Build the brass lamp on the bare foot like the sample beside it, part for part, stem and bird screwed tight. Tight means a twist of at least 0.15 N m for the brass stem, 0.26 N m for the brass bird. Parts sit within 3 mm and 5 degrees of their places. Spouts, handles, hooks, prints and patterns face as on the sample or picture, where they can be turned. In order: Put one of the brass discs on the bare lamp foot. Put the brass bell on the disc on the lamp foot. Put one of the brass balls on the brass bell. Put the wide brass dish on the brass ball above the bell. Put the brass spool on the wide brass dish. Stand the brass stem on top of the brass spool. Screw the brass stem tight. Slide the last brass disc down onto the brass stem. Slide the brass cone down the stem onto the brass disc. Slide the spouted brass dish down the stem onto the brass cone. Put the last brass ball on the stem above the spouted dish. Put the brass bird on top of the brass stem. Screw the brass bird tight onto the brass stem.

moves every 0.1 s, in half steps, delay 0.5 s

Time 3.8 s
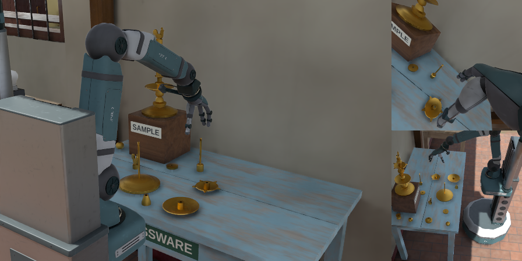C518 R504620623500600500554500584096t515488623i521606624m504606625e447538527

hold
Rm500498500
Ri498500500m500481499
Ri496500500m500456485
Ri495500500m501445462
Rm502458456
Ri498500500m502481468
Rm501495486
Rm501499493
Rt500501500i499499500m500500495
R494508506502502501500t500511501i499489501m500500497
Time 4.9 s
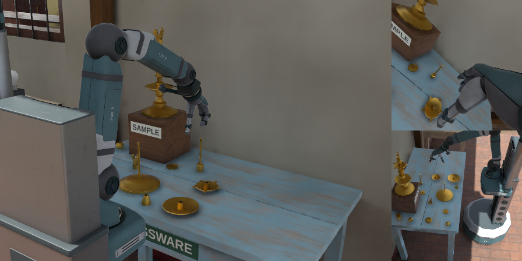C518 R504620623500600500554500584074t515488623i516605624m505548592e447538527

R484520516504502505500t500514501
R470538529508504507500t500514499i500486496
R456552542513506510500t500511493i500487489
R449562550514508512500t500509491i500492493
R447568553515510515500t500504494i500496492
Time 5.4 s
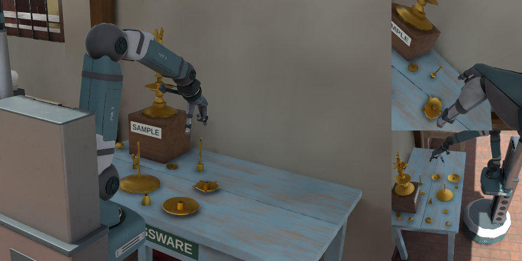C518 R504621624500600501554500584067t515491624i515601625m506544575e447538527

R450572557516512516500t500503493
R455574560516512516500t500504499i501496499m500500499
R464576560516514516500t499502496i500500499m500500499
R473580561515516518500m499500500
R482582561515518518500t500499498m500500501
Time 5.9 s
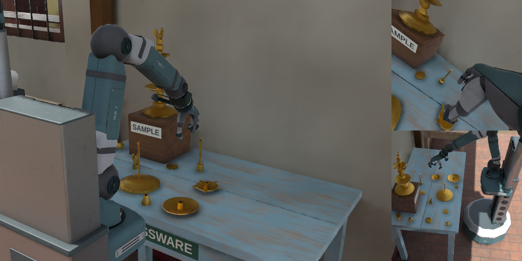C518 R493634634491599510559497581039t515510616i515583616m506543574e450539535

R493582562515518518500
R503580559515520518500
R510578556514520517500
R512568548513516514500
R512550536510512510500
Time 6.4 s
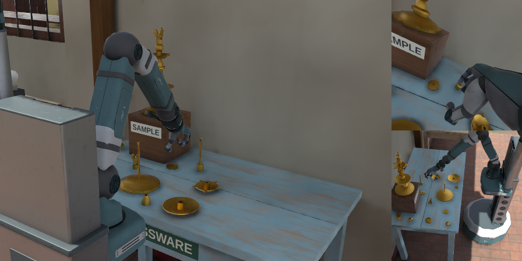C518 R484654650478594525569497572035t515512612i515582613m506543574e455547553

R510528519508508507500
R505512507
hold
R501500498500500500500
hold
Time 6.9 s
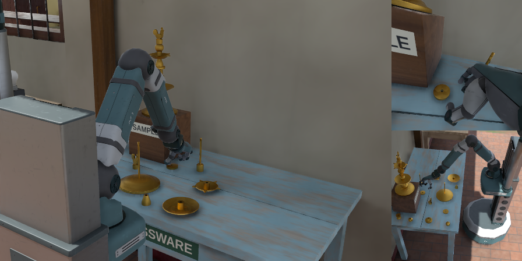C518 R485672664471588539580500560036t515512612i515582613m506544575e460560570

hold
R492508509500498500500
R486516517500496500500
R481522521500496500500
R481520521500496500500
R484518521500496500500
R485516519500496500500t501505495i501495495
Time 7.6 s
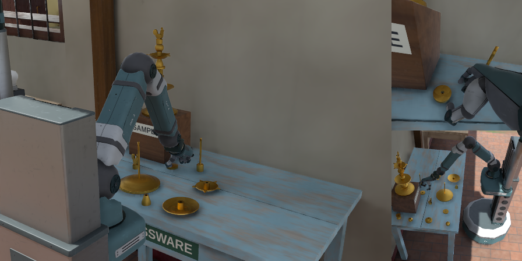C518 R486673665471587541581500559036t515512612i515582613m506544575e461562572

R489514512
R494512506i501495496
R499508502t500504498i500496499
Rt500499500i501495500
Rt500501499i500499499
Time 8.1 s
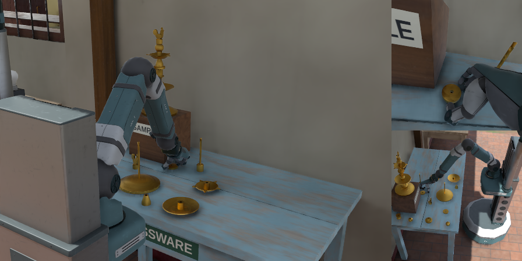C518 R481678670469587539578500562036t515512612i515582613m506544575e460567577

Rt500506499i501495498m500500499
Rt500512497i501491496m500500497
Rt501515497i502488496
R498500499m500500497
R497484496t501514497i502487496m500500497
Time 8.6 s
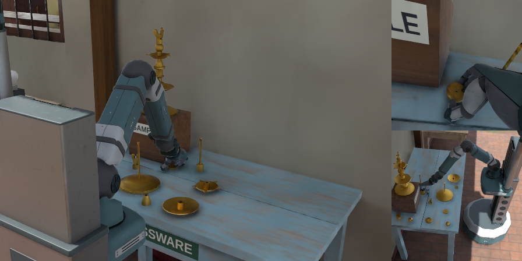C518 R480680672469587539578500563028t516516607i516575608m506543574e460568578

R495466488m500500497
R490454465m500500497
R483450440m500500497
R479450422
R477452414m500500497
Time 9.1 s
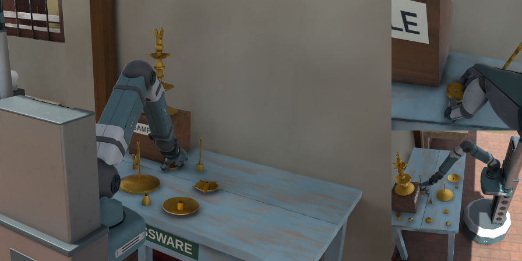C518 R480680671469587539578500563026t516518607i517575607m506544570e459567577

R475454413
R475454413
R476454416499502502500m500501498
R478458421
R481468439
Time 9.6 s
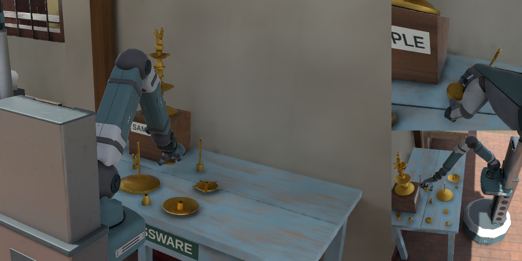C518 R478669661469586539578500562025t516519607i516575607m506544566e457557567

R488478456
R492488477
hold
hold
hold
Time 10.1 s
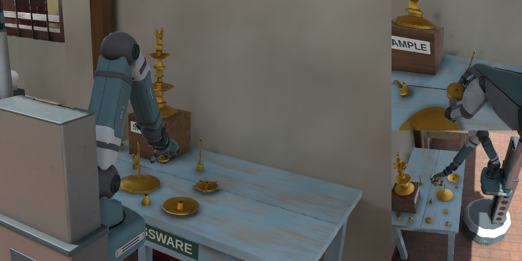C518 R472657637469586540579500561026t516519607i516575607m506545562e450543545

hold
B500500496
B500500490
B500500481
B500500473
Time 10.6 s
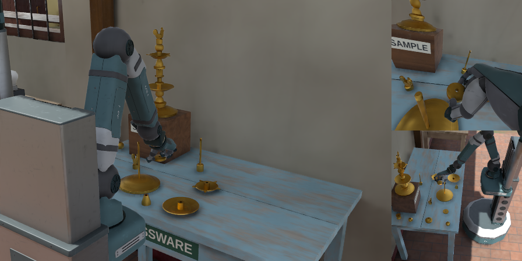C518 R470655633469587540579500561026t516519607i516575607m506545562e449541542

R503498499500500500500 B500500465
B500500457
B500500450
R501500498 B500500444
B500500439
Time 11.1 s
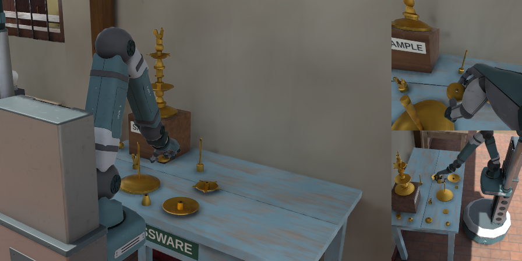C518 R476655631471587541582500558026t516519607i516575607m506545562e451541541

B500500433
B500500428
B500500423
R503500499500500500500 B500500420
B500500416
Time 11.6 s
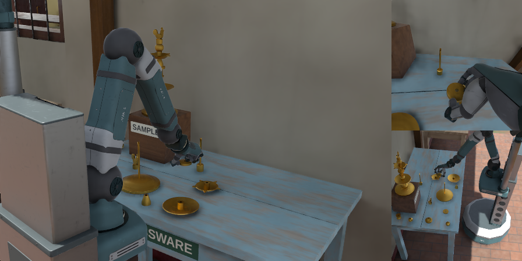C518 R499655621479587545591500542026t516519607i516575607m506545562e457541537

B500500414
B500500412
B500500412
B500500411
B500500411
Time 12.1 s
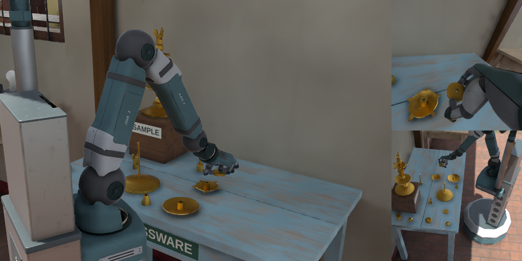C518 R529655598492587549599500515026t516519607i516575607m506545562e466541528

R499498497 B500500413
B500500415
B500500418
B500500421
R500500500 B500500426
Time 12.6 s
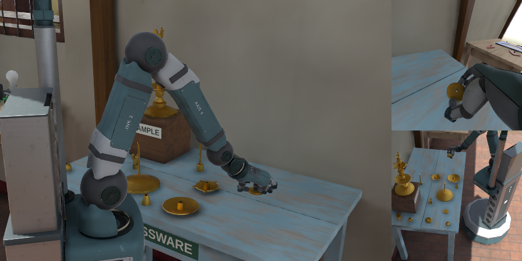C518 R554655563508587549599500484026t516519607i516575607m506545562e473541516

B500500431
B500500436
R500498500 B500500441
B500500448
B500500455
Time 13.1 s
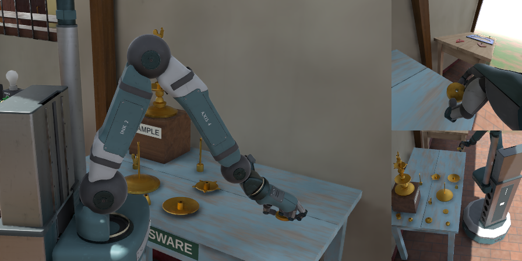C518 R566655525522587545590500456026t516519607i516575607m506545562e475541504

B500500463
R500500500 B500500470
B500500478
B500500485
R499498502
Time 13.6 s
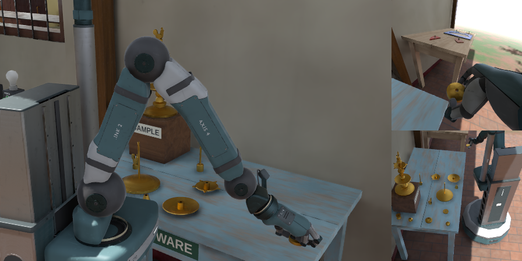C518 R568655499530587540580500440026t516519607i516575607m506545562e475541497

B496500499
B488500501
B479500501
B469500500
B461500500
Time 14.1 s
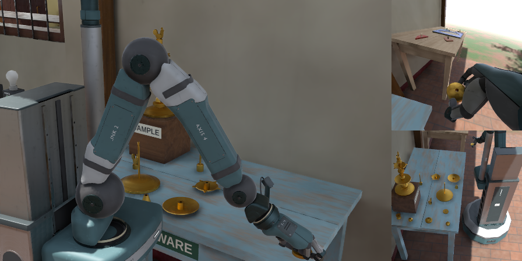C518 R567655488533587537575500433026t516519607i516575607m506545562e474541492

B452500500
B446500500
B439500500
B435500500
B430500500
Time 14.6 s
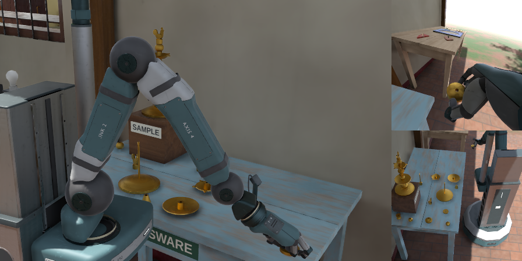C518 R557655492533587538575500434026t516519607i516575607m506545562e463541497

B428500500
B426500500
B426500500
B427500500
B429500500
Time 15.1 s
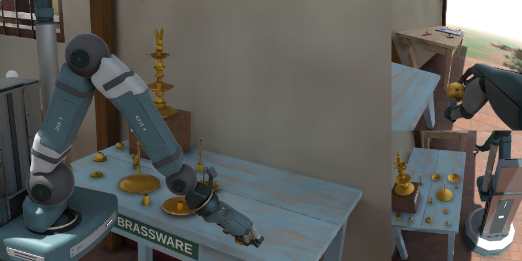C518 R527655504533587538575500434026t516519607i516575607m506545562e434541509

B433500500
B438500500
B444500500
B450500500
B458500500
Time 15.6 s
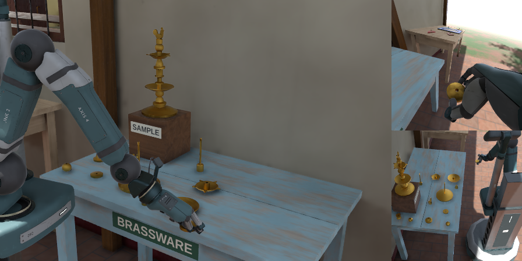C518 R492655518533587538575500434026t516519607i516575607m506545562e399541523

B466500500
B475500500
B485500500
B494500502
B499500508
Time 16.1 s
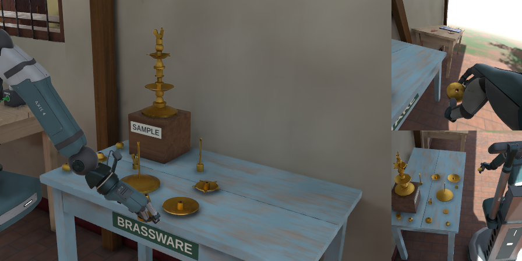C518 R466655529533587537575500434026t516519607i516575607m506545562e373541533

B501500520
B501500535
R501500503 B500500549
B500500560
B500500568
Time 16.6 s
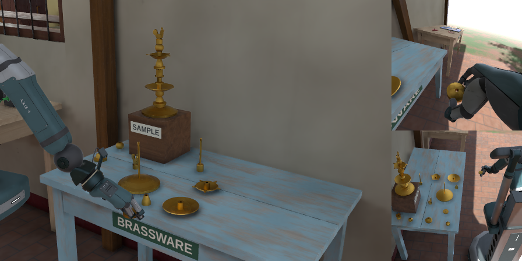C518 R460655532533587538575500434026t516519607i516575607m506545562e366541536

B500500574
R499498502 B500500578
B500500580
B500500578
R500500500500500500500 B500500573
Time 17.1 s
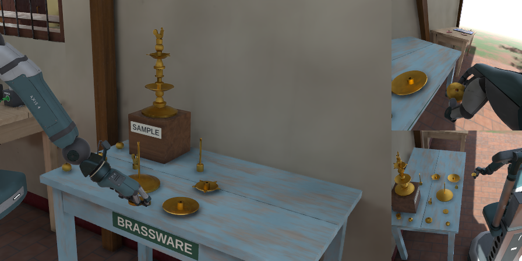C518 R460655557526587543586500449026t516519607i516575607m506545562e367541543

B500500566
B500500557
R501500498 B500500546
B500500533
B500500519
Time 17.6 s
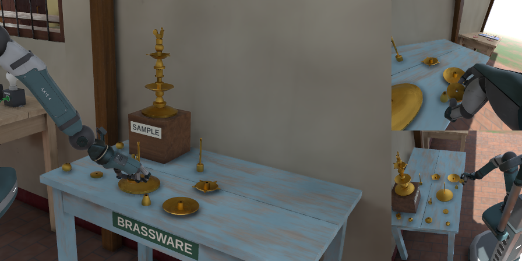C518 R452655593513587549597500474026t516519607i516575607m506545562e366541555

R501498498
hold
hold
hold
R500480500
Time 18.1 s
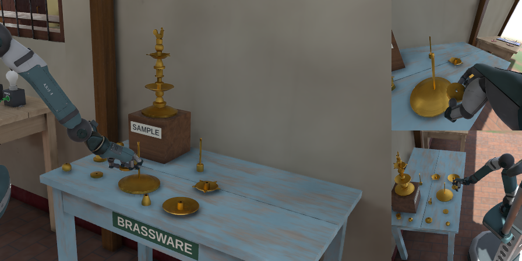C518 R443655612505587550599500489026t516519607i516575607m506545562e364541562

R501460503
R508436511500498500500
R513422521500496500500
R520412534500494500500
R524418543500494500500
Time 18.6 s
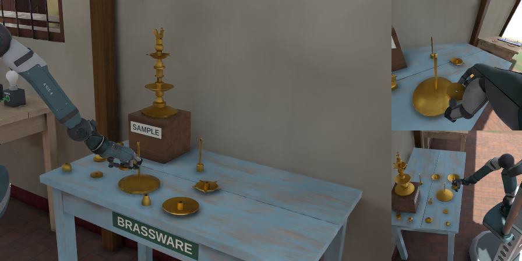C518 R443654612505587550599500489026t516519607i516575607m506545562e363541561

R531444559500492500500
R535476565500492500500
R528506552500494500500
R516522529501496498500
R505518512
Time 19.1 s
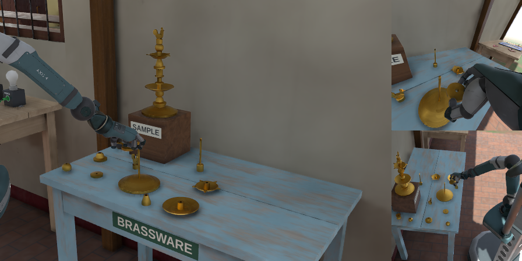C518 R447635618504587550600500492026t516519607i516575607m506545562e355538557

hold
hold
hold
R498506503
R496510507
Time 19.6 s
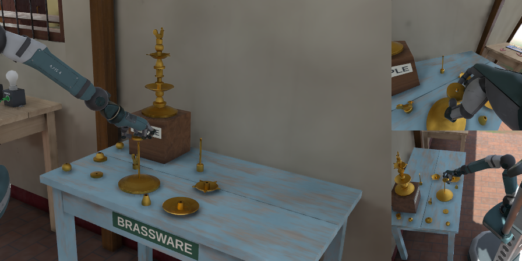C518 R453635629502587550600500497026t516519607i516575607m506545562e361541563

R497512505
R499510502500500500500
R500508500
R499508502
R500506500
hold
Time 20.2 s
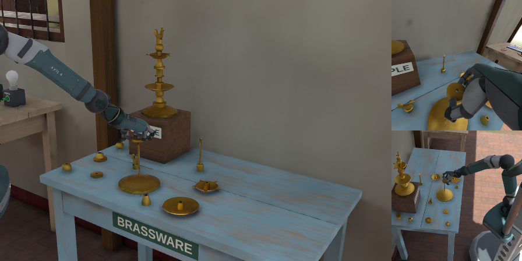C518 R452637630501586550600500497026t516519607i516575607m506545562e362541563

hold
hold
R500510500
R500524500
R500542500t503513496
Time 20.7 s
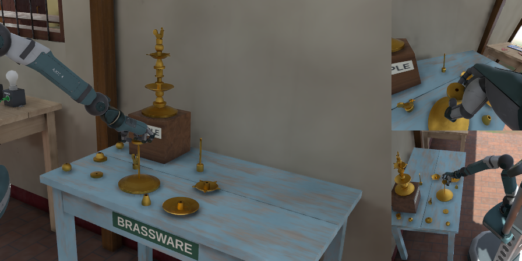C518 R452639630501586550600500497026t516519607i516575608m506545562e363541564

R500556500
R498566499
R500570500
R500572500
R500572500
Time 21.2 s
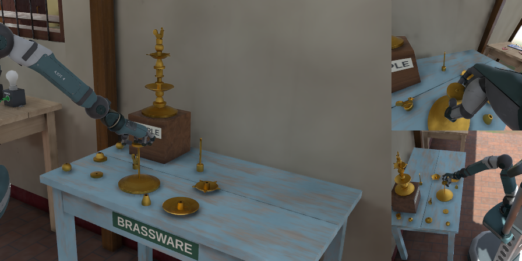C518 R452643630501586550600500497026t516519607i516575608m506545562e366543566

R500570500
R500564500
R500550500t500512497
R500536500t500509498i502489497
R500518500t500503499i500496499
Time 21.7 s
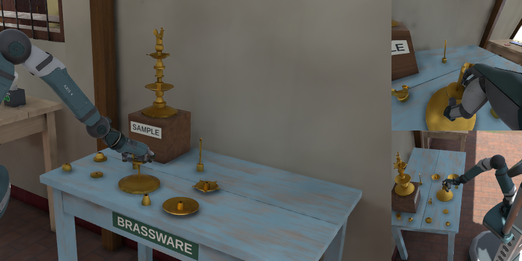C518 R452661630501586550600500497025t518519607i516575608m506545562e376549572

R500506500t501499500i500501500
Rt500497501i500503500
Rt500495504i499505504
Rt498493506i499506506m500499505
Rt497494505i499506506m500499506
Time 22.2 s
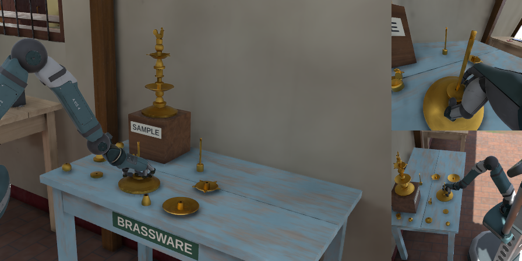C518 R452673630501586550600500497026t517519607i516575608m506545562e383554576

R500506500t496494504i499506505m500500506
Rt496494502i499506503m500500506
Rt496493502i499507503m500500506
Ri499508502
Rt496492501
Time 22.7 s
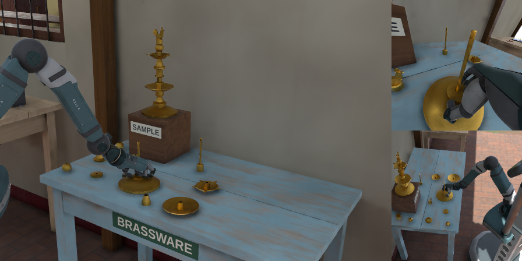C518 R452672630502586551600499497031t517515611i516579612m506544566e383554576

Rt495492501i498508501m500500501
R497510498t495492501i498509501
R498502487499502502500t496492500
R496492475499504502500t496492500i499505499
R495476463500506500500i501497499
R498462458500506500500t501502499i501495498
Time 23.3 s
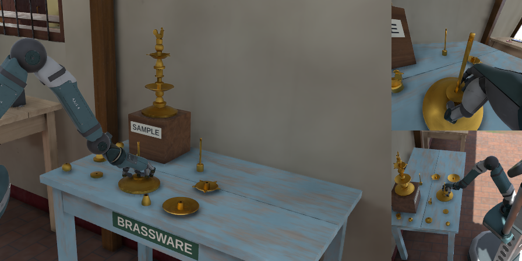C518 R453671630502586551600499497033t516514612i516580614m506544574e383554576

R499464461500506500500t503505499i501495499
R500474468500506500500t503505499
R499486481i500498500
hold
Rt500501500
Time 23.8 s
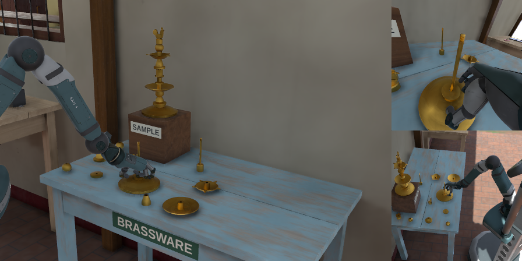C518 R452668624503586550600500494044t512506612i514586614m506544574e379550572

hold
R500500500
Rt501498503i500503504
Rt503491509i499511510
Rt500484512i500519511
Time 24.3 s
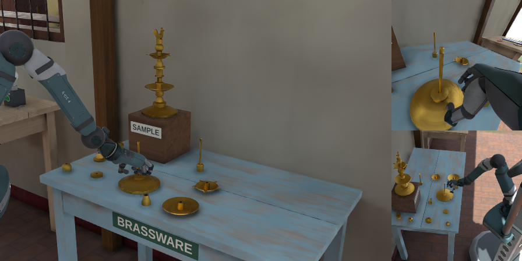C518 R452663619505587550600500491036t515512611i515582613m506544574e376548569

Rt500480508i501518506
Rt499485503i501509502
Rt501493500i501504499
Rt499497500
hold
Ri500501500
hold
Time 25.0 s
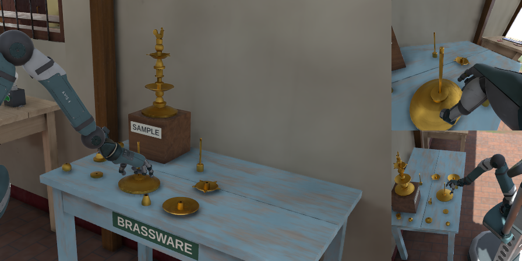C518 R452663619505587550600500491065t516493624i515603624m506544574e376548569

hold
R483492490t500510502i500485502
R463484479t500514502i500482502
R436474476503500499500t500514501i500485501
R419474485504498500500i500489500
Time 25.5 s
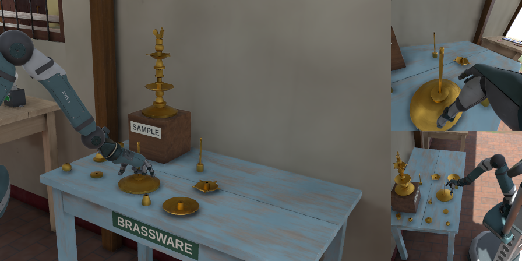C518 R452663619505587550600500491072t515488623i515606623m506544574e376548569

R414480518504490500500i500489500
R423490555503482499500t500502498i500490500
R440504586502476501500t500509500i500496500
R453512600502476501500t500511500i500497500
R460514608503476502500t500501500i500497500
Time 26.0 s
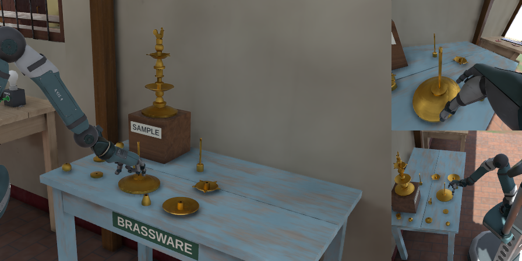C518 R443660615505586551600500491048t515503627i515588626m506544574e367542564

R462514609504478500500t500506499i500489498m500500498
R462514609504478500500t500503500i500500499m500500501
R460514608504480500500i500503500m500500501
R460514608503480502500t500503500m500500501
R460514608503482502500t500502500
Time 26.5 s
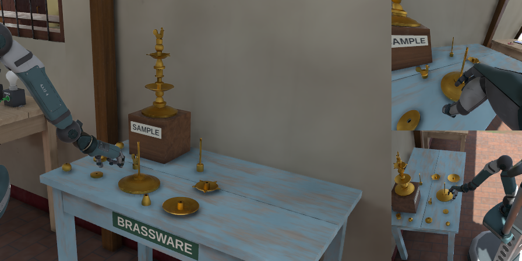C518 R428659629497585553600500505035t515511625i515578626m506544574e363542567

R462514605503482502500
R466512598504484500500
R471510580503488499500
R478508556502492501500
R487504532502496501500
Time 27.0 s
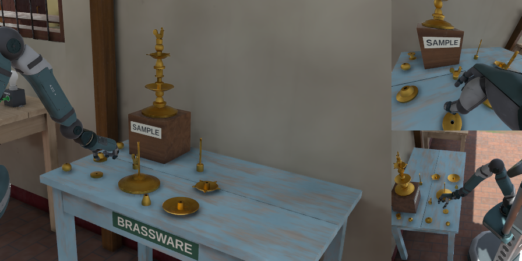C518 R417663658486583554597500525029t515516624i515577625m506544574e366549583

hold
hold
hold
R496510511500498500500
R491522525500496500500
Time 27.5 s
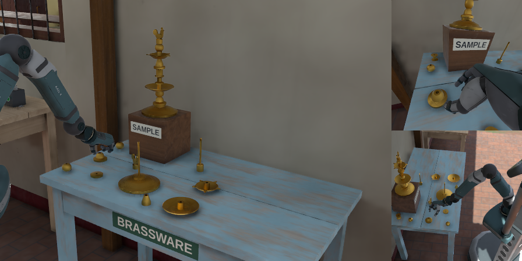C518 R409665678480582553593500536028t515517624i515577625m506544574e366554592

R488528530500496500500
R489526528500496500500
R490524526500496500500
R489522524500496500500
R494512515
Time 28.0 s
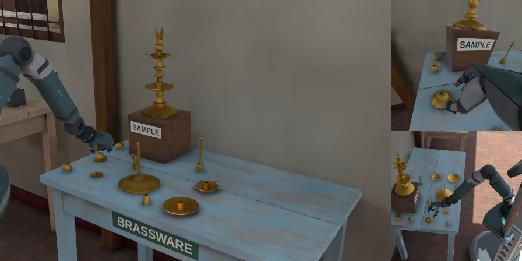C518 R408667681479582553593500537028t515517624i515577625m506544574e367556595

hold
hold
Rt500505500i500495500
hold
Rt500505500i500495500
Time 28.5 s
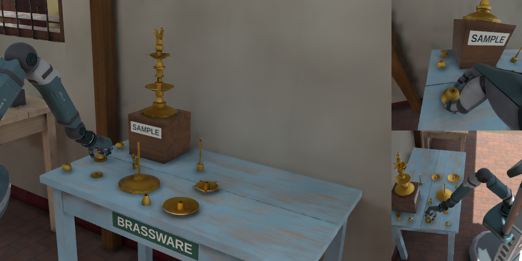C518 R405673687477582552592500540028t515517624i515577625m506544574e368560600

Rt500504500i500496500
Rt500504500i500496500
Rt500504500i500496500
Rt500501500i500495500
Rt500504499i500497499
Rt500511497i501490497m500500498
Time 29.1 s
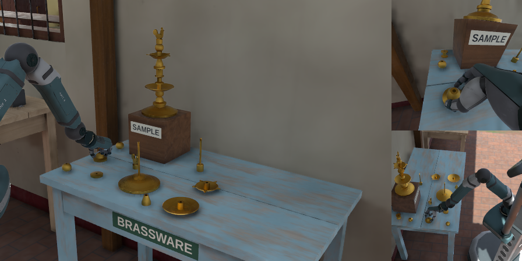C518 R406673687477582552592500540021t516522624i515572625m506544574e368560600

Rt501519495i502483495m500500497
Rt502521494i503481494m500500497
Rt502521494i503480494m500500497
Rt502521494m500500497
Ri502479494m500500497
Rt502522493i502479493m500500497
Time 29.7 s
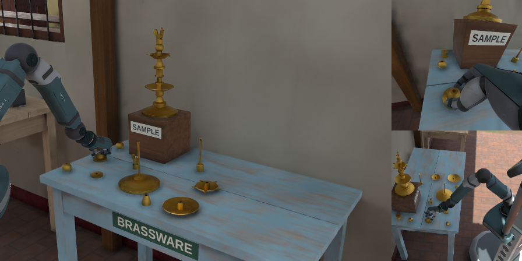C518 R406673687477582552592500540015t515525624i515568625m506544573e368560600

R500498500i503478493m500500497
R500480500t502523493m500500497
R502456497m500500497
R510428487500502500500
R519412474500506500500m500501498
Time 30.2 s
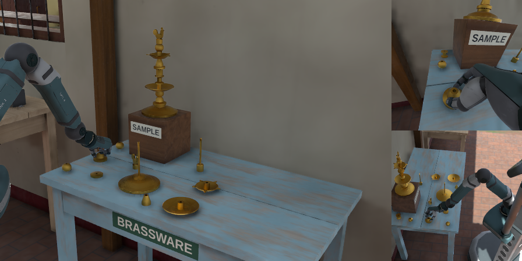C518 R406673687477582552592500540014t516526624i516567625m506544568e368560600

R531412458500510500500
R541422443500512500500
R551430434500514500500
R554436432500516500500
R554440427500518500500t504522493
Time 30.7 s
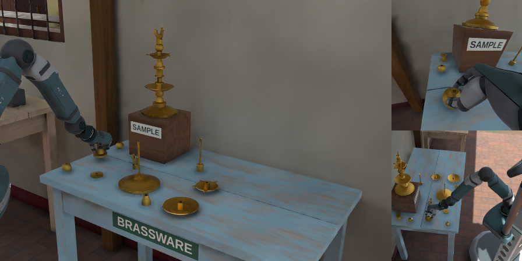C518 R407663686478582553592500539014t514526624i517567625m507544564e364553593

R558442425500518500500
R559446423500518500500
R560450421500518500500
R563456421500520500500
R565462417500520500500t505522493
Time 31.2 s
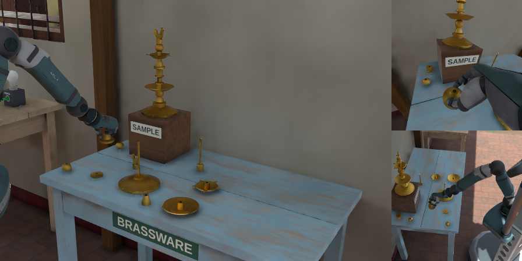C518 R419644671484582555596500528014t514526624i517567625m506545563e360544577

R566472415498522499500
R567476414498522499500
R566480415500522500500
R560482421500520500500
R545498440500514500500
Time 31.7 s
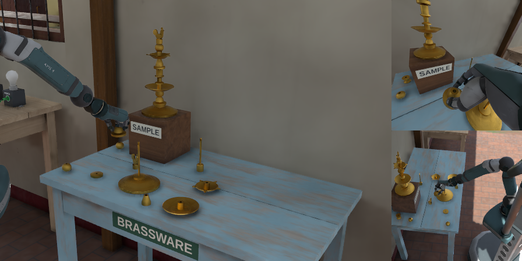C518 R434632651494582557599500511014t515526624i517567625m506545563e357540565

R528512463498508499500
R513514480500504500500
R505506491500502500500
hold
R501498498
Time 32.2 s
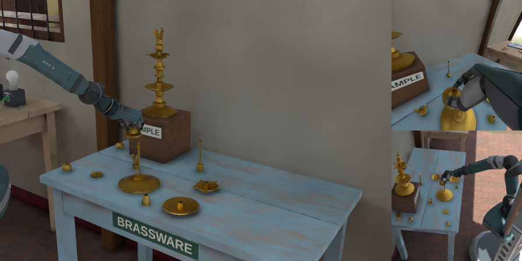C518 R450626632504582558600500492014t517526624i517567625m506545563e356539560

hold
hold
R500504500
R498510499
R498512499
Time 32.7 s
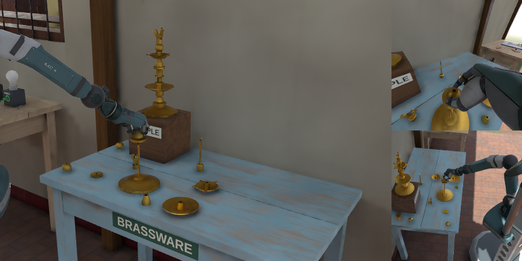C518 R452629628506582557599500490014t517526624i517567625m506545563e358539560

R500508500
R500506500
R500506500
hold
hold
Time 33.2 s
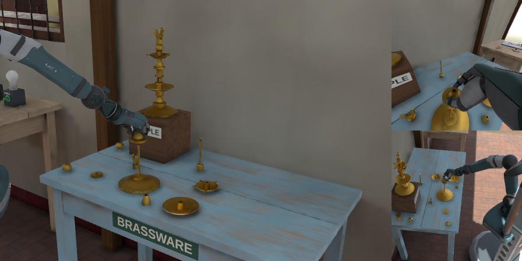C518 R452630628506582557599500490014t517526624i517567625m506545563e358539560

hold
R500508500
R500522500
R500538500
R499550497
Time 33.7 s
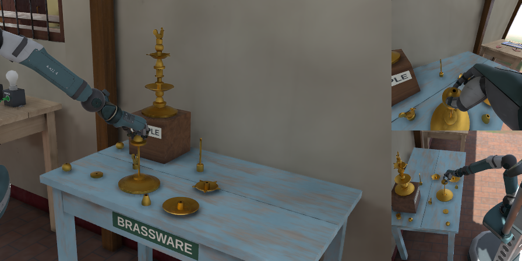C518 R453632628506582557599500490014t517526624i517567625m506545563e359540561

R499560497
R501564498
R501564498
R501566498
R501564498
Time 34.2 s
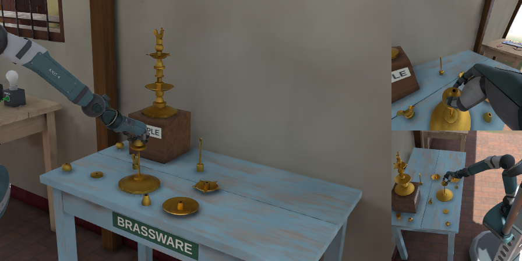C518 R452639628506582557599500490014t518526624i517567625m506545563e363541563

R501558498
R499544497
R500532500t501517495i501484495
R500516500t500506499i500494499
Rt500499500i500501500
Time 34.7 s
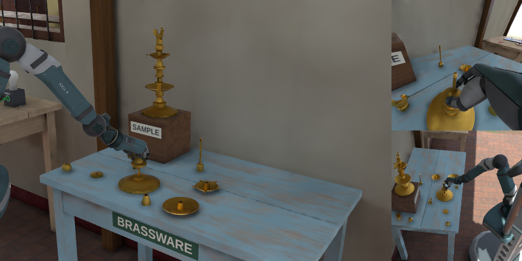C518 R453656628506582557599500490015t518526624i517567625m506545563e373547569

Rt500497500i501503500
Rt500496500i501505500
Rt499492500i500509500m500499505
Rt498493500i499507500m500500506
Rt498496500i498504500m500500506
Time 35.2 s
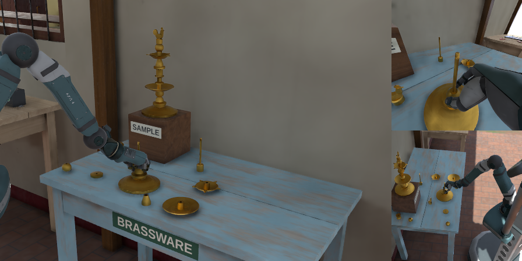C518 R453663628506582557599500490016t518525624i516567625m506545563e378550572

Rm500500506
Rm500499505
hold
hold
R497486485500502500500
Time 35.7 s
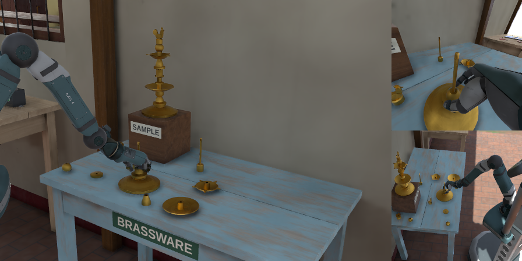C518 R453663628506582557599500490029t516517624i516577625m506544569e378550572

R495472468500506500500
R491458451498506499500
R483454445497504498500t499499500i500502500
R460452445489494491500
R437456453478480486500
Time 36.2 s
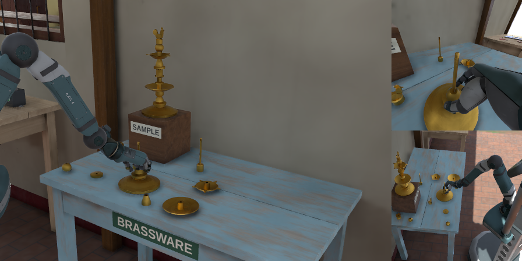C518 R453663627506582557599500489029t516516625i515577625m506543574e377549572

R429466476471468482500t500499500
R432476503470462481500
R446490531471456482500
R456498553472454480500
R467506575474454481500
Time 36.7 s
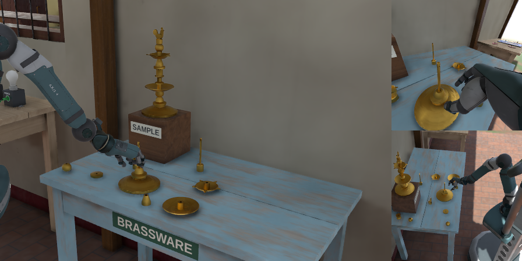C518 R445651614510586551599493492030t515516625i515578625m506543574e363541561

R473510590477454480500
R475514598479454479500
R476516601478454478500
R476516601479454477500
R475516603480454475500
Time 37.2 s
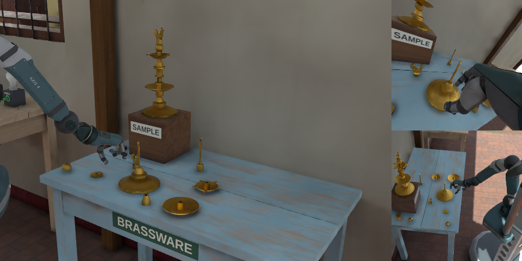C518 R432649619511594533594479528031t515515625i515579625m506543574e355538559

R474516604481454476500
R473518606481454473500
R473518606482456471500
R473518606484456471500
R472518608484456471500
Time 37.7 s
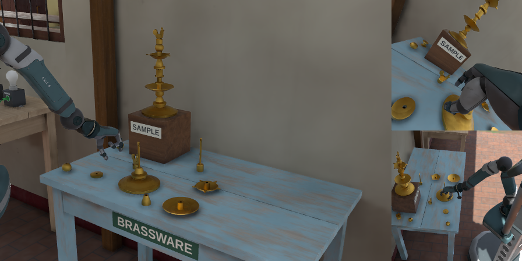C518 R427653645520596519565472571031t515515625i515579625m506543574e361543572

R470520607484456468500
R469520609485458466500
R471520610486458467500
R471520610487458465500
R472522608487460465500
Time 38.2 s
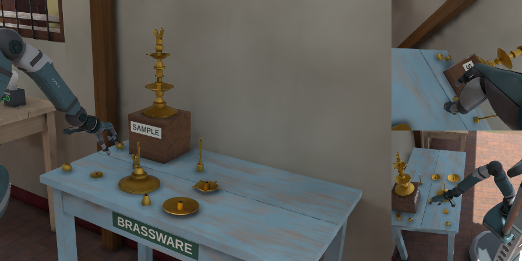C518 R421657671538591514525475594031t515515625i515579625m506543574e364550586

R471522605487462465500
R474520600489464466500
R477516581492472473500
R483512559495480481500
R490506531499490490500
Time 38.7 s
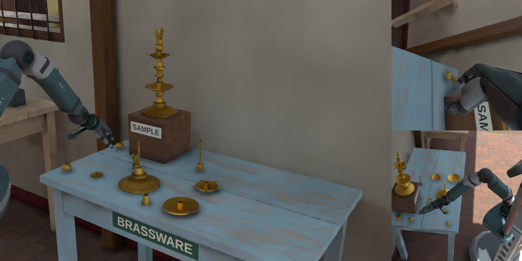C518 R415662698558579520483487598031t515515625i515579625m506543574e365561602

R494502510500496496500
hold
hold
R513512510500502500500
R528524516500504500500
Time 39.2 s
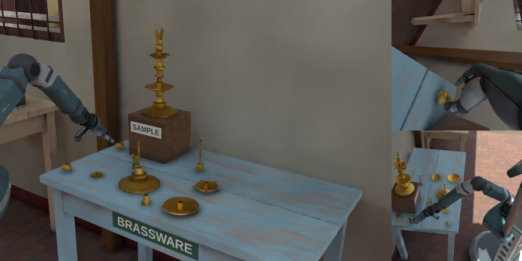C518 R411665717568567529461500592031t515515625i515579625m506543574e364571612

R536532518
R533530514500504500500
R530528512502504501500
R526526510
R515516506500502500500
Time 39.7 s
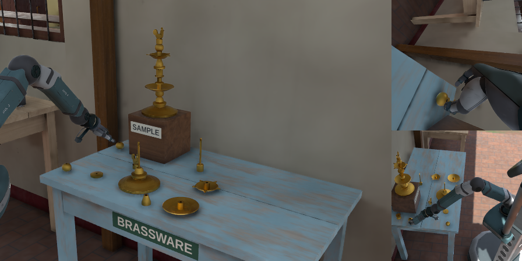C518 R413668718569567529461500592031t515515625i515579625m506543574e365574614

hold
hold
Rt500505500i500495500
hold
Rt500505500i500495500
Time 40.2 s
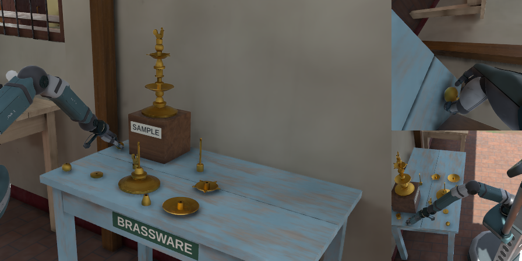C518 R420675721569567527464500593031t515515625i515579625m506543574e369582618

Rt500505500i500495500
Rt500504500i500495500
Rt500504500i500495500
Rt500505500i500495500
Rt500503499i500497499
Rt500508498i501492498m500500499
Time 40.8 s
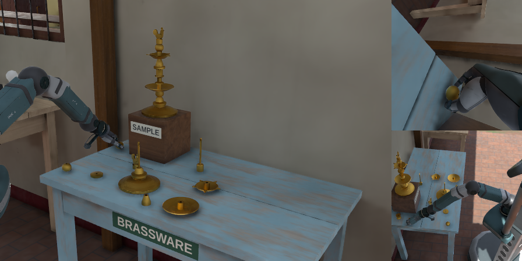C518 R420674721569567527464500593024t515520625i515574625m506543574e369582618

Rt501513497i502487497m500500497
Rt501514497i502486497
Rt501515497i502486497m500500497
Ri501486496m500500497
Rt501516496m500500497
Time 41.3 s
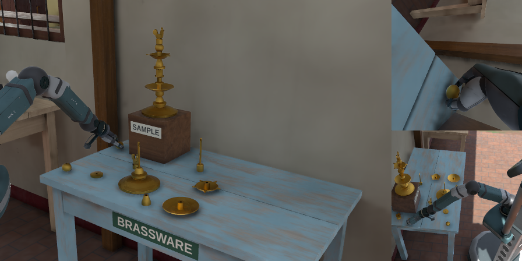C518 R420674721569567527464500593018t515523625i515569626m507543574e369582618

Ri501485496m500500497
R499498497t501516496m500500497
R494488483m500500497
R486472464m500500497
R478454442
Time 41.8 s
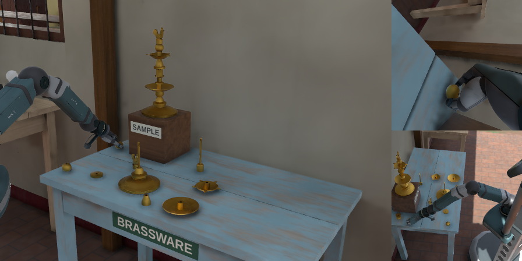C518 R420674721569567527464500593016t515524624i516568625m507543570e369582618

R478444424500502500500
R487440413500504500500m500501499
R500440406500506500500
R515444403500510500500
R530448402500512500500
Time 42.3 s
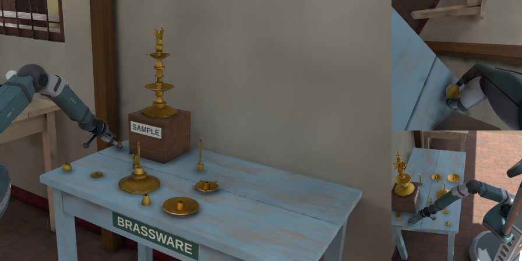C518 R418671717569567527464500593016t515524624i515568625m507544565e367574613

R542454404499514502500
R550456407497516501500
R555456407497518501500
R555456405500518500500
R554458404500518500500
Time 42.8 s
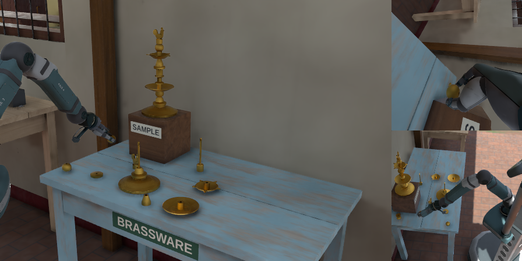C518 R416658696571567524468499595017t515524624i515568625m507544563e364559600

R554458404500518500500
R555456405500520500500
R555456407500520500500
R555456407498520499500
R553458406497520501500
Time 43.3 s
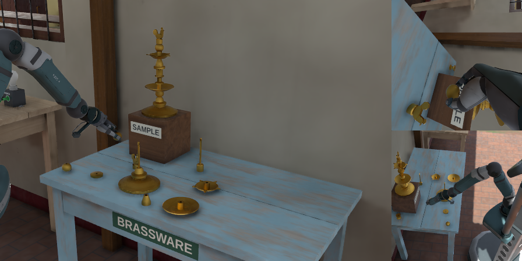C518 R429645670573567513483499598017t515524624i515568625m507544563e362546581

R552458408500520500500
R549462413500520500500
R540482433500516500500
R526502457500510500500
R514508478
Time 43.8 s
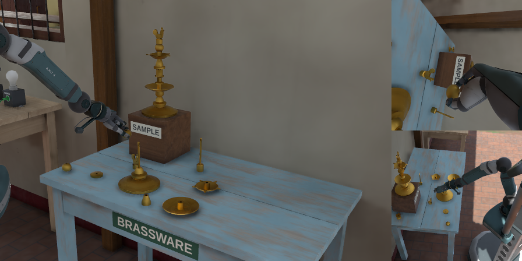C518 R442635647574567501499500600017t515524624i515568625m507544563e358541567

R506502490
hold
hold
R505504496500502500500
R509508491
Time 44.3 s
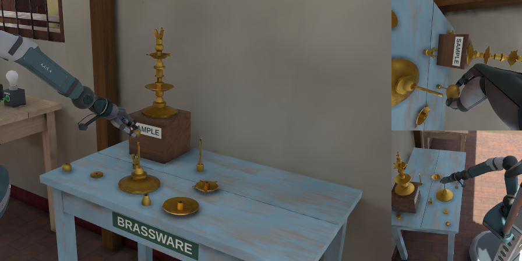C518 R451630630574567491512499599017t515524624i515568625m507544563e356539562

R508512493
R504510497t500516496i503485496m500501499
R501510498
R501508498
R500506500499500502500
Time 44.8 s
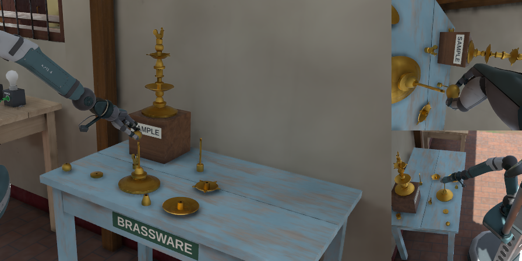C518 R452631629574567490513500599017t515524624i515568625m507544563e357539562

hold
R501500498
hold
R501500498
R501508498
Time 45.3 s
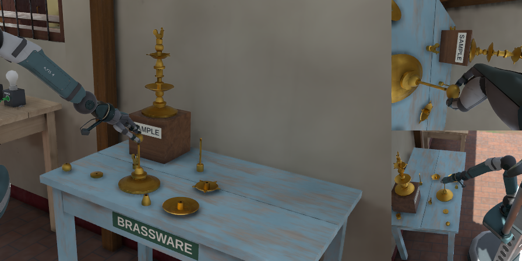C518 R453633629574567490514500599017t514525624i516568625m507545562e358540563

R498520499
R498536499
R498550499
R501560498
R499562497
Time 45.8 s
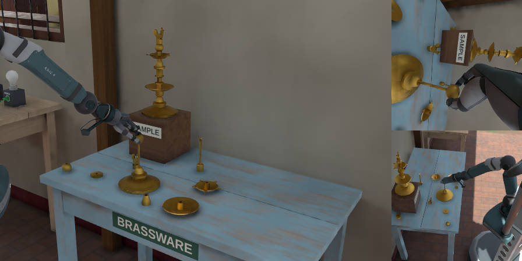C518 R453634629573567490514500599017t515525624i516568625m507545562e359540564

R498562499
R498558499
R498546499
R498532499t501511497i501488497
R498516499t500504499i500496499
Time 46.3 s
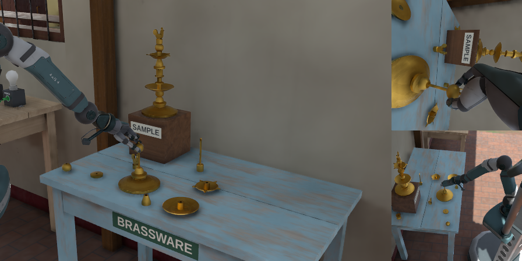C518 R453645629573567490514500599017t514525624i516568625m507545562e366543569

Rt500499500i500501500
Rt500497500i501503500
Rt500495500i501504500
Rt500490500i500509500m500499505
Rt501493500m500498507
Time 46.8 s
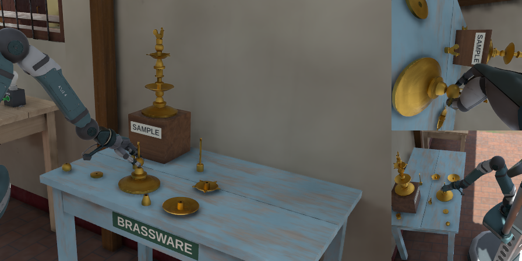C518 R453657629573567490514500599017t515525624i515569625m507545562e372547574

Ri499504500m500499508
Rm500499507
hold
hold
hold
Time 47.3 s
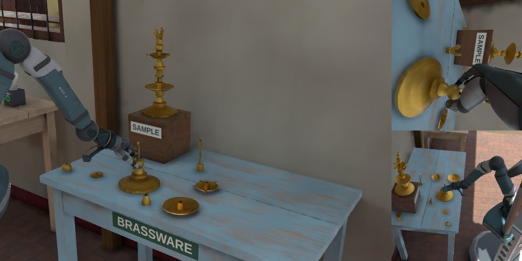C518 R453657629573567490514500599025t514520624i516574626m507545563e372547574

R487488502500498500500m500500501
R475474504500496500500
R463462505500494500500
R459458504500494500500
R461462504500494500500
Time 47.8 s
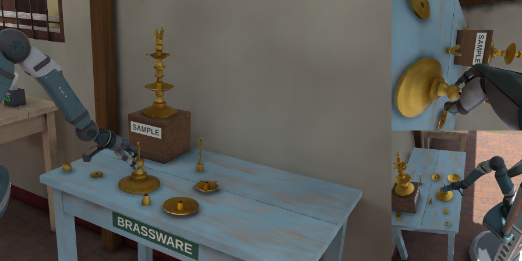C518 R453657629573567490514500599031t515515624i515579626m507543573e372547574

R469470503500494500500
R482484504
hold
hold
hold
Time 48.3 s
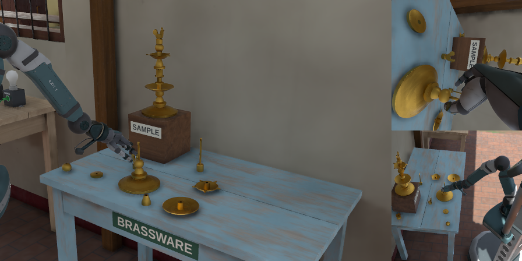C518 R444648630574567493509500600031t515515624i515579626m507543574e362542568

Rt500499500i500501500
Rt500493501i500508501
Rt500484501i500518500
Rt500477499i500521499
Rt500479498i501519497
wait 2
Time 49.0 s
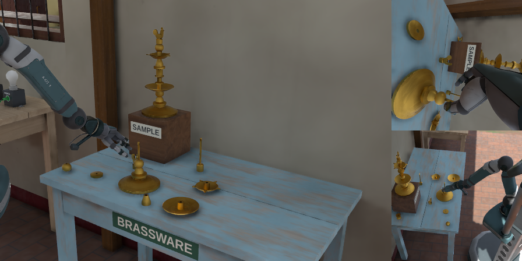C518 R442646630574567494508500600033t515514624i515581626m507543574e360541567

Ri500501500
hold
hold
hold
R501480498506506506500t500512502i500489502
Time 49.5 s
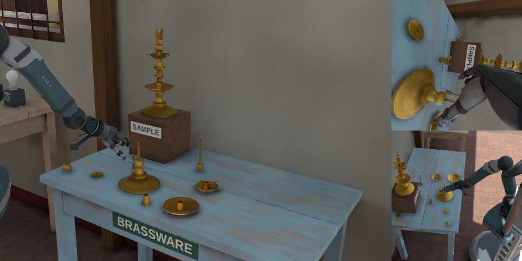C518 R442646630574567494508500600071t515488623i516605624m507543574e360541567

R503460499514514512500
R507442495523524520500t500513500i500487500
R513440489527530526500t500510496i500489493
R521448479530536528500t500510490i500489488
R528462470531538527500t500512483i500489483
R538480461530540524500t501509486i501490488
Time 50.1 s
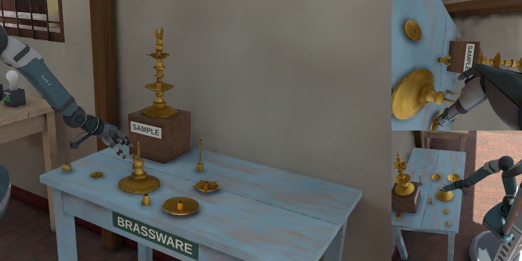C518 R442643630571570494512496599058t515496625i516597626m507543574e358540565

R543496455528542523500t500507495i500498499
R547508448528542523500t499503499i500499499m500500499
R550516443529544521500t500503498i500498499m500501500
R551524442530544519500t500501497i500498497
R551526442530544519500t501502498i501498499
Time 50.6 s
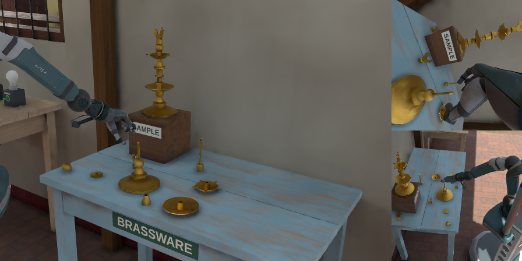C518 R447632625551586495545478587031t516514610i516577609m507543574e353538559

R551530442530542517500
R548532442531542515500t501504499i501495499m500500499
R547536441532542516500t500502500i500498500m499500500
R546540443532542516500t500502499i500497499m500500499
R546542443533542514500t500499500i500501500m500500501
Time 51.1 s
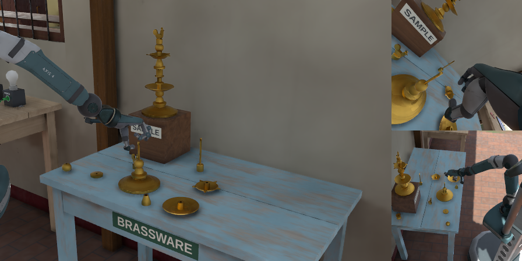C518 R459637612532595504578471556026t516518607i516575608m507544574e360540559

R546546443534542512500t500499500i500501500
R543550444534542512500
R543552444534542512500
R540554445535542511500
R540556445535542511500
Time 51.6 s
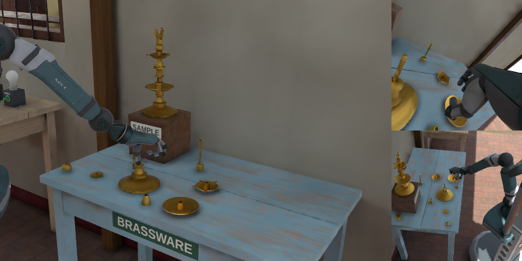C518 R470646599523595521595474514021t516521606i517571607m506544574e371543559

R539554446535540508500
R537552450533538507500
R530542459527532506500
R520530468520522505500
R511514481511512501500
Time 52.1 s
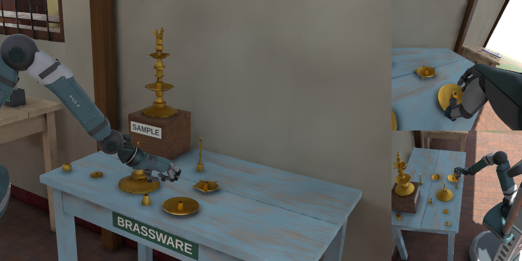C518 R481659587525587542595487471023t516520606i517573607m506544575e385551558

hold
hold
hold
R501500498
R502502501
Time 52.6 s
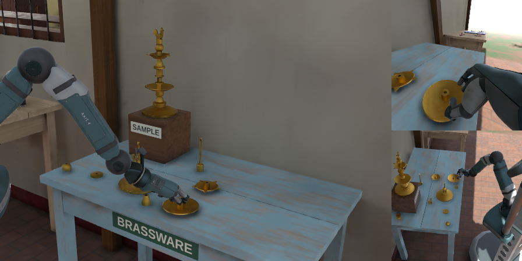C518 R488668578532579553585500448023t516520606i517573607m506544575e394557556

R505512512500498500500
R511524522500496500500
R517528528500494500500
R517526528500494500500
R513524526
R512522523500496500500
R508514514
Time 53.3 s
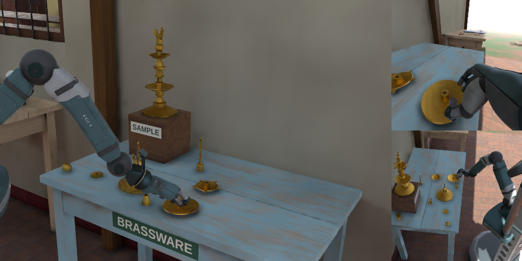C518 R489671580532579553586500449023t516520606i517573607m506544575e397559557

hold
hold
Rt501505500i500495500
hold
Ri500495500
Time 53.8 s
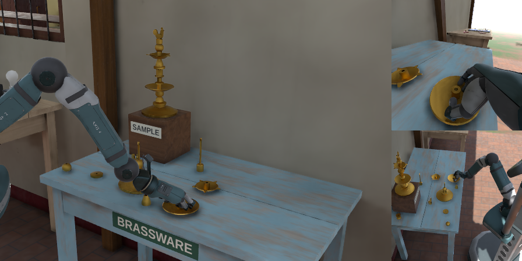C518 R492676586529579554588500452023t516520606i517573607m506544575e401564560

Rt500503500i500495500
Ri501495500
Rt500502500i500495500
Rt500503500i500495500
Rt501503500i500501500
Rt501504500i500501500
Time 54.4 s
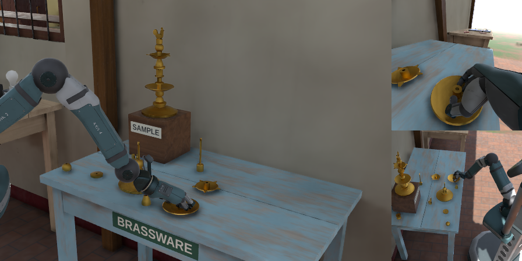C518 R492677586530579554588500452016t517525606i517568607m506544575e401565560

Rt500502499i500496499m500500499
Rt500505497i501492497m500500497
Rt501508496i502489495
Rm500500497
Rt501510496i502489495m500500497
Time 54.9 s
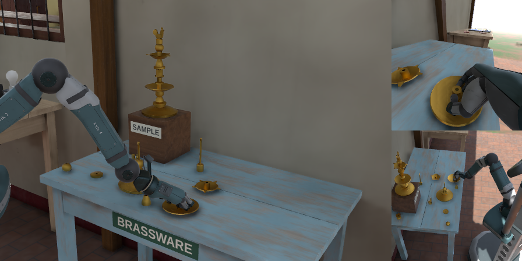C518 R492677586530579554588500452010t518529607i518564608m506544575e401565560

Rm500500497
Rm500500497
Rm500500497
R500496500
R499480502m500500497
R497456505
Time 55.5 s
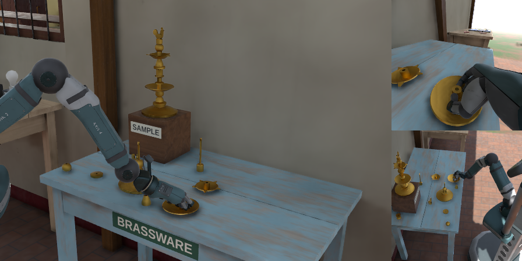C518 R492677586530579554588500452008t518530606i518562608m507544570e401565560

R486428517500496500500m500500497
R473410528500494500500
R464402540500490500500
R459402544500490500500
R459404548500488500500
R459406548500488500500
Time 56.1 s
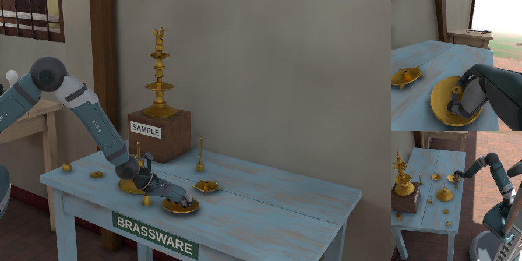C518 R492673587529579554588500452008t517530607i518562609m507544565e399563560

R457408552500488500500
R454412554500488500500
R447422562500486500500
R440436570500484500500
R435458576500482500500
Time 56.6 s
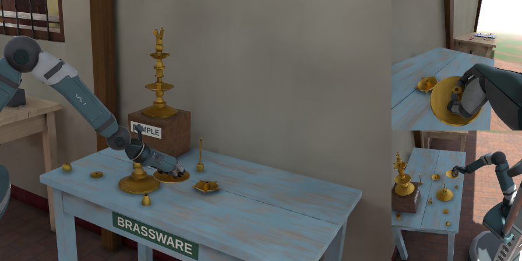C518 R482648597525579556592500460008t517530607i518562609m507544563e379547560

R432476581500480500500
R431492583500478500500
R435500578500480500500
R452512558500486500500
R469520535502492501500
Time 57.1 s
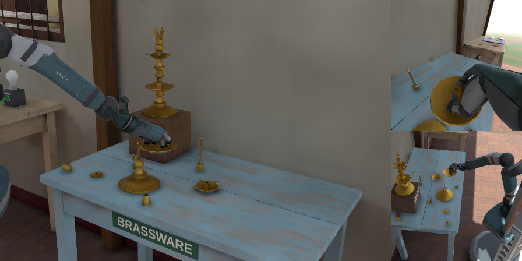C518 R469630612518579559596500471008t517530607i518562609m507544563e363541559

R486516517500496500500
R494502506
R497496501
hold
hold
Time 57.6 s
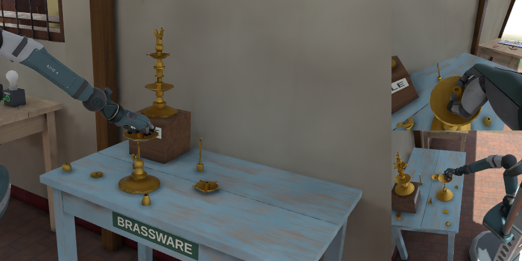C518 R454631629508579561599500486008t517530607i518562609m507544563e360540561

R501502498
R504506497
R503508499
R501506498
R499504497
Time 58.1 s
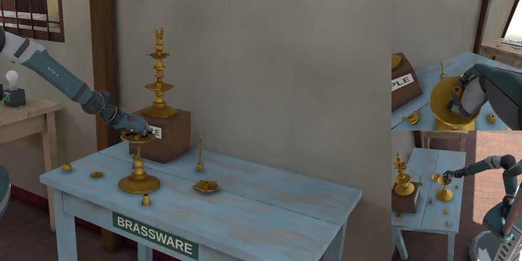C518 R453633631508579561599500488008t517530607i518562609m507544563e360540562

R499504497
hold
R500500500
hold
hold
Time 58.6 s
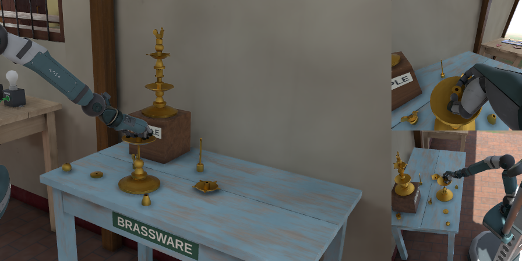C518 R453635630508579561599500488008t517530607i518562609m507544563e362541563

R498504499
R499516497
R499532497
R501544498
R500550500
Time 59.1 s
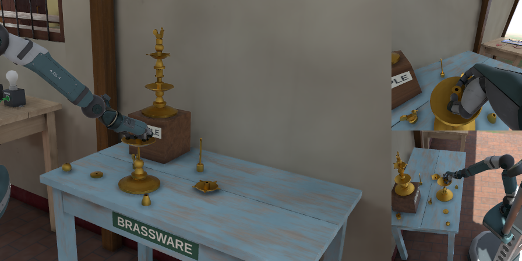C518 R453636630508579561599500488008t517530607i518562609m507544563e362541563

R500548500
R500538500
R500530500t501507497i501492496m500501499
R500516500t501502499i501497499m500501500
Rt500499500i500501500m500499500
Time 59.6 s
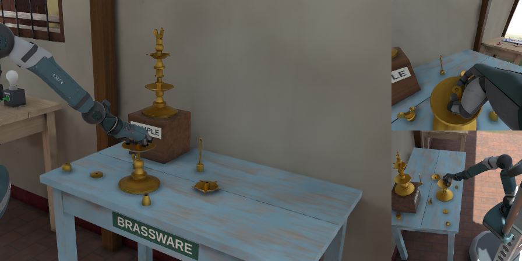C518 R453643630508579561599500488008t517530607i518562609m507544563e367543566

Rt500496501i500503500m500499501
Rt499494500i499505499
Rt499489500i499512499m500500505
Rt499493500i499509499m500500506
Rt500497499m500499507
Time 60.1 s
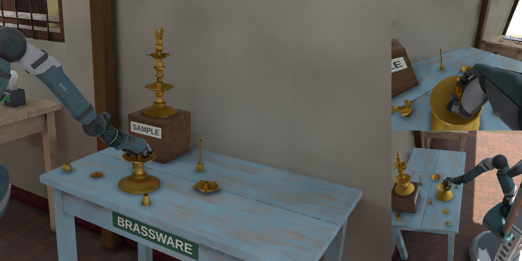C518 R453651630508579561599500488008t517530607i518562609m507545563e371545569

Rt500501499i500501500m500500506
hold
Rm500501503
R499500497
hold
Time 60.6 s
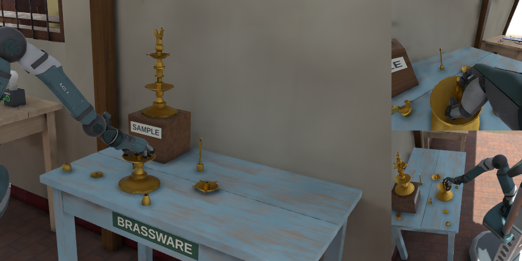C518 R453651630508579561599500488024t516519608i517573608m507544568e371545569

R499498497502502501500
R500490488
R498478476500504500500
R495466463500506500500
R491464458500506500500
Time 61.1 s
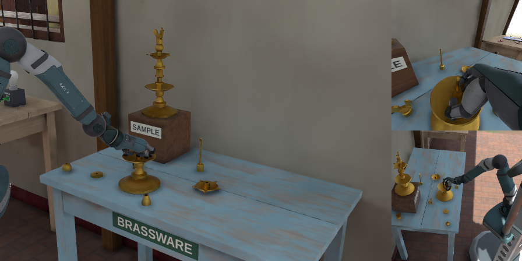C518 R453651630508579561599500488023t516521607i517573608m507544574e371545569

R492468461500506500500
R496474470500506500500
R498484483
hold
R501500498
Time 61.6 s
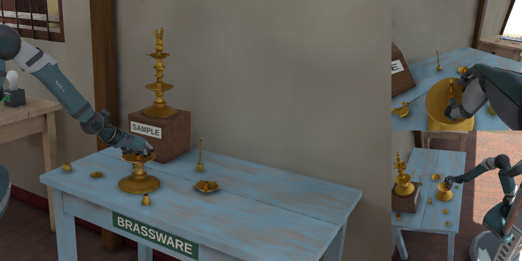C518 R452647625510579561599500484023t516521607i517573608m507544574e366542564

hold
hold
hold
Rt500500501i499501502
Rt501495508i498507510
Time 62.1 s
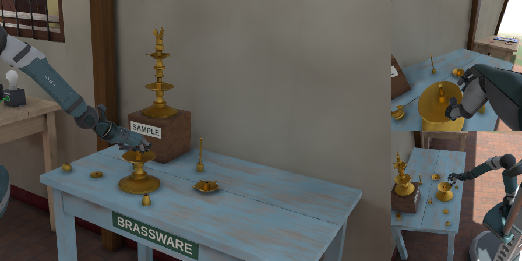C518 R452642620512579561598500481023t516521607i517573608m507544574e362540561

Rt501484516i498519516
Rt501474515i499525513
Rt498473508i501520506
Rt498482501
Rt498492499i501506499
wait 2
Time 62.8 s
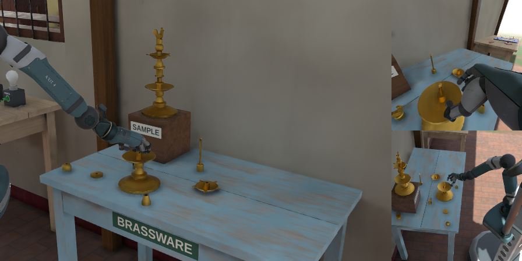C518 R452642620512579561598500481047t518506622i514593624m507544574e362541561

hold
hold
hold
hold
R500476500495494497500t500513502i500486502
R498452503488488493500t500517502i500482502
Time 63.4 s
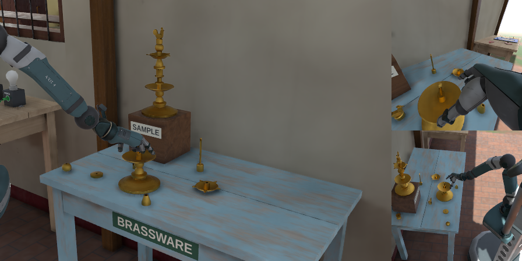C518 R452642620512579561598500481071t515488623i515606624m507544574e362541561

R491434516480476487500t500515501i500484501
R484434532473466483500t500510500i500489500
R473454552471458479500t500509500i500490500
R464482569472456480500t500505500i500495500
R457508586474454481500t500503500i500496500
R451524592477452480500t500502500
R447532594478452478500
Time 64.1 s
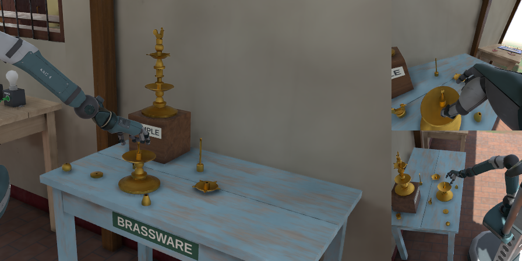C518 R450631622510585551599490497045t515505625i515587625m507544574e355538558

R446532596478452478500t500503500
R445532598479452477500t500499500i500499500
R443534598481454476500t500504499i500494499m500500499
R443534598481454476500t500500499i500499500m500499500
R443536598482454474500t500502500i500501500
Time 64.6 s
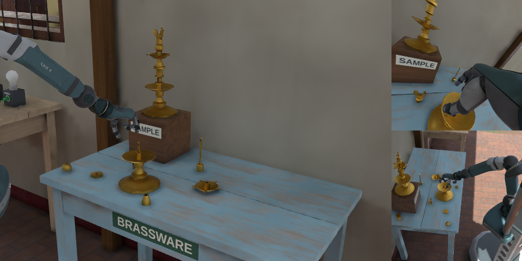C518 R439633641510594534588476540035t515512625i516580626m507544574e356539563

R446536600483454472500m500500501
R450536602482454471500
R457536605483456470500
R465536607484456468500
R473538609485458466500
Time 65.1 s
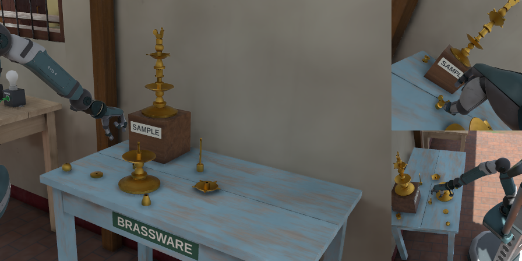C518 R427641665519596522558471576032t515514624i515578625m507543574e360544575

R482538609485460466500
R493536611486462464500
R505534610487466465500
R515534609487468465500
R524534605487470465500
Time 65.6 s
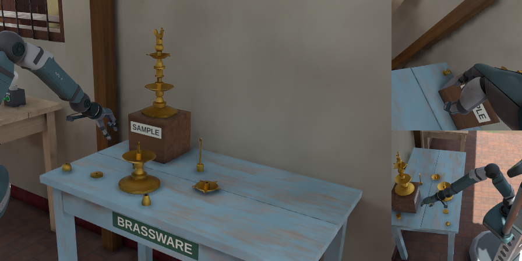C518 R418650691538591518516475595032t515514625i516579625m507544575e364553593

R531532600489472466500
R535528593491476467500
R531522575493482476500
R523516554496488482500
R512508527499494490500
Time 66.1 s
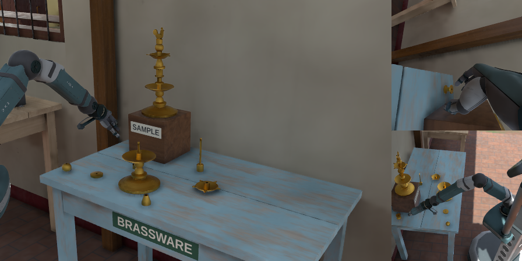C518 R421658718559578521480488597032t515515625i516579625m507544575e368572611

hold
hold
R500500500500500500500
R500500500
hold
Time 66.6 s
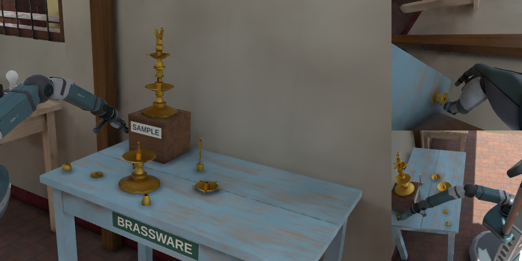C518 R428663735569567526465500594032t515515625i516579625m507544575e371591621

R503500499
R513510505
R526522510500502500500
R533528511500504500500
R532526509
R527522508503502499500
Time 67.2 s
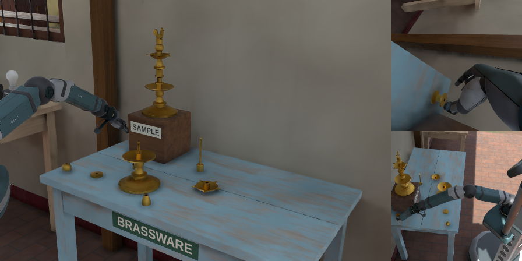C518 R428663736570567526465500594032t515515625i516579625m507544575e371591621

R525520509503502499500
R515514506500502500500
R506506501
hold
Rt500505500i500495500
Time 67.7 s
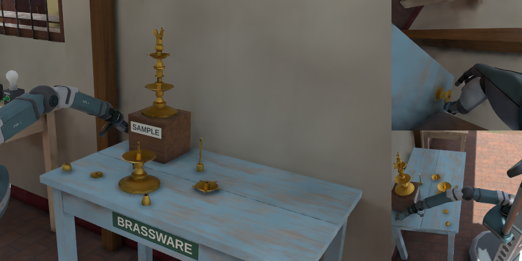C518 R435668738570567524467500594032t515515625i516579625m507544575e374602623

hold
Rt500506500i500495500
Rt500505500i500495500
Rt500505500i500495500
Rt500499500i500495500
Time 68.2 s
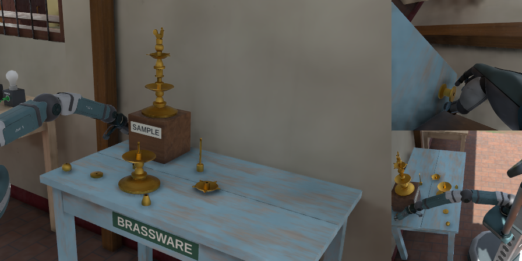C518 R437671739570567524468500595032t515515625i516579625m507544575e375606624

Rt500501500i499500500
Rt500507499i500494499m500500499
Rt501515497i501489497m500500497
Rt501518496i502485496
Ri502485496m500500497
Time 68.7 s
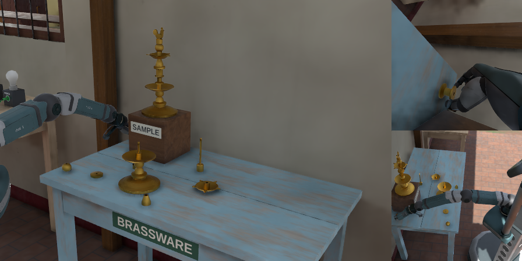C518 R437670739570567524468500595021t515521625i516571625m507544575e375606624

Rt501517496i502484496m500500497
Rm500500497
Rm500500497
hold
R498496499m500500497
R497478496
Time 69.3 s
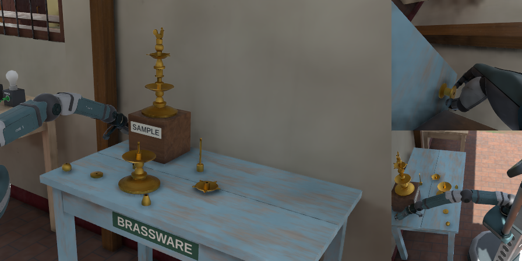C518 R437671739570567524468500595018t515523625i515570625m507544571e375606624

R492458489m500500497
R475448463
R454450435500498500500m500500497
R441454417
R438460410500498500500
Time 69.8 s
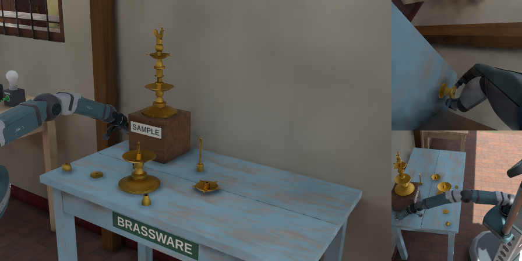C518 R437669739570567524468500595018t515523625i515570625m507544566e375604624

R438464410499498502500
R439462408497498501500
R441462409497498501500
R441462409500498500500
R447462406500498500500
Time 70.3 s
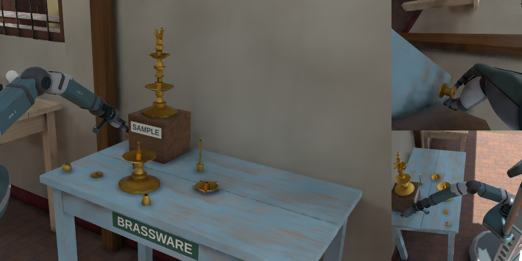C518 R426657723570566526466499594018t515523625i515570625m507544563e369576614

R456460402
R469460400497502501500
R484460397497506501500
R504460395499510502500
R522460395499514502500
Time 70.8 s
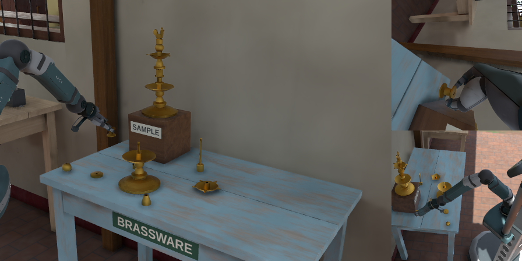C518 R411648700570566527464499593018t515523625i515570625m507544563e360554597

R541464402499516502500
R556466408498520499500
R571470414498522499500
R580472419500524500500
R587474423500524500500
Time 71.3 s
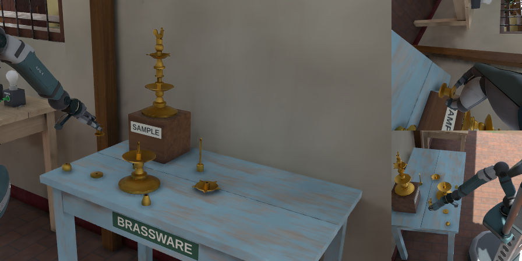C518 R408638673571567523469499595018t515523625i515570625m507544563e352542575

R590476425498524499500
R592476426498524499500t499516496m500501500
R592476426500526500500
R589474426500524500500
R583478430500522500500
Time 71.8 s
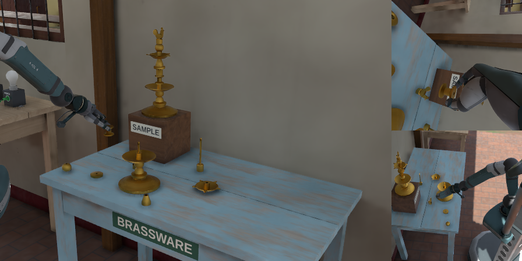C518 R424630652574567510487499599018t515523625i515570625m507544563e350538563

R564494447500516500500
R542510466500510500500
R523510483t502516496
R509504491498502499500
hold
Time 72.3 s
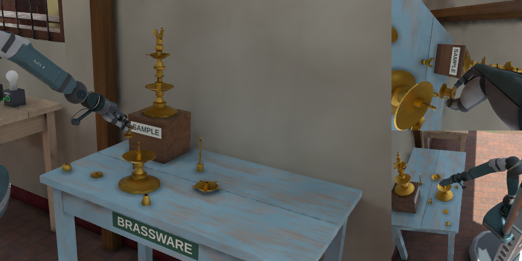C518 R446625634574567494508500600019t514523624i515570625m507545563e352538560

hold
hold
hold
R503506499
R503512499
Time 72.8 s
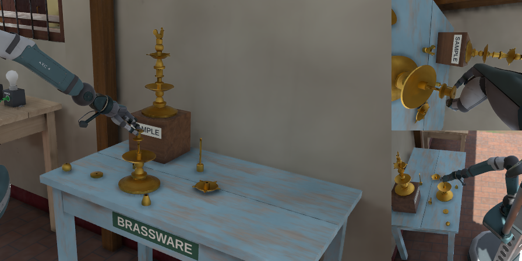C518 R451626629574567490513500599019t514523624i515570625m507545563e354539561

R503514499
R500510500
R500508500
R500508500
hold
R498502499
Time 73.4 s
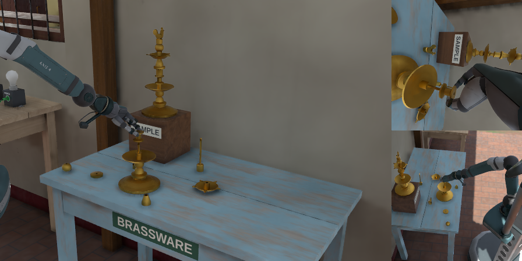C518 R452628629574567490513500599019t514523624i515570625m507545563e355539561

hold
hold
R500508500
R501520498
R501532498
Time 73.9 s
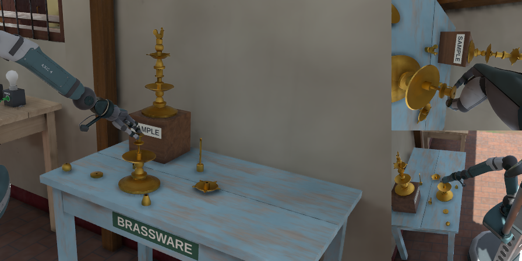C518 R452630629574567490513500599019t514523624i515570625m507545563e356539562

R500536500
R500534500
R500526500t501512497i502488497
R500514500t500504499i500496499
R500504500t500499500i500501500
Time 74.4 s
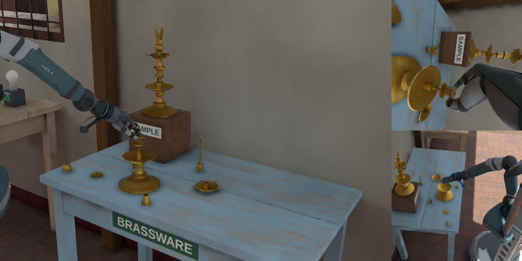C518 R452633629574567490513500599019t515523624i515570625m507545563e358540563

Rt500497500i500503500
Rt500495500i500505500
Rt500491500i500509500m500499505
Rt501493500i500507500m500498507
Rt501496500i500504500m500499509
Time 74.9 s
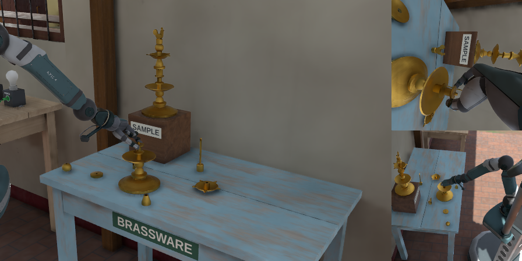C518 R452639629574567490513500599020t514522624i515570625m507545563e361541566

hold
Rm499501504
Rt500501500
hold
Rm500500501
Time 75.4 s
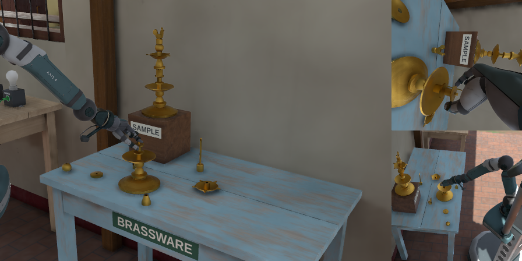C518 R452639629574567490513500599032t515514624i515579625m507543568e361541566

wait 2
R488490500
R474478501502496501500
R461468504501494498500
R458464506500494500500
R462468506500494500500
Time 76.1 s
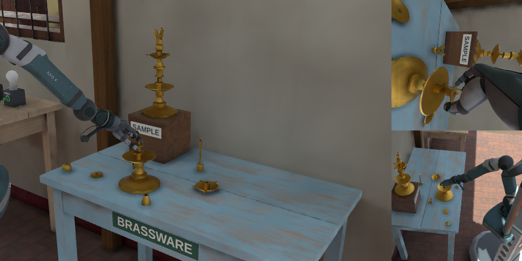C518 R452639629574567490513500599032t515514624i515579625m506544574e361541566

R470474504500496500500
R483486502
hold
R499500502500500500500
hold
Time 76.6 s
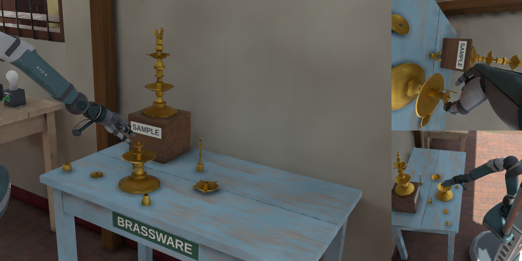C518 R443632630574567494508500600032t515514624i515579625m506544574e352538560

R500498500
R500492500e500492500
R500478500e500478500
R500464500e500464500
R500452500e497456498
R500444500e494454494
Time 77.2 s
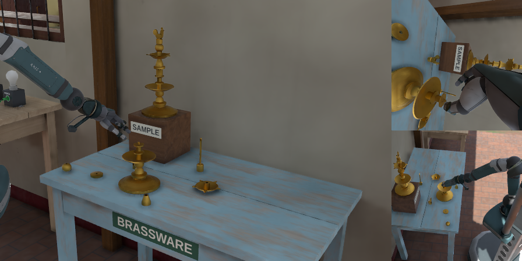C518 R441630631574567495507500600032t515514624i515579625m506544574e350538559

R500448500e496456495
R500456500e498458499
R500462500e502458501
R500458500e500456500
R500456500e500456500
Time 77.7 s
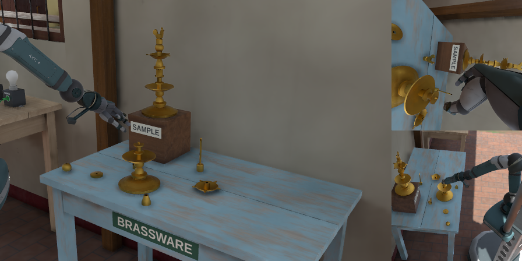C518 R441620631574567495507500600032t515514624i515579625m506544574e350529558

R500458500e502456501
R500460500e502456501
R500464500e503458502
R501474498e506464506
hold
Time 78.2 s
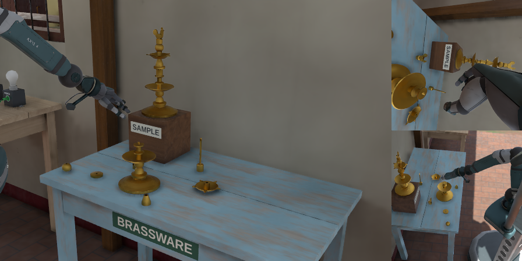C518 R441609631574567495507500600032t515514624i515579625m506544574e349518558

hold
hold
hold
hold
R514510503506508506500i500498500
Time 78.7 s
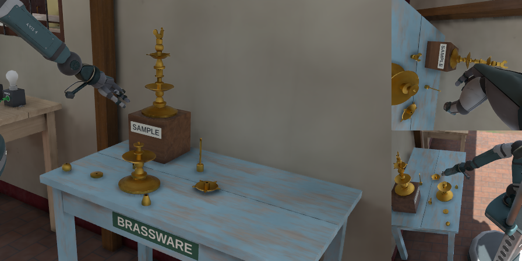C518 R441601630574567495507500600032t515514624i515579625m506544574e350509559

R530522508513516514500t500505500i500495500m500500499
R552536513520526522500m500499500
R565544516527532526500t500506500i501495500m500500499
R573550518530536528500t500501500i500499500m500500501
R575552517532538529500t500505499i500495499m500501500
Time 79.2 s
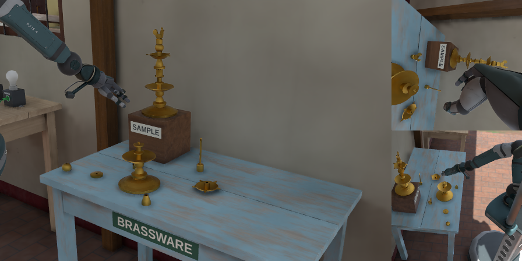C518 R442602631573568495509498600032t515514624i515579625m506544574e351509559

R575552517532538529500t500499500i500501500m500500501
R575552514533538528500i500501500
R574552516534538526500
R576554515534540526500
R575556517534538526500
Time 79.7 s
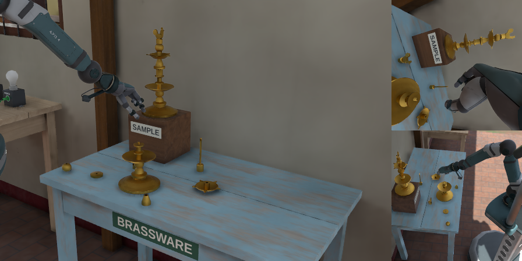C518 R457614635553584494538483591023t516520624i515574625m506544574e367515570

R574558516534538526500
R571560517534538526500
R570562518534540526500
R568566518536540525500
R567568519535540524500
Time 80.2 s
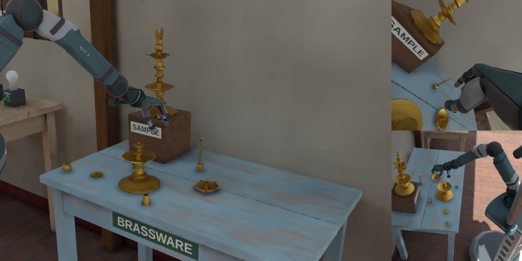C518 R475628640530595506571474565025t515519624i515574625m506543574e385528579

R563570522535538524500
R561572523535538524500
R558574523535538524500
R554572523533536523500
R542560519527530517500
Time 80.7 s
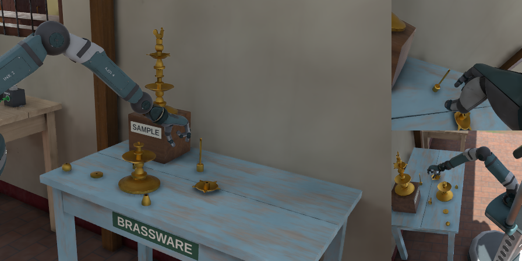C518 R492645646512595527594480528025t515519624i515575625m506543574e400546585

R530544512521522512500
R515522506510512506500
R506506501
hold
hold
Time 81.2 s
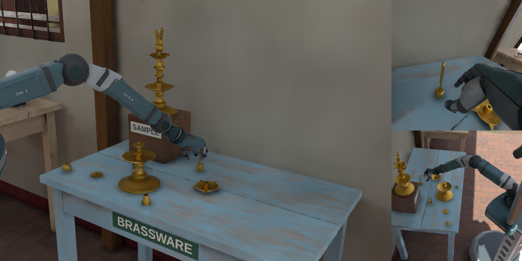C518 R505661652505587549600496496025t515519624i515575625m506543574e409566589

R502512513501498498500
R504524525
R503532531500496500500
R503528531500496500500
R502524529
R501522526500498500500
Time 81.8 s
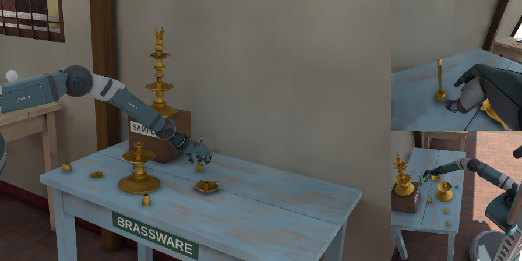C518 R508665654506584554599500489025t515519624i515575625m506543574e411576590

R502514517
hold
R500498500501500498500
Rt500505500i500496500
hold
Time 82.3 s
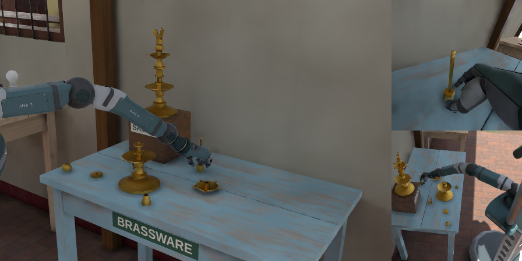C518 R508672662504584554600500492025t515519624i515575625m506543574e411588593

Rt500505500i500496500
Rt500504500i500496500
Rt500504500i500496500
Rt500504500i500496500
Rt499504500i499496500
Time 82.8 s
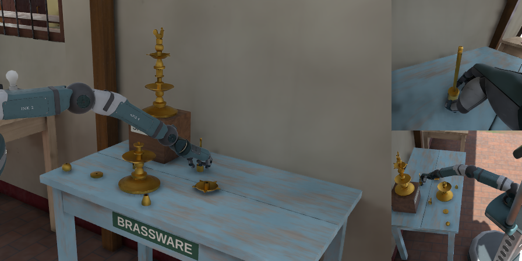C518 R508673663504584554600500493022t515521624i515573625m506543574e411589593

Rt500502500i500498500
Rt500508498i501492498m500500498
Rt501515495i502485495m500500497
Rt501517495i502483495m500500497
Rt501518495i502483495m500500497
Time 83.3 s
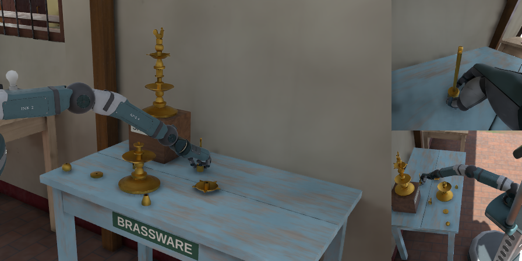C518 R508673663504584555600500493014t515527625i515568625m506543574e411589593

Rt502518495m500500497
Rm500500497
Rm500500497
R498498499
R487488490i503483495m500500497
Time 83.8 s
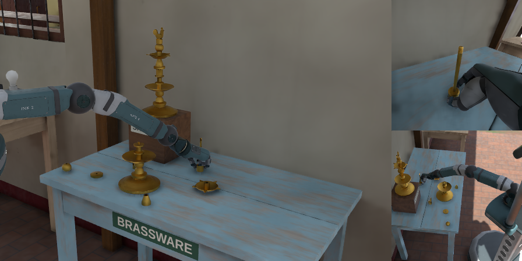C518 R508673663504584554600500493011t515528624i515566625m506544571e411589593

R472476480
R454458467m500500497
R439446461
R434436458
R432430457499500502500m500501499
R431426459
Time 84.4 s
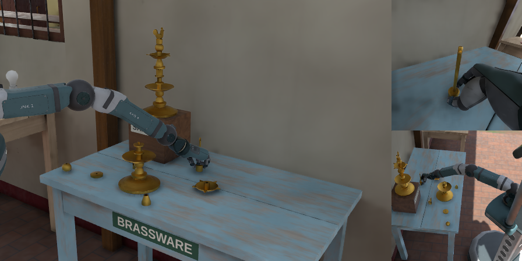C518 R506671661505584555600500492011t515529624i516567625m506544566e411582593

R432424462
R435422464
R437422465
R434426463
R429430463
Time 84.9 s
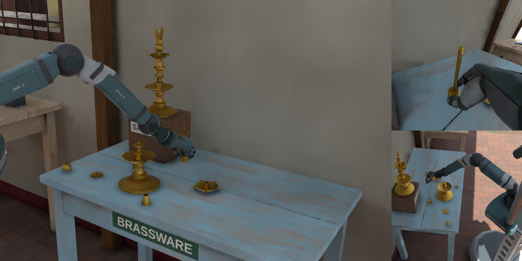C518 R490656650505584555600499492012t515529624i516567625m506544563e403553588

R424438460
R420446458
R418458454
R420470458
R441492469
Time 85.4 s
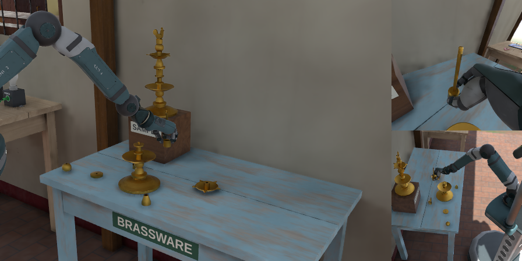C518 R473637640505584555600499492012t515529624i516567625m506545563e389531579

R464508482
R485512494t504517495m500501499
hold
hold
hold
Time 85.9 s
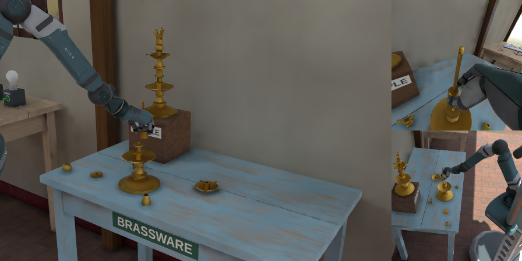C518 R454628629505584555600499492012t515529624i516567625m506545563e375519570

R500500500
R498504499
R498508499
R498510499
R500510500
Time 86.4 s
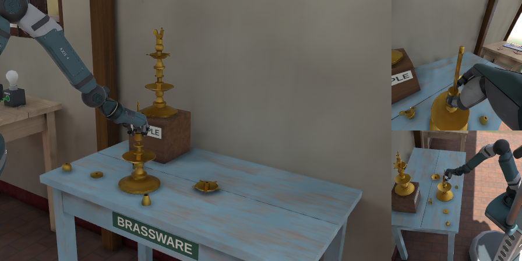C518 R452629628504584554600500492012t516529624i516566625m506546562e374518570

R500510500
R500510500
R498508499
hold
hold
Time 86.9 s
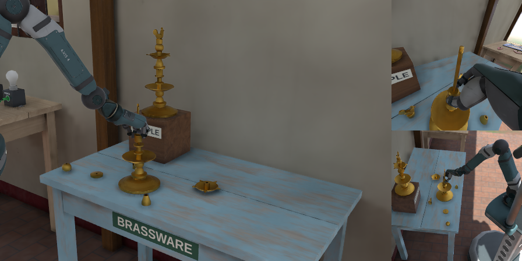C518 R452631628504584554600500492012t516529624i516566625m506546562e375519571

R500498500
hold
hold
hold
R500500500t501515495i501484495
Rt500507498i500493498
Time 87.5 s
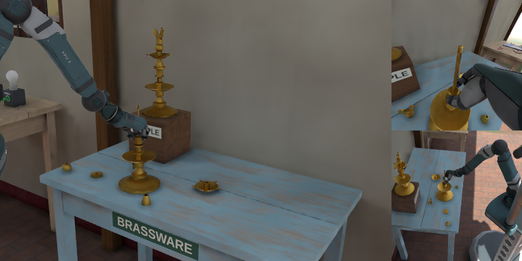C518 R452633628504584554600500492012t517529624i516567625m506546562e376520571

Rt500499500i500501500
Rt500498500i501503500
Rt501497500i501503500
hold
Rt500499500
R500500491500502500500t499498500m500499505
R500500479500504500500i499500500m500498507
R500500479t499498500m500498507
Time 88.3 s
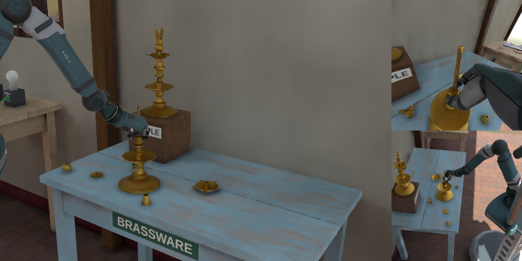C518 R452633628504584554600500492017t516526624i516570625m506546562e376520571

Rm500499507
Rm500500505
Rm500500502
R501500498m500501502
R512500491500504500500
R530498483500506500500
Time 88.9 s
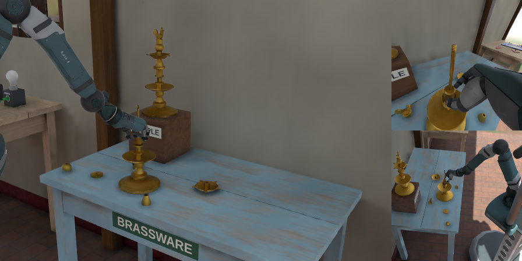C518 R452633625505584554600500490018t516524624i516570625m506543569e376519570

R523498488
R501498503500500500500
R486500517500496500500
R486500524500494500500t500502500
R493500528500494500500
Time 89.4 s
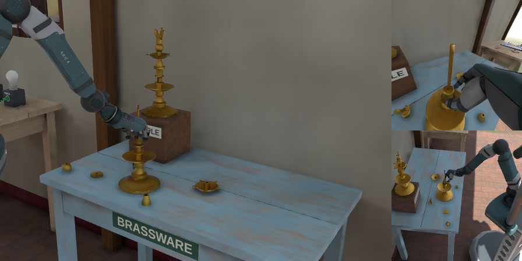C518 R454633624506584554599500489019t516523624i515570625m506544574e377520570

R502500529500496500500
R510500526500496500500
R517500523t502502500
R496500516500498500500t502504500
R464500507500496500500
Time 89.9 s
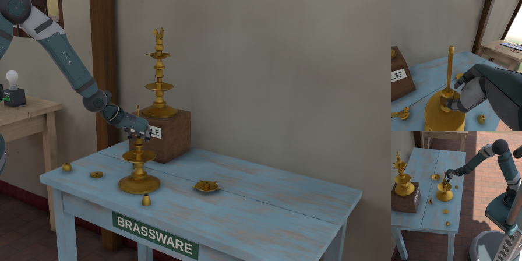C518 R454633626505584554600500491020t514522624i515570625m506544574e377520571

R461500496t500502500
R486500488500500500500t500499500
R506502481500504500500
R504502472500506500500
R495500472
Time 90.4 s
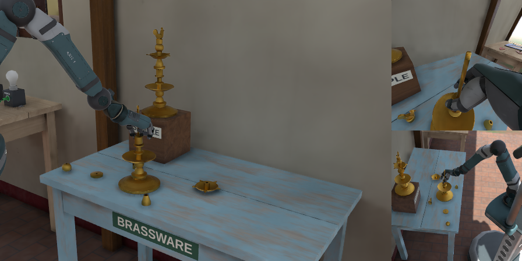C518 R454633632503584554600500494019t516523625i515570625m506544574e377521573

R490500474500504500500
R482500479i499496500
R479500484
R510500487500504500500i500495500
R555502487500508500500
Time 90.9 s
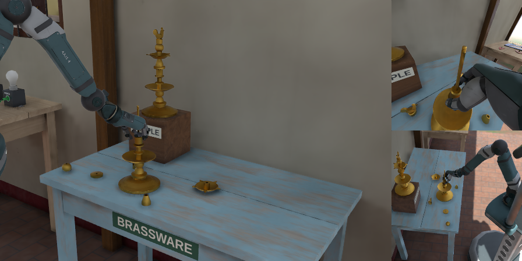C518 R451633628504584554600500492020t516523625i515573625m506544574e376519571

R556502495i500499500
R518500505500500500500i500501500
R488498516500496500500
R486498524500494500500i500501500
R496500528500494500500t501500500
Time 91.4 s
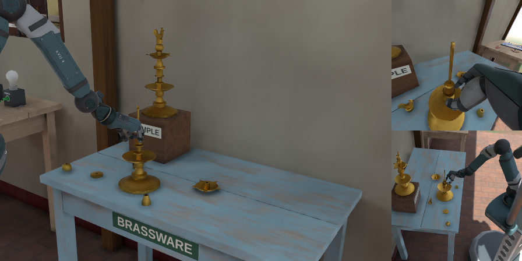C518 R451633623506584554599500490019t516523625i515570626m506544574e376519570

R502500529
R509500528500496500500
R517500523
R497500514500496500500t501502500
R464500507500496500500
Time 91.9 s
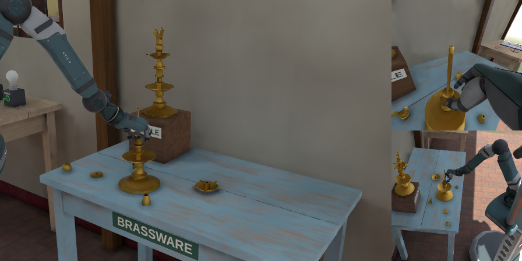C518 R454633626505584554600500491020t514522625i515570626m506544574e377520571

R461500496
R485502487
R505502480500504500500
R506500473500506500500
R497500473i500498499
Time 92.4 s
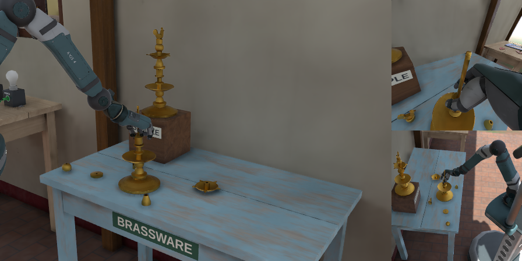C518 R454633632503584554600500494020t515523625i515570626m506544574e377521573

R490500474500504500500
R482500479
R478500483i500496499
R497500494
R525498505500502500500i500495500
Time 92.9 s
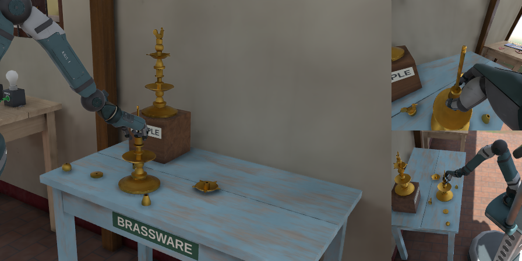C518 R451633628504584554600500493020t515523625i515573626m506544574e376519571

R533498507i500497500
hold
Ri500501500
Ri500502500
hold
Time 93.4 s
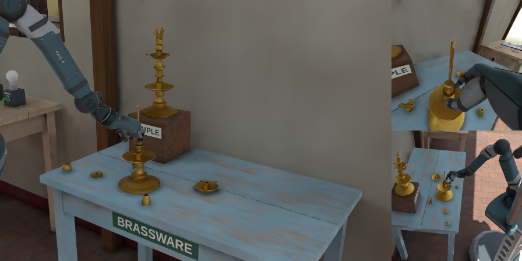C518 R449633624505584554600500491019t515523625i515570625m506544574e375519570

R514502492500502500500
R530502483500506500500
R525502489
R501500503500500500500
R486498517500496500500
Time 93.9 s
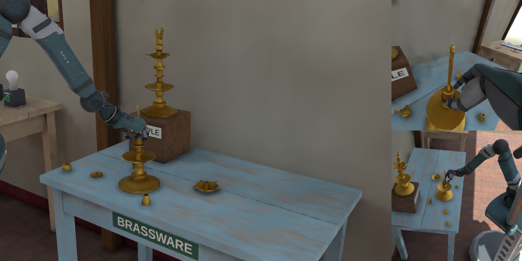C518 R452633625506584554600500490019t515523625i515570625m506544574e376519570

R486500524500494500500
R493500528500494500500
R502500529500496500500
R509500528500496500500
R517500523t502502499
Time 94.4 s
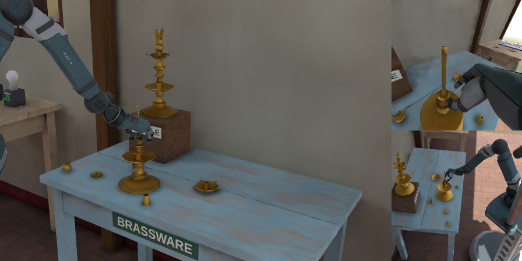C518 R455633624506584554599500488019t514523625i515570625m506544574e377520570

R497500514500498500500
R464500507500496500500
R461500496t500501500
R486500488500500500500
R506502481500504500500
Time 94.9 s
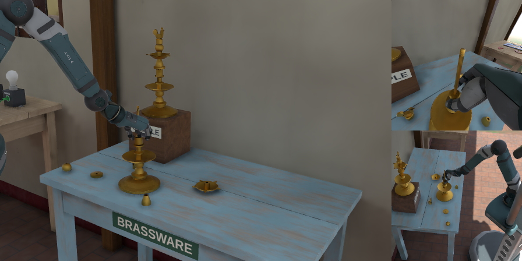C518 R455633631504584554600500493021t514521625i515570625m506544574e378521573

R504500472500506500500
R495500472
R490500474500504500500i500497500
R484500480
R479500484i500496500
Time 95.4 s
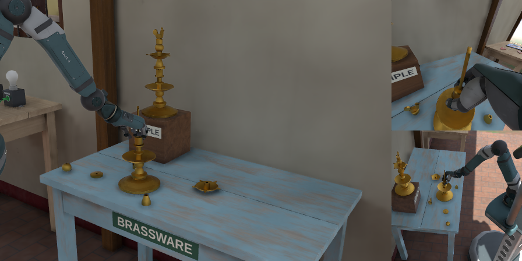C518 R451633631503584554600500494019t516523624i515572625m506544574e376520572

R510500487500504500500i500495499
R555500487500508500500
R556502495i500498500
R518502505500500500500i500501500
R488498516500496500500i500502500
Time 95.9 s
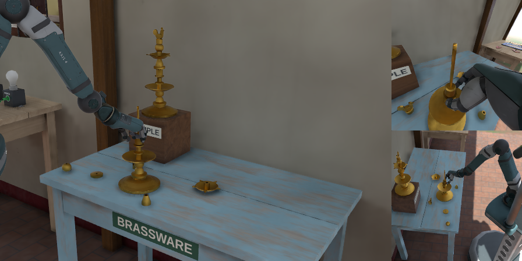C518 R449633625505584555600500491020t516523624i515573626m506544574e374518570

R486498524500494500500
R496500528500494500500
R502500529500494500500
R509500528
R517500523
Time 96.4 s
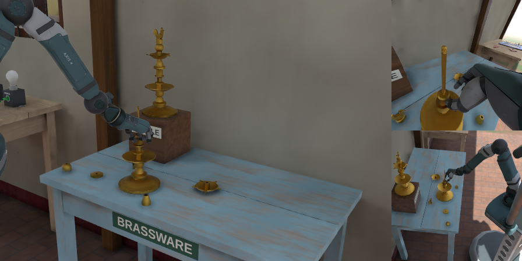C518 R455633624506584554599500488018t514523624i515569625m506544574e377520570

R497502514500498500500t502502500
R464500507500494500500
R461500496500496500500
R485500485500500500500t499500500
R506502478500504500500t499500500
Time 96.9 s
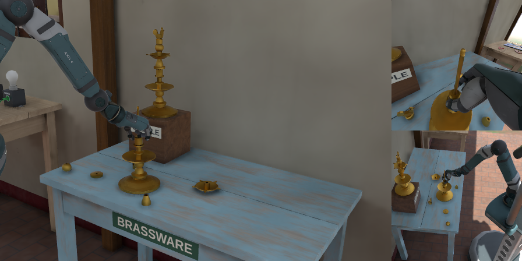C518 R455633631504584554600500493021t514521624i515571625m506544574e378522573

R506500473500506500500
R497500473i500498500
R490500474500504500500i499497500
R482500479i499496500
R478500486
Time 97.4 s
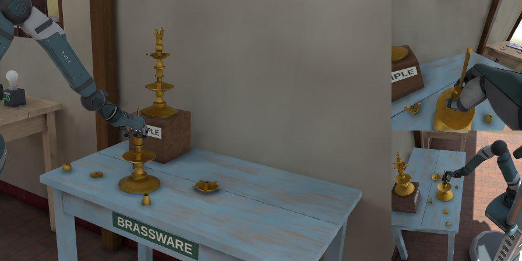C518 R451633630503584554600500494020t515523624i515572625m506544574e376520572

R497498494i500496500
R526496503500502500500i501496500
R533498507i501497500
Ri500499500
Ri500501500
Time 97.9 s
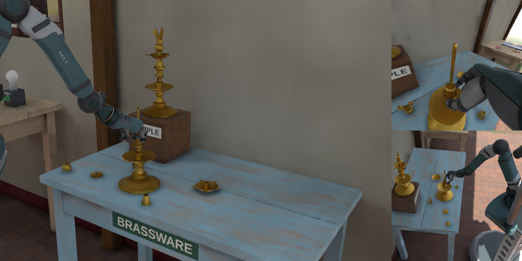C518 R449633624505584554600500491020t515523624i514573626m506544574e374518570

Ri500502500
R501500498
R514500492500502500500
R529502484500506500500
hold
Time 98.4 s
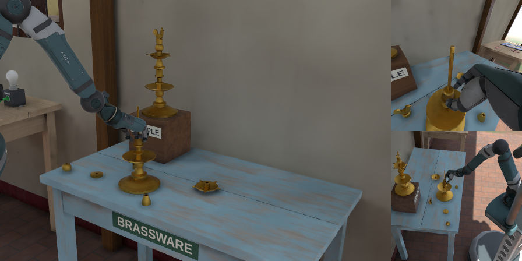C518 R452633625505584554600500490018t515523624i515569626m506544574e376519570

R501500503500500500500
R487498515500496500500
R486500524500494500500
R493500528500494500500
R501500531500496500500t502500500
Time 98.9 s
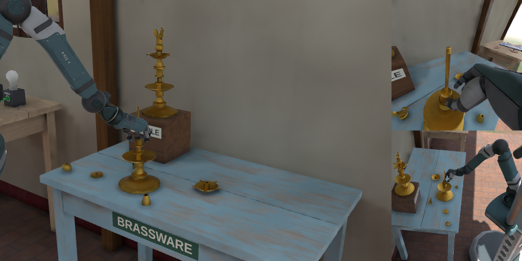C518 R456633623507584554599500488020t515522624i515570626m506544574e378520570

R509500528500496500500
R517500523t503501500
R497502514500498500500
R464500507500496500500t502503500
R461500496t500502500
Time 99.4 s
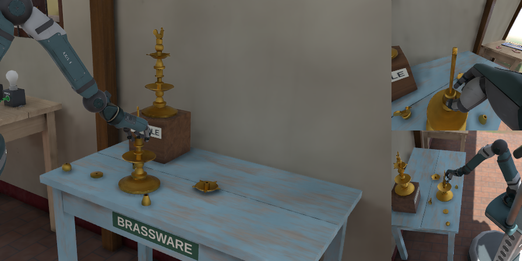C518 R454633628505584554600500492020t514522624i515570626m506544574e377521572

R486500488500500500500t499501500
R506502481500504500500t499500500
R506500473500506500500
R495498472
R490500474500504500500i499497499
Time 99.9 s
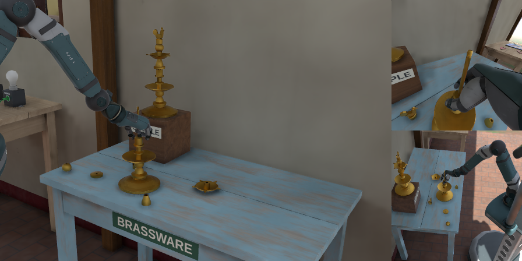C518 R451633632503584554600500495019t516523624i515570626m506544574e376520573

R483502477
R479500481i500495499
R508500486500504500500i500495499
R553500486500508500500
R556502495i500499500
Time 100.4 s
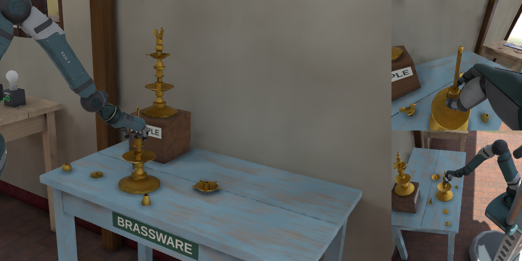C518 R451633627505584554600500492020t516523624i515574626m506544574e376519571

R520500505500500500500i500501500
R488498516500496500500
R486500524500494500500i500501500
R496502528500494500500
R502500529500496500500t502499500
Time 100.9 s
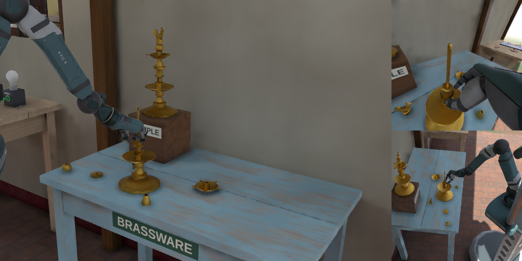C518 R455633623507584554599500488018t516523624i515569625m506544574e378520570

R509500528500496500500
R518500526t504501500
R498500515500498500500t504502500
R464500507500496500500t503503500
R461500496t501502500
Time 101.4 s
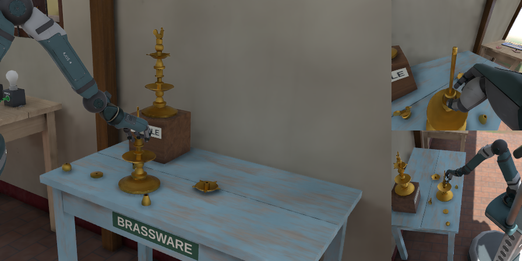C518 R454633627505584554600500491019t513523624i515570625m506544574e377520571

R486500488500500500500t499501500
R506502478500504500500i500499500
R506500473500506500500
R496500470
R490500469500504500500i499498500
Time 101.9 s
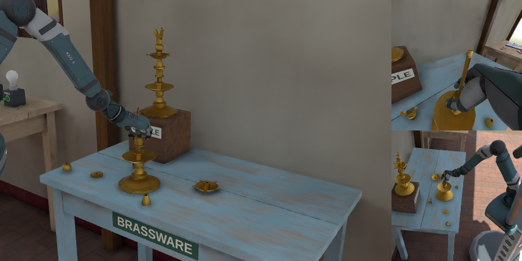C518 R451633632502584554600500495019t517523624i515570625m506544574e376520573

R482500474
R479500481i499495499
R509500484499504502500
R554502485499508502500i500494499
R556502495i500498500
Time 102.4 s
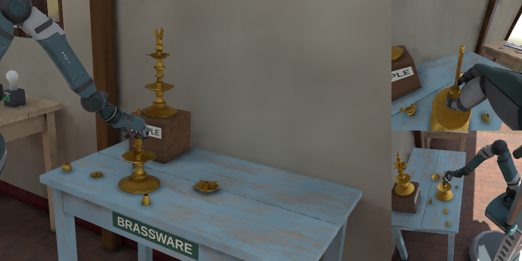C518 R451633627504584554600500492020t516523624i515574626m506544574e376519571

R519502506i501500500
R488496516501496498500i500501500
R485498523501494498500t501500500i500501500
R493500528500494500500
R501500531500496500500t503498500
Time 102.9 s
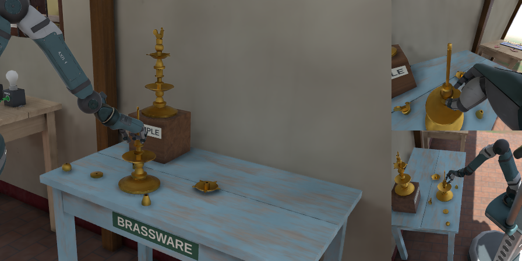C518 R455634623506584554599500488018t516523624i515569625m506544574e378520570

R511500529500496500500
R518500526t505500500
R496502516500496500500
R464500507501494498500t503503500
R462500495t500502500
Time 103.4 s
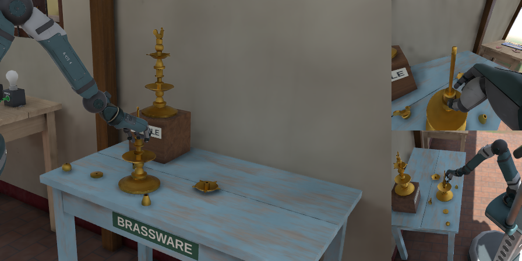C518 R454634627504584554600500491019t512523624i515570625m506544574e378521572

R487500486500502500500t499501500
R505502480
R504500472499506502500t499500500
R495500468
R491500467500506500500
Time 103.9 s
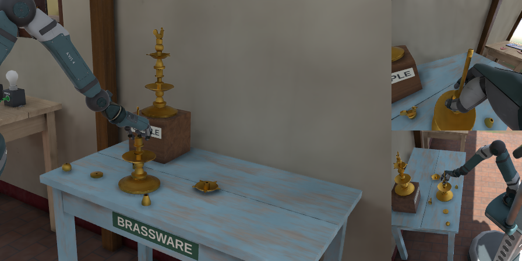C518 R451634632503584554600500495020t517522624i515570625m506544574e377520573

R484500471
R478500478
R495498488i499495499
R523496497499502502500i499493499
R531496501i499492499
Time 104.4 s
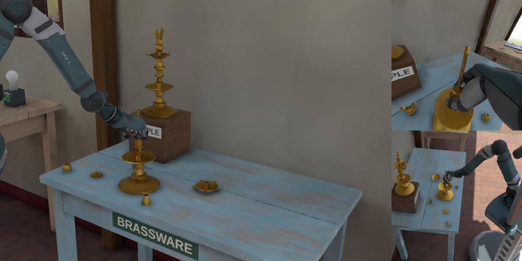C518 R450634627504584554600500493020t516523624i516572626m506544574e376519571

R519496499500502500500i500497500
Ri500501500
hold
hold
R497502494496496500500i500501500
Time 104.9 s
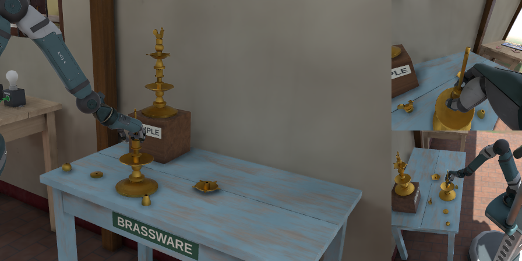C518 R451633625505584554600500491019t515523624i515570625m506544574e376519570

R492506489487490499500
R492506489475480500500
R498504495466470499500
R503500499466468499500
R502498501472472500500t500502500i500498500
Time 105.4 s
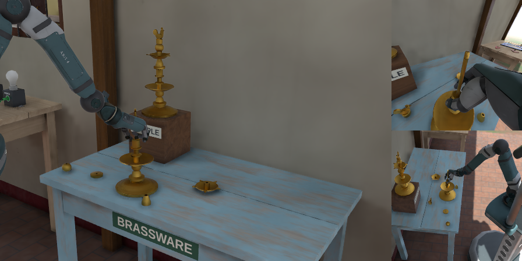C518 R452633625505584554600500490019t515523624i515570625m506544574e376519570

R501498503482482499500t500509500i501491500
R501498503493492501500t500511498i501489498m500499498
Rt500504500i500495500m500499500
Rt501511497i502489497m500500499
Rt503525491i504476491m500500497
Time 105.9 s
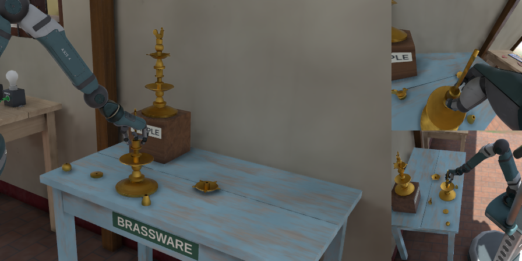C518 R451634622497595533599499512019t515523624i515571625m506544574e375519570

Rt505538483i507464482
R498500499504504500500m500500497
R499500497511512501500t504537483i506464482m500500497
R500500496520522502500i507464482m500500497
R498500495527528501500m500500497
R499502493532532500500
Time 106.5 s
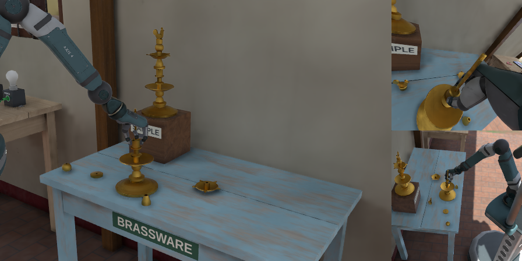C518 R451634622495596527598500517011t515528624i515565625m506544571e375519570

R498502492535532499500t507536484m500500497
R498504492537530495500
R499504490538528494500
R499504490533522494500t509536484m500501498
R499504493526516494500t508532487i505466484
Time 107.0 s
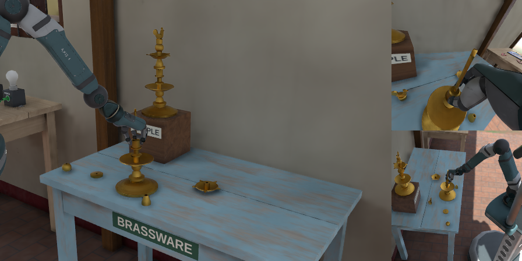C518 R451634622501590545600500499010t512529624i516565625m507544567e375519569

R501502494516510495500t504515496i502484495m500500499
Rt500499500i500501500m500499501
Rt500497500i500502500
Rt500496500i500504500
Rt500497500i500504500
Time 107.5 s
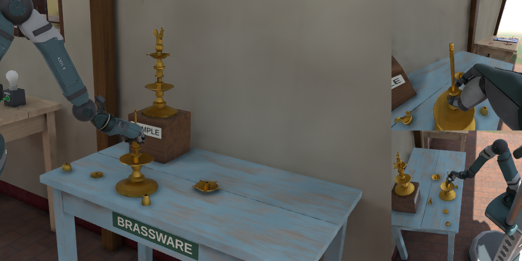C518 R451634622514574565598500479010t512530623i516566625m507544564e377520570

Ri500502500
hold
Ri500499500
R499500502493496501500
R501498503481488501500
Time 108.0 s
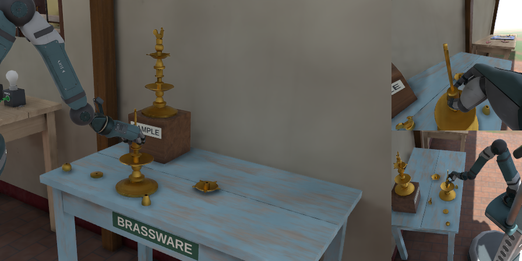C518 R451634621517571569597500476017t512525624i516570626m507543565e379521571

R502496505468478500500t501498500m500500503
R502494508458468502500t502499501i499500500m500500506
R504494509452462503500t503499501m500500506
R503494506452460503500m500500506
R503496506461466504500m500500502
R502496505473474503500t501503500i500497500m500500503
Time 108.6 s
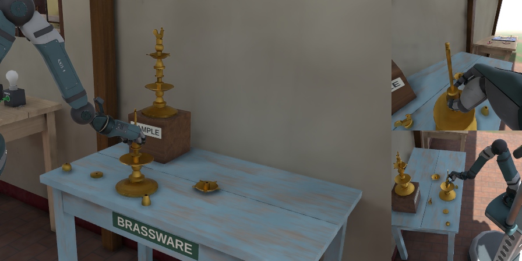C518 R451635621514576563598498481017t512524624i516570626m507543565e377520570

R501498503483484502500t501506500i500494500
Ri500494500
R500500500t500505500i500499500
Rt500510497i501489497
Rt502524491i504474490m500500497
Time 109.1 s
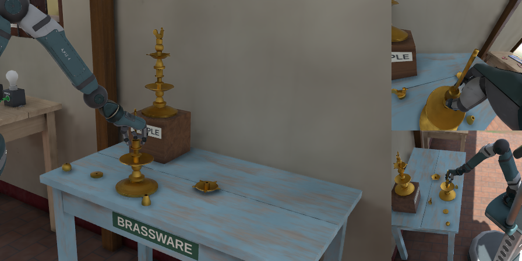C518 R451634622497595532599499513019t515523625i515570626m507543572e375519570

Rt504536484i507463482
R501500498504506500500t505537483i507462481m500500497
R499500497511512501500t505537483m500500497
R498502495520522502500m500500497
R498502495527528501500m500500497
R499504493532532500500t506537483m500500497
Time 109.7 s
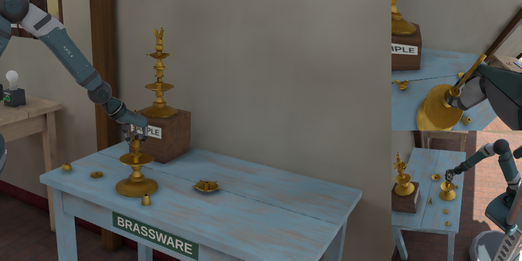C518 R451634622495596527598500518011t515529624i515565625m507543572e375519570

R498504492535532499500
R499504490538530498500t509536483m500500497
R499506490537528495500
R499506490533522494500
R500504491526516494500t509531487i505465484m500501498
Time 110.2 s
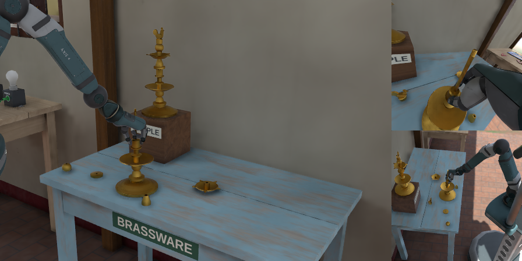C518 R451634622501589545600499499010t512530624i516565625m507543568e375519569

R502504492515510497500t505515496i502483495m500500499
Rt500499500i499500500m500500501
R503502495503502499500t500497500i500502500
Rt500496500i500504500
Rt502494500i500505499m500500503
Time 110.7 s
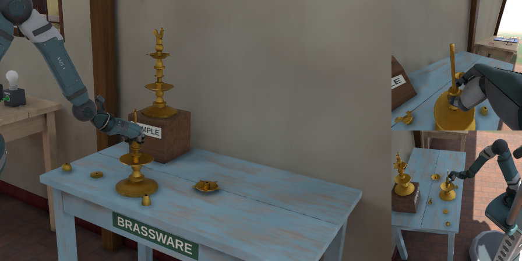C518 R451634622515573567597500478009t511531623i516566626m507544564e378520571

Rt503494501i499503499m500500506
Rt503496501i499500499m500500506
Rt502499501m499500505
R502498501493496501500t501501500m499500504
R501498503482488499500
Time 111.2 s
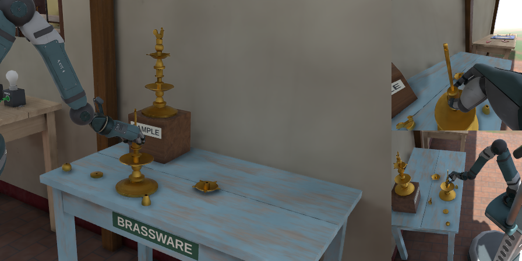C518 R451634621517571569597501475017t511526623i516571626m507544566e379521571

R502496505468478500500t501501500
R502494508458468502500
R504492509452462503500
R505494507452460503500
R503496506461464504500
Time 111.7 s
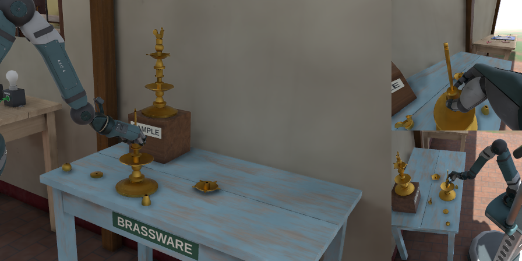C518 R451635621515574565598499479020t514523624i515571625m506543574e378520570

R502498505471472502500t500502500i500499500
R501498503486484501500t500511500i500489500
R502498501495494502500
Rt500501500i500494500
R500500500500500500500t501512496i502490496m500500499
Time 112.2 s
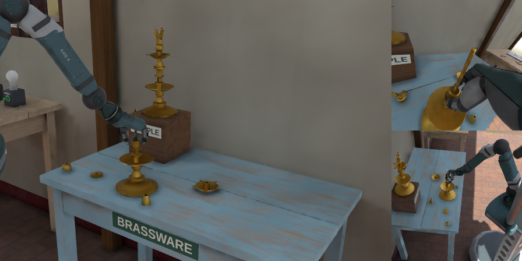C518 R451634622498594534599499510019t515523624i515571625m506543574e375519570

Rt503527489i504477490m500500497
Rt505538482i506467483
R500500500504506500500t504536483m500500497
R499500497511512501500t504537483i506465483m500500497
R500500496520522502500m500500497
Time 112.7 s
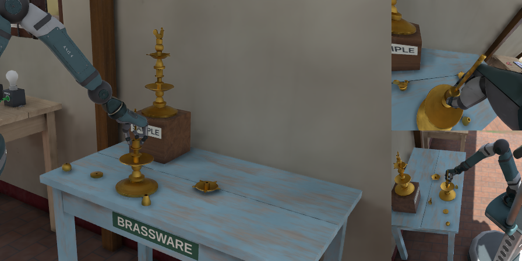C518 R451634622495596527598500518013t515527625i515566626m506543574e375519570

R498500495527528501500m500500497
R499502493532532500500
R498502492535532499500t507537483m500500497
R499504490537530495500
R499504490538528494500t510536484m500500497
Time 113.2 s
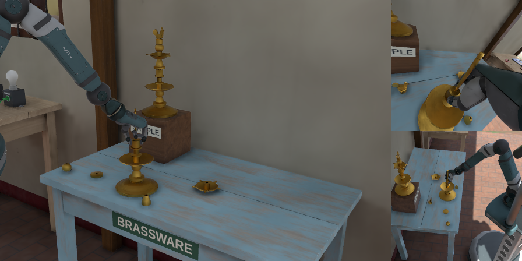C518 R451634622497594534600500509010t514529624i516565625m506543569e375519570

R499504490533522494500
R500504491526516494500t510531487i504466484m500501498
R502504492516510495500t505515496i502484495m500501500
R504502493t500499500i499500500m500500501
Rt500497500i499502500
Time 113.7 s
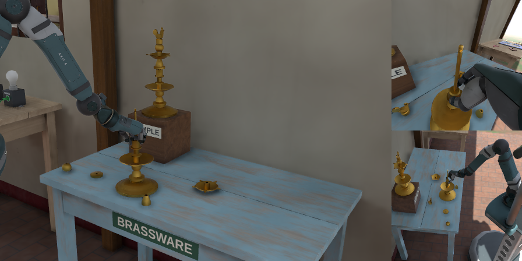C518 R451634622510579560599500483009t510531623i517567625m506543565e377520570

Rt500495500i499504500
hold
Ri500501500
Ri500498500
hold
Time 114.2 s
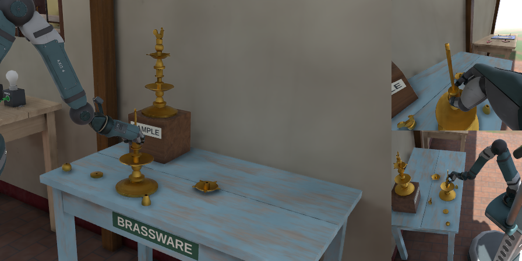C518 R451634622517571569597500476012t510529623i517569626m506544565e379521571

R500500500493496501500
R501498503481488501500
R503496506468478500500
R504494509458468502500t502498501i499501500m500500504
R504494509452464503500m500500505
R503494506452460503500
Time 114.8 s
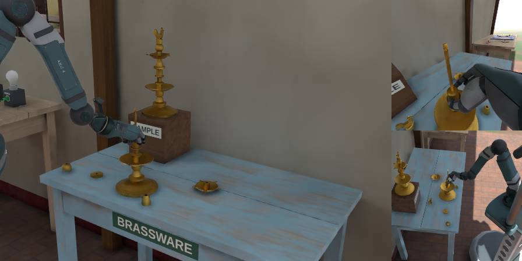C518 R451634621517571569597500476016t510526623i517570626m506544565e379521571

R502496505461464504500t502499500m500499503
R502496505471474502500t503502501i499496500m500500505
R501498503486484501500t503510501i499494500
Ri500493499
R500500500t501502500i500497500
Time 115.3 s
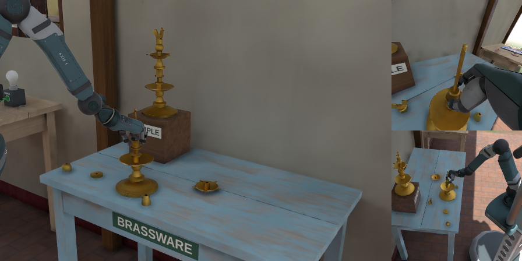C518 R451634622502590544600497500018t512524624i516570626m506543569e375519570

R500500500500500500500t502510496i502486496
Rt503524491i504473490m500500497
Rt505536484i507463482
R501500498504506500500t505538483i508462481m500500497
R499500497511512501500m500500497
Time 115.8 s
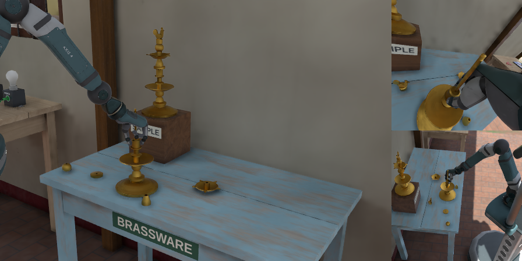C518 R451634622495596527598500518013t514528626i515568626m506543574e375519570

R500500496520522502500m500500497
R499500493527528501500m500500497
R498502492532532500500t507536484i507463482m500500497
R499504490535532499500
R500502491526524499500t509533485i506464483m500500497
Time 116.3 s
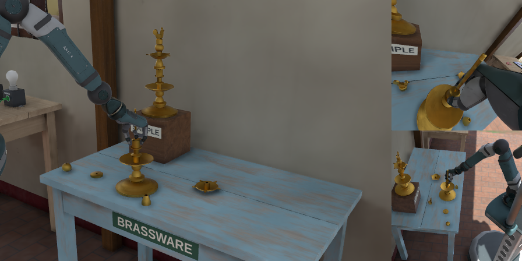C518 R451634622496595529599500515011t514529624i515565625m506544571e375519570

hold
Rt510532487i505465484m500500497
R502500497t510533486i505464482m500501498
R502500497501502498500i505463482
R500502496511508497500t511533486m500501499
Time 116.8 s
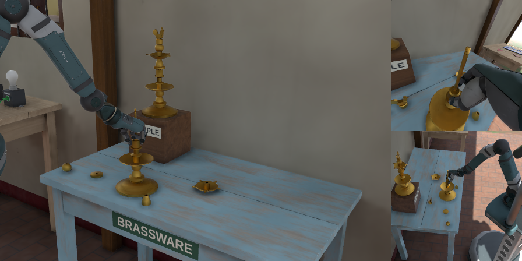C518 R451634622505585552600500491010t510530624i516566626m506544566e376519570

R499504493525518496500
R500504491529520493500i506464483
R500504491526516494500t511529489i504467486
R502502492516510495500t505514496i501484495
Rt500499500i500500499
Rt500497500i499502499
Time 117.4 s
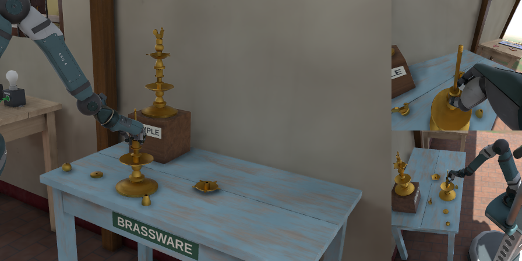C518 R451634622509581558599500485010t510530623i516566626m506545563e377520570

R503502495t500495500i500504499
Rt503494501i500505500m500499504
Rt505495501i500503500m500498507
R502498501493496501500t505497501i499500500m500499509
R501496503481488501500t503499501
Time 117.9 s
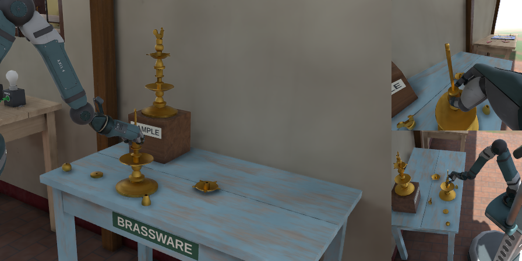C518 R451634622517571568597500476012t509529623i516568626m506545562e379521571

R502496505468478500500t501500500m500501505
R503496506458468502500t501501500m500500502
R505494507453464501500m500500502
R502494508452460503500
R502496508461464504500
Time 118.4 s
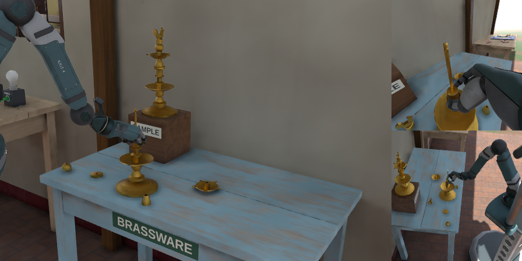C518 R451634622516573567597500478020t514522624i516571625m506543570e378520570

R502496505473474503500t500502500i500497500
R501498503485484503500t500509500i500490500
Rt501511498i501488498m500500499
Rt500504500i500499500m500500501
R500500500500500500500t501511497i502487496m500500499
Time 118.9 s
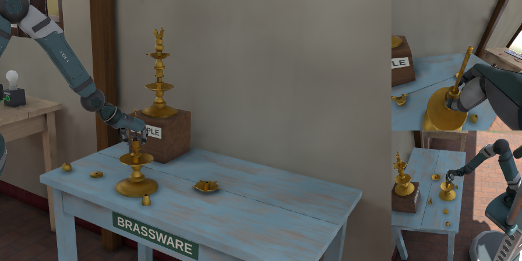C518 R451634622499593537600498508019t515523624i515571625m506543574e375519570

Rt502525492i504473490m500500497
Rt504537483i507461481
R499500497504506500500t505537483m500500497
R499500497511512501500t505538483m500500497
R500502496520522502500t505537483i507462481m500500497
R499502493527528501500m500500497
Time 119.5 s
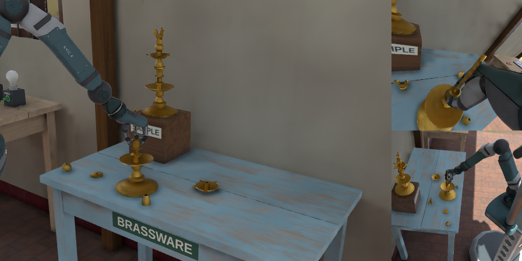C518 R451634622495596527598500518012t515528624i515566625m506543574e375519570

R498502492532532500500
R499504490535532499500m500500497
R499504490537530495500
R499506490538528494500t510534485i506462481m500500497
R501506489533524494500
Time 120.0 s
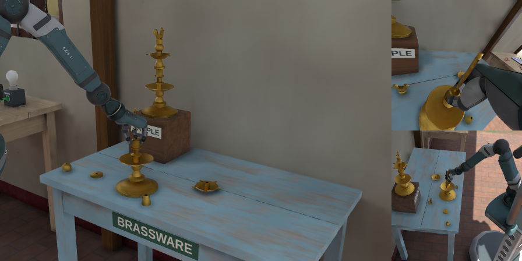C518 R451634622497593537600500507010t513529624i516565625m507544568e375519570

R501506489525518496500t512532486i506462481m500501498
R502504492515510497500
hold
Rt513532486i506463482
R504502493501502498500
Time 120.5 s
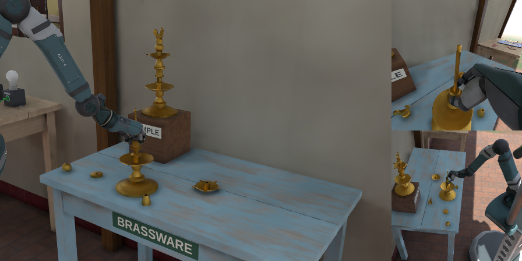C518 R450634622512577562598500482009t510531623i516567626m507544564e377520570

R500500500500500500500
hold
hold
Rt514530487
hold
Rt508516495i502479493
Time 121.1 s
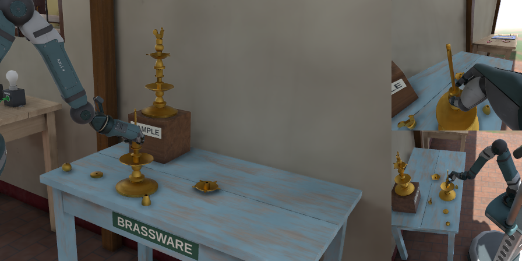C518 R450634622516571568597501477009t510531623i516567626m507545563e378521571

Rt499500500i500500501
Rt500498500i500502500
Rt501496500i501503499
Rt503493501i500503499m500499503
Rt505492502i500502499m500500506
Rt504495501i499500499m500498507
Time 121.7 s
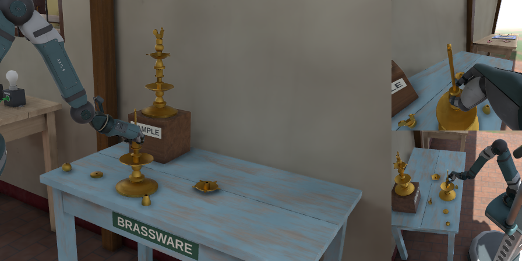C518 R450634623515572568597501477010t510532623i516568626m507545563e378521571

Rt503498501m500500506
Ri499499500m500500505
Ri500499500
Rt501500500
Ri500499500m500500501
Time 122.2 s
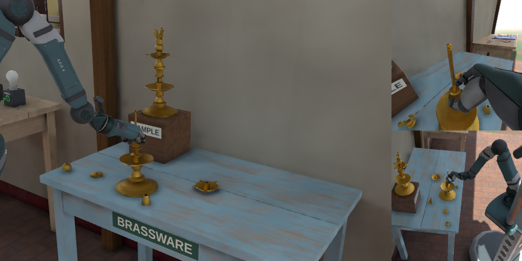C518 R450634623516571568597501477019t512524624i516572626m507544567e378521571

hold
R499496486501502498500t500495500i500504500
R495490463501508498500
R490486448501510498500
R488484448500510500500
R490486460500508500500m500500501
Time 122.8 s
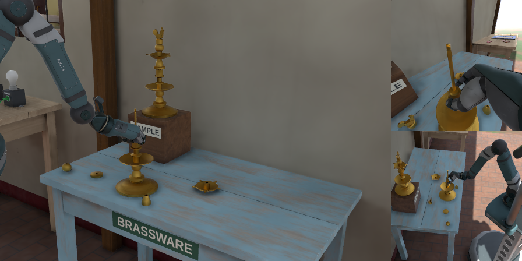C518 R450634622516571568597501477019t515523624i515571625m507543573e378521571

hold
R498498495
R500502500
hold
Ri500502500
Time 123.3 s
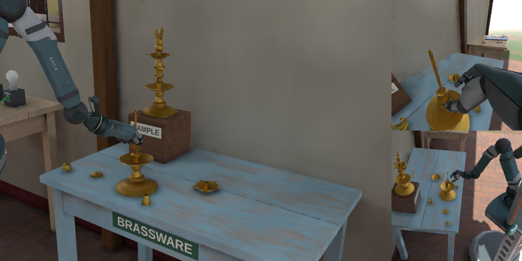C518 R449631612521571568595500470026t515518624i515575625m507543574e374517566

Rt500493501i499509501
Rt500482501i499520501
Rt500474499i500525499
Rt501476497i501521497
Rt501485498
hold
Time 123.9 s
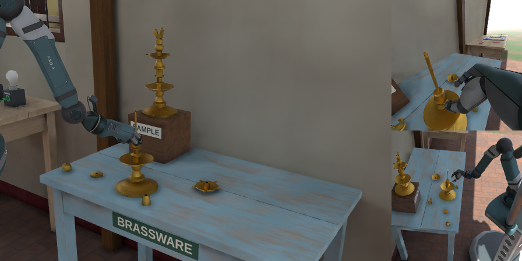C518 R449631611521571568595500470029t515517625i515578626m507543574e374517565

hold
hold
hold
hold
hold
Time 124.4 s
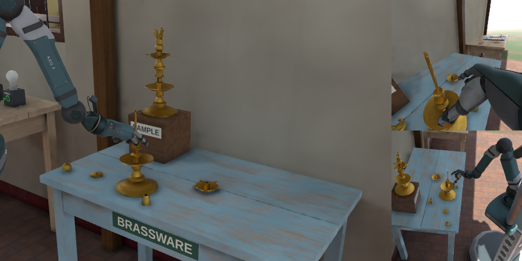C518 R449631611521571568595500470071t515488623i515605624m507543574e374517565

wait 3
R500478500t500511502i500490502
R500452500497498501500t500516500i500482497
R497422501495496502500t500515499i500483496
R495404504495496502500t500511494i500486488
R487394511495492502500t499507492i499495492
R478396520493490501500t499504494i499497493
R458410534493484501500t500504493i500500498
R442430550493480501500t500503499i501498500m500500499
R426458562493474501500t500506499i501494499m500500497
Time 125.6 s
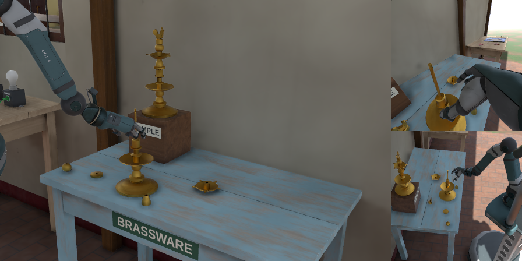C518 R448622611520572566596500471049t516502624i515588622m507543574e366513562

R418486569495472502500t500500499i500499500m499500500
R415512569495470502500t500503498i500498499m499500500
R418534569495472502500t500498497i500504500m500500502
R431562558495474502500
R446586548493478501500
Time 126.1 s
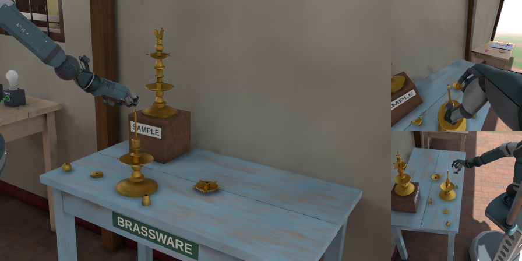C518 R438597619511576564599499484036t515512615i515581613m507543574e342508550

R463602534493484501500
R473606524496488500500
R480610516496490500500
R486610513494492499500
R491612509494492499500
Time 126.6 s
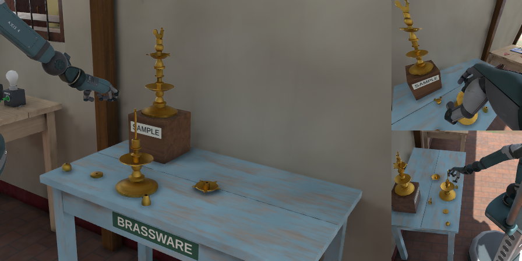C518 R419605634497580560600499507035t515512612i516581612m506543574e345508554

R493610505496494500500
R496610503496496500500
R499610502496496500500
R500610500494496499500
R500602500494496499500
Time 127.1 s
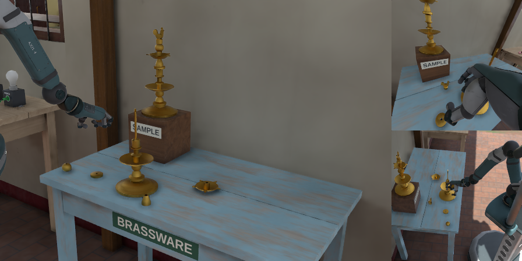C518 R413633638491583555599499517036t515512612i516582612m506543575e363515574

R500580500
R500556500498498499500
R501530498
hold
hold
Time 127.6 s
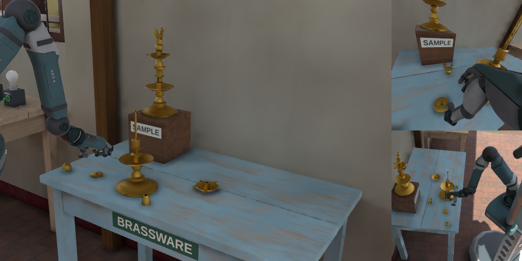C518 R412662639489586550598500522036t515512612i516582612m506543575e381534593

hold
hold
R498510512499498502500
R494520524499494502500
R492524530500494500500
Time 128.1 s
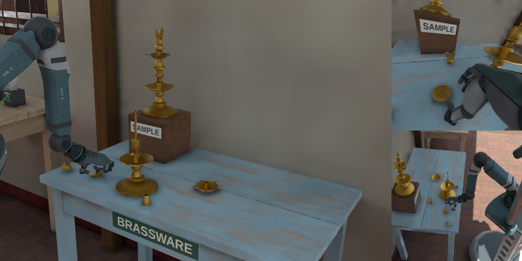C518 R412672639489587549597500523036t515512612i516582612m506543575e385540597

R492522530500494500500
R492522527500494500500
R494520524500494500500t501505495i501495495
R494516515
R497510510i500495496
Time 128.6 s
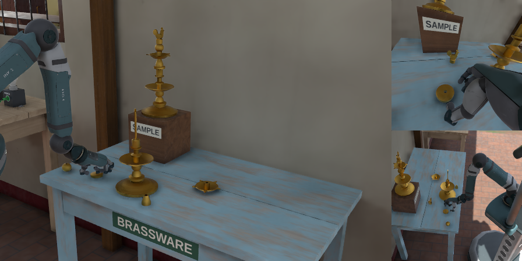C518 R411675643487587548597500526036t515512612i516582612m506543575e385543600

Rt500504498i500496499
Rt500505499i500495500
Rt500502499i500498499
Rt501507499i501494498m500500497
Rt501512497i502489496
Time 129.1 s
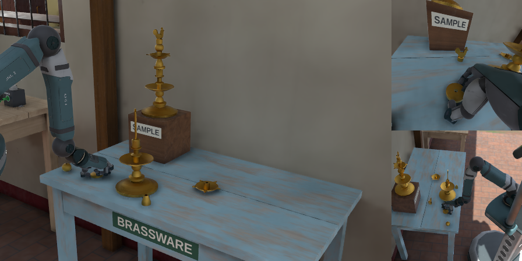C518 R410679648485587548596500529028t516517607i516577608m506543574e385548604

Rt501513497i502488496m500500497
R500496500t501514497i502487496m500500497
R500480500m500500497
R500456500m500500497
R501428498m500500497
R503406499
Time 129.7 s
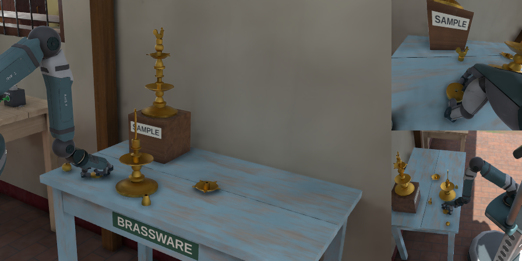C518 R410680648485587548596500529025t517519607i516575607m506543572e385548605

R505394496m500500497
R507392495500502500500
R514392492500504500500m500500497
R519394490500504500500
R524394486500506500500
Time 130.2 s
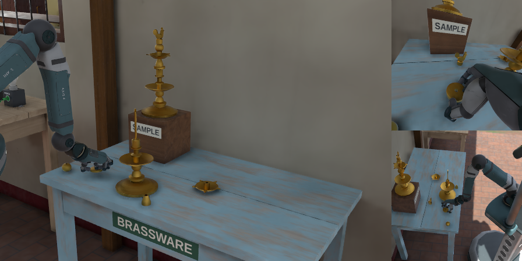C518 R410669648485587548596500529025t517519607i516575607m506544567e379536598

R528396483500508500500m500501499
R533400482500508500500
R538402478500510500500
R541404475500510500500
R545404473500512500500
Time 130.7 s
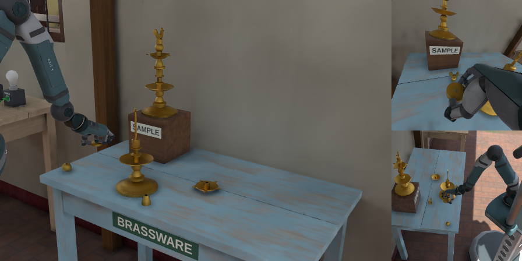C518 R413642646487587548597500526025t517519607i516575607m506544563e366518579

R553410468500514500500
R560418463500514500500
R573438456500518500500
R581460449500520500500
R588482446500520500500
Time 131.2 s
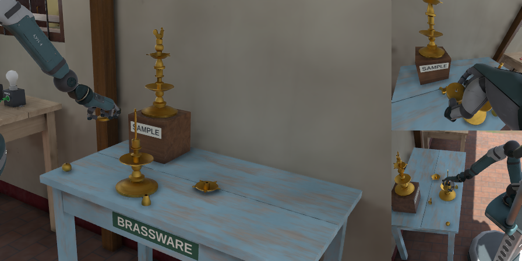C518 R422616641491587549598500518026t517519607i516575607m506545563e353510562

R584498448498518499500
R562514459498514499500
R538522473
R517518486501504498500
hold
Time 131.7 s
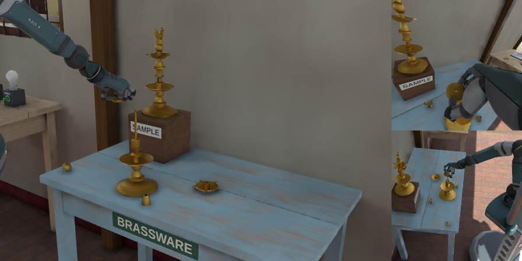C518 R440600631498587550600501503026t517519607i516575607m506545563e352509558

hold
hold
R501498498
hold
R501498498
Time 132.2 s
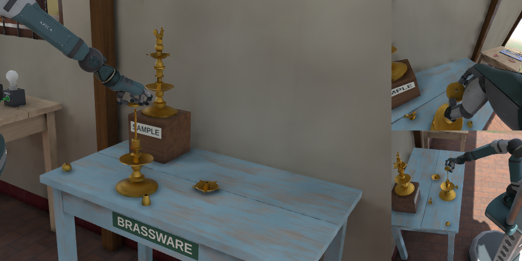C518 R451603624503587550600500494026t517519607i516575607m506545563e357510559

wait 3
R501504498
R499510497
R499512497
R498510499
R500508500500500500500
R500508500
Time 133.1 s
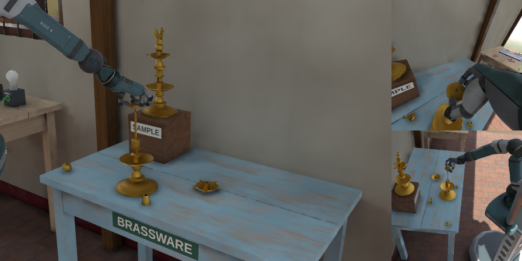C518 R451603623503587550600500494026t517519607i516575607m506545563e358510559

hold
hold
hold
R501510498
R501524498
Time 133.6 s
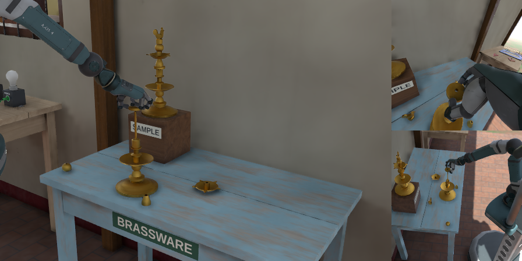C518 R451606623503587550600500494026t517519607i516575607m506545563e359511560

R500542500
R502554501
R500564500
R501568498t500514496
R501568498
R500562500
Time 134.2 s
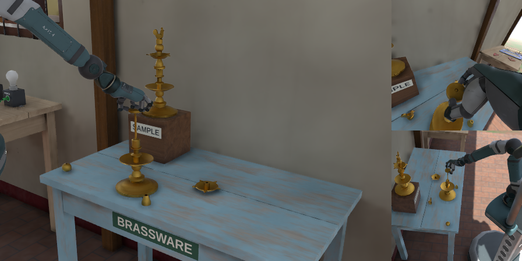C518 R451610623503587550600500494026t517519607i516575607m506545563e362512562

R500548500
R501534498t500510497i502490497
R501518498t500504499i500496499
Rt500499500i500501500
Rt499497501i499503500
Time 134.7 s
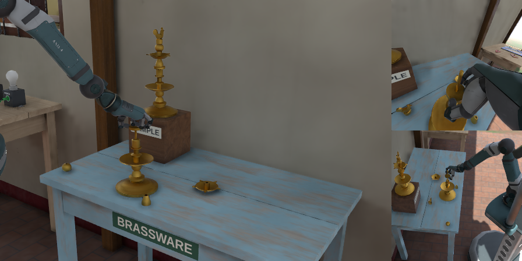C518 R451626623503587550600500494026t517519607i516575607m506545563e372517568

Rt499495503i499505503
Rt498494505i499507506m500499505
Ri499504504m500498507
Rm500498508
Rt501500500m500500506
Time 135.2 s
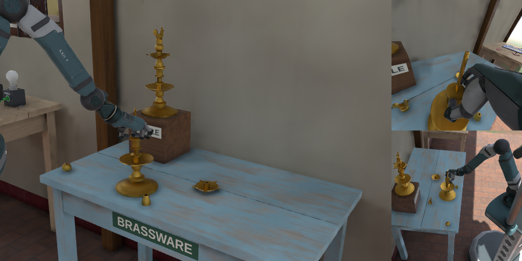C518 R451633623503587550600500494027t517518607i516576608m506545563e375519569

Rt500501499m500501504
Rm500501503
hold
hold
R498486483500502500500
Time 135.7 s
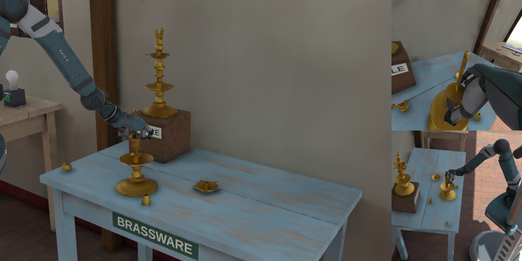C518 R452633623503587550600500494036t515511612i515582612m506542570e375519569

R496472466500506500500
R497464448500510500500
R499472440500512500500t501505495i501495495
R507514435502516501500t501504500i501496500
R512558433502516501500t501503496i501496496
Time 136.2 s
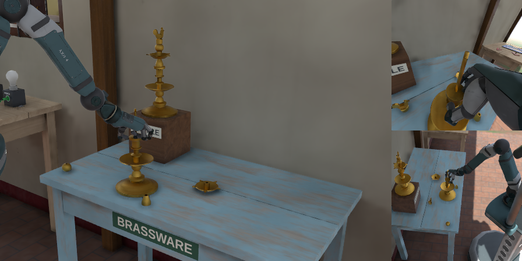C518 R452632622504587550600500493035t515512611i515582612m506543574e374518569

R517588436503516499500t500503499i500497498
R519594437503516499500t500508498i501492496m500500497
R517594436503518499500t500502499i500499499m499500500
R519592437503518499500t501498499i500502500m500500501
R518592439503516499500
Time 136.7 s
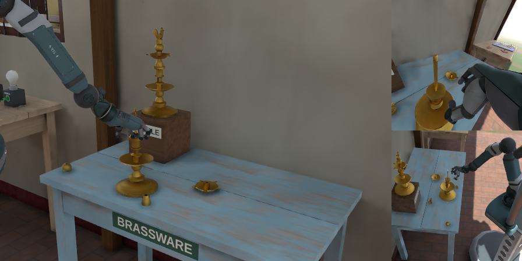C518 R452632607509586550598500482029t516516609i516578610m506543574e373516563

R517586441503516499500
R514570451501512498500t500499500
R509550464501510498500
R505526480
hold
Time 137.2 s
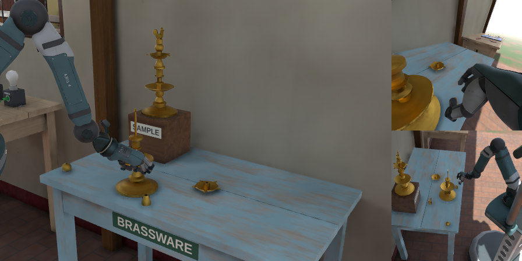C518 R457656593517585550595501468026t516518607i516576607m506543574e393529565

hold
hold
R504514509500498500500
R506526517500496500500
R510534524500496500500
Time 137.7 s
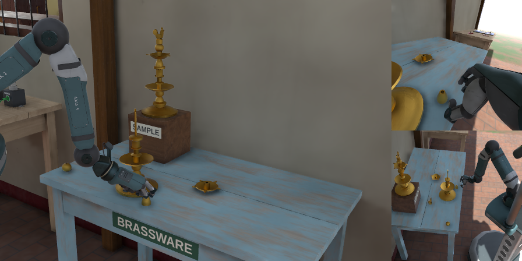C518 R460667585521584550592500461028t516517607i516576607m506543574e403538563

R508534523500496500500
R508532523500496500500
R508528523500496500500
R507526520501496498500
R506524517
R503514511500498500500
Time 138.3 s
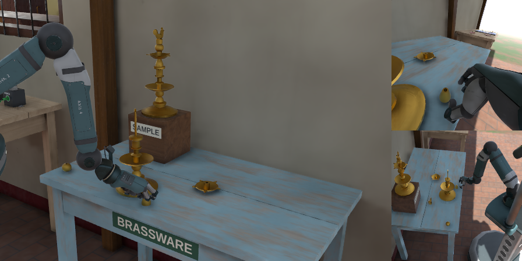C518 R461672589520584551593500463028t516517607i516576607m506543574e407544566

hold
R500500500
Rt500505500i500495500
hold
Ri501495500
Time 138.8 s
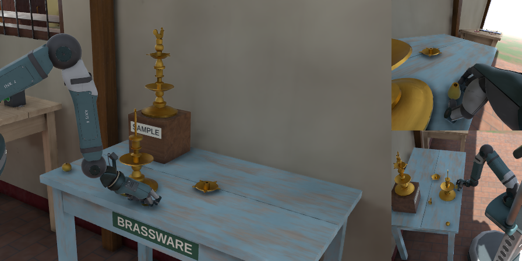C518 R463679594518584551594500466028t516517607i516576607m506543574e410550569

Rt501503500i501495500
Ri501495500
Ri500495500
Rt499496500i500495500
Rt500501499i500498499
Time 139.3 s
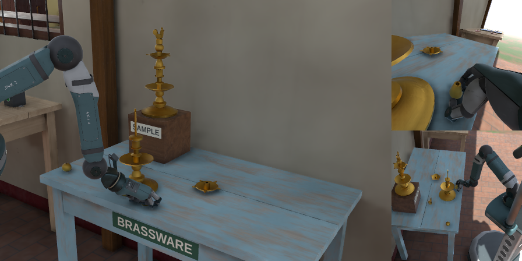C518 R463679594518584551594500467022t516521607i517572607m506543574e410551569

Rt500507498i501496498m500500497
Rt501512496i501493496
Rt501511497i502491496m500500497
Rt501512496i502488495m500500497
Rm500500497
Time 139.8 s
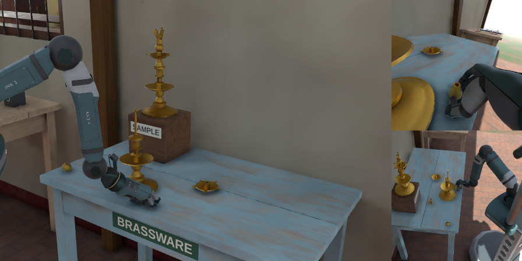C518 R463679594518584551594500467018t517521607i517566608m506543574e410551569

Rm500500497
Rm500500497
hold
Rm500500497
hold
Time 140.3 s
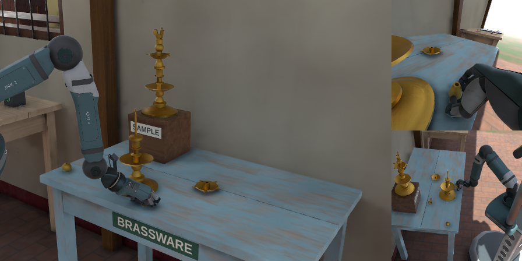C518 R463679594518584551594500467016t518524607i517567607m506544570e410550569

Rm500500497
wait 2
R499482502m500501499
R499458502
R500428500
R500408500
R501396503
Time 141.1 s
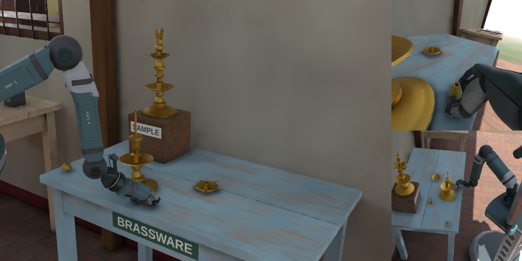C518 R463679594518584551594500467016t518524607i517567608m507544564e410550569

R500394504
R497394505500498500500
R496394507
R496394511500498500500
R497394514500496500500
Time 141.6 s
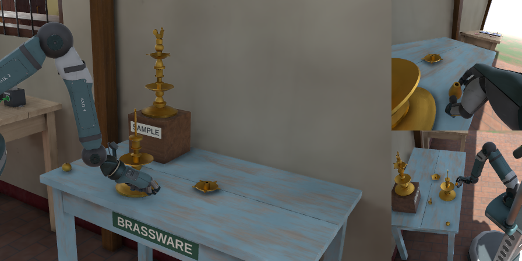C518 R463664594518584551594500467016t518525607i517567608m506545563e399535566

R494394519500494500500
R492396527500494500500
R487400536500492500500
R483408548500490500500
R480416560500486500500
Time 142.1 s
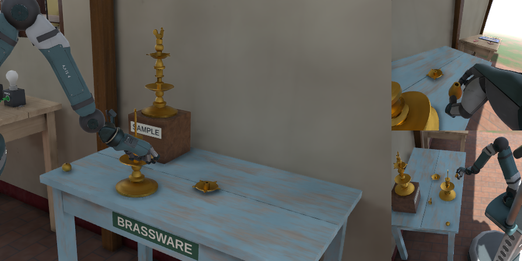C518 R462637596518584552595500468016t518525607i517567608m506545563e378518561

R476426571500484500500
R471444580500482500500
R469464584500482500500t499512495
R476488567500486500500
R484508541500492500500
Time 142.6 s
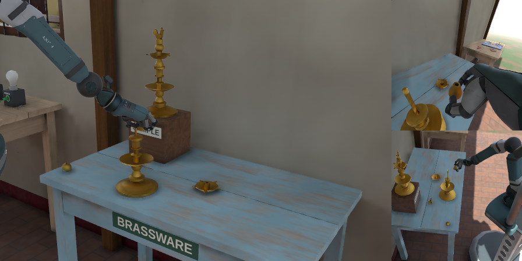C518 R459611604514584553597500475016t518525607i517567608m506545563e360511557

R491512520502496501500
hold
hold
hold
R503506499
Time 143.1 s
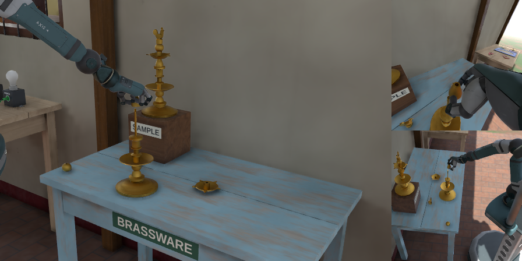C518 R452602622506584554599500489016t517525607i517567608m506545563e356510558

R503510499
R503512499
R501510498
R501508498
R500506500
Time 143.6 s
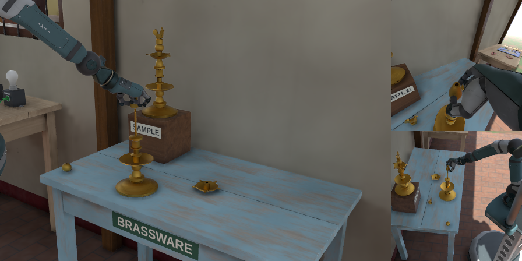C518 R451603623506584554599500489016t517525607i517567608m506545563e357510559

R500504500
hold
hold
R500510500
R500520500
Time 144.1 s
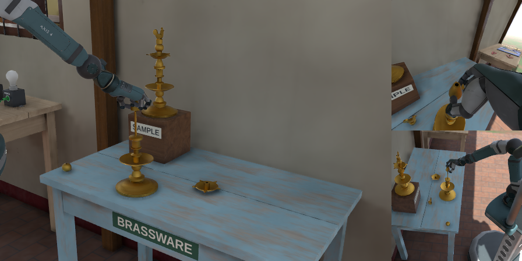C518 R452606623506584554599500489016t517525607i517567608m506545563e359511560

R500536500
R500550500
R500560500
R500562500
R500560500
R500556500
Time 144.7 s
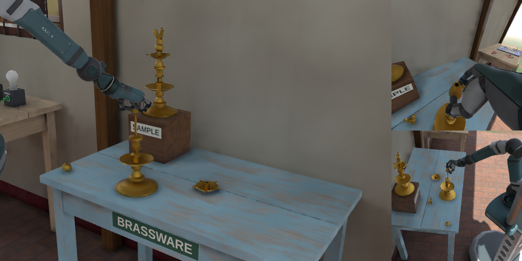C518 R452609623506584554599500489016t517525607i517567608m506545563e361512561

R501544498
R501532498t501509496i502491496
R501516498t500503499i501497499
R500506500t500499500i500501500
Rt499496500i499503500
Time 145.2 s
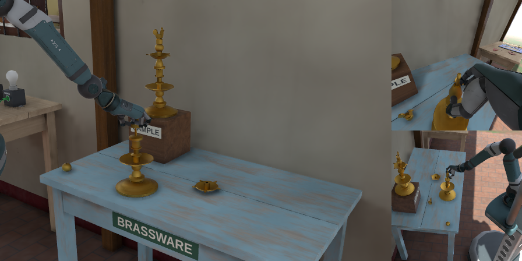C518 R452624623506584554599500489016t516525607i517567608m506545563e370516567

Rt499494501i499505500
Rt497491501i498510500m500499505
Rt499495499i499508499m500500506
Rt500498499i499504500m500501507
Rt502501499i500501500m500500506
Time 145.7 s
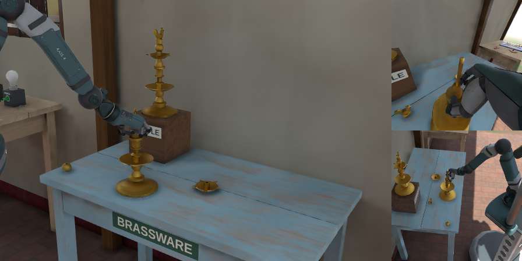C518 R451630623506584554599500489017t516524607i517568608m506545563e373518568

Rm500499505
hold
Rm500500502
hold
R499496497
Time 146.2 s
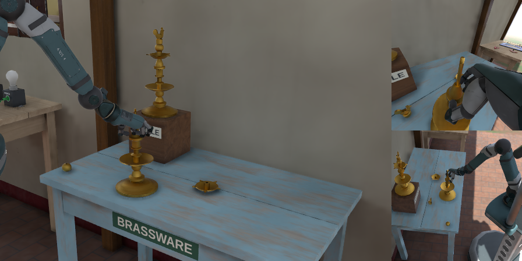C518 R451630623506584554599500489029t515517607i516577608m507545570e373518568

R499482486500502500500
R497464473500504500500
R495450460500506500500
R499446456500508500500t500504500i500495500
R528456458500512500500t500503499i500497499
R559476464502514501500t500504500i500496500
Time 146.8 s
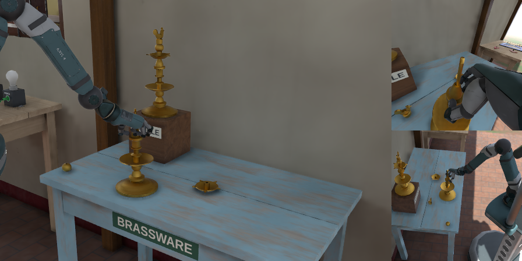C518 R451629623506584554599500489028t516517607i516577608m506544574e372517567

R586506473502514501500t500503499i500497499m500500499
R598532481503514499500t500501500i500499500m499500500
R600552485503512499500t500502500i500496499m500500499
R597564486504512497500t500499500i500501500m500500501
R589574488504510497500i500501500
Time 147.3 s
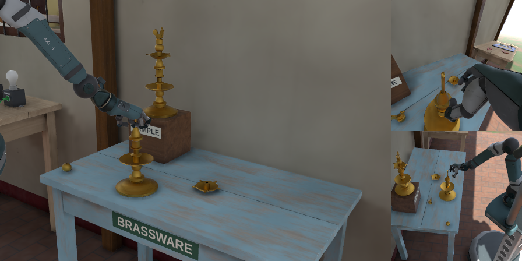C518 R454618613510584554598500482024t516520606i516574608m506544574e366513561

R581582490504508497500
R575588496504508497500
R574592503504506497500
R574592507504504497500
R571592512504504497500
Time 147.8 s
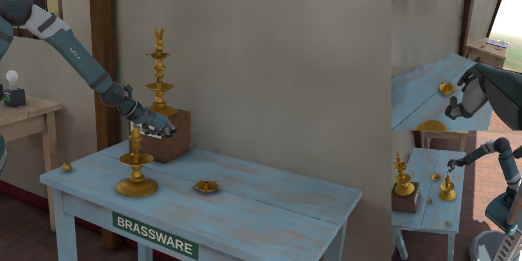C518 R476626610515582554596501472020t516523606i517571607m506544574e382522565

R567590515
R564586517504502497500
R551570515
R535552511504502497500
R518526505
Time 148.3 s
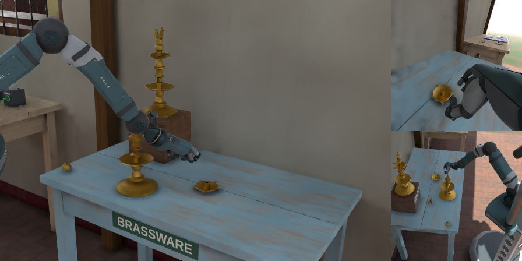C518 R498650611520581556594501466022t516521606i517572607m506544575e406546571

R506510501
hold
hold
R505512512500498500500
R509522525500496500500
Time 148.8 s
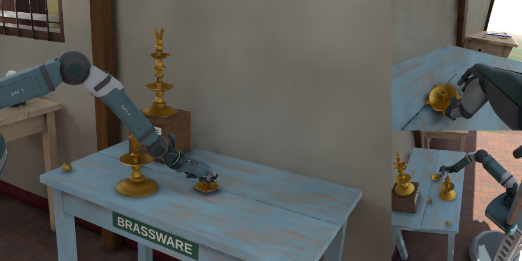C518 R511668615521579557593501464022t516521606i517572607m506544575e415564574

R512528532500496500500
R511526529500496500500
R509524525500496500500
R508520523
R506514515
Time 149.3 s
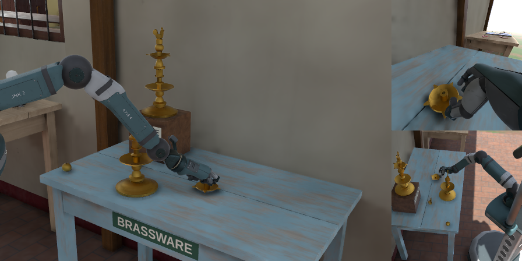C518 R512670617521579558594500465022t516521606i517572607m506544575e416567575

hold
hold
Rt501505500i501495500
hold
hold
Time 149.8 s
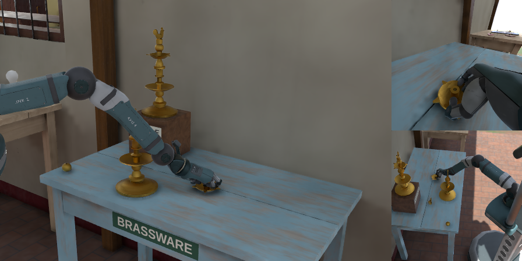C518 R514676624519579558595500468022t516521606i517572607m506544575e417575578

Ri500496500
Rt500501500i500496500
Rt500502500i500496500
Rt500503500i500496500
Rt501504500i500500501
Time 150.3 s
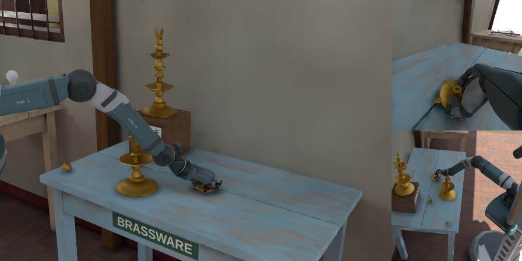C518 R514676624519579558595500468016t517525606i518568607m506544575e417575578

Ri500501500
Rt500500499i500498499
Rt500502498i501494497m500500497
Rt500506497i502491496
Rt501508497i502491496m500500497
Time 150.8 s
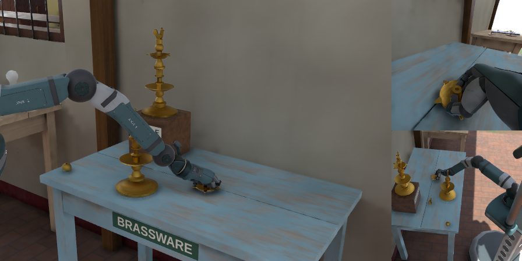C518 R514676624519579558595500468010t517529606i518564608m506544575e417575578

Rt501508497m500500497
Ri501491496m500500497
Rt500508497m500500497
Ri501490496m500500497
R497496501
R492480498m500500497
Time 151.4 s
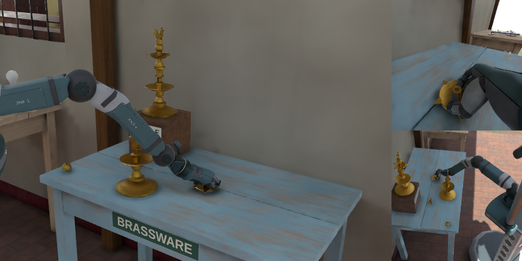C518 R514676624519579558595500468008t518530606i518563607m506544571e417575578

R487458495
R480428491m500500497
R472406489
R466396488
R464392487t501508496m500501499
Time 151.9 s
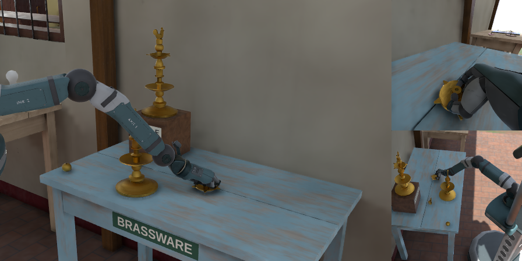C518 R514676624519579558595500468008t517530606i518562608m506544567e417574578

R463394488
R462394490
R461394492500498500500
R458394493
R456396493
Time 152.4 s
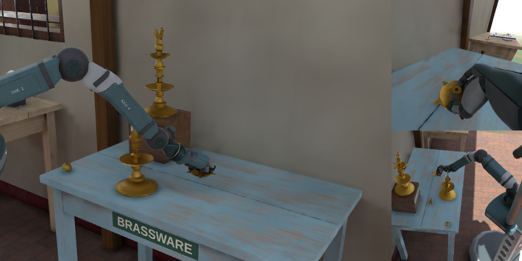C518 R507656621520579558595500468008t517531606i518562608m506544564e409552575

R453398494500498500500
R448400498499496502500
R443402503499496502500
R436408508500494500500
R429414513500492500500
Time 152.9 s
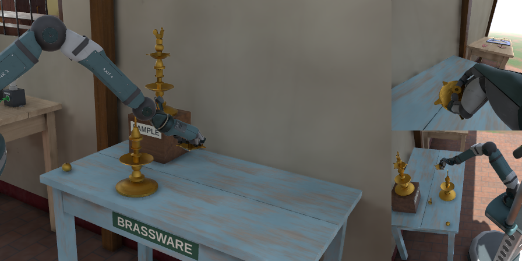C518 R498630618520579559595500468008t517531606i518562608m506545563e394532570

R421424518500490500500
R414432518500490500500
R406444521499488502500
R401458520499488502500
R406488521500488500500
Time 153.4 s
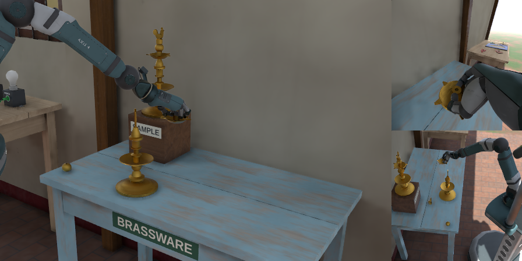C518 R483606618518579559596500471008t517531606i518562608m506545563e375517564

R419516519500490500500
R448536515499492502500
R477540508
R494528503
hold
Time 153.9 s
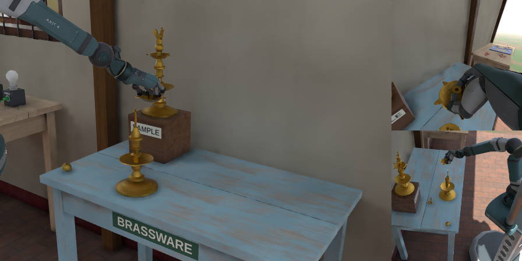C518 R460592622513579560598499480008t517531606i518562608m506545563e355510557

hold
hold
R503504499
R503512499
R501514498
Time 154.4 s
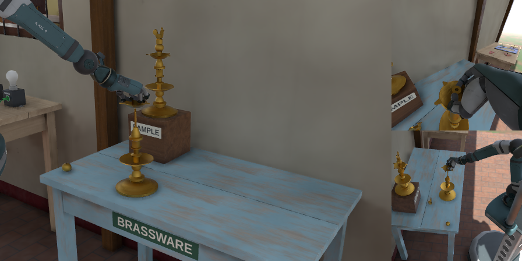C518 R451600624510579560599500484008t517531606i518563609m506545563e355510558

R501510498
R499504497
hold
hold
R500498500
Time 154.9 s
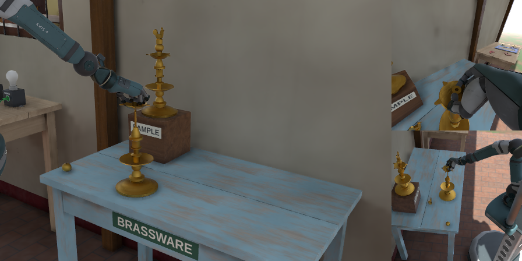C518 R451602624509579560599500484008t517531606i518563609m506545563e356510559

R500500500
R500508500
R501518498
R501532498
R500542500
R500548500
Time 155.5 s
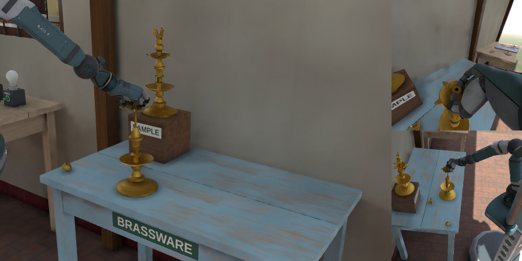C518 R452603624510579560599500484008t517531606i518563609m506545563e357510559

R500548500
R500540500t501507497i502490494
R500528500t501506498i502492496
R500514500t500502499i500497499
Rt500499500i500501500
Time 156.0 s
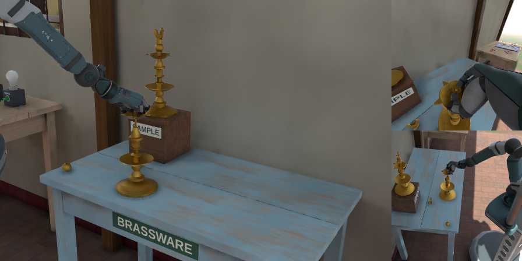C518 R451612624510579560599500484008t517531606i518562608m506545563e362512562

Rt500496501i499503500
Rt500494501i500505500
Rt500491499i499510499m500499505
Rt500494499i499508499m500498507
Ri499504499m500498508
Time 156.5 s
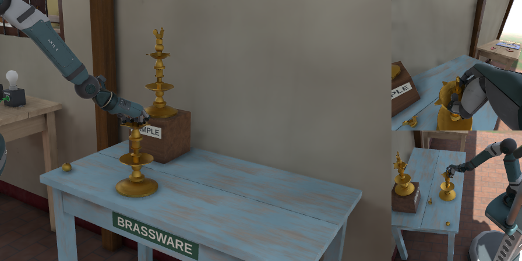C518 R451618624510579561599500484009t517530607i518563609m506545563e366514564

Rm500500506
Rm500501504
hold
hold
R498490487502504501500m500500501
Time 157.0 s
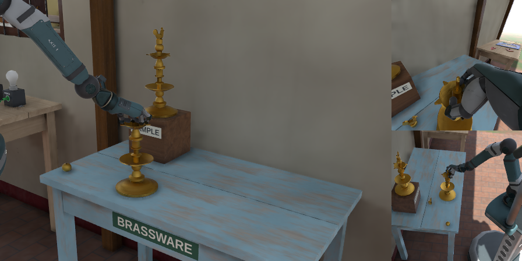C518 R452618624510579560599500484021t517521606i517573608m506543570e366514564

R496478475
R492468461501506498500
R492464457501506498500
R494466462500506500500
R496472470499506502500
R496486482
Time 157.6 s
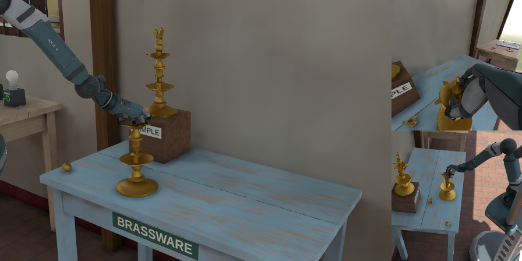C518 R451617623510579561599501483022t517521606i517572608m506544574e364513563

R499496493
hold
hold
hold
Rt500499504i499503506
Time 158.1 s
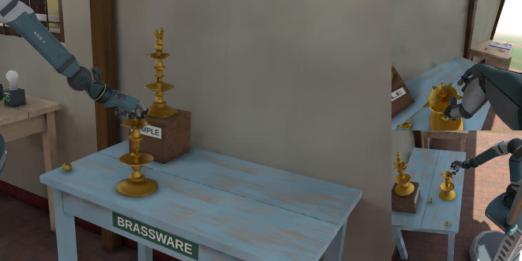C518 R450609614514579560597500478022t517521606i517572608m506544574e356510557

Rt501490513i498513514
Rt502478517i498525516
Rt500472512i500528509
Rt500477504i501518502
Rt498488500i501508499
Rt498495500
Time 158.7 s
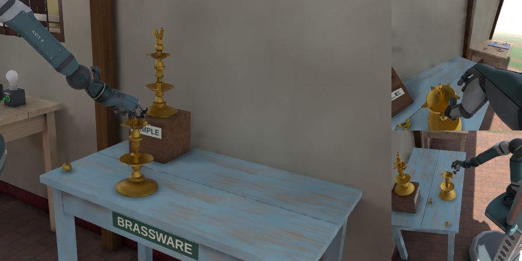C518 R450609613514579560597500478027t517519611i515577615m506544574e356510557

Rt498498500
R504498497
R518496492500502500500
R536490486498504499500
R560486479497508501500
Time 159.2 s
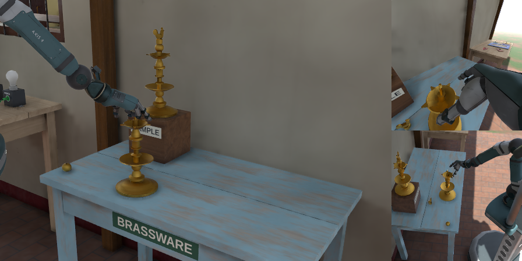C518 R450609613514579560597500478071t516489623i515606624m506544574e356510557

R577484472496510503500
R578502471495508502500
R566524473495506502500
R540544481
R515552490498502499500
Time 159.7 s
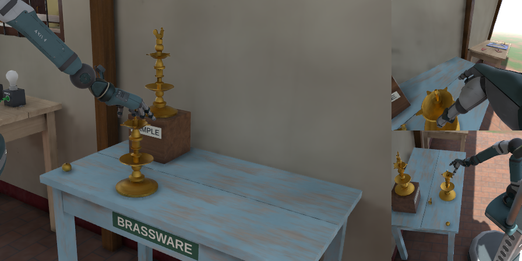C518 R457607611516580559597500475072t515488623i515606624m506544574e359511557

R492538493
R482518492
R479504493
R480500495500498500500
R487500499
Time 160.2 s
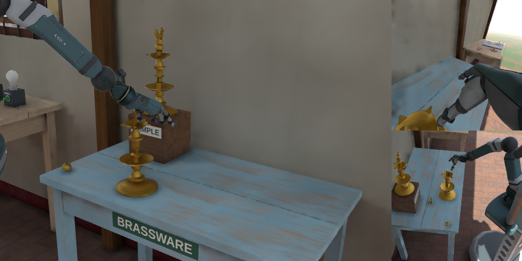C518 R470614606517582555595500470072t515488623i515606624m506544574e371515560

hold
hold
hold
R503480499500500500500
R507456499t500505501i500494502
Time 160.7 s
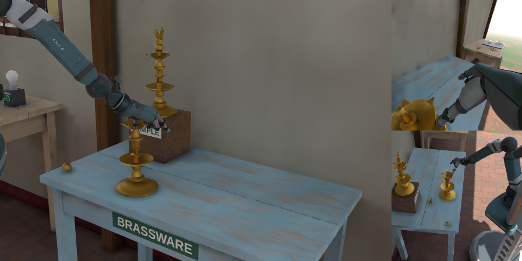C518 R466616605517582555596500471071t515488623i515606624m506544574e369514560

R504426500t500511501i500488502
R500406504t500515501
R490398517500496500500t500512500i500488500
R482404536500492500500t500511500i500490500
R468440562500486500500t500512500i500490500
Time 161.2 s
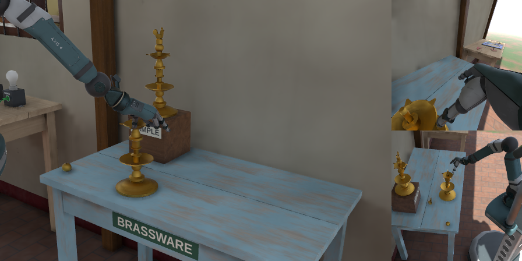C518 R466612605517582555596500471070t515489623i515605624m506544574e367513559

R456482583499480502500t500506500i500490500
R451520592500478500500t500504500i500497500
R450540593500478500500t500503500i500496500
R449552591500478500500
R447558587500480500500t500499500i500498500
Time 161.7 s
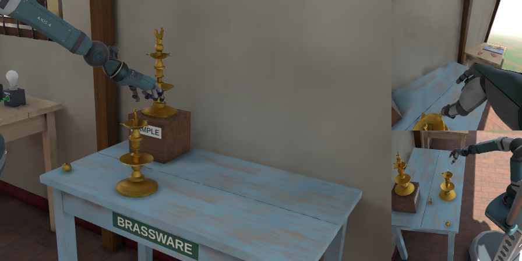C518 R463590612514582556597500476041t516509625i515586626m506544574e355509555

R441560581502480501500t500506499i500492499m500500499
R433562575502480501500t500502500i500497500m499500500
R425564564500480500500t500501500i500501500m500500501
R420564554500482500500m500500501
R415564542502482501500
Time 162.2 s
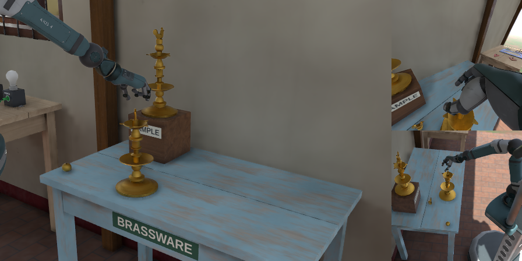C518 R450600634503582557600500495032t515514625i515579626m506544574e358511561

R411564533502482501500
R409564520500484500500
R405564511500484500500
R402564503500484500500
R402560498500484500500
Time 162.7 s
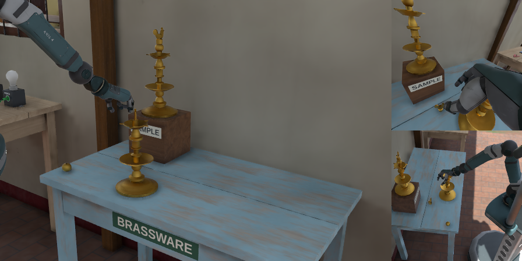C518 R431616648494582557599500511030t515515624i515578626m506544575e361513569

R403560496499482502500
R404562495500482500500
R411570496500484500500
R421580497502484501500
R441590499499488502500
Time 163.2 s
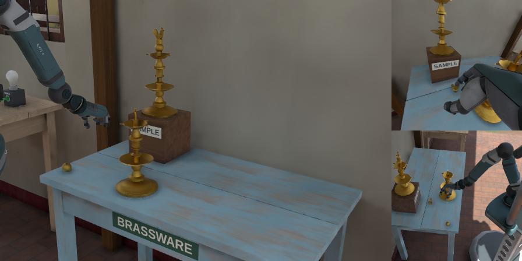C518 R407632650486582555597499526031t515515624i515578626m506544575e360515576

R460594498499492502500
R479580500
R491560500
R497532501
hold
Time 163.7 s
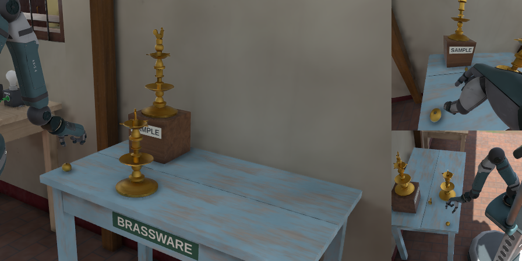C518 R386652648478582553592500539031t515515624i515578626m506544575e364524592

R500500500
hold
R499502502500500500500
R495512513500496500500
R489526524500494500500
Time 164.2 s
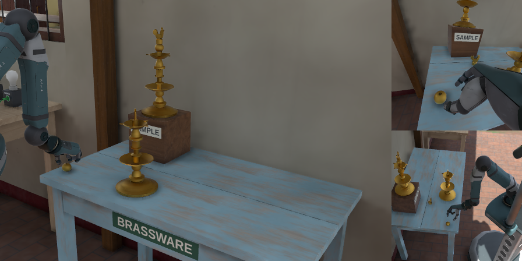C518 R384665649477582552591500541031t515515624i515578626m506544575e369536604

R486532529500494500500
R486530529500494500500
R487528527500494500500
R487526523500494500500
R493516512
R497504505
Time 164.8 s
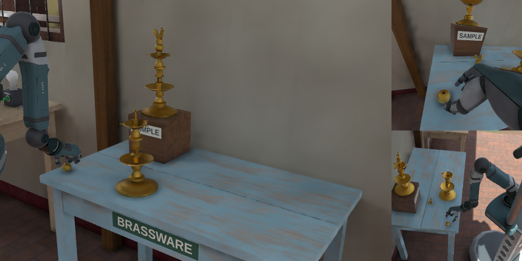C518 R382669652475582551590500543031t515515624i515578626m506544575e369540608

hold
Rt500506500i500495500
hold
Ri500495500
Rt500504500i500494500
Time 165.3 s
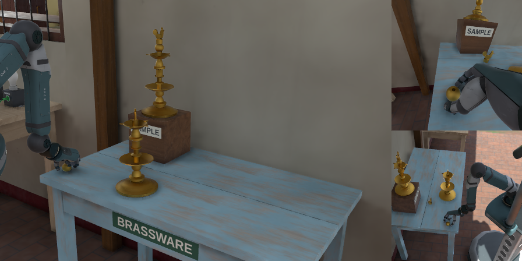C518 R379674657473582551588500547031t515515624i515578626m506544575e368545612

Rt500504500i500494500
Rt500504500i500494500
Rt500501500i500499500
Rt500505499i501494499m500500499
Rt500511497i501488497m500500497
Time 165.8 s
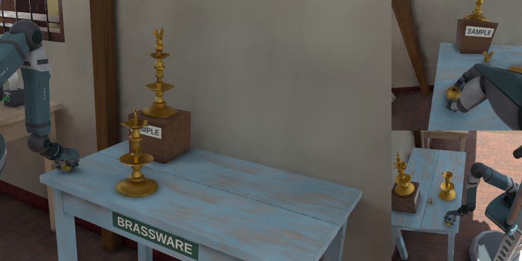C518 R379674657473582551588500547022t516521624i515573626m506544575e368545612

Rt501516496i502483495
Rm500500497
Rt501516496i502484495m500500497
Ri502484496m500500497
Rm500500497
hold
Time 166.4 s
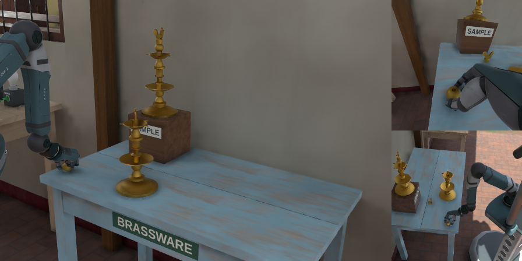C518 R379674657473582551588500547018t515524624i515569626m506544573e368545612

R501496498m500500497
R501480498
R506458497500502500500t502516496m500500497
R519432490500506500500
R536416481500510500500m500501497
R546410475500512500500
R551410474500514500500
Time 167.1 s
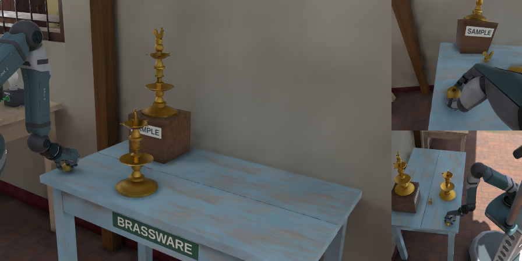C518 R379674657473582550588500547017t515524624i515568625m506544567e368543612

R554410473500514500500
R555410471500516500500
R555410471500516500500
R553410470500514500500
R555410471501514498500
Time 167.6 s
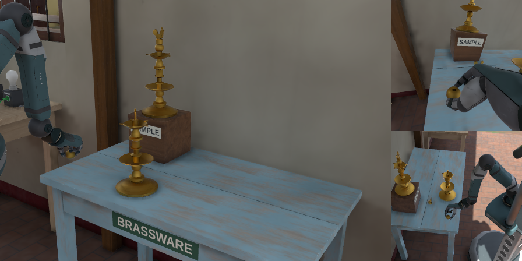C518 R387655653477582552592500540017t515524624i515569625m506545563e365526594

R558412470500516500500
R561416468500516500500
R565420465500518500500
R572426462500518500500
R577432461498518499500
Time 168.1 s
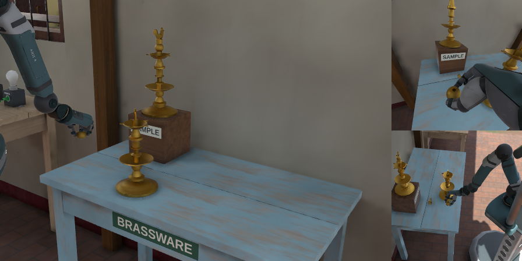C518 R399634647483582555596500529018t515524624i515569625m506545563e358514575

R581440458498520499500
R584446456500520500500
R588452453501522498500
R591460452501520498500
R590466454500520500500
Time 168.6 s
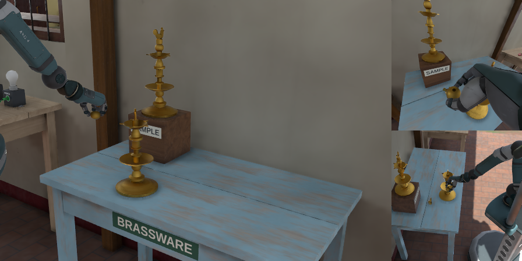C518 R417611638493582557599500512018t515524624i515569625m506545563e348509557

R584470456500518500500
R563488464500514500500
R539506476
R518510487
hold
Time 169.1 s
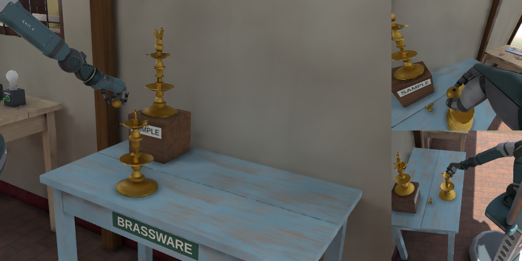C518 R439599628503582557600500495018t515524624i515569625m506545563e349509555

R502500497501500498500
hold
hold
R502506501
R502510501
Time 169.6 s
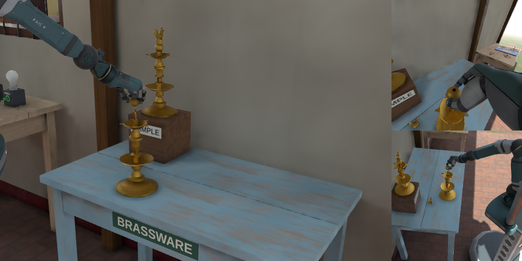C518 R451597622507582557599500486017t515524624i515569625m506545563e353509557

R502512501
R500510500
R500508500
R500508500
hold
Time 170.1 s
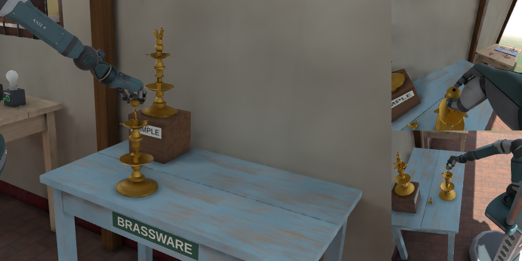C518 R451598622508582557599500486017t515524624i515569625m506545563e354509557

hold
hold
R500508500
R500518500
R500530500
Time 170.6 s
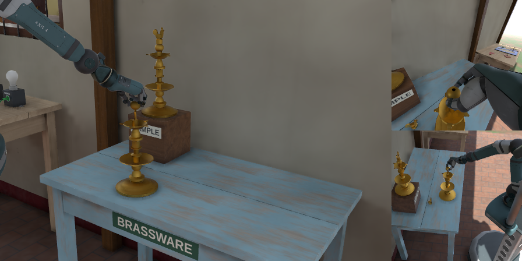C518 R451601622508582557599500486018t516524624i515568625m506545563e355510558

R501534498500500500500
R501532498
R500524500t501512498i501488497
R500514500t500504499i500496499
Rt500499500i500501500
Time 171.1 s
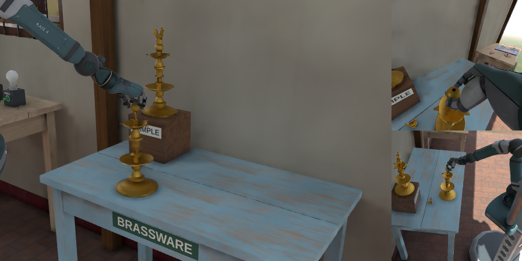C518 R451603622508582557599500486018t516524624i515568625m506545563e357510559

Rt500497500i501504500
Rt500496500i500505500
Rt500491500i500510500m500499505
Rt500494500i500507500m500498507
Rt500497500m500499509
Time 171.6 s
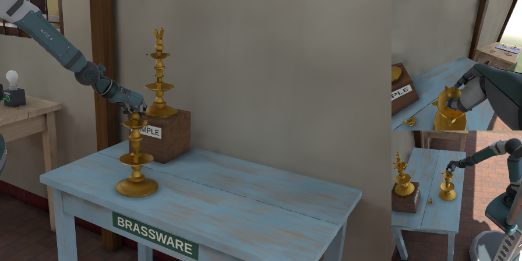C518 R451610622508582557599500486019t515523624i515569625m506545563e360511561

Rm500500506
Rm500501504
hold
hold
R499484486500502500500m500500501
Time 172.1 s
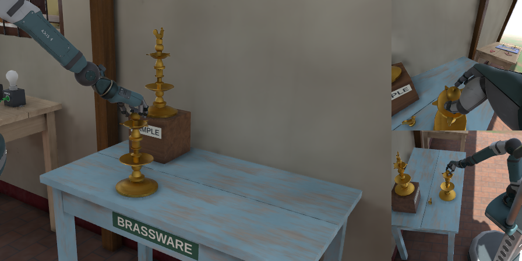C518 R451610622508582557599500486031t515515624i515578625m506543568e360511561

R496468470500506500500
R492454457500508500500
R491446454497506498500t500504500i500496500
R491438467488494493500t500505500
R487436490480480487500t500503500
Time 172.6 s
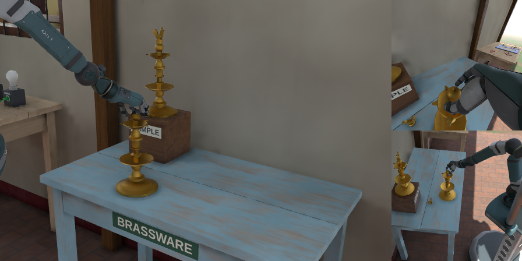C518 R451609621508582557599500486031t515515624i515579625m506544574e359511560

R476458523476466482500t500505499i500495499
R463488550475458479500t499500500i500499500
R455512564475456479500t500499500
R454522566476454477500
R452530565476454477500
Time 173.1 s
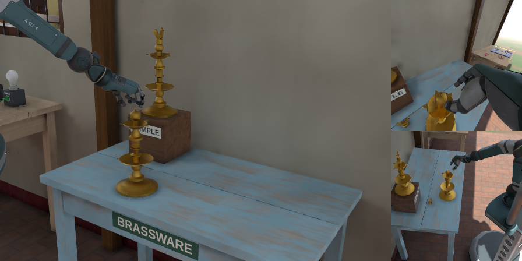C518 R449595613511585551599494489026t515519624i515575625m506544574e347508553

R452534565477456476500
R452540565477456476500
R452546560478456474500
R456554558478458474500
R457560556479458472500
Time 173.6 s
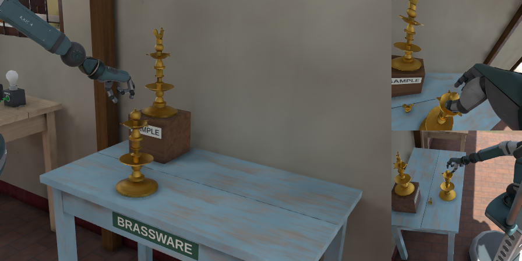C518 R439597626513593535593476529025t515519624i515574625m506544574e346508554

R463568553478460469500
R473574549477460467500
R484580546477462467500
R489584544478464465500
R495590541478466462500
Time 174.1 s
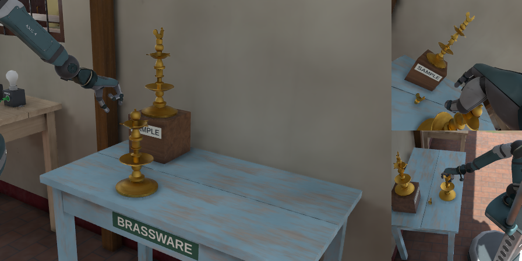C518 R428610640524594522567467567025t515519624i515574625m506544574e352510561

R499592538478466462500
R505596537479468460500
R508596534477470460500
R512600532478470458500
R514600533478472458500
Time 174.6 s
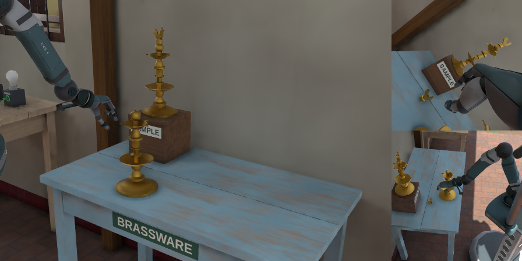C518 R425630651547587515530468590025t515519624i515574625m506544574e365518579

R515600531478474458500
R517596528479476460500
R513578521482482467500
R509556517488486477500
R504528509493492487500
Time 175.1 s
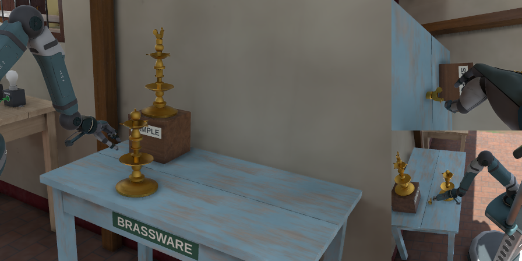C518 R429655660572568515495483598025t515519624i515574625m506544574e378538600

hold
hold
hold
hold
R515506502500502500500
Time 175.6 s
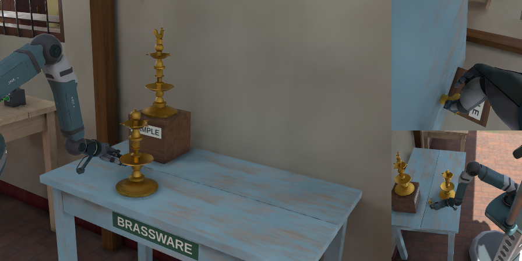C518 R433672665584550519478500598025t515519624i515574625m506544574e384556611

R531510506500504500500
R537514507500506500500
R536512506
R533512507500504500500
R529512505502504501500
R517506503
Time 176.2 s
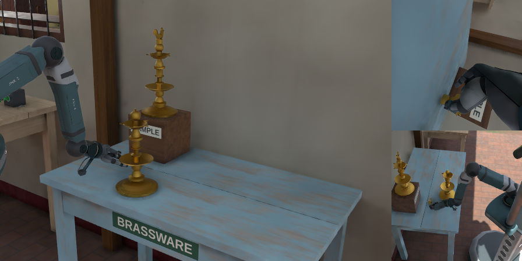C518 R436673666585550518479500598025t515519624i515574625m506544574e385558611

hold
R500500500
Rt500505500i500495500
hold
Ri500495500
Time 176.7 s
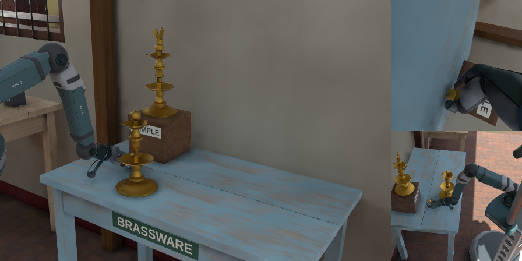C518 R443676667585550515483500598025t515519624i515574625m506544574e389562610

Rt500504500i500494500
hold
Rt500504500i500494500
Rt499504500i500494500
Rt499499500i500494500
Rt500507498i501492497m500500499
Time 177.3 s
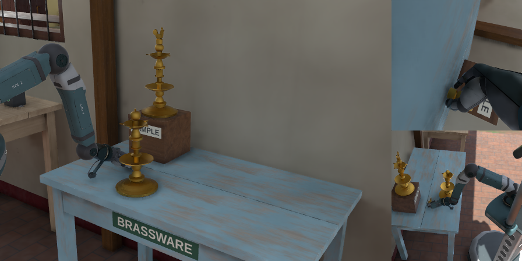C518 R443676667585550515483499598018t515523624i515569626m506544574e389562610

Rt502517495i503484494m500500497
Rt503526492i504479491
Rt502524492m500500497
Rt502524493i503479492m500500497
Rm500500497
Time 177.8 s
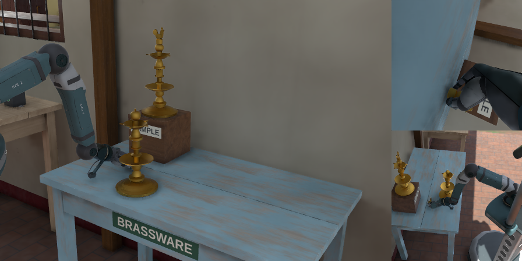C518 R443676667585550515483499598014t515524625i515563626m506544574e389562610

Rm500500497
Rt501517495i502485495m500500497
Rt501510497i502491497m500500497
Rm500500497
Rt501510498m500500497
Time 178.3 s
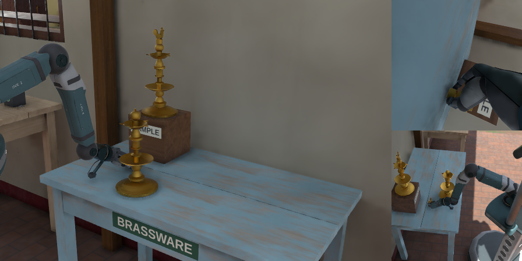C518 R443676667585550515483499598011t516527624i515562625m507544570e389562610

Ri501490497
hold
Rm500501499
hold
hold
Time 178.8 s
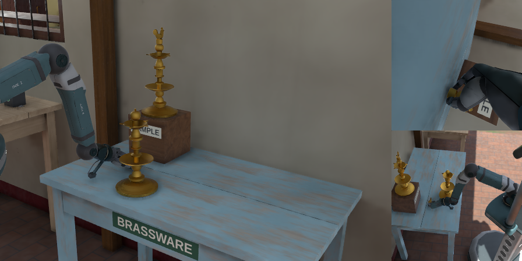C518 R443676667585550515483499598012t516527624i516563625m507544565e389562610

Rt500505499i501495499
Rt500499500i500499500m500499500
Rt500498500i500502500
Rt500496500i500504500
Rt500492500i500511500m500500502
Ri500510500m500500506
Rt500497500
Ri500502500m500500506
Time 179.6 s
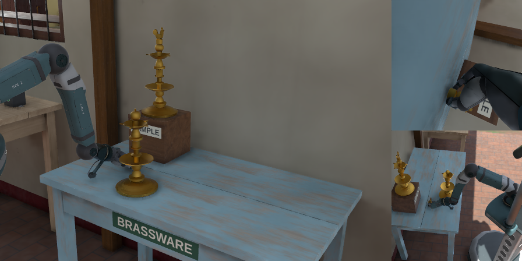C518 R443676667585550515483499598014t516525625i515564626m507544563e389562610

Rm499500506
hold
hold
Rm500500501
hold
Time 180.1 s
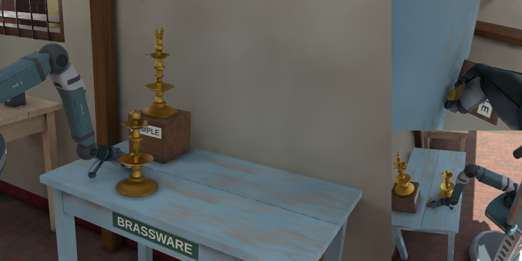C518 R443676667585550515483499598026t516518624i515575625m507544569e389562610

hold
R488494498500498500500
R475490495
R465486492500496500500
R463484493500494500500
R463484493
R469488494500496500500
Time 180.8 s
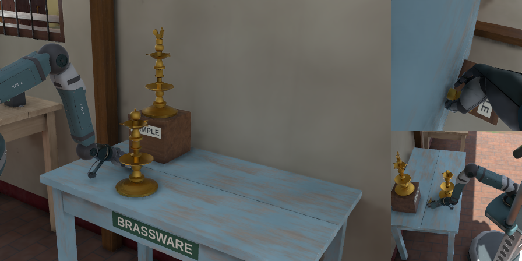C518 R442675667585550516482500598025t516519624i515575626m506544574e388561610

R484494496
hold
hold
R515506502500502500500
R529510505500504500500
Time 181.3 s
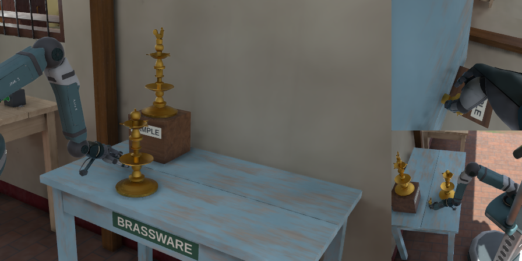C518 R433672665585550519479499598025t516519624i515575626m506544574e385556611

R538514505500504500500
R536514506500504500500
R533512507500504500500
R529510505
R517506503500502500500
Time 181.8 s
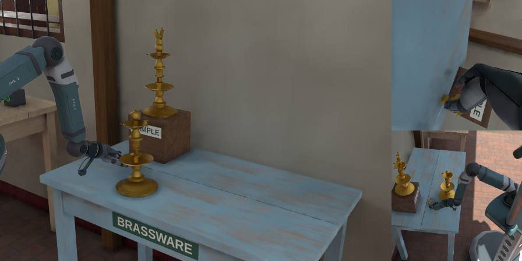C518 R435672665585550518479500598025t516519624i515575626m506544574e385557611

hold
R500500500
Rt500505500i500495500
hold
Rt500505500i500495500
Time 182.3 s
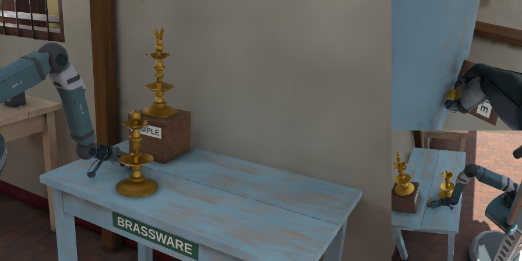C518 R443675667585550515483500598025t516519624i515575626m506544574e389562610

Rt500504500i500495500
Rt499504500i499495500
Rt499504500i499494500
Rt499500500i500494500
Rt500499500i501494500
Rt501509498i502491498m500500499
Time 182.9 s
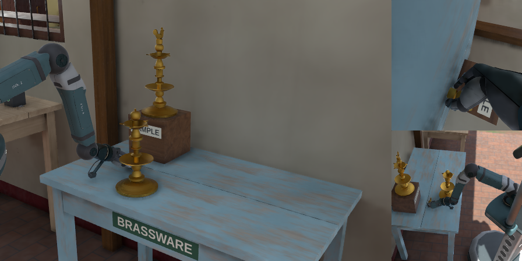C518 R443675667585550515483500598018t516524624i516570626m506544574e389562610

Rt502520494i503484494m500500497
Rt502527491i503479491
Rm500500497
Rt502522493i503481493m500500497
Rt501514496i502488496m500500497
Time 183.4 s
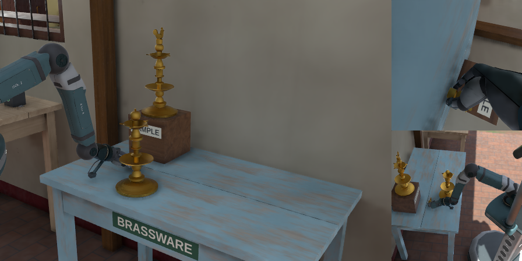C518 R443675667585550515483500598014t515524625i515563626m506544574e389562610

Rt500511497i501491497m500500497
Rm500500497
Ri502489497m500500497
Rm500500497
hold
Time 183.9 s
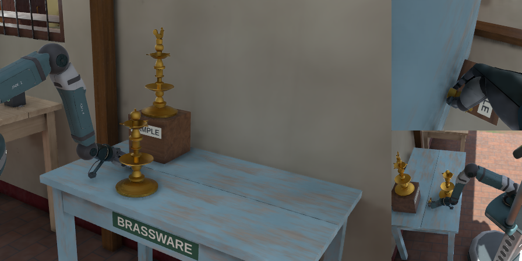C518 R443676667585550515483500598011t516528624i515562625m506544569e389562610

Rm500501498
hold
hold
Rt500505499i500494499
Rt500499500i500499500m500499501
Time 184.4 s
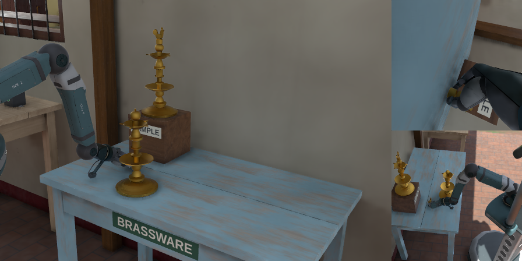C518 R443675667585550515483500598011t516528624i516564626m506544565e389562610

Rt500498500i500502500
Rt500496500i501504500
Rt500491500i500511500m500500502
Rm500500502
Rt500496500i500506499m500500506
Ri500501499m500500506
Rm500500506
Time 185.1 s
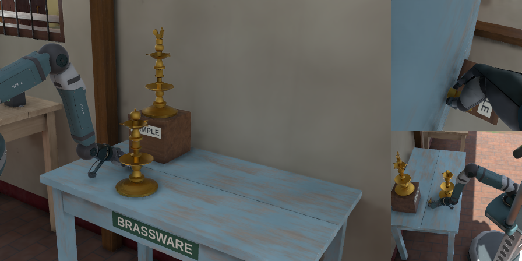C518 R443675667585550515483500598014t516525624i515565626m506544564e389562610

Rm500500504
hold
hold
R488494498500498500500m500500501
R475490495
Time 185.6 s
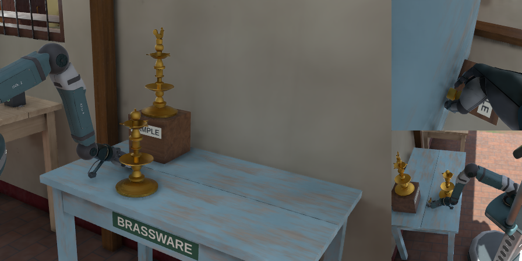C518 R443675667585550515483500598026t516518624i516575625m506544570e389562610

R464486491500496500500
R461484492500496500500
R464486494500496500500
R471488495500496500500
R483494497
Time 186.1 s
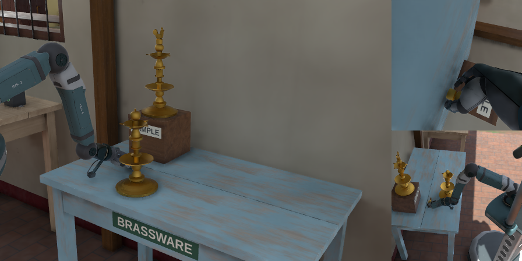C518 R442675667585550516482500598025t516519624i516574625m506544574e388561610

R494498499
hold
hold
R516504504500502500500
R532510509500504500500
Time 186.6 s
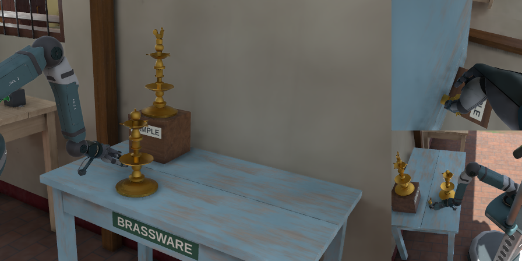C518 R433671665584550519478500598025t516519624i516574625m506544574e385556610

R541514509500504500500
R539514508500504500500
R536512506500504500500
R532512504500504500500
R520506502
hold
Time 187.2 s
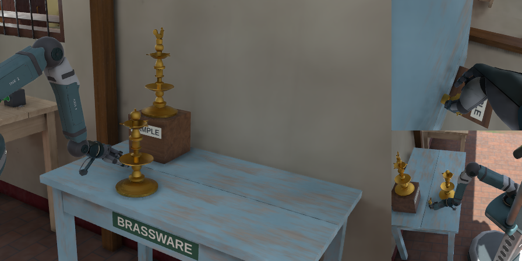C518 R437673666585550517480500598025t516519624i516574625m506544574e386559610

hold
Rt500505500i500496500
hold
hold
Rt499504500i499496500
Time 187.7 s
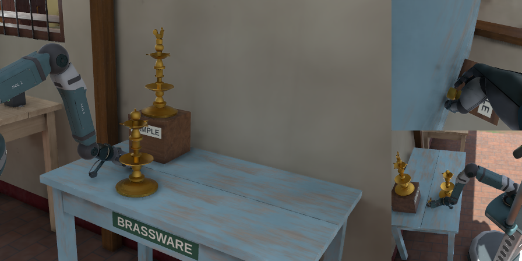C518 R444675667585550515483500599025t516519624i516574625m506544574e389562610

hold
Rt500503500i500496500
Rt500499500i500496500
Ri500496500
Ri500496500
Ri500496500
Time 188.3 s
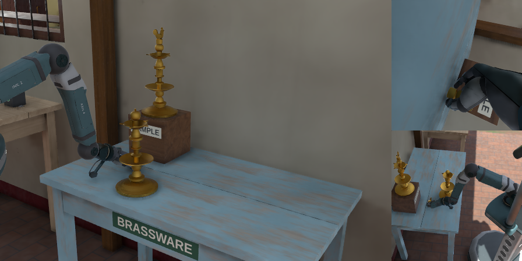C518 R444675667585550515483500599017t515524624i515570625m506544574e389562610

Ri500496500
R500500500t501508499i501493498m500500499
Rt502517496i503486495m500500497
Rt502525493i504480492
Rt502523493m500500497
Rt502523493i503480492m500500497
Rm500500497
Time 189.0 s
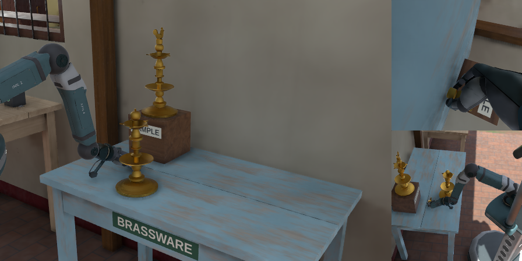C518 R444675668585550515483500599015t515523624i515563626m506544574e389562610

Ri502479492m500500497
hold
R497490496t503523493m500500497
R493470492
R487440486
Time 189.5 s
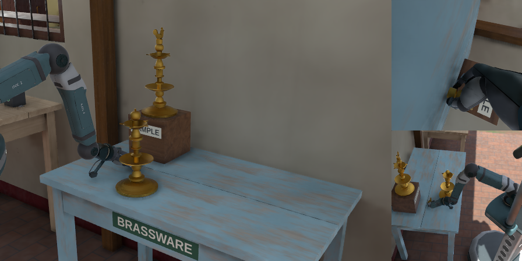C518 R444675668585550515483500599011t515527624i518561625m506544570e389562610

R480412478t503523493m500500497
R478396474
R477390471
R479390468
R482390467t504522493m500501499
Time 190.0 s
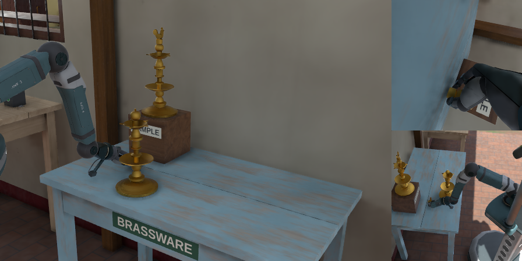C518 R443672666585550515483500599011t515527624i518562625m506544566e387556608

R485390466500502500500
R486392464
R489392462500504500500
R495392460500504500500
R505394455500506500500
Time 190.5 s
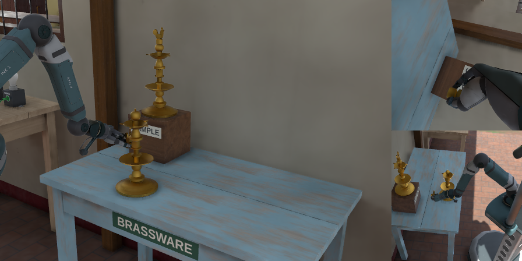C518 R437645659585550515483500598011t515527624i518562625m506544563e376532595

R518398448500510500500
R531410440500514500500
R543420432500516500500
R550438423500520500500
R557458415500522500500
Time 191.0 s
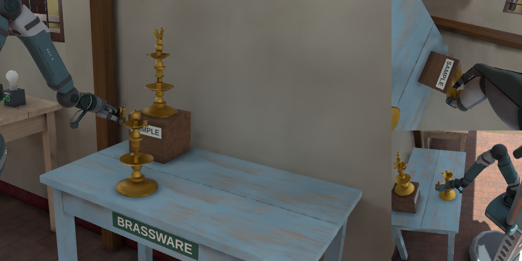C518 R434618650586550513485500599011t517527624i518562625m506545562e361515574

R550484423498520499500
R537508445498514499500
R521516471
R510512487
hold
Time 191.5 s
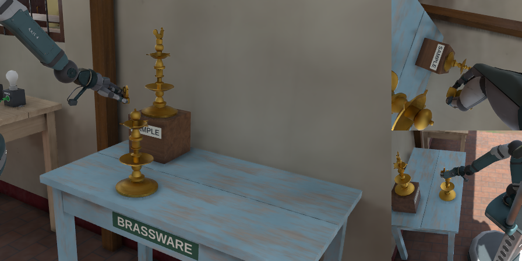C518 R442599635586550503497500600011t517527624i518562625m506545562e352510561

hold
hold
R501502498
R500506496500502500500t503522493
R500510496
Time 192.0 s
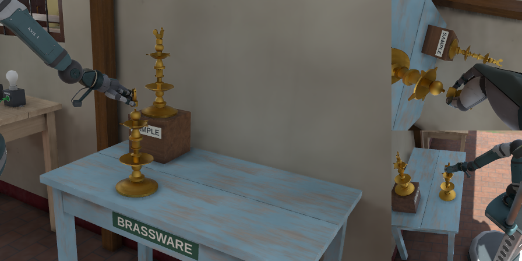C518 R450599624586550494507500600011t517527624i518562625m506545562e352509559

R499510497
R498510499
R498510499
R500512500500500500500
hold
R500500500
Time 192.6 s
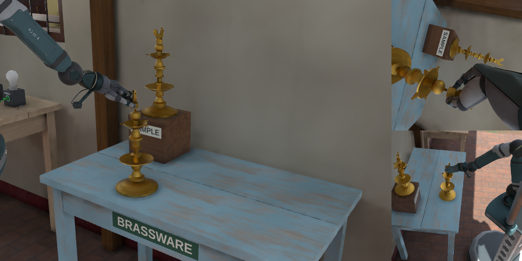C518 R450600623586550493508500600012t518527624i518562625m506545562e353510559

hold
hold
R500502500500500500500
hold
hold
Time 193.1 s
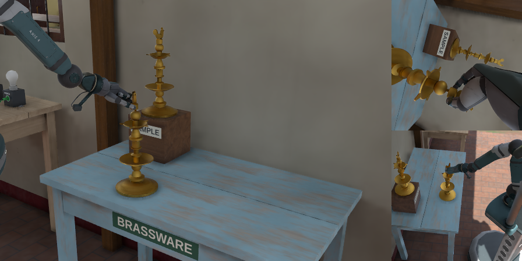C518 R450601623587550493508500600011t516527624i517562625m506545562e354510560

R500492500
R500484500
hold
R500492500
hold
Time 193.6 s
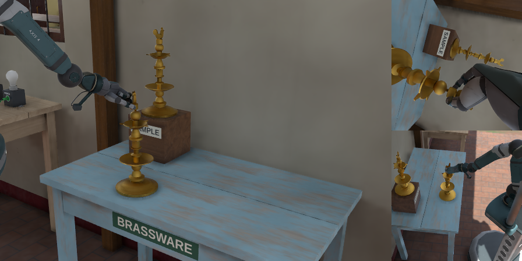C518 R450601623587550493508500600011t517527624i518562625m506545562e354510560

hold
R498500499
R498504499
R497508498
R497510496
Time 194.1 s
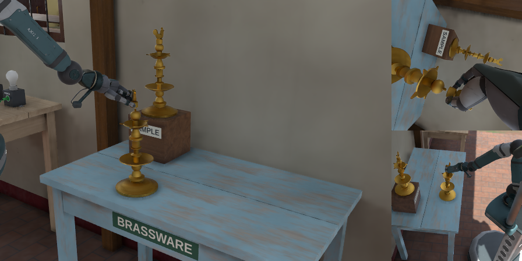C518 R450599623586550493508500600011t518527624i518562625m506545562e352509559

R499510497
R500508500
R500510500
R500510500
R500500500500500500500
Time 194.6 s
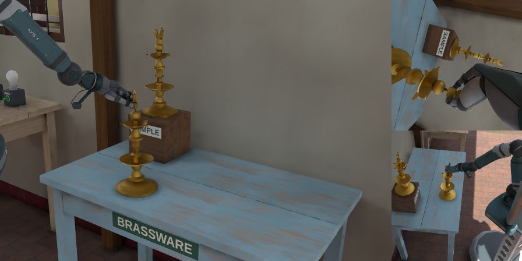C518 R449600622586550493508500600011t518527624i518562625m506545562e353509559

R500498500499500502500
hold
hold
hold
hold
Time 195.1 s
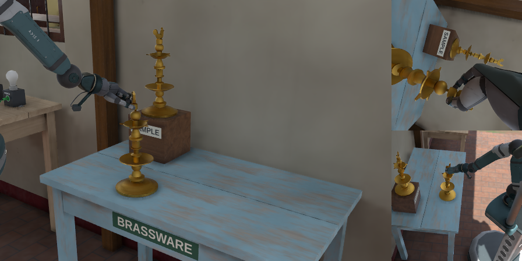C518 R449601622587549494508500600011t517527624i517562625m506545562e353510559

R500490500
R500482500
R502482501
R501492498
hold
hold
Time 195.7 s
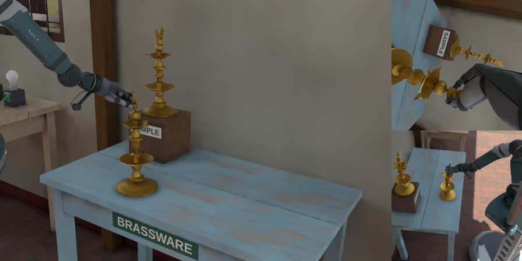C518 R449601622586550493508500600011t517527624i518562625m506545562e353509559

R500500500502500501500
R501504503
R500508504
R500510504
R501510503
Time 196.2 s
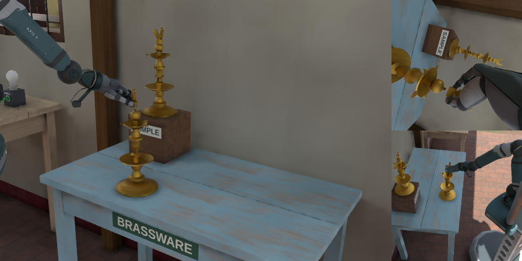C518 R449598622586550493508500600011t518527624i518562625m506545562e352509558

R500510500
R500510500
R500512500
hold
hold
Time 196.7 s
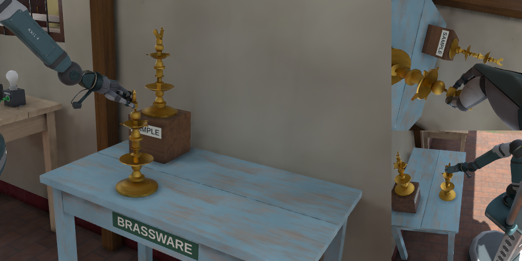C518 R450600623586550494508500600011t518527624i518562625m506545562e353510559

R498498499
R498500499
hold
hold
hold
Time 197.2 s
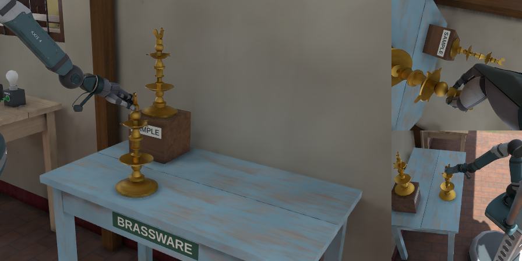C518 R450602623586550494508499600011t517527624i517562625m506545562e355510560

hold
R500498500
hold
hold
R498500499
R500500500
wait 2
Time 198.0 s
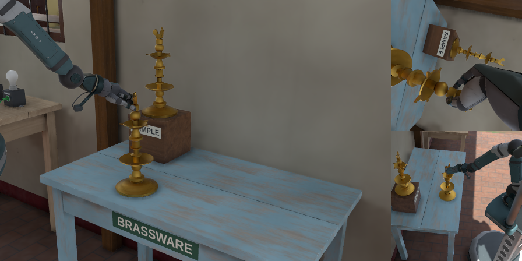C518 R450602623586550494508499600011t518527624i518562625m506545562e355510560

hold
Rt502520494i501480492
Rt501509498i500491497
Rt500499500i501500500
Rt500498500i501503500
Rt500496500i501504500
Rt499491500i500511500m500499504
Rt498491500i499510500m500499506
Rt498496500
Rt499500500m500500506
Rt499502500i499500500m500500506
Ri499500500
Rm500500503
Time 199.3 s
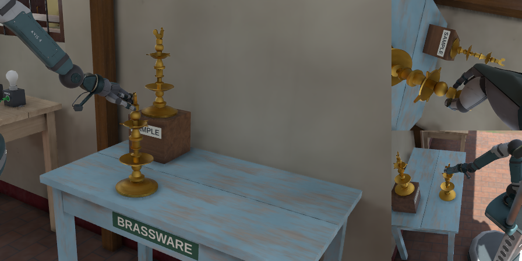C518 R450602623586550493508500600025t517518624i517572626m506544566e355510560

hold
hold
R484496500500498500500
R468490500500496500500
R454484500498494499500
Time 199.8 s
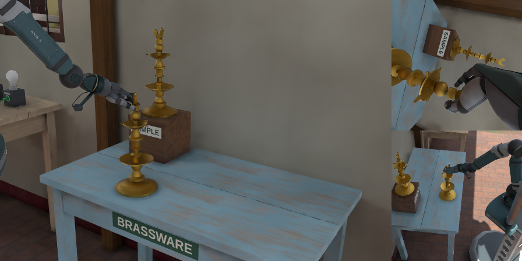C518 R450602623586550493508500600025t515519624i515575625m506544574e355510560

R452482500498492499500
R457484503500492500500
R467488502500494500500
R481494501
hold
hold
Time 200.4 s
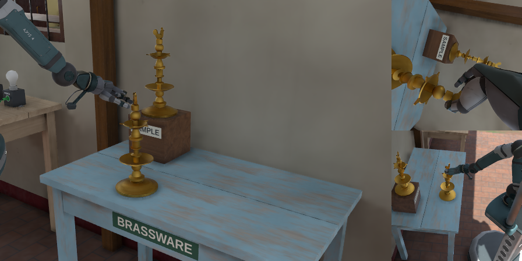C518 R442599623587550497504500600025t515519624i515575625m506544574e348509556

hold
Rt500499500i500502500m500500501
R500498500t500493501i501509501m499501511
Rt500482501i503520501m498509532
Rt500474500i505523500m498538547
R500500500t500476498i505521498m498559538
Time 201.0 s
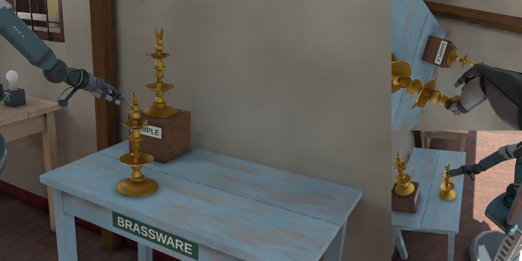C518 R438598624587550499501500600025t515519624i515575625m506544574e345508554

Rm500553518
Ri501506498m500526502
Rm500510499
Rm500504500
hold
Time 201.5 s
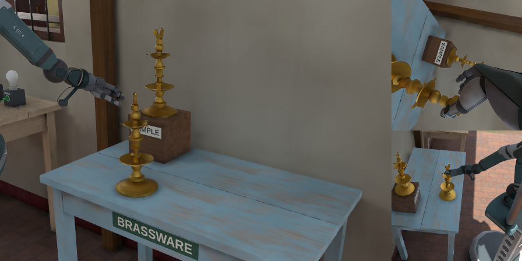C518 R438597624587550499501500600079t515494625i520600626m504576623e345508553

hold
hold
hold
hold
hold
hold
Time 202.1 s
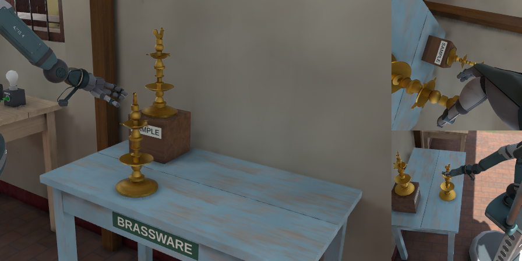C518 R438597624587550499501500600096t515488623i521606624m504606625e345508553

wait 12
R500490500507504508500t500509502i500490502m500492500
R502480501514510517500m500488500
R503468499519518527500t500508501i500492501
R505462498524524534500t500505500i500496500
R511456501530528537500t500499500i500501500m500500499
R517458503531530538500t500505501i500496501m500497500
R524460502530532537500t500500499i500501500m500499500
R527462501528532536500t500508500i500495500m500497500
R527464501529534534500t500515500i500491500m500495500
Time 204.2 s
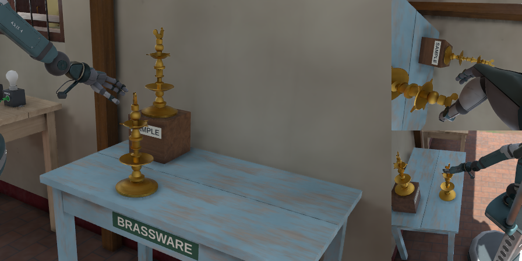C518 R438593624576565497513489599082t515498625i521595626m504595625e341508550

R530466500529534534500t500499500i500500499m500501500
R530468500530536533500
R530472500530536533500
R531484499528536532500
R532500500528538532500
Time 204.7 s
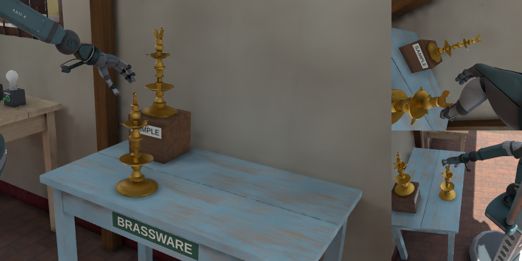C518 R442583624550586499546474585071t515505625i521590626m504592625e341508550

R536512502529538530500
R537520500529540530500
R535528499527538529500
R531536497525536525500
R523548499516524516500
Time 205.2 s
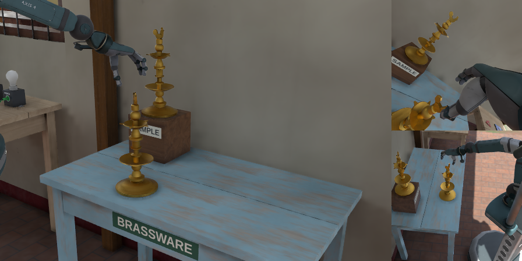C518 R449578625524597511577474558079t515500625i521594625m504594625e346508553

R511556504508510507500
R513542518
R522518531500498500500
R535504527
R543502510500502500500
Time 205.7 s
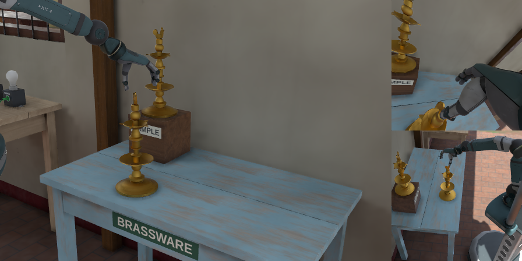C518 R456586626507596527595486526079t515500625i521594625m504594625e355510558

R544502488500506500500
R539500471501508498500
R523500458501508498500t500503500
R507500451500508500500t499505500
R486500455500506500500
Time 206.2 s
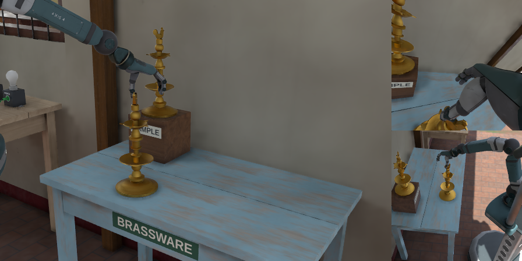C518 R463592631506596528596487526082t514497624i521594625m504594625e364513564

R469500465t497503500
R457500483500498500500t497500500
R454500504500494500500
R461500524500492500500t499497500
R471500539500490500500t500496500
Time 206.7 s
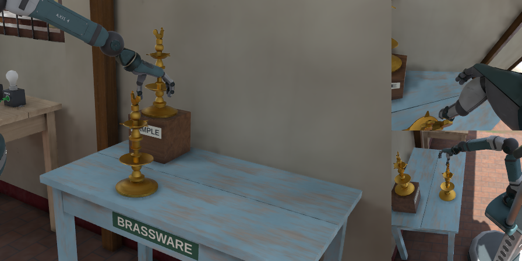C518 R467592622508596528597486519077t517501624i521594625m504594625e363512561

R490502547499490502500t501494500
R506502547t503494500
R527502538t504495500
R539500524t505498500
R545500502501504498500t505500500
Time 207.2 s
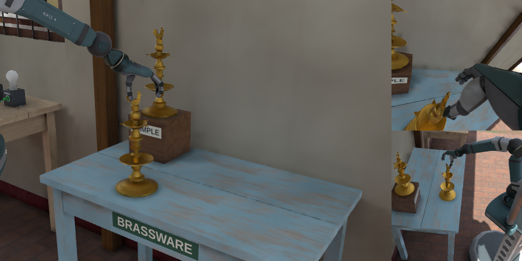C518 R458592622508596528596486522075t513504625i521594625m504594625e357510559

R543500481501508498500t504503500
R531500465501510498500
R518500455500510500500t501506501
R499500453500508500500t499506501
R481500457t496506501
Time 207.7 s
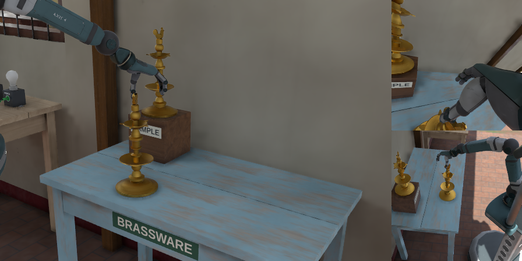C518 R464593631506596528596487525085t515494624i521594625m504594625e364513564

R463500472t495503500
R455500491500496500500t494500500
R455500514500494500500
R463500530500490500500t498496499
R481500542500490500500t500495499
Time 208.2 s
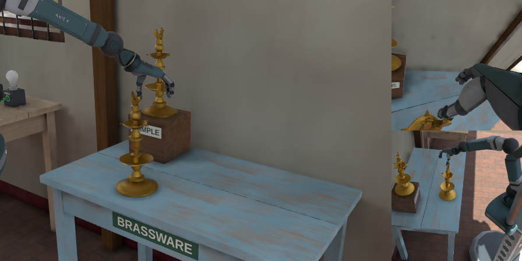C518 R466593621508596528597486518077t520501625i521594625m504594625e363512561

R499500547500492500500t502494499
R516502541t504494500
R527502529500498500500t505496500
R522500514t506499500
R510500506t506501501
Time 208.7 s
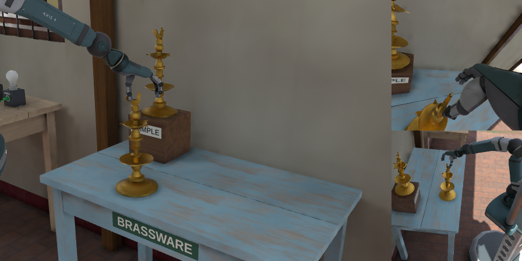C518 R457593624507596528596486524075t511504624i521594625m504594625e358510559

Rt504502501
Rt503503501
Rt499503500
hold
Rt498503500
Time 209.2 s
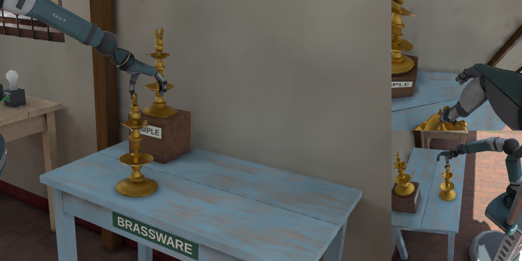C518 R461593631506596528596486526083t515496624i521594625m504594625e362512563

R501498498t498503500
hold
hold
Rt497502500
hold
hold
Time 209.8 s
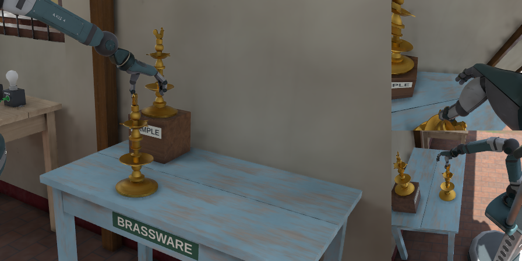C518 R461593631506596528596486526081t516498624i521594625m504594625e362512563

Rt497502501
R504498500
R509500500
R512500500499502502500
R512500500
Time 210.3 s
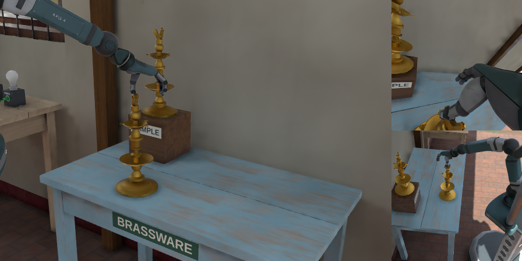C518 R461593631507596528596486526079t516499624i521594625m504594625e362512563

R513500498500502500500
R512500495
R510502494500502500500
R510502494500502500500
R511502492500502500500t500502499
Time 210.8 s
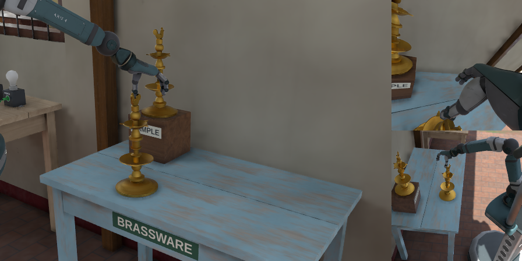C518 R463592631506596528596487525079t514499625i521594625m504594625e364513563

R510500490500502500500
R509500489500502500500
R506500490t499504500
R506500490500502500500
R504500489
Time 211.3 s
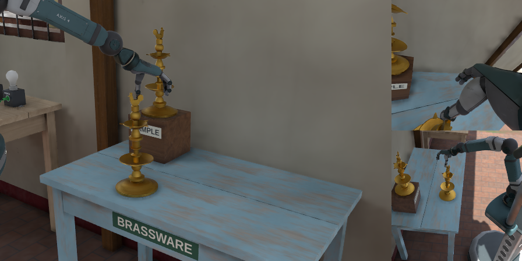C518 R466593629507596528596486523081t514498625i521594625m504594625e365513564

R504500489500502500500
R501500489t497502501
R500502488500502500500t497501501
R497502489
R495500488t497499500
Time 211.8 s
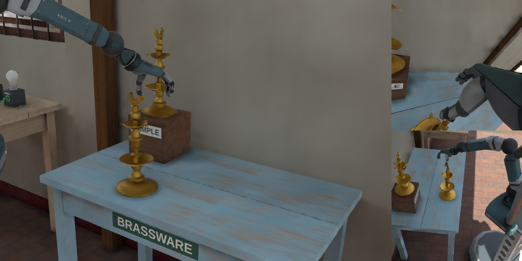C518 R468593627507596528597487521079t516500624i521594625m504594625e365513563

R495500488501502498500t498498499
R494500490t498497499
R491500491t498496499
R491500492
R491500492t499496500
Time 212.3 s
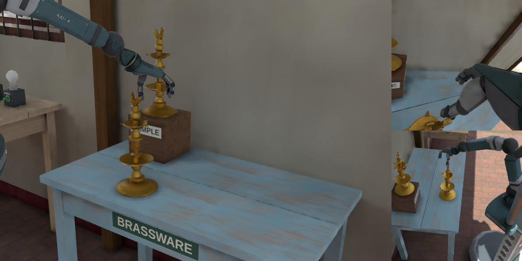C518 R468593624507596528597487520076t515503625i521594625m504594625e365513562

R491500492
R488500493t500497500
R487500495
R488500498t501497499
R487500499
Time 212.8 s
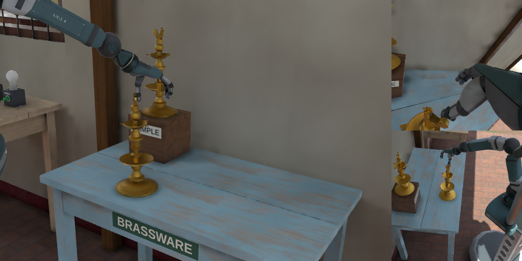C518 R466593621509596528597486519078t514501624i521594625m504594625e362512561

R488500500t502497499
R487498502500498500500
R488498505t502498500
R488500505499498502500
R488500505499498502500
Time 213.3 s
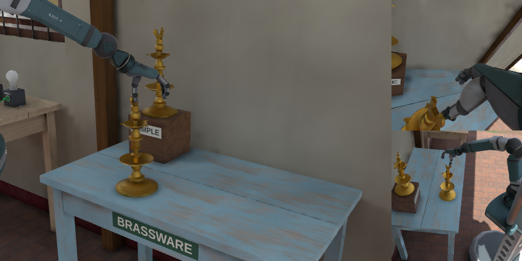C518 R463593620509596528597486519079t514500624i521594625m504594625e360511559

R489500508500498500500
R491500509500498500500t502497500
R491500509500498500500
R492498509500498500500
R493498512500498500500
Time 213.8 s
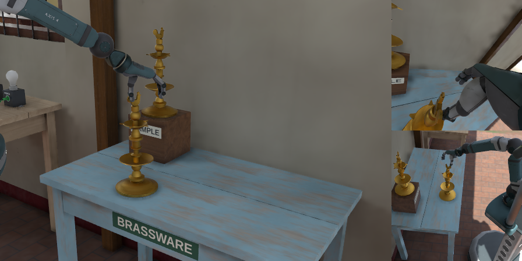C518 R460593621508596528597486520079t515500624i521594625m504594625e358511559

R495500513500498500500t502496499
R496500511500498500500
R496500511500498500500
R498500512500498500500t503498500
R500500512500498500500t503499500
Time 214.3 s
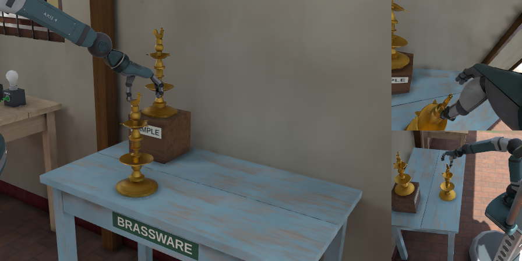C518 R458593623507596528597486522079t514500625i521594625m504594625e358510559

R502500513t503500500
R503500511
R505500512500498500500t504501500
R506500510t504501501
R506500510t504502501
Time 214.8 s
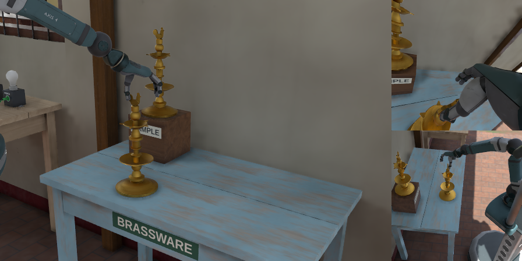C518 R457593626507596528596486524082t514497624i521594625m504594625e358511560

R509500509
R509500508t503503501
R512500507
R511500504t502503500
R512502502t502504500
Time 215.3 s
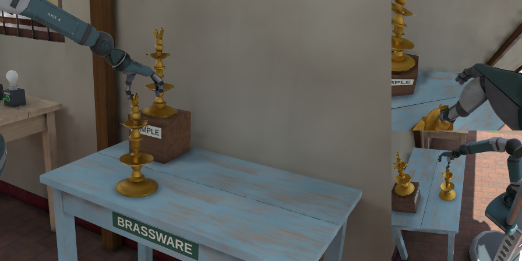C518 R458593629506596528596486526082t515497624i521594625m504594625e360511561

R513500501t501504500
R513500501500502500500
R514500499
R513500498500502500500t500503500
R514500496
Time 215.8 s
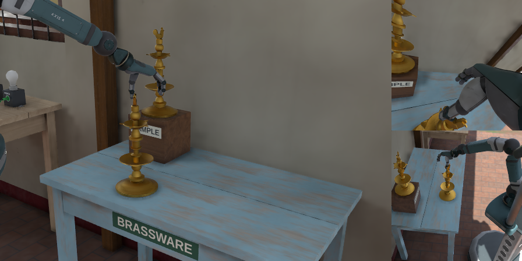C518 R461593631506596528596486526081t516498624i521594625m504594625e362512563

R512500495500502500500t499503501
R511500492
R509500491500502500500
R509500491500502500500t498503500
R510500490500502500500
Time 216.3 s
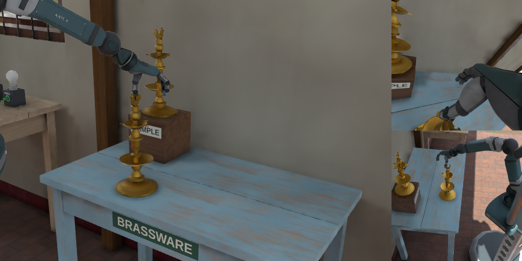C518 R464593631506596528596487525080t517499624i521594625m504594625e364513564

R509502489500502500500t498504500
R508502491500502500500
R506500490500502500500t497504501
R504500489500502500500t497504501
R502502488500502500500
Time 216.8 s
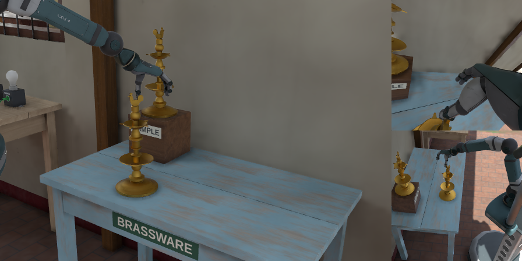C518 R466593629507596528596486523080t516499624i521594625m504594625e365513564

R500502488500502500500
R498500487500502500500t497500499
R497500489t497498499
R499500493
R499500497t498496499
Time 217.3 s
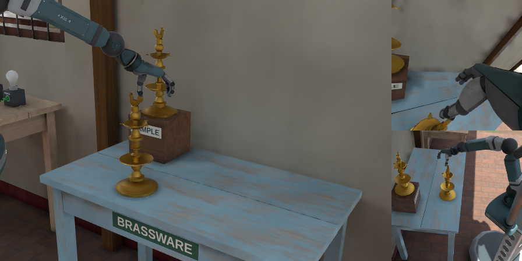C518 R468593626507596528597486521077t516502625i521594625m504594625e365513563

hold
Rt499496499
hold
Rt500496500
Rt501496500
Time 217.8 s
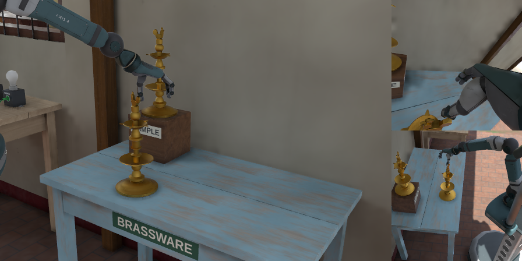C518 R468593624508596528597486520076t514503625i521594625m504594625e365513562

Rt502496500
R497500496
R496500491500502500500t502497500
R493500487
R492500489
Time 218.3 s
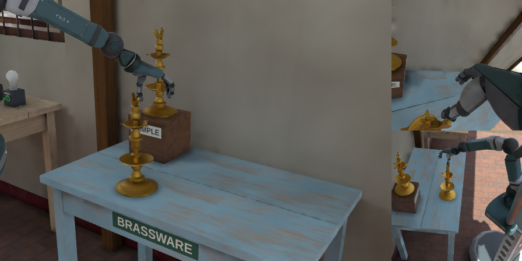C518 R468593624508596528597486520079t513500624i521594625m504594625e365513562

R491500491
R491498492
R491498492t499499499
R488500493
R487502495t499497499
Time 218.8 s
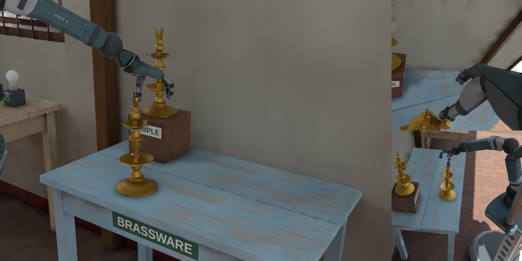C518 R467593622508596528597487519081t516498625i521594625m504594625e363512561

R488500498t499497499
R487500499
R487500502
R487500502t500496500
R488500505500498500500
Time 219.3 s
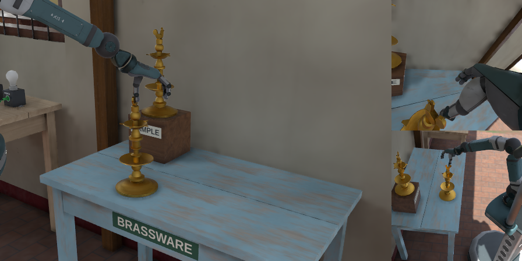C518 R464593620508596527597486519079t516500624i521594625m504594625e361511560

R488500505
R488500505500498500500
R490500506
R489500508500498500500t502495499
R490500510500498500500
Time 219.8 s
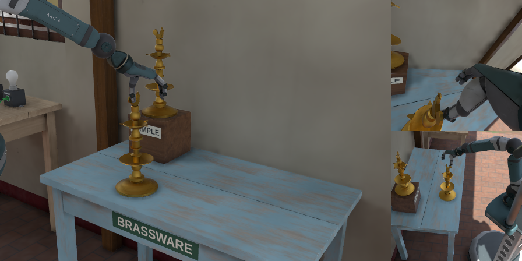C518 R462593620508596528597486520079t514499624i521594625m504594625e359511559

R501500498500500500500
Rt504493499
hold
R501498498t503496500
Rt502497500
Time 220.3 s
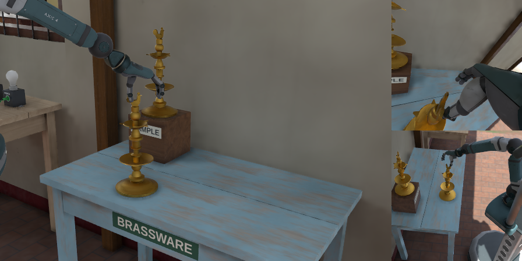C518 R459593622507596528597486522077t513502624i521594625m504594625e358511559

Rt502498500
R500490496
R505476491500502500500t502499500
R504462493492496502500t500512500i500487500m500488500
R498458499476482505500t499514500i500486500
R489464508460464510500t498513500i500487500m500488500
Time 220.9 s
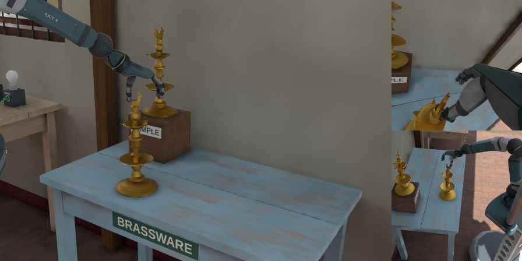C518 R459593621508596528597486521082t515497624i521594625m504594625e358511559

R482482511446446515500t499512500i500488500m500488500
R479496513441434520500t500511500i500495500m500489500
R476502514443426521500t500510500i500496500m500495500
R474502513448424524500t500499500
R473502512451422525500t500503500i500494500m500498500
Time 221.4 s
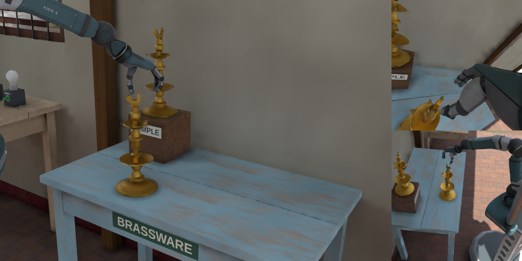C518 R459585620502599514594493535058t516509624i521580625m504583625e358510559

R473504512457422528500t500503500i500497500
R472506509463422530500t500507499i500497499
R476504507471432527500t501516497i500492498m500494499
R481502505481448521500t500503500i500498500m500499500
R489502503488468514500t500497501i500503501m500501500
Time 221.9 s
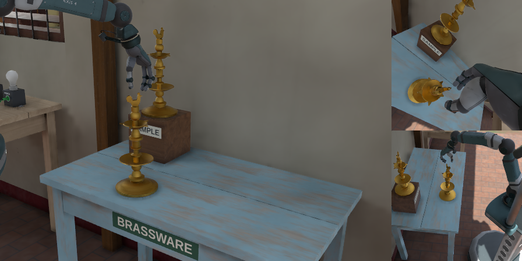C518 R452585621493592463553536577041t515517624i521573625m504574625e370516569

hold
R498500499
hold
R500500500500500500500
R500508500
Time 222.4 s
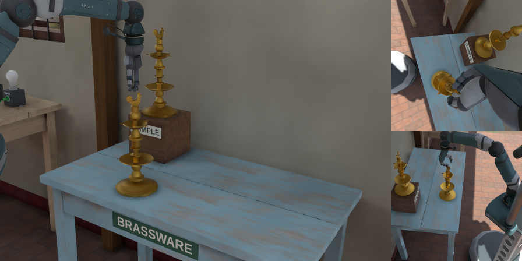C518 R447585622502580441500559580027t515526624i521568625m504570625e379523578

R500520500
R500530500
R500536500499502502500
R500538500
R500536500
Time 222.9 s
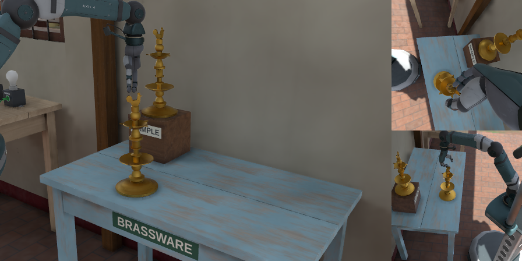C518 R447585622502580440498560580034t515523624i521571625m504571625e379524578

R500524500
R500510500
hold
R500500500
Rt500506500i500496500m500495500
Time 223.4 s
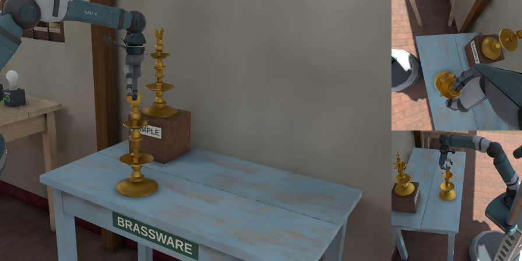C518 R447594622501580440498560580034t515523624i521571625m504571625e380525579

hold
Ri500496500m500495500
Rt500505500i500496500m500500499
Rt500504500i500496500m500501500
Rt500504500i500496500
R500500500t500504500i500495500
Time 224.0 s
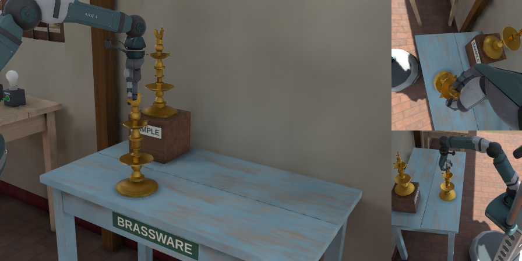C518 R447596622501580440499560580027t515526624i521569625m504569625e380525579

Rt500504500i500495500
Rt500504500i500495500
Rt500501500i500499500m500499500
Rt501512496i500492497m500495499
Rt502525489i499484493m500491496
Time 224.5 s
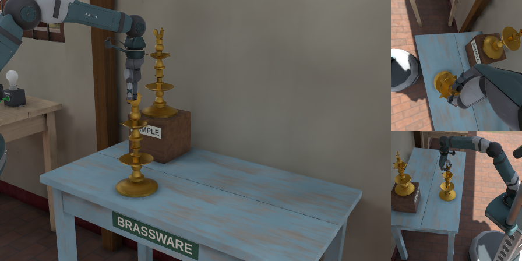C518 R447596622501580440499560580019t516532624i521563625m504569626e380525579

Rt504533484i499478490m500488495
Rt504534482i499478489m501486494
hold
hold
R502500501500508500500i500480491m500486495
R503500502499516502500
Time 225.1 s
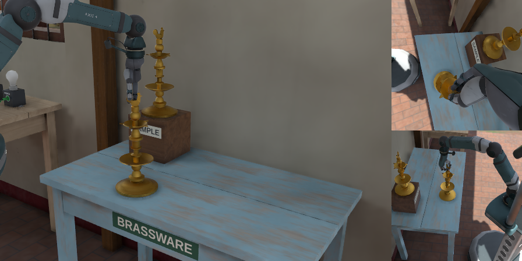C518 R447596622501580440499560580011t516537623i521559624m504568625e380525579

R503502504499526502500
R502502505499534502500
R503502504499540502500
R504502505499540502500
R504502505499540502500
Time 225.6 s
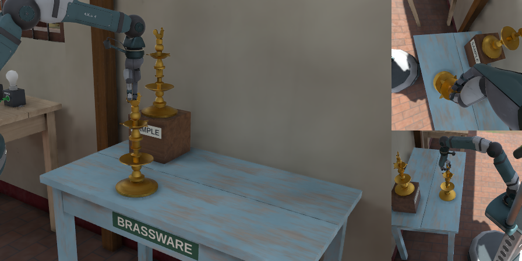C518 R447596622500580440502560580009t515538623i520557624m505568625e380524578

R505502503499540502500
R505502503499540502500t507534482i500482492
R506502501498540503500
R506502501498540503500
R505502503498540503500
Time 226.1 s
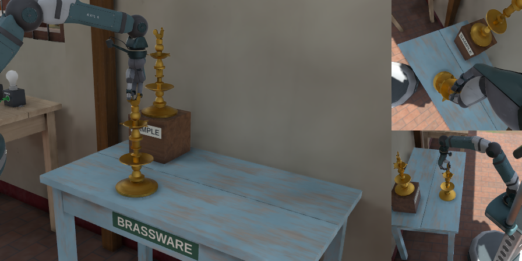C518 R447596624480580444528560575010t514537623i520556624m504567625e381526579

R503500502498540503500
R503500502498540503500
R503500502498542503500
R503500502498540503500
R503502502498540503500
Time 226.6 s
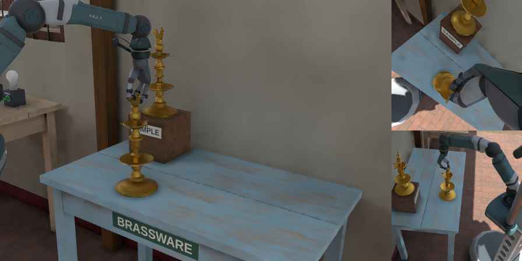C518 R448596625462581455553559561010t516536624i525555623m505567624e383526579

R504500500498538503500
R503500502497526505500t507536481i495485493
R502500501497514505500
R502502501497508505500
R502502501497508505500
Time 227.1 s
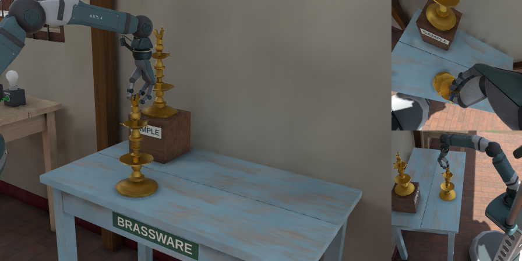C518 R449596626449581471571558540010t515536624i525554623m505567624e383526578

R503502499497508505500
hold
R501502498497504505500
hold
Rt511536480
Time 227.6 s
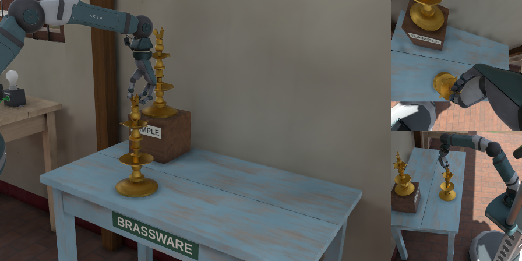C518 R449596627445581479575559530011t513536624i520556624m504568624e383526577

R501502498497502505500
R500500500500500500500
hold
hold
hold
Rt509531485i500485493m500488496
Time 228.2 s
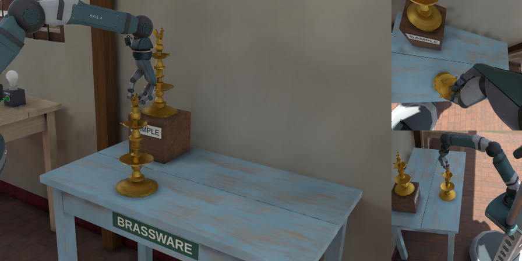C518 R449596627445581480576559528011t513536624i520556624m504568624e383526577

Rt504514496i500494498m500495499
Rt500499500i500501500m500501500
R503502499t500498500i500503500m500503500
Rt501496499i500505500m500505500
Rt502487500i500515501m500509501
Rt503486500i501518502m500505501
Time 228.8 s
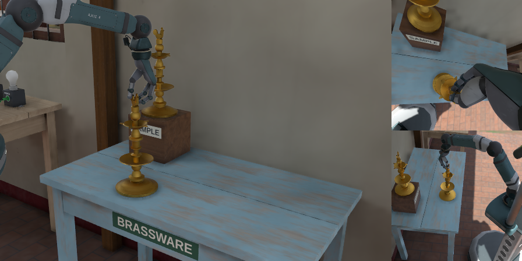C518 R449596627447582481577557529010t513537623i519556624m504568624e382525577

Rm500500501
Rt501497501i501504501
hold
hold
Rt500501500
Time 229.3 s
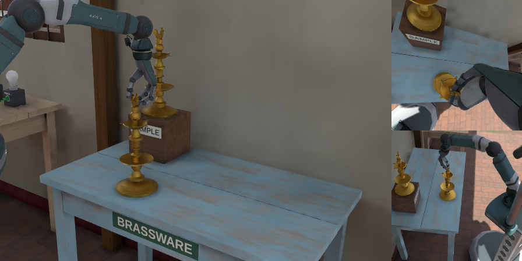C518 R449596626445581480576558528028t514527624i520565624m504574625e383526577

Rm501498500
R498498499
R498484499498502503500
R499466497497502505500
R499450497m500499500
R494440494t500497500i500503500m499503500
R469446478t500485500i500515500m499515500
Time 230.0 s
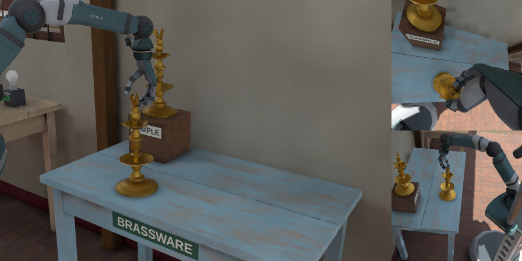C518 R450596626445581480576558528037t515521625i521573626m504574626e383526577

R441462458t500473500i500526500m500523501
R423476445500502500500t500471498i500528498m500527500
R418482442t500480498m500521499
R421486444t500490498m500512499
R425486446
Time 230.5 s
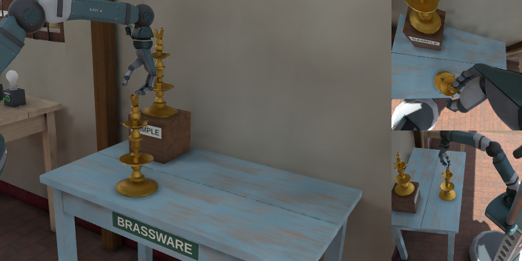C518 R447584625443580480575560527045t515517625i521577626m504577626e381524576

R438488456i500501500
R456492468
R478496483499502502500
R492498493
hold
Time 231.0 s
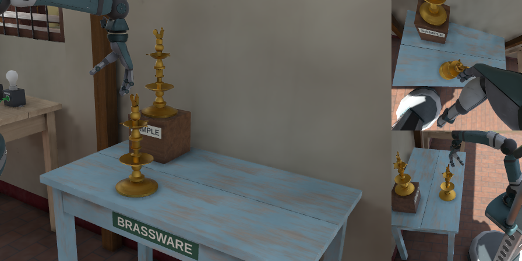C518 R427579610443580480576560526096t515488623i521605624m504606626e361512562

hold
hold
hold
R499500502
hold
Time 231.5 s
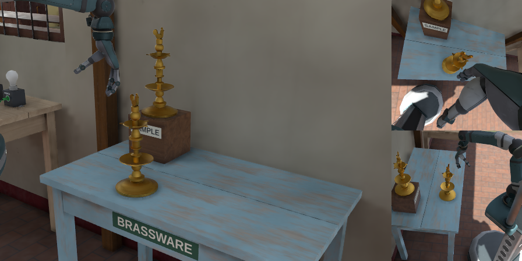C518 R421578606443580481576561525096t515488623i521606624m504606626e355510559

hold
hold
hold
hold
hold
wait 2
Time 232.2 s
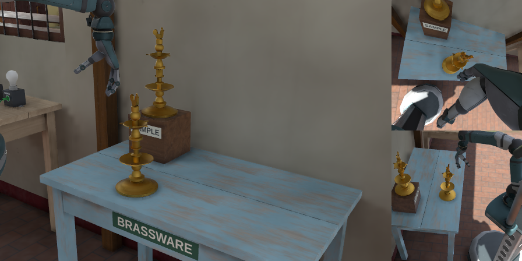C518 R421578606443580481575561525096t515488623i521606624m504606626e355510559

hold
hold
hold
hold
hold
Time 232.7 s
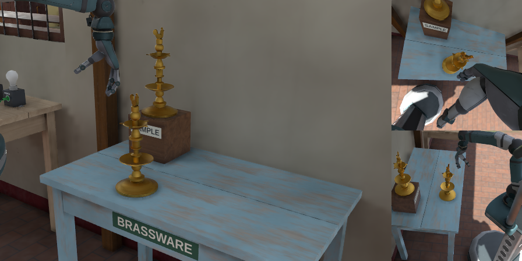C518 R421578606443580481575561525096t515488623i521606624m504606626e355510559

hold
hold
hold
hold
hold
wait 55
done
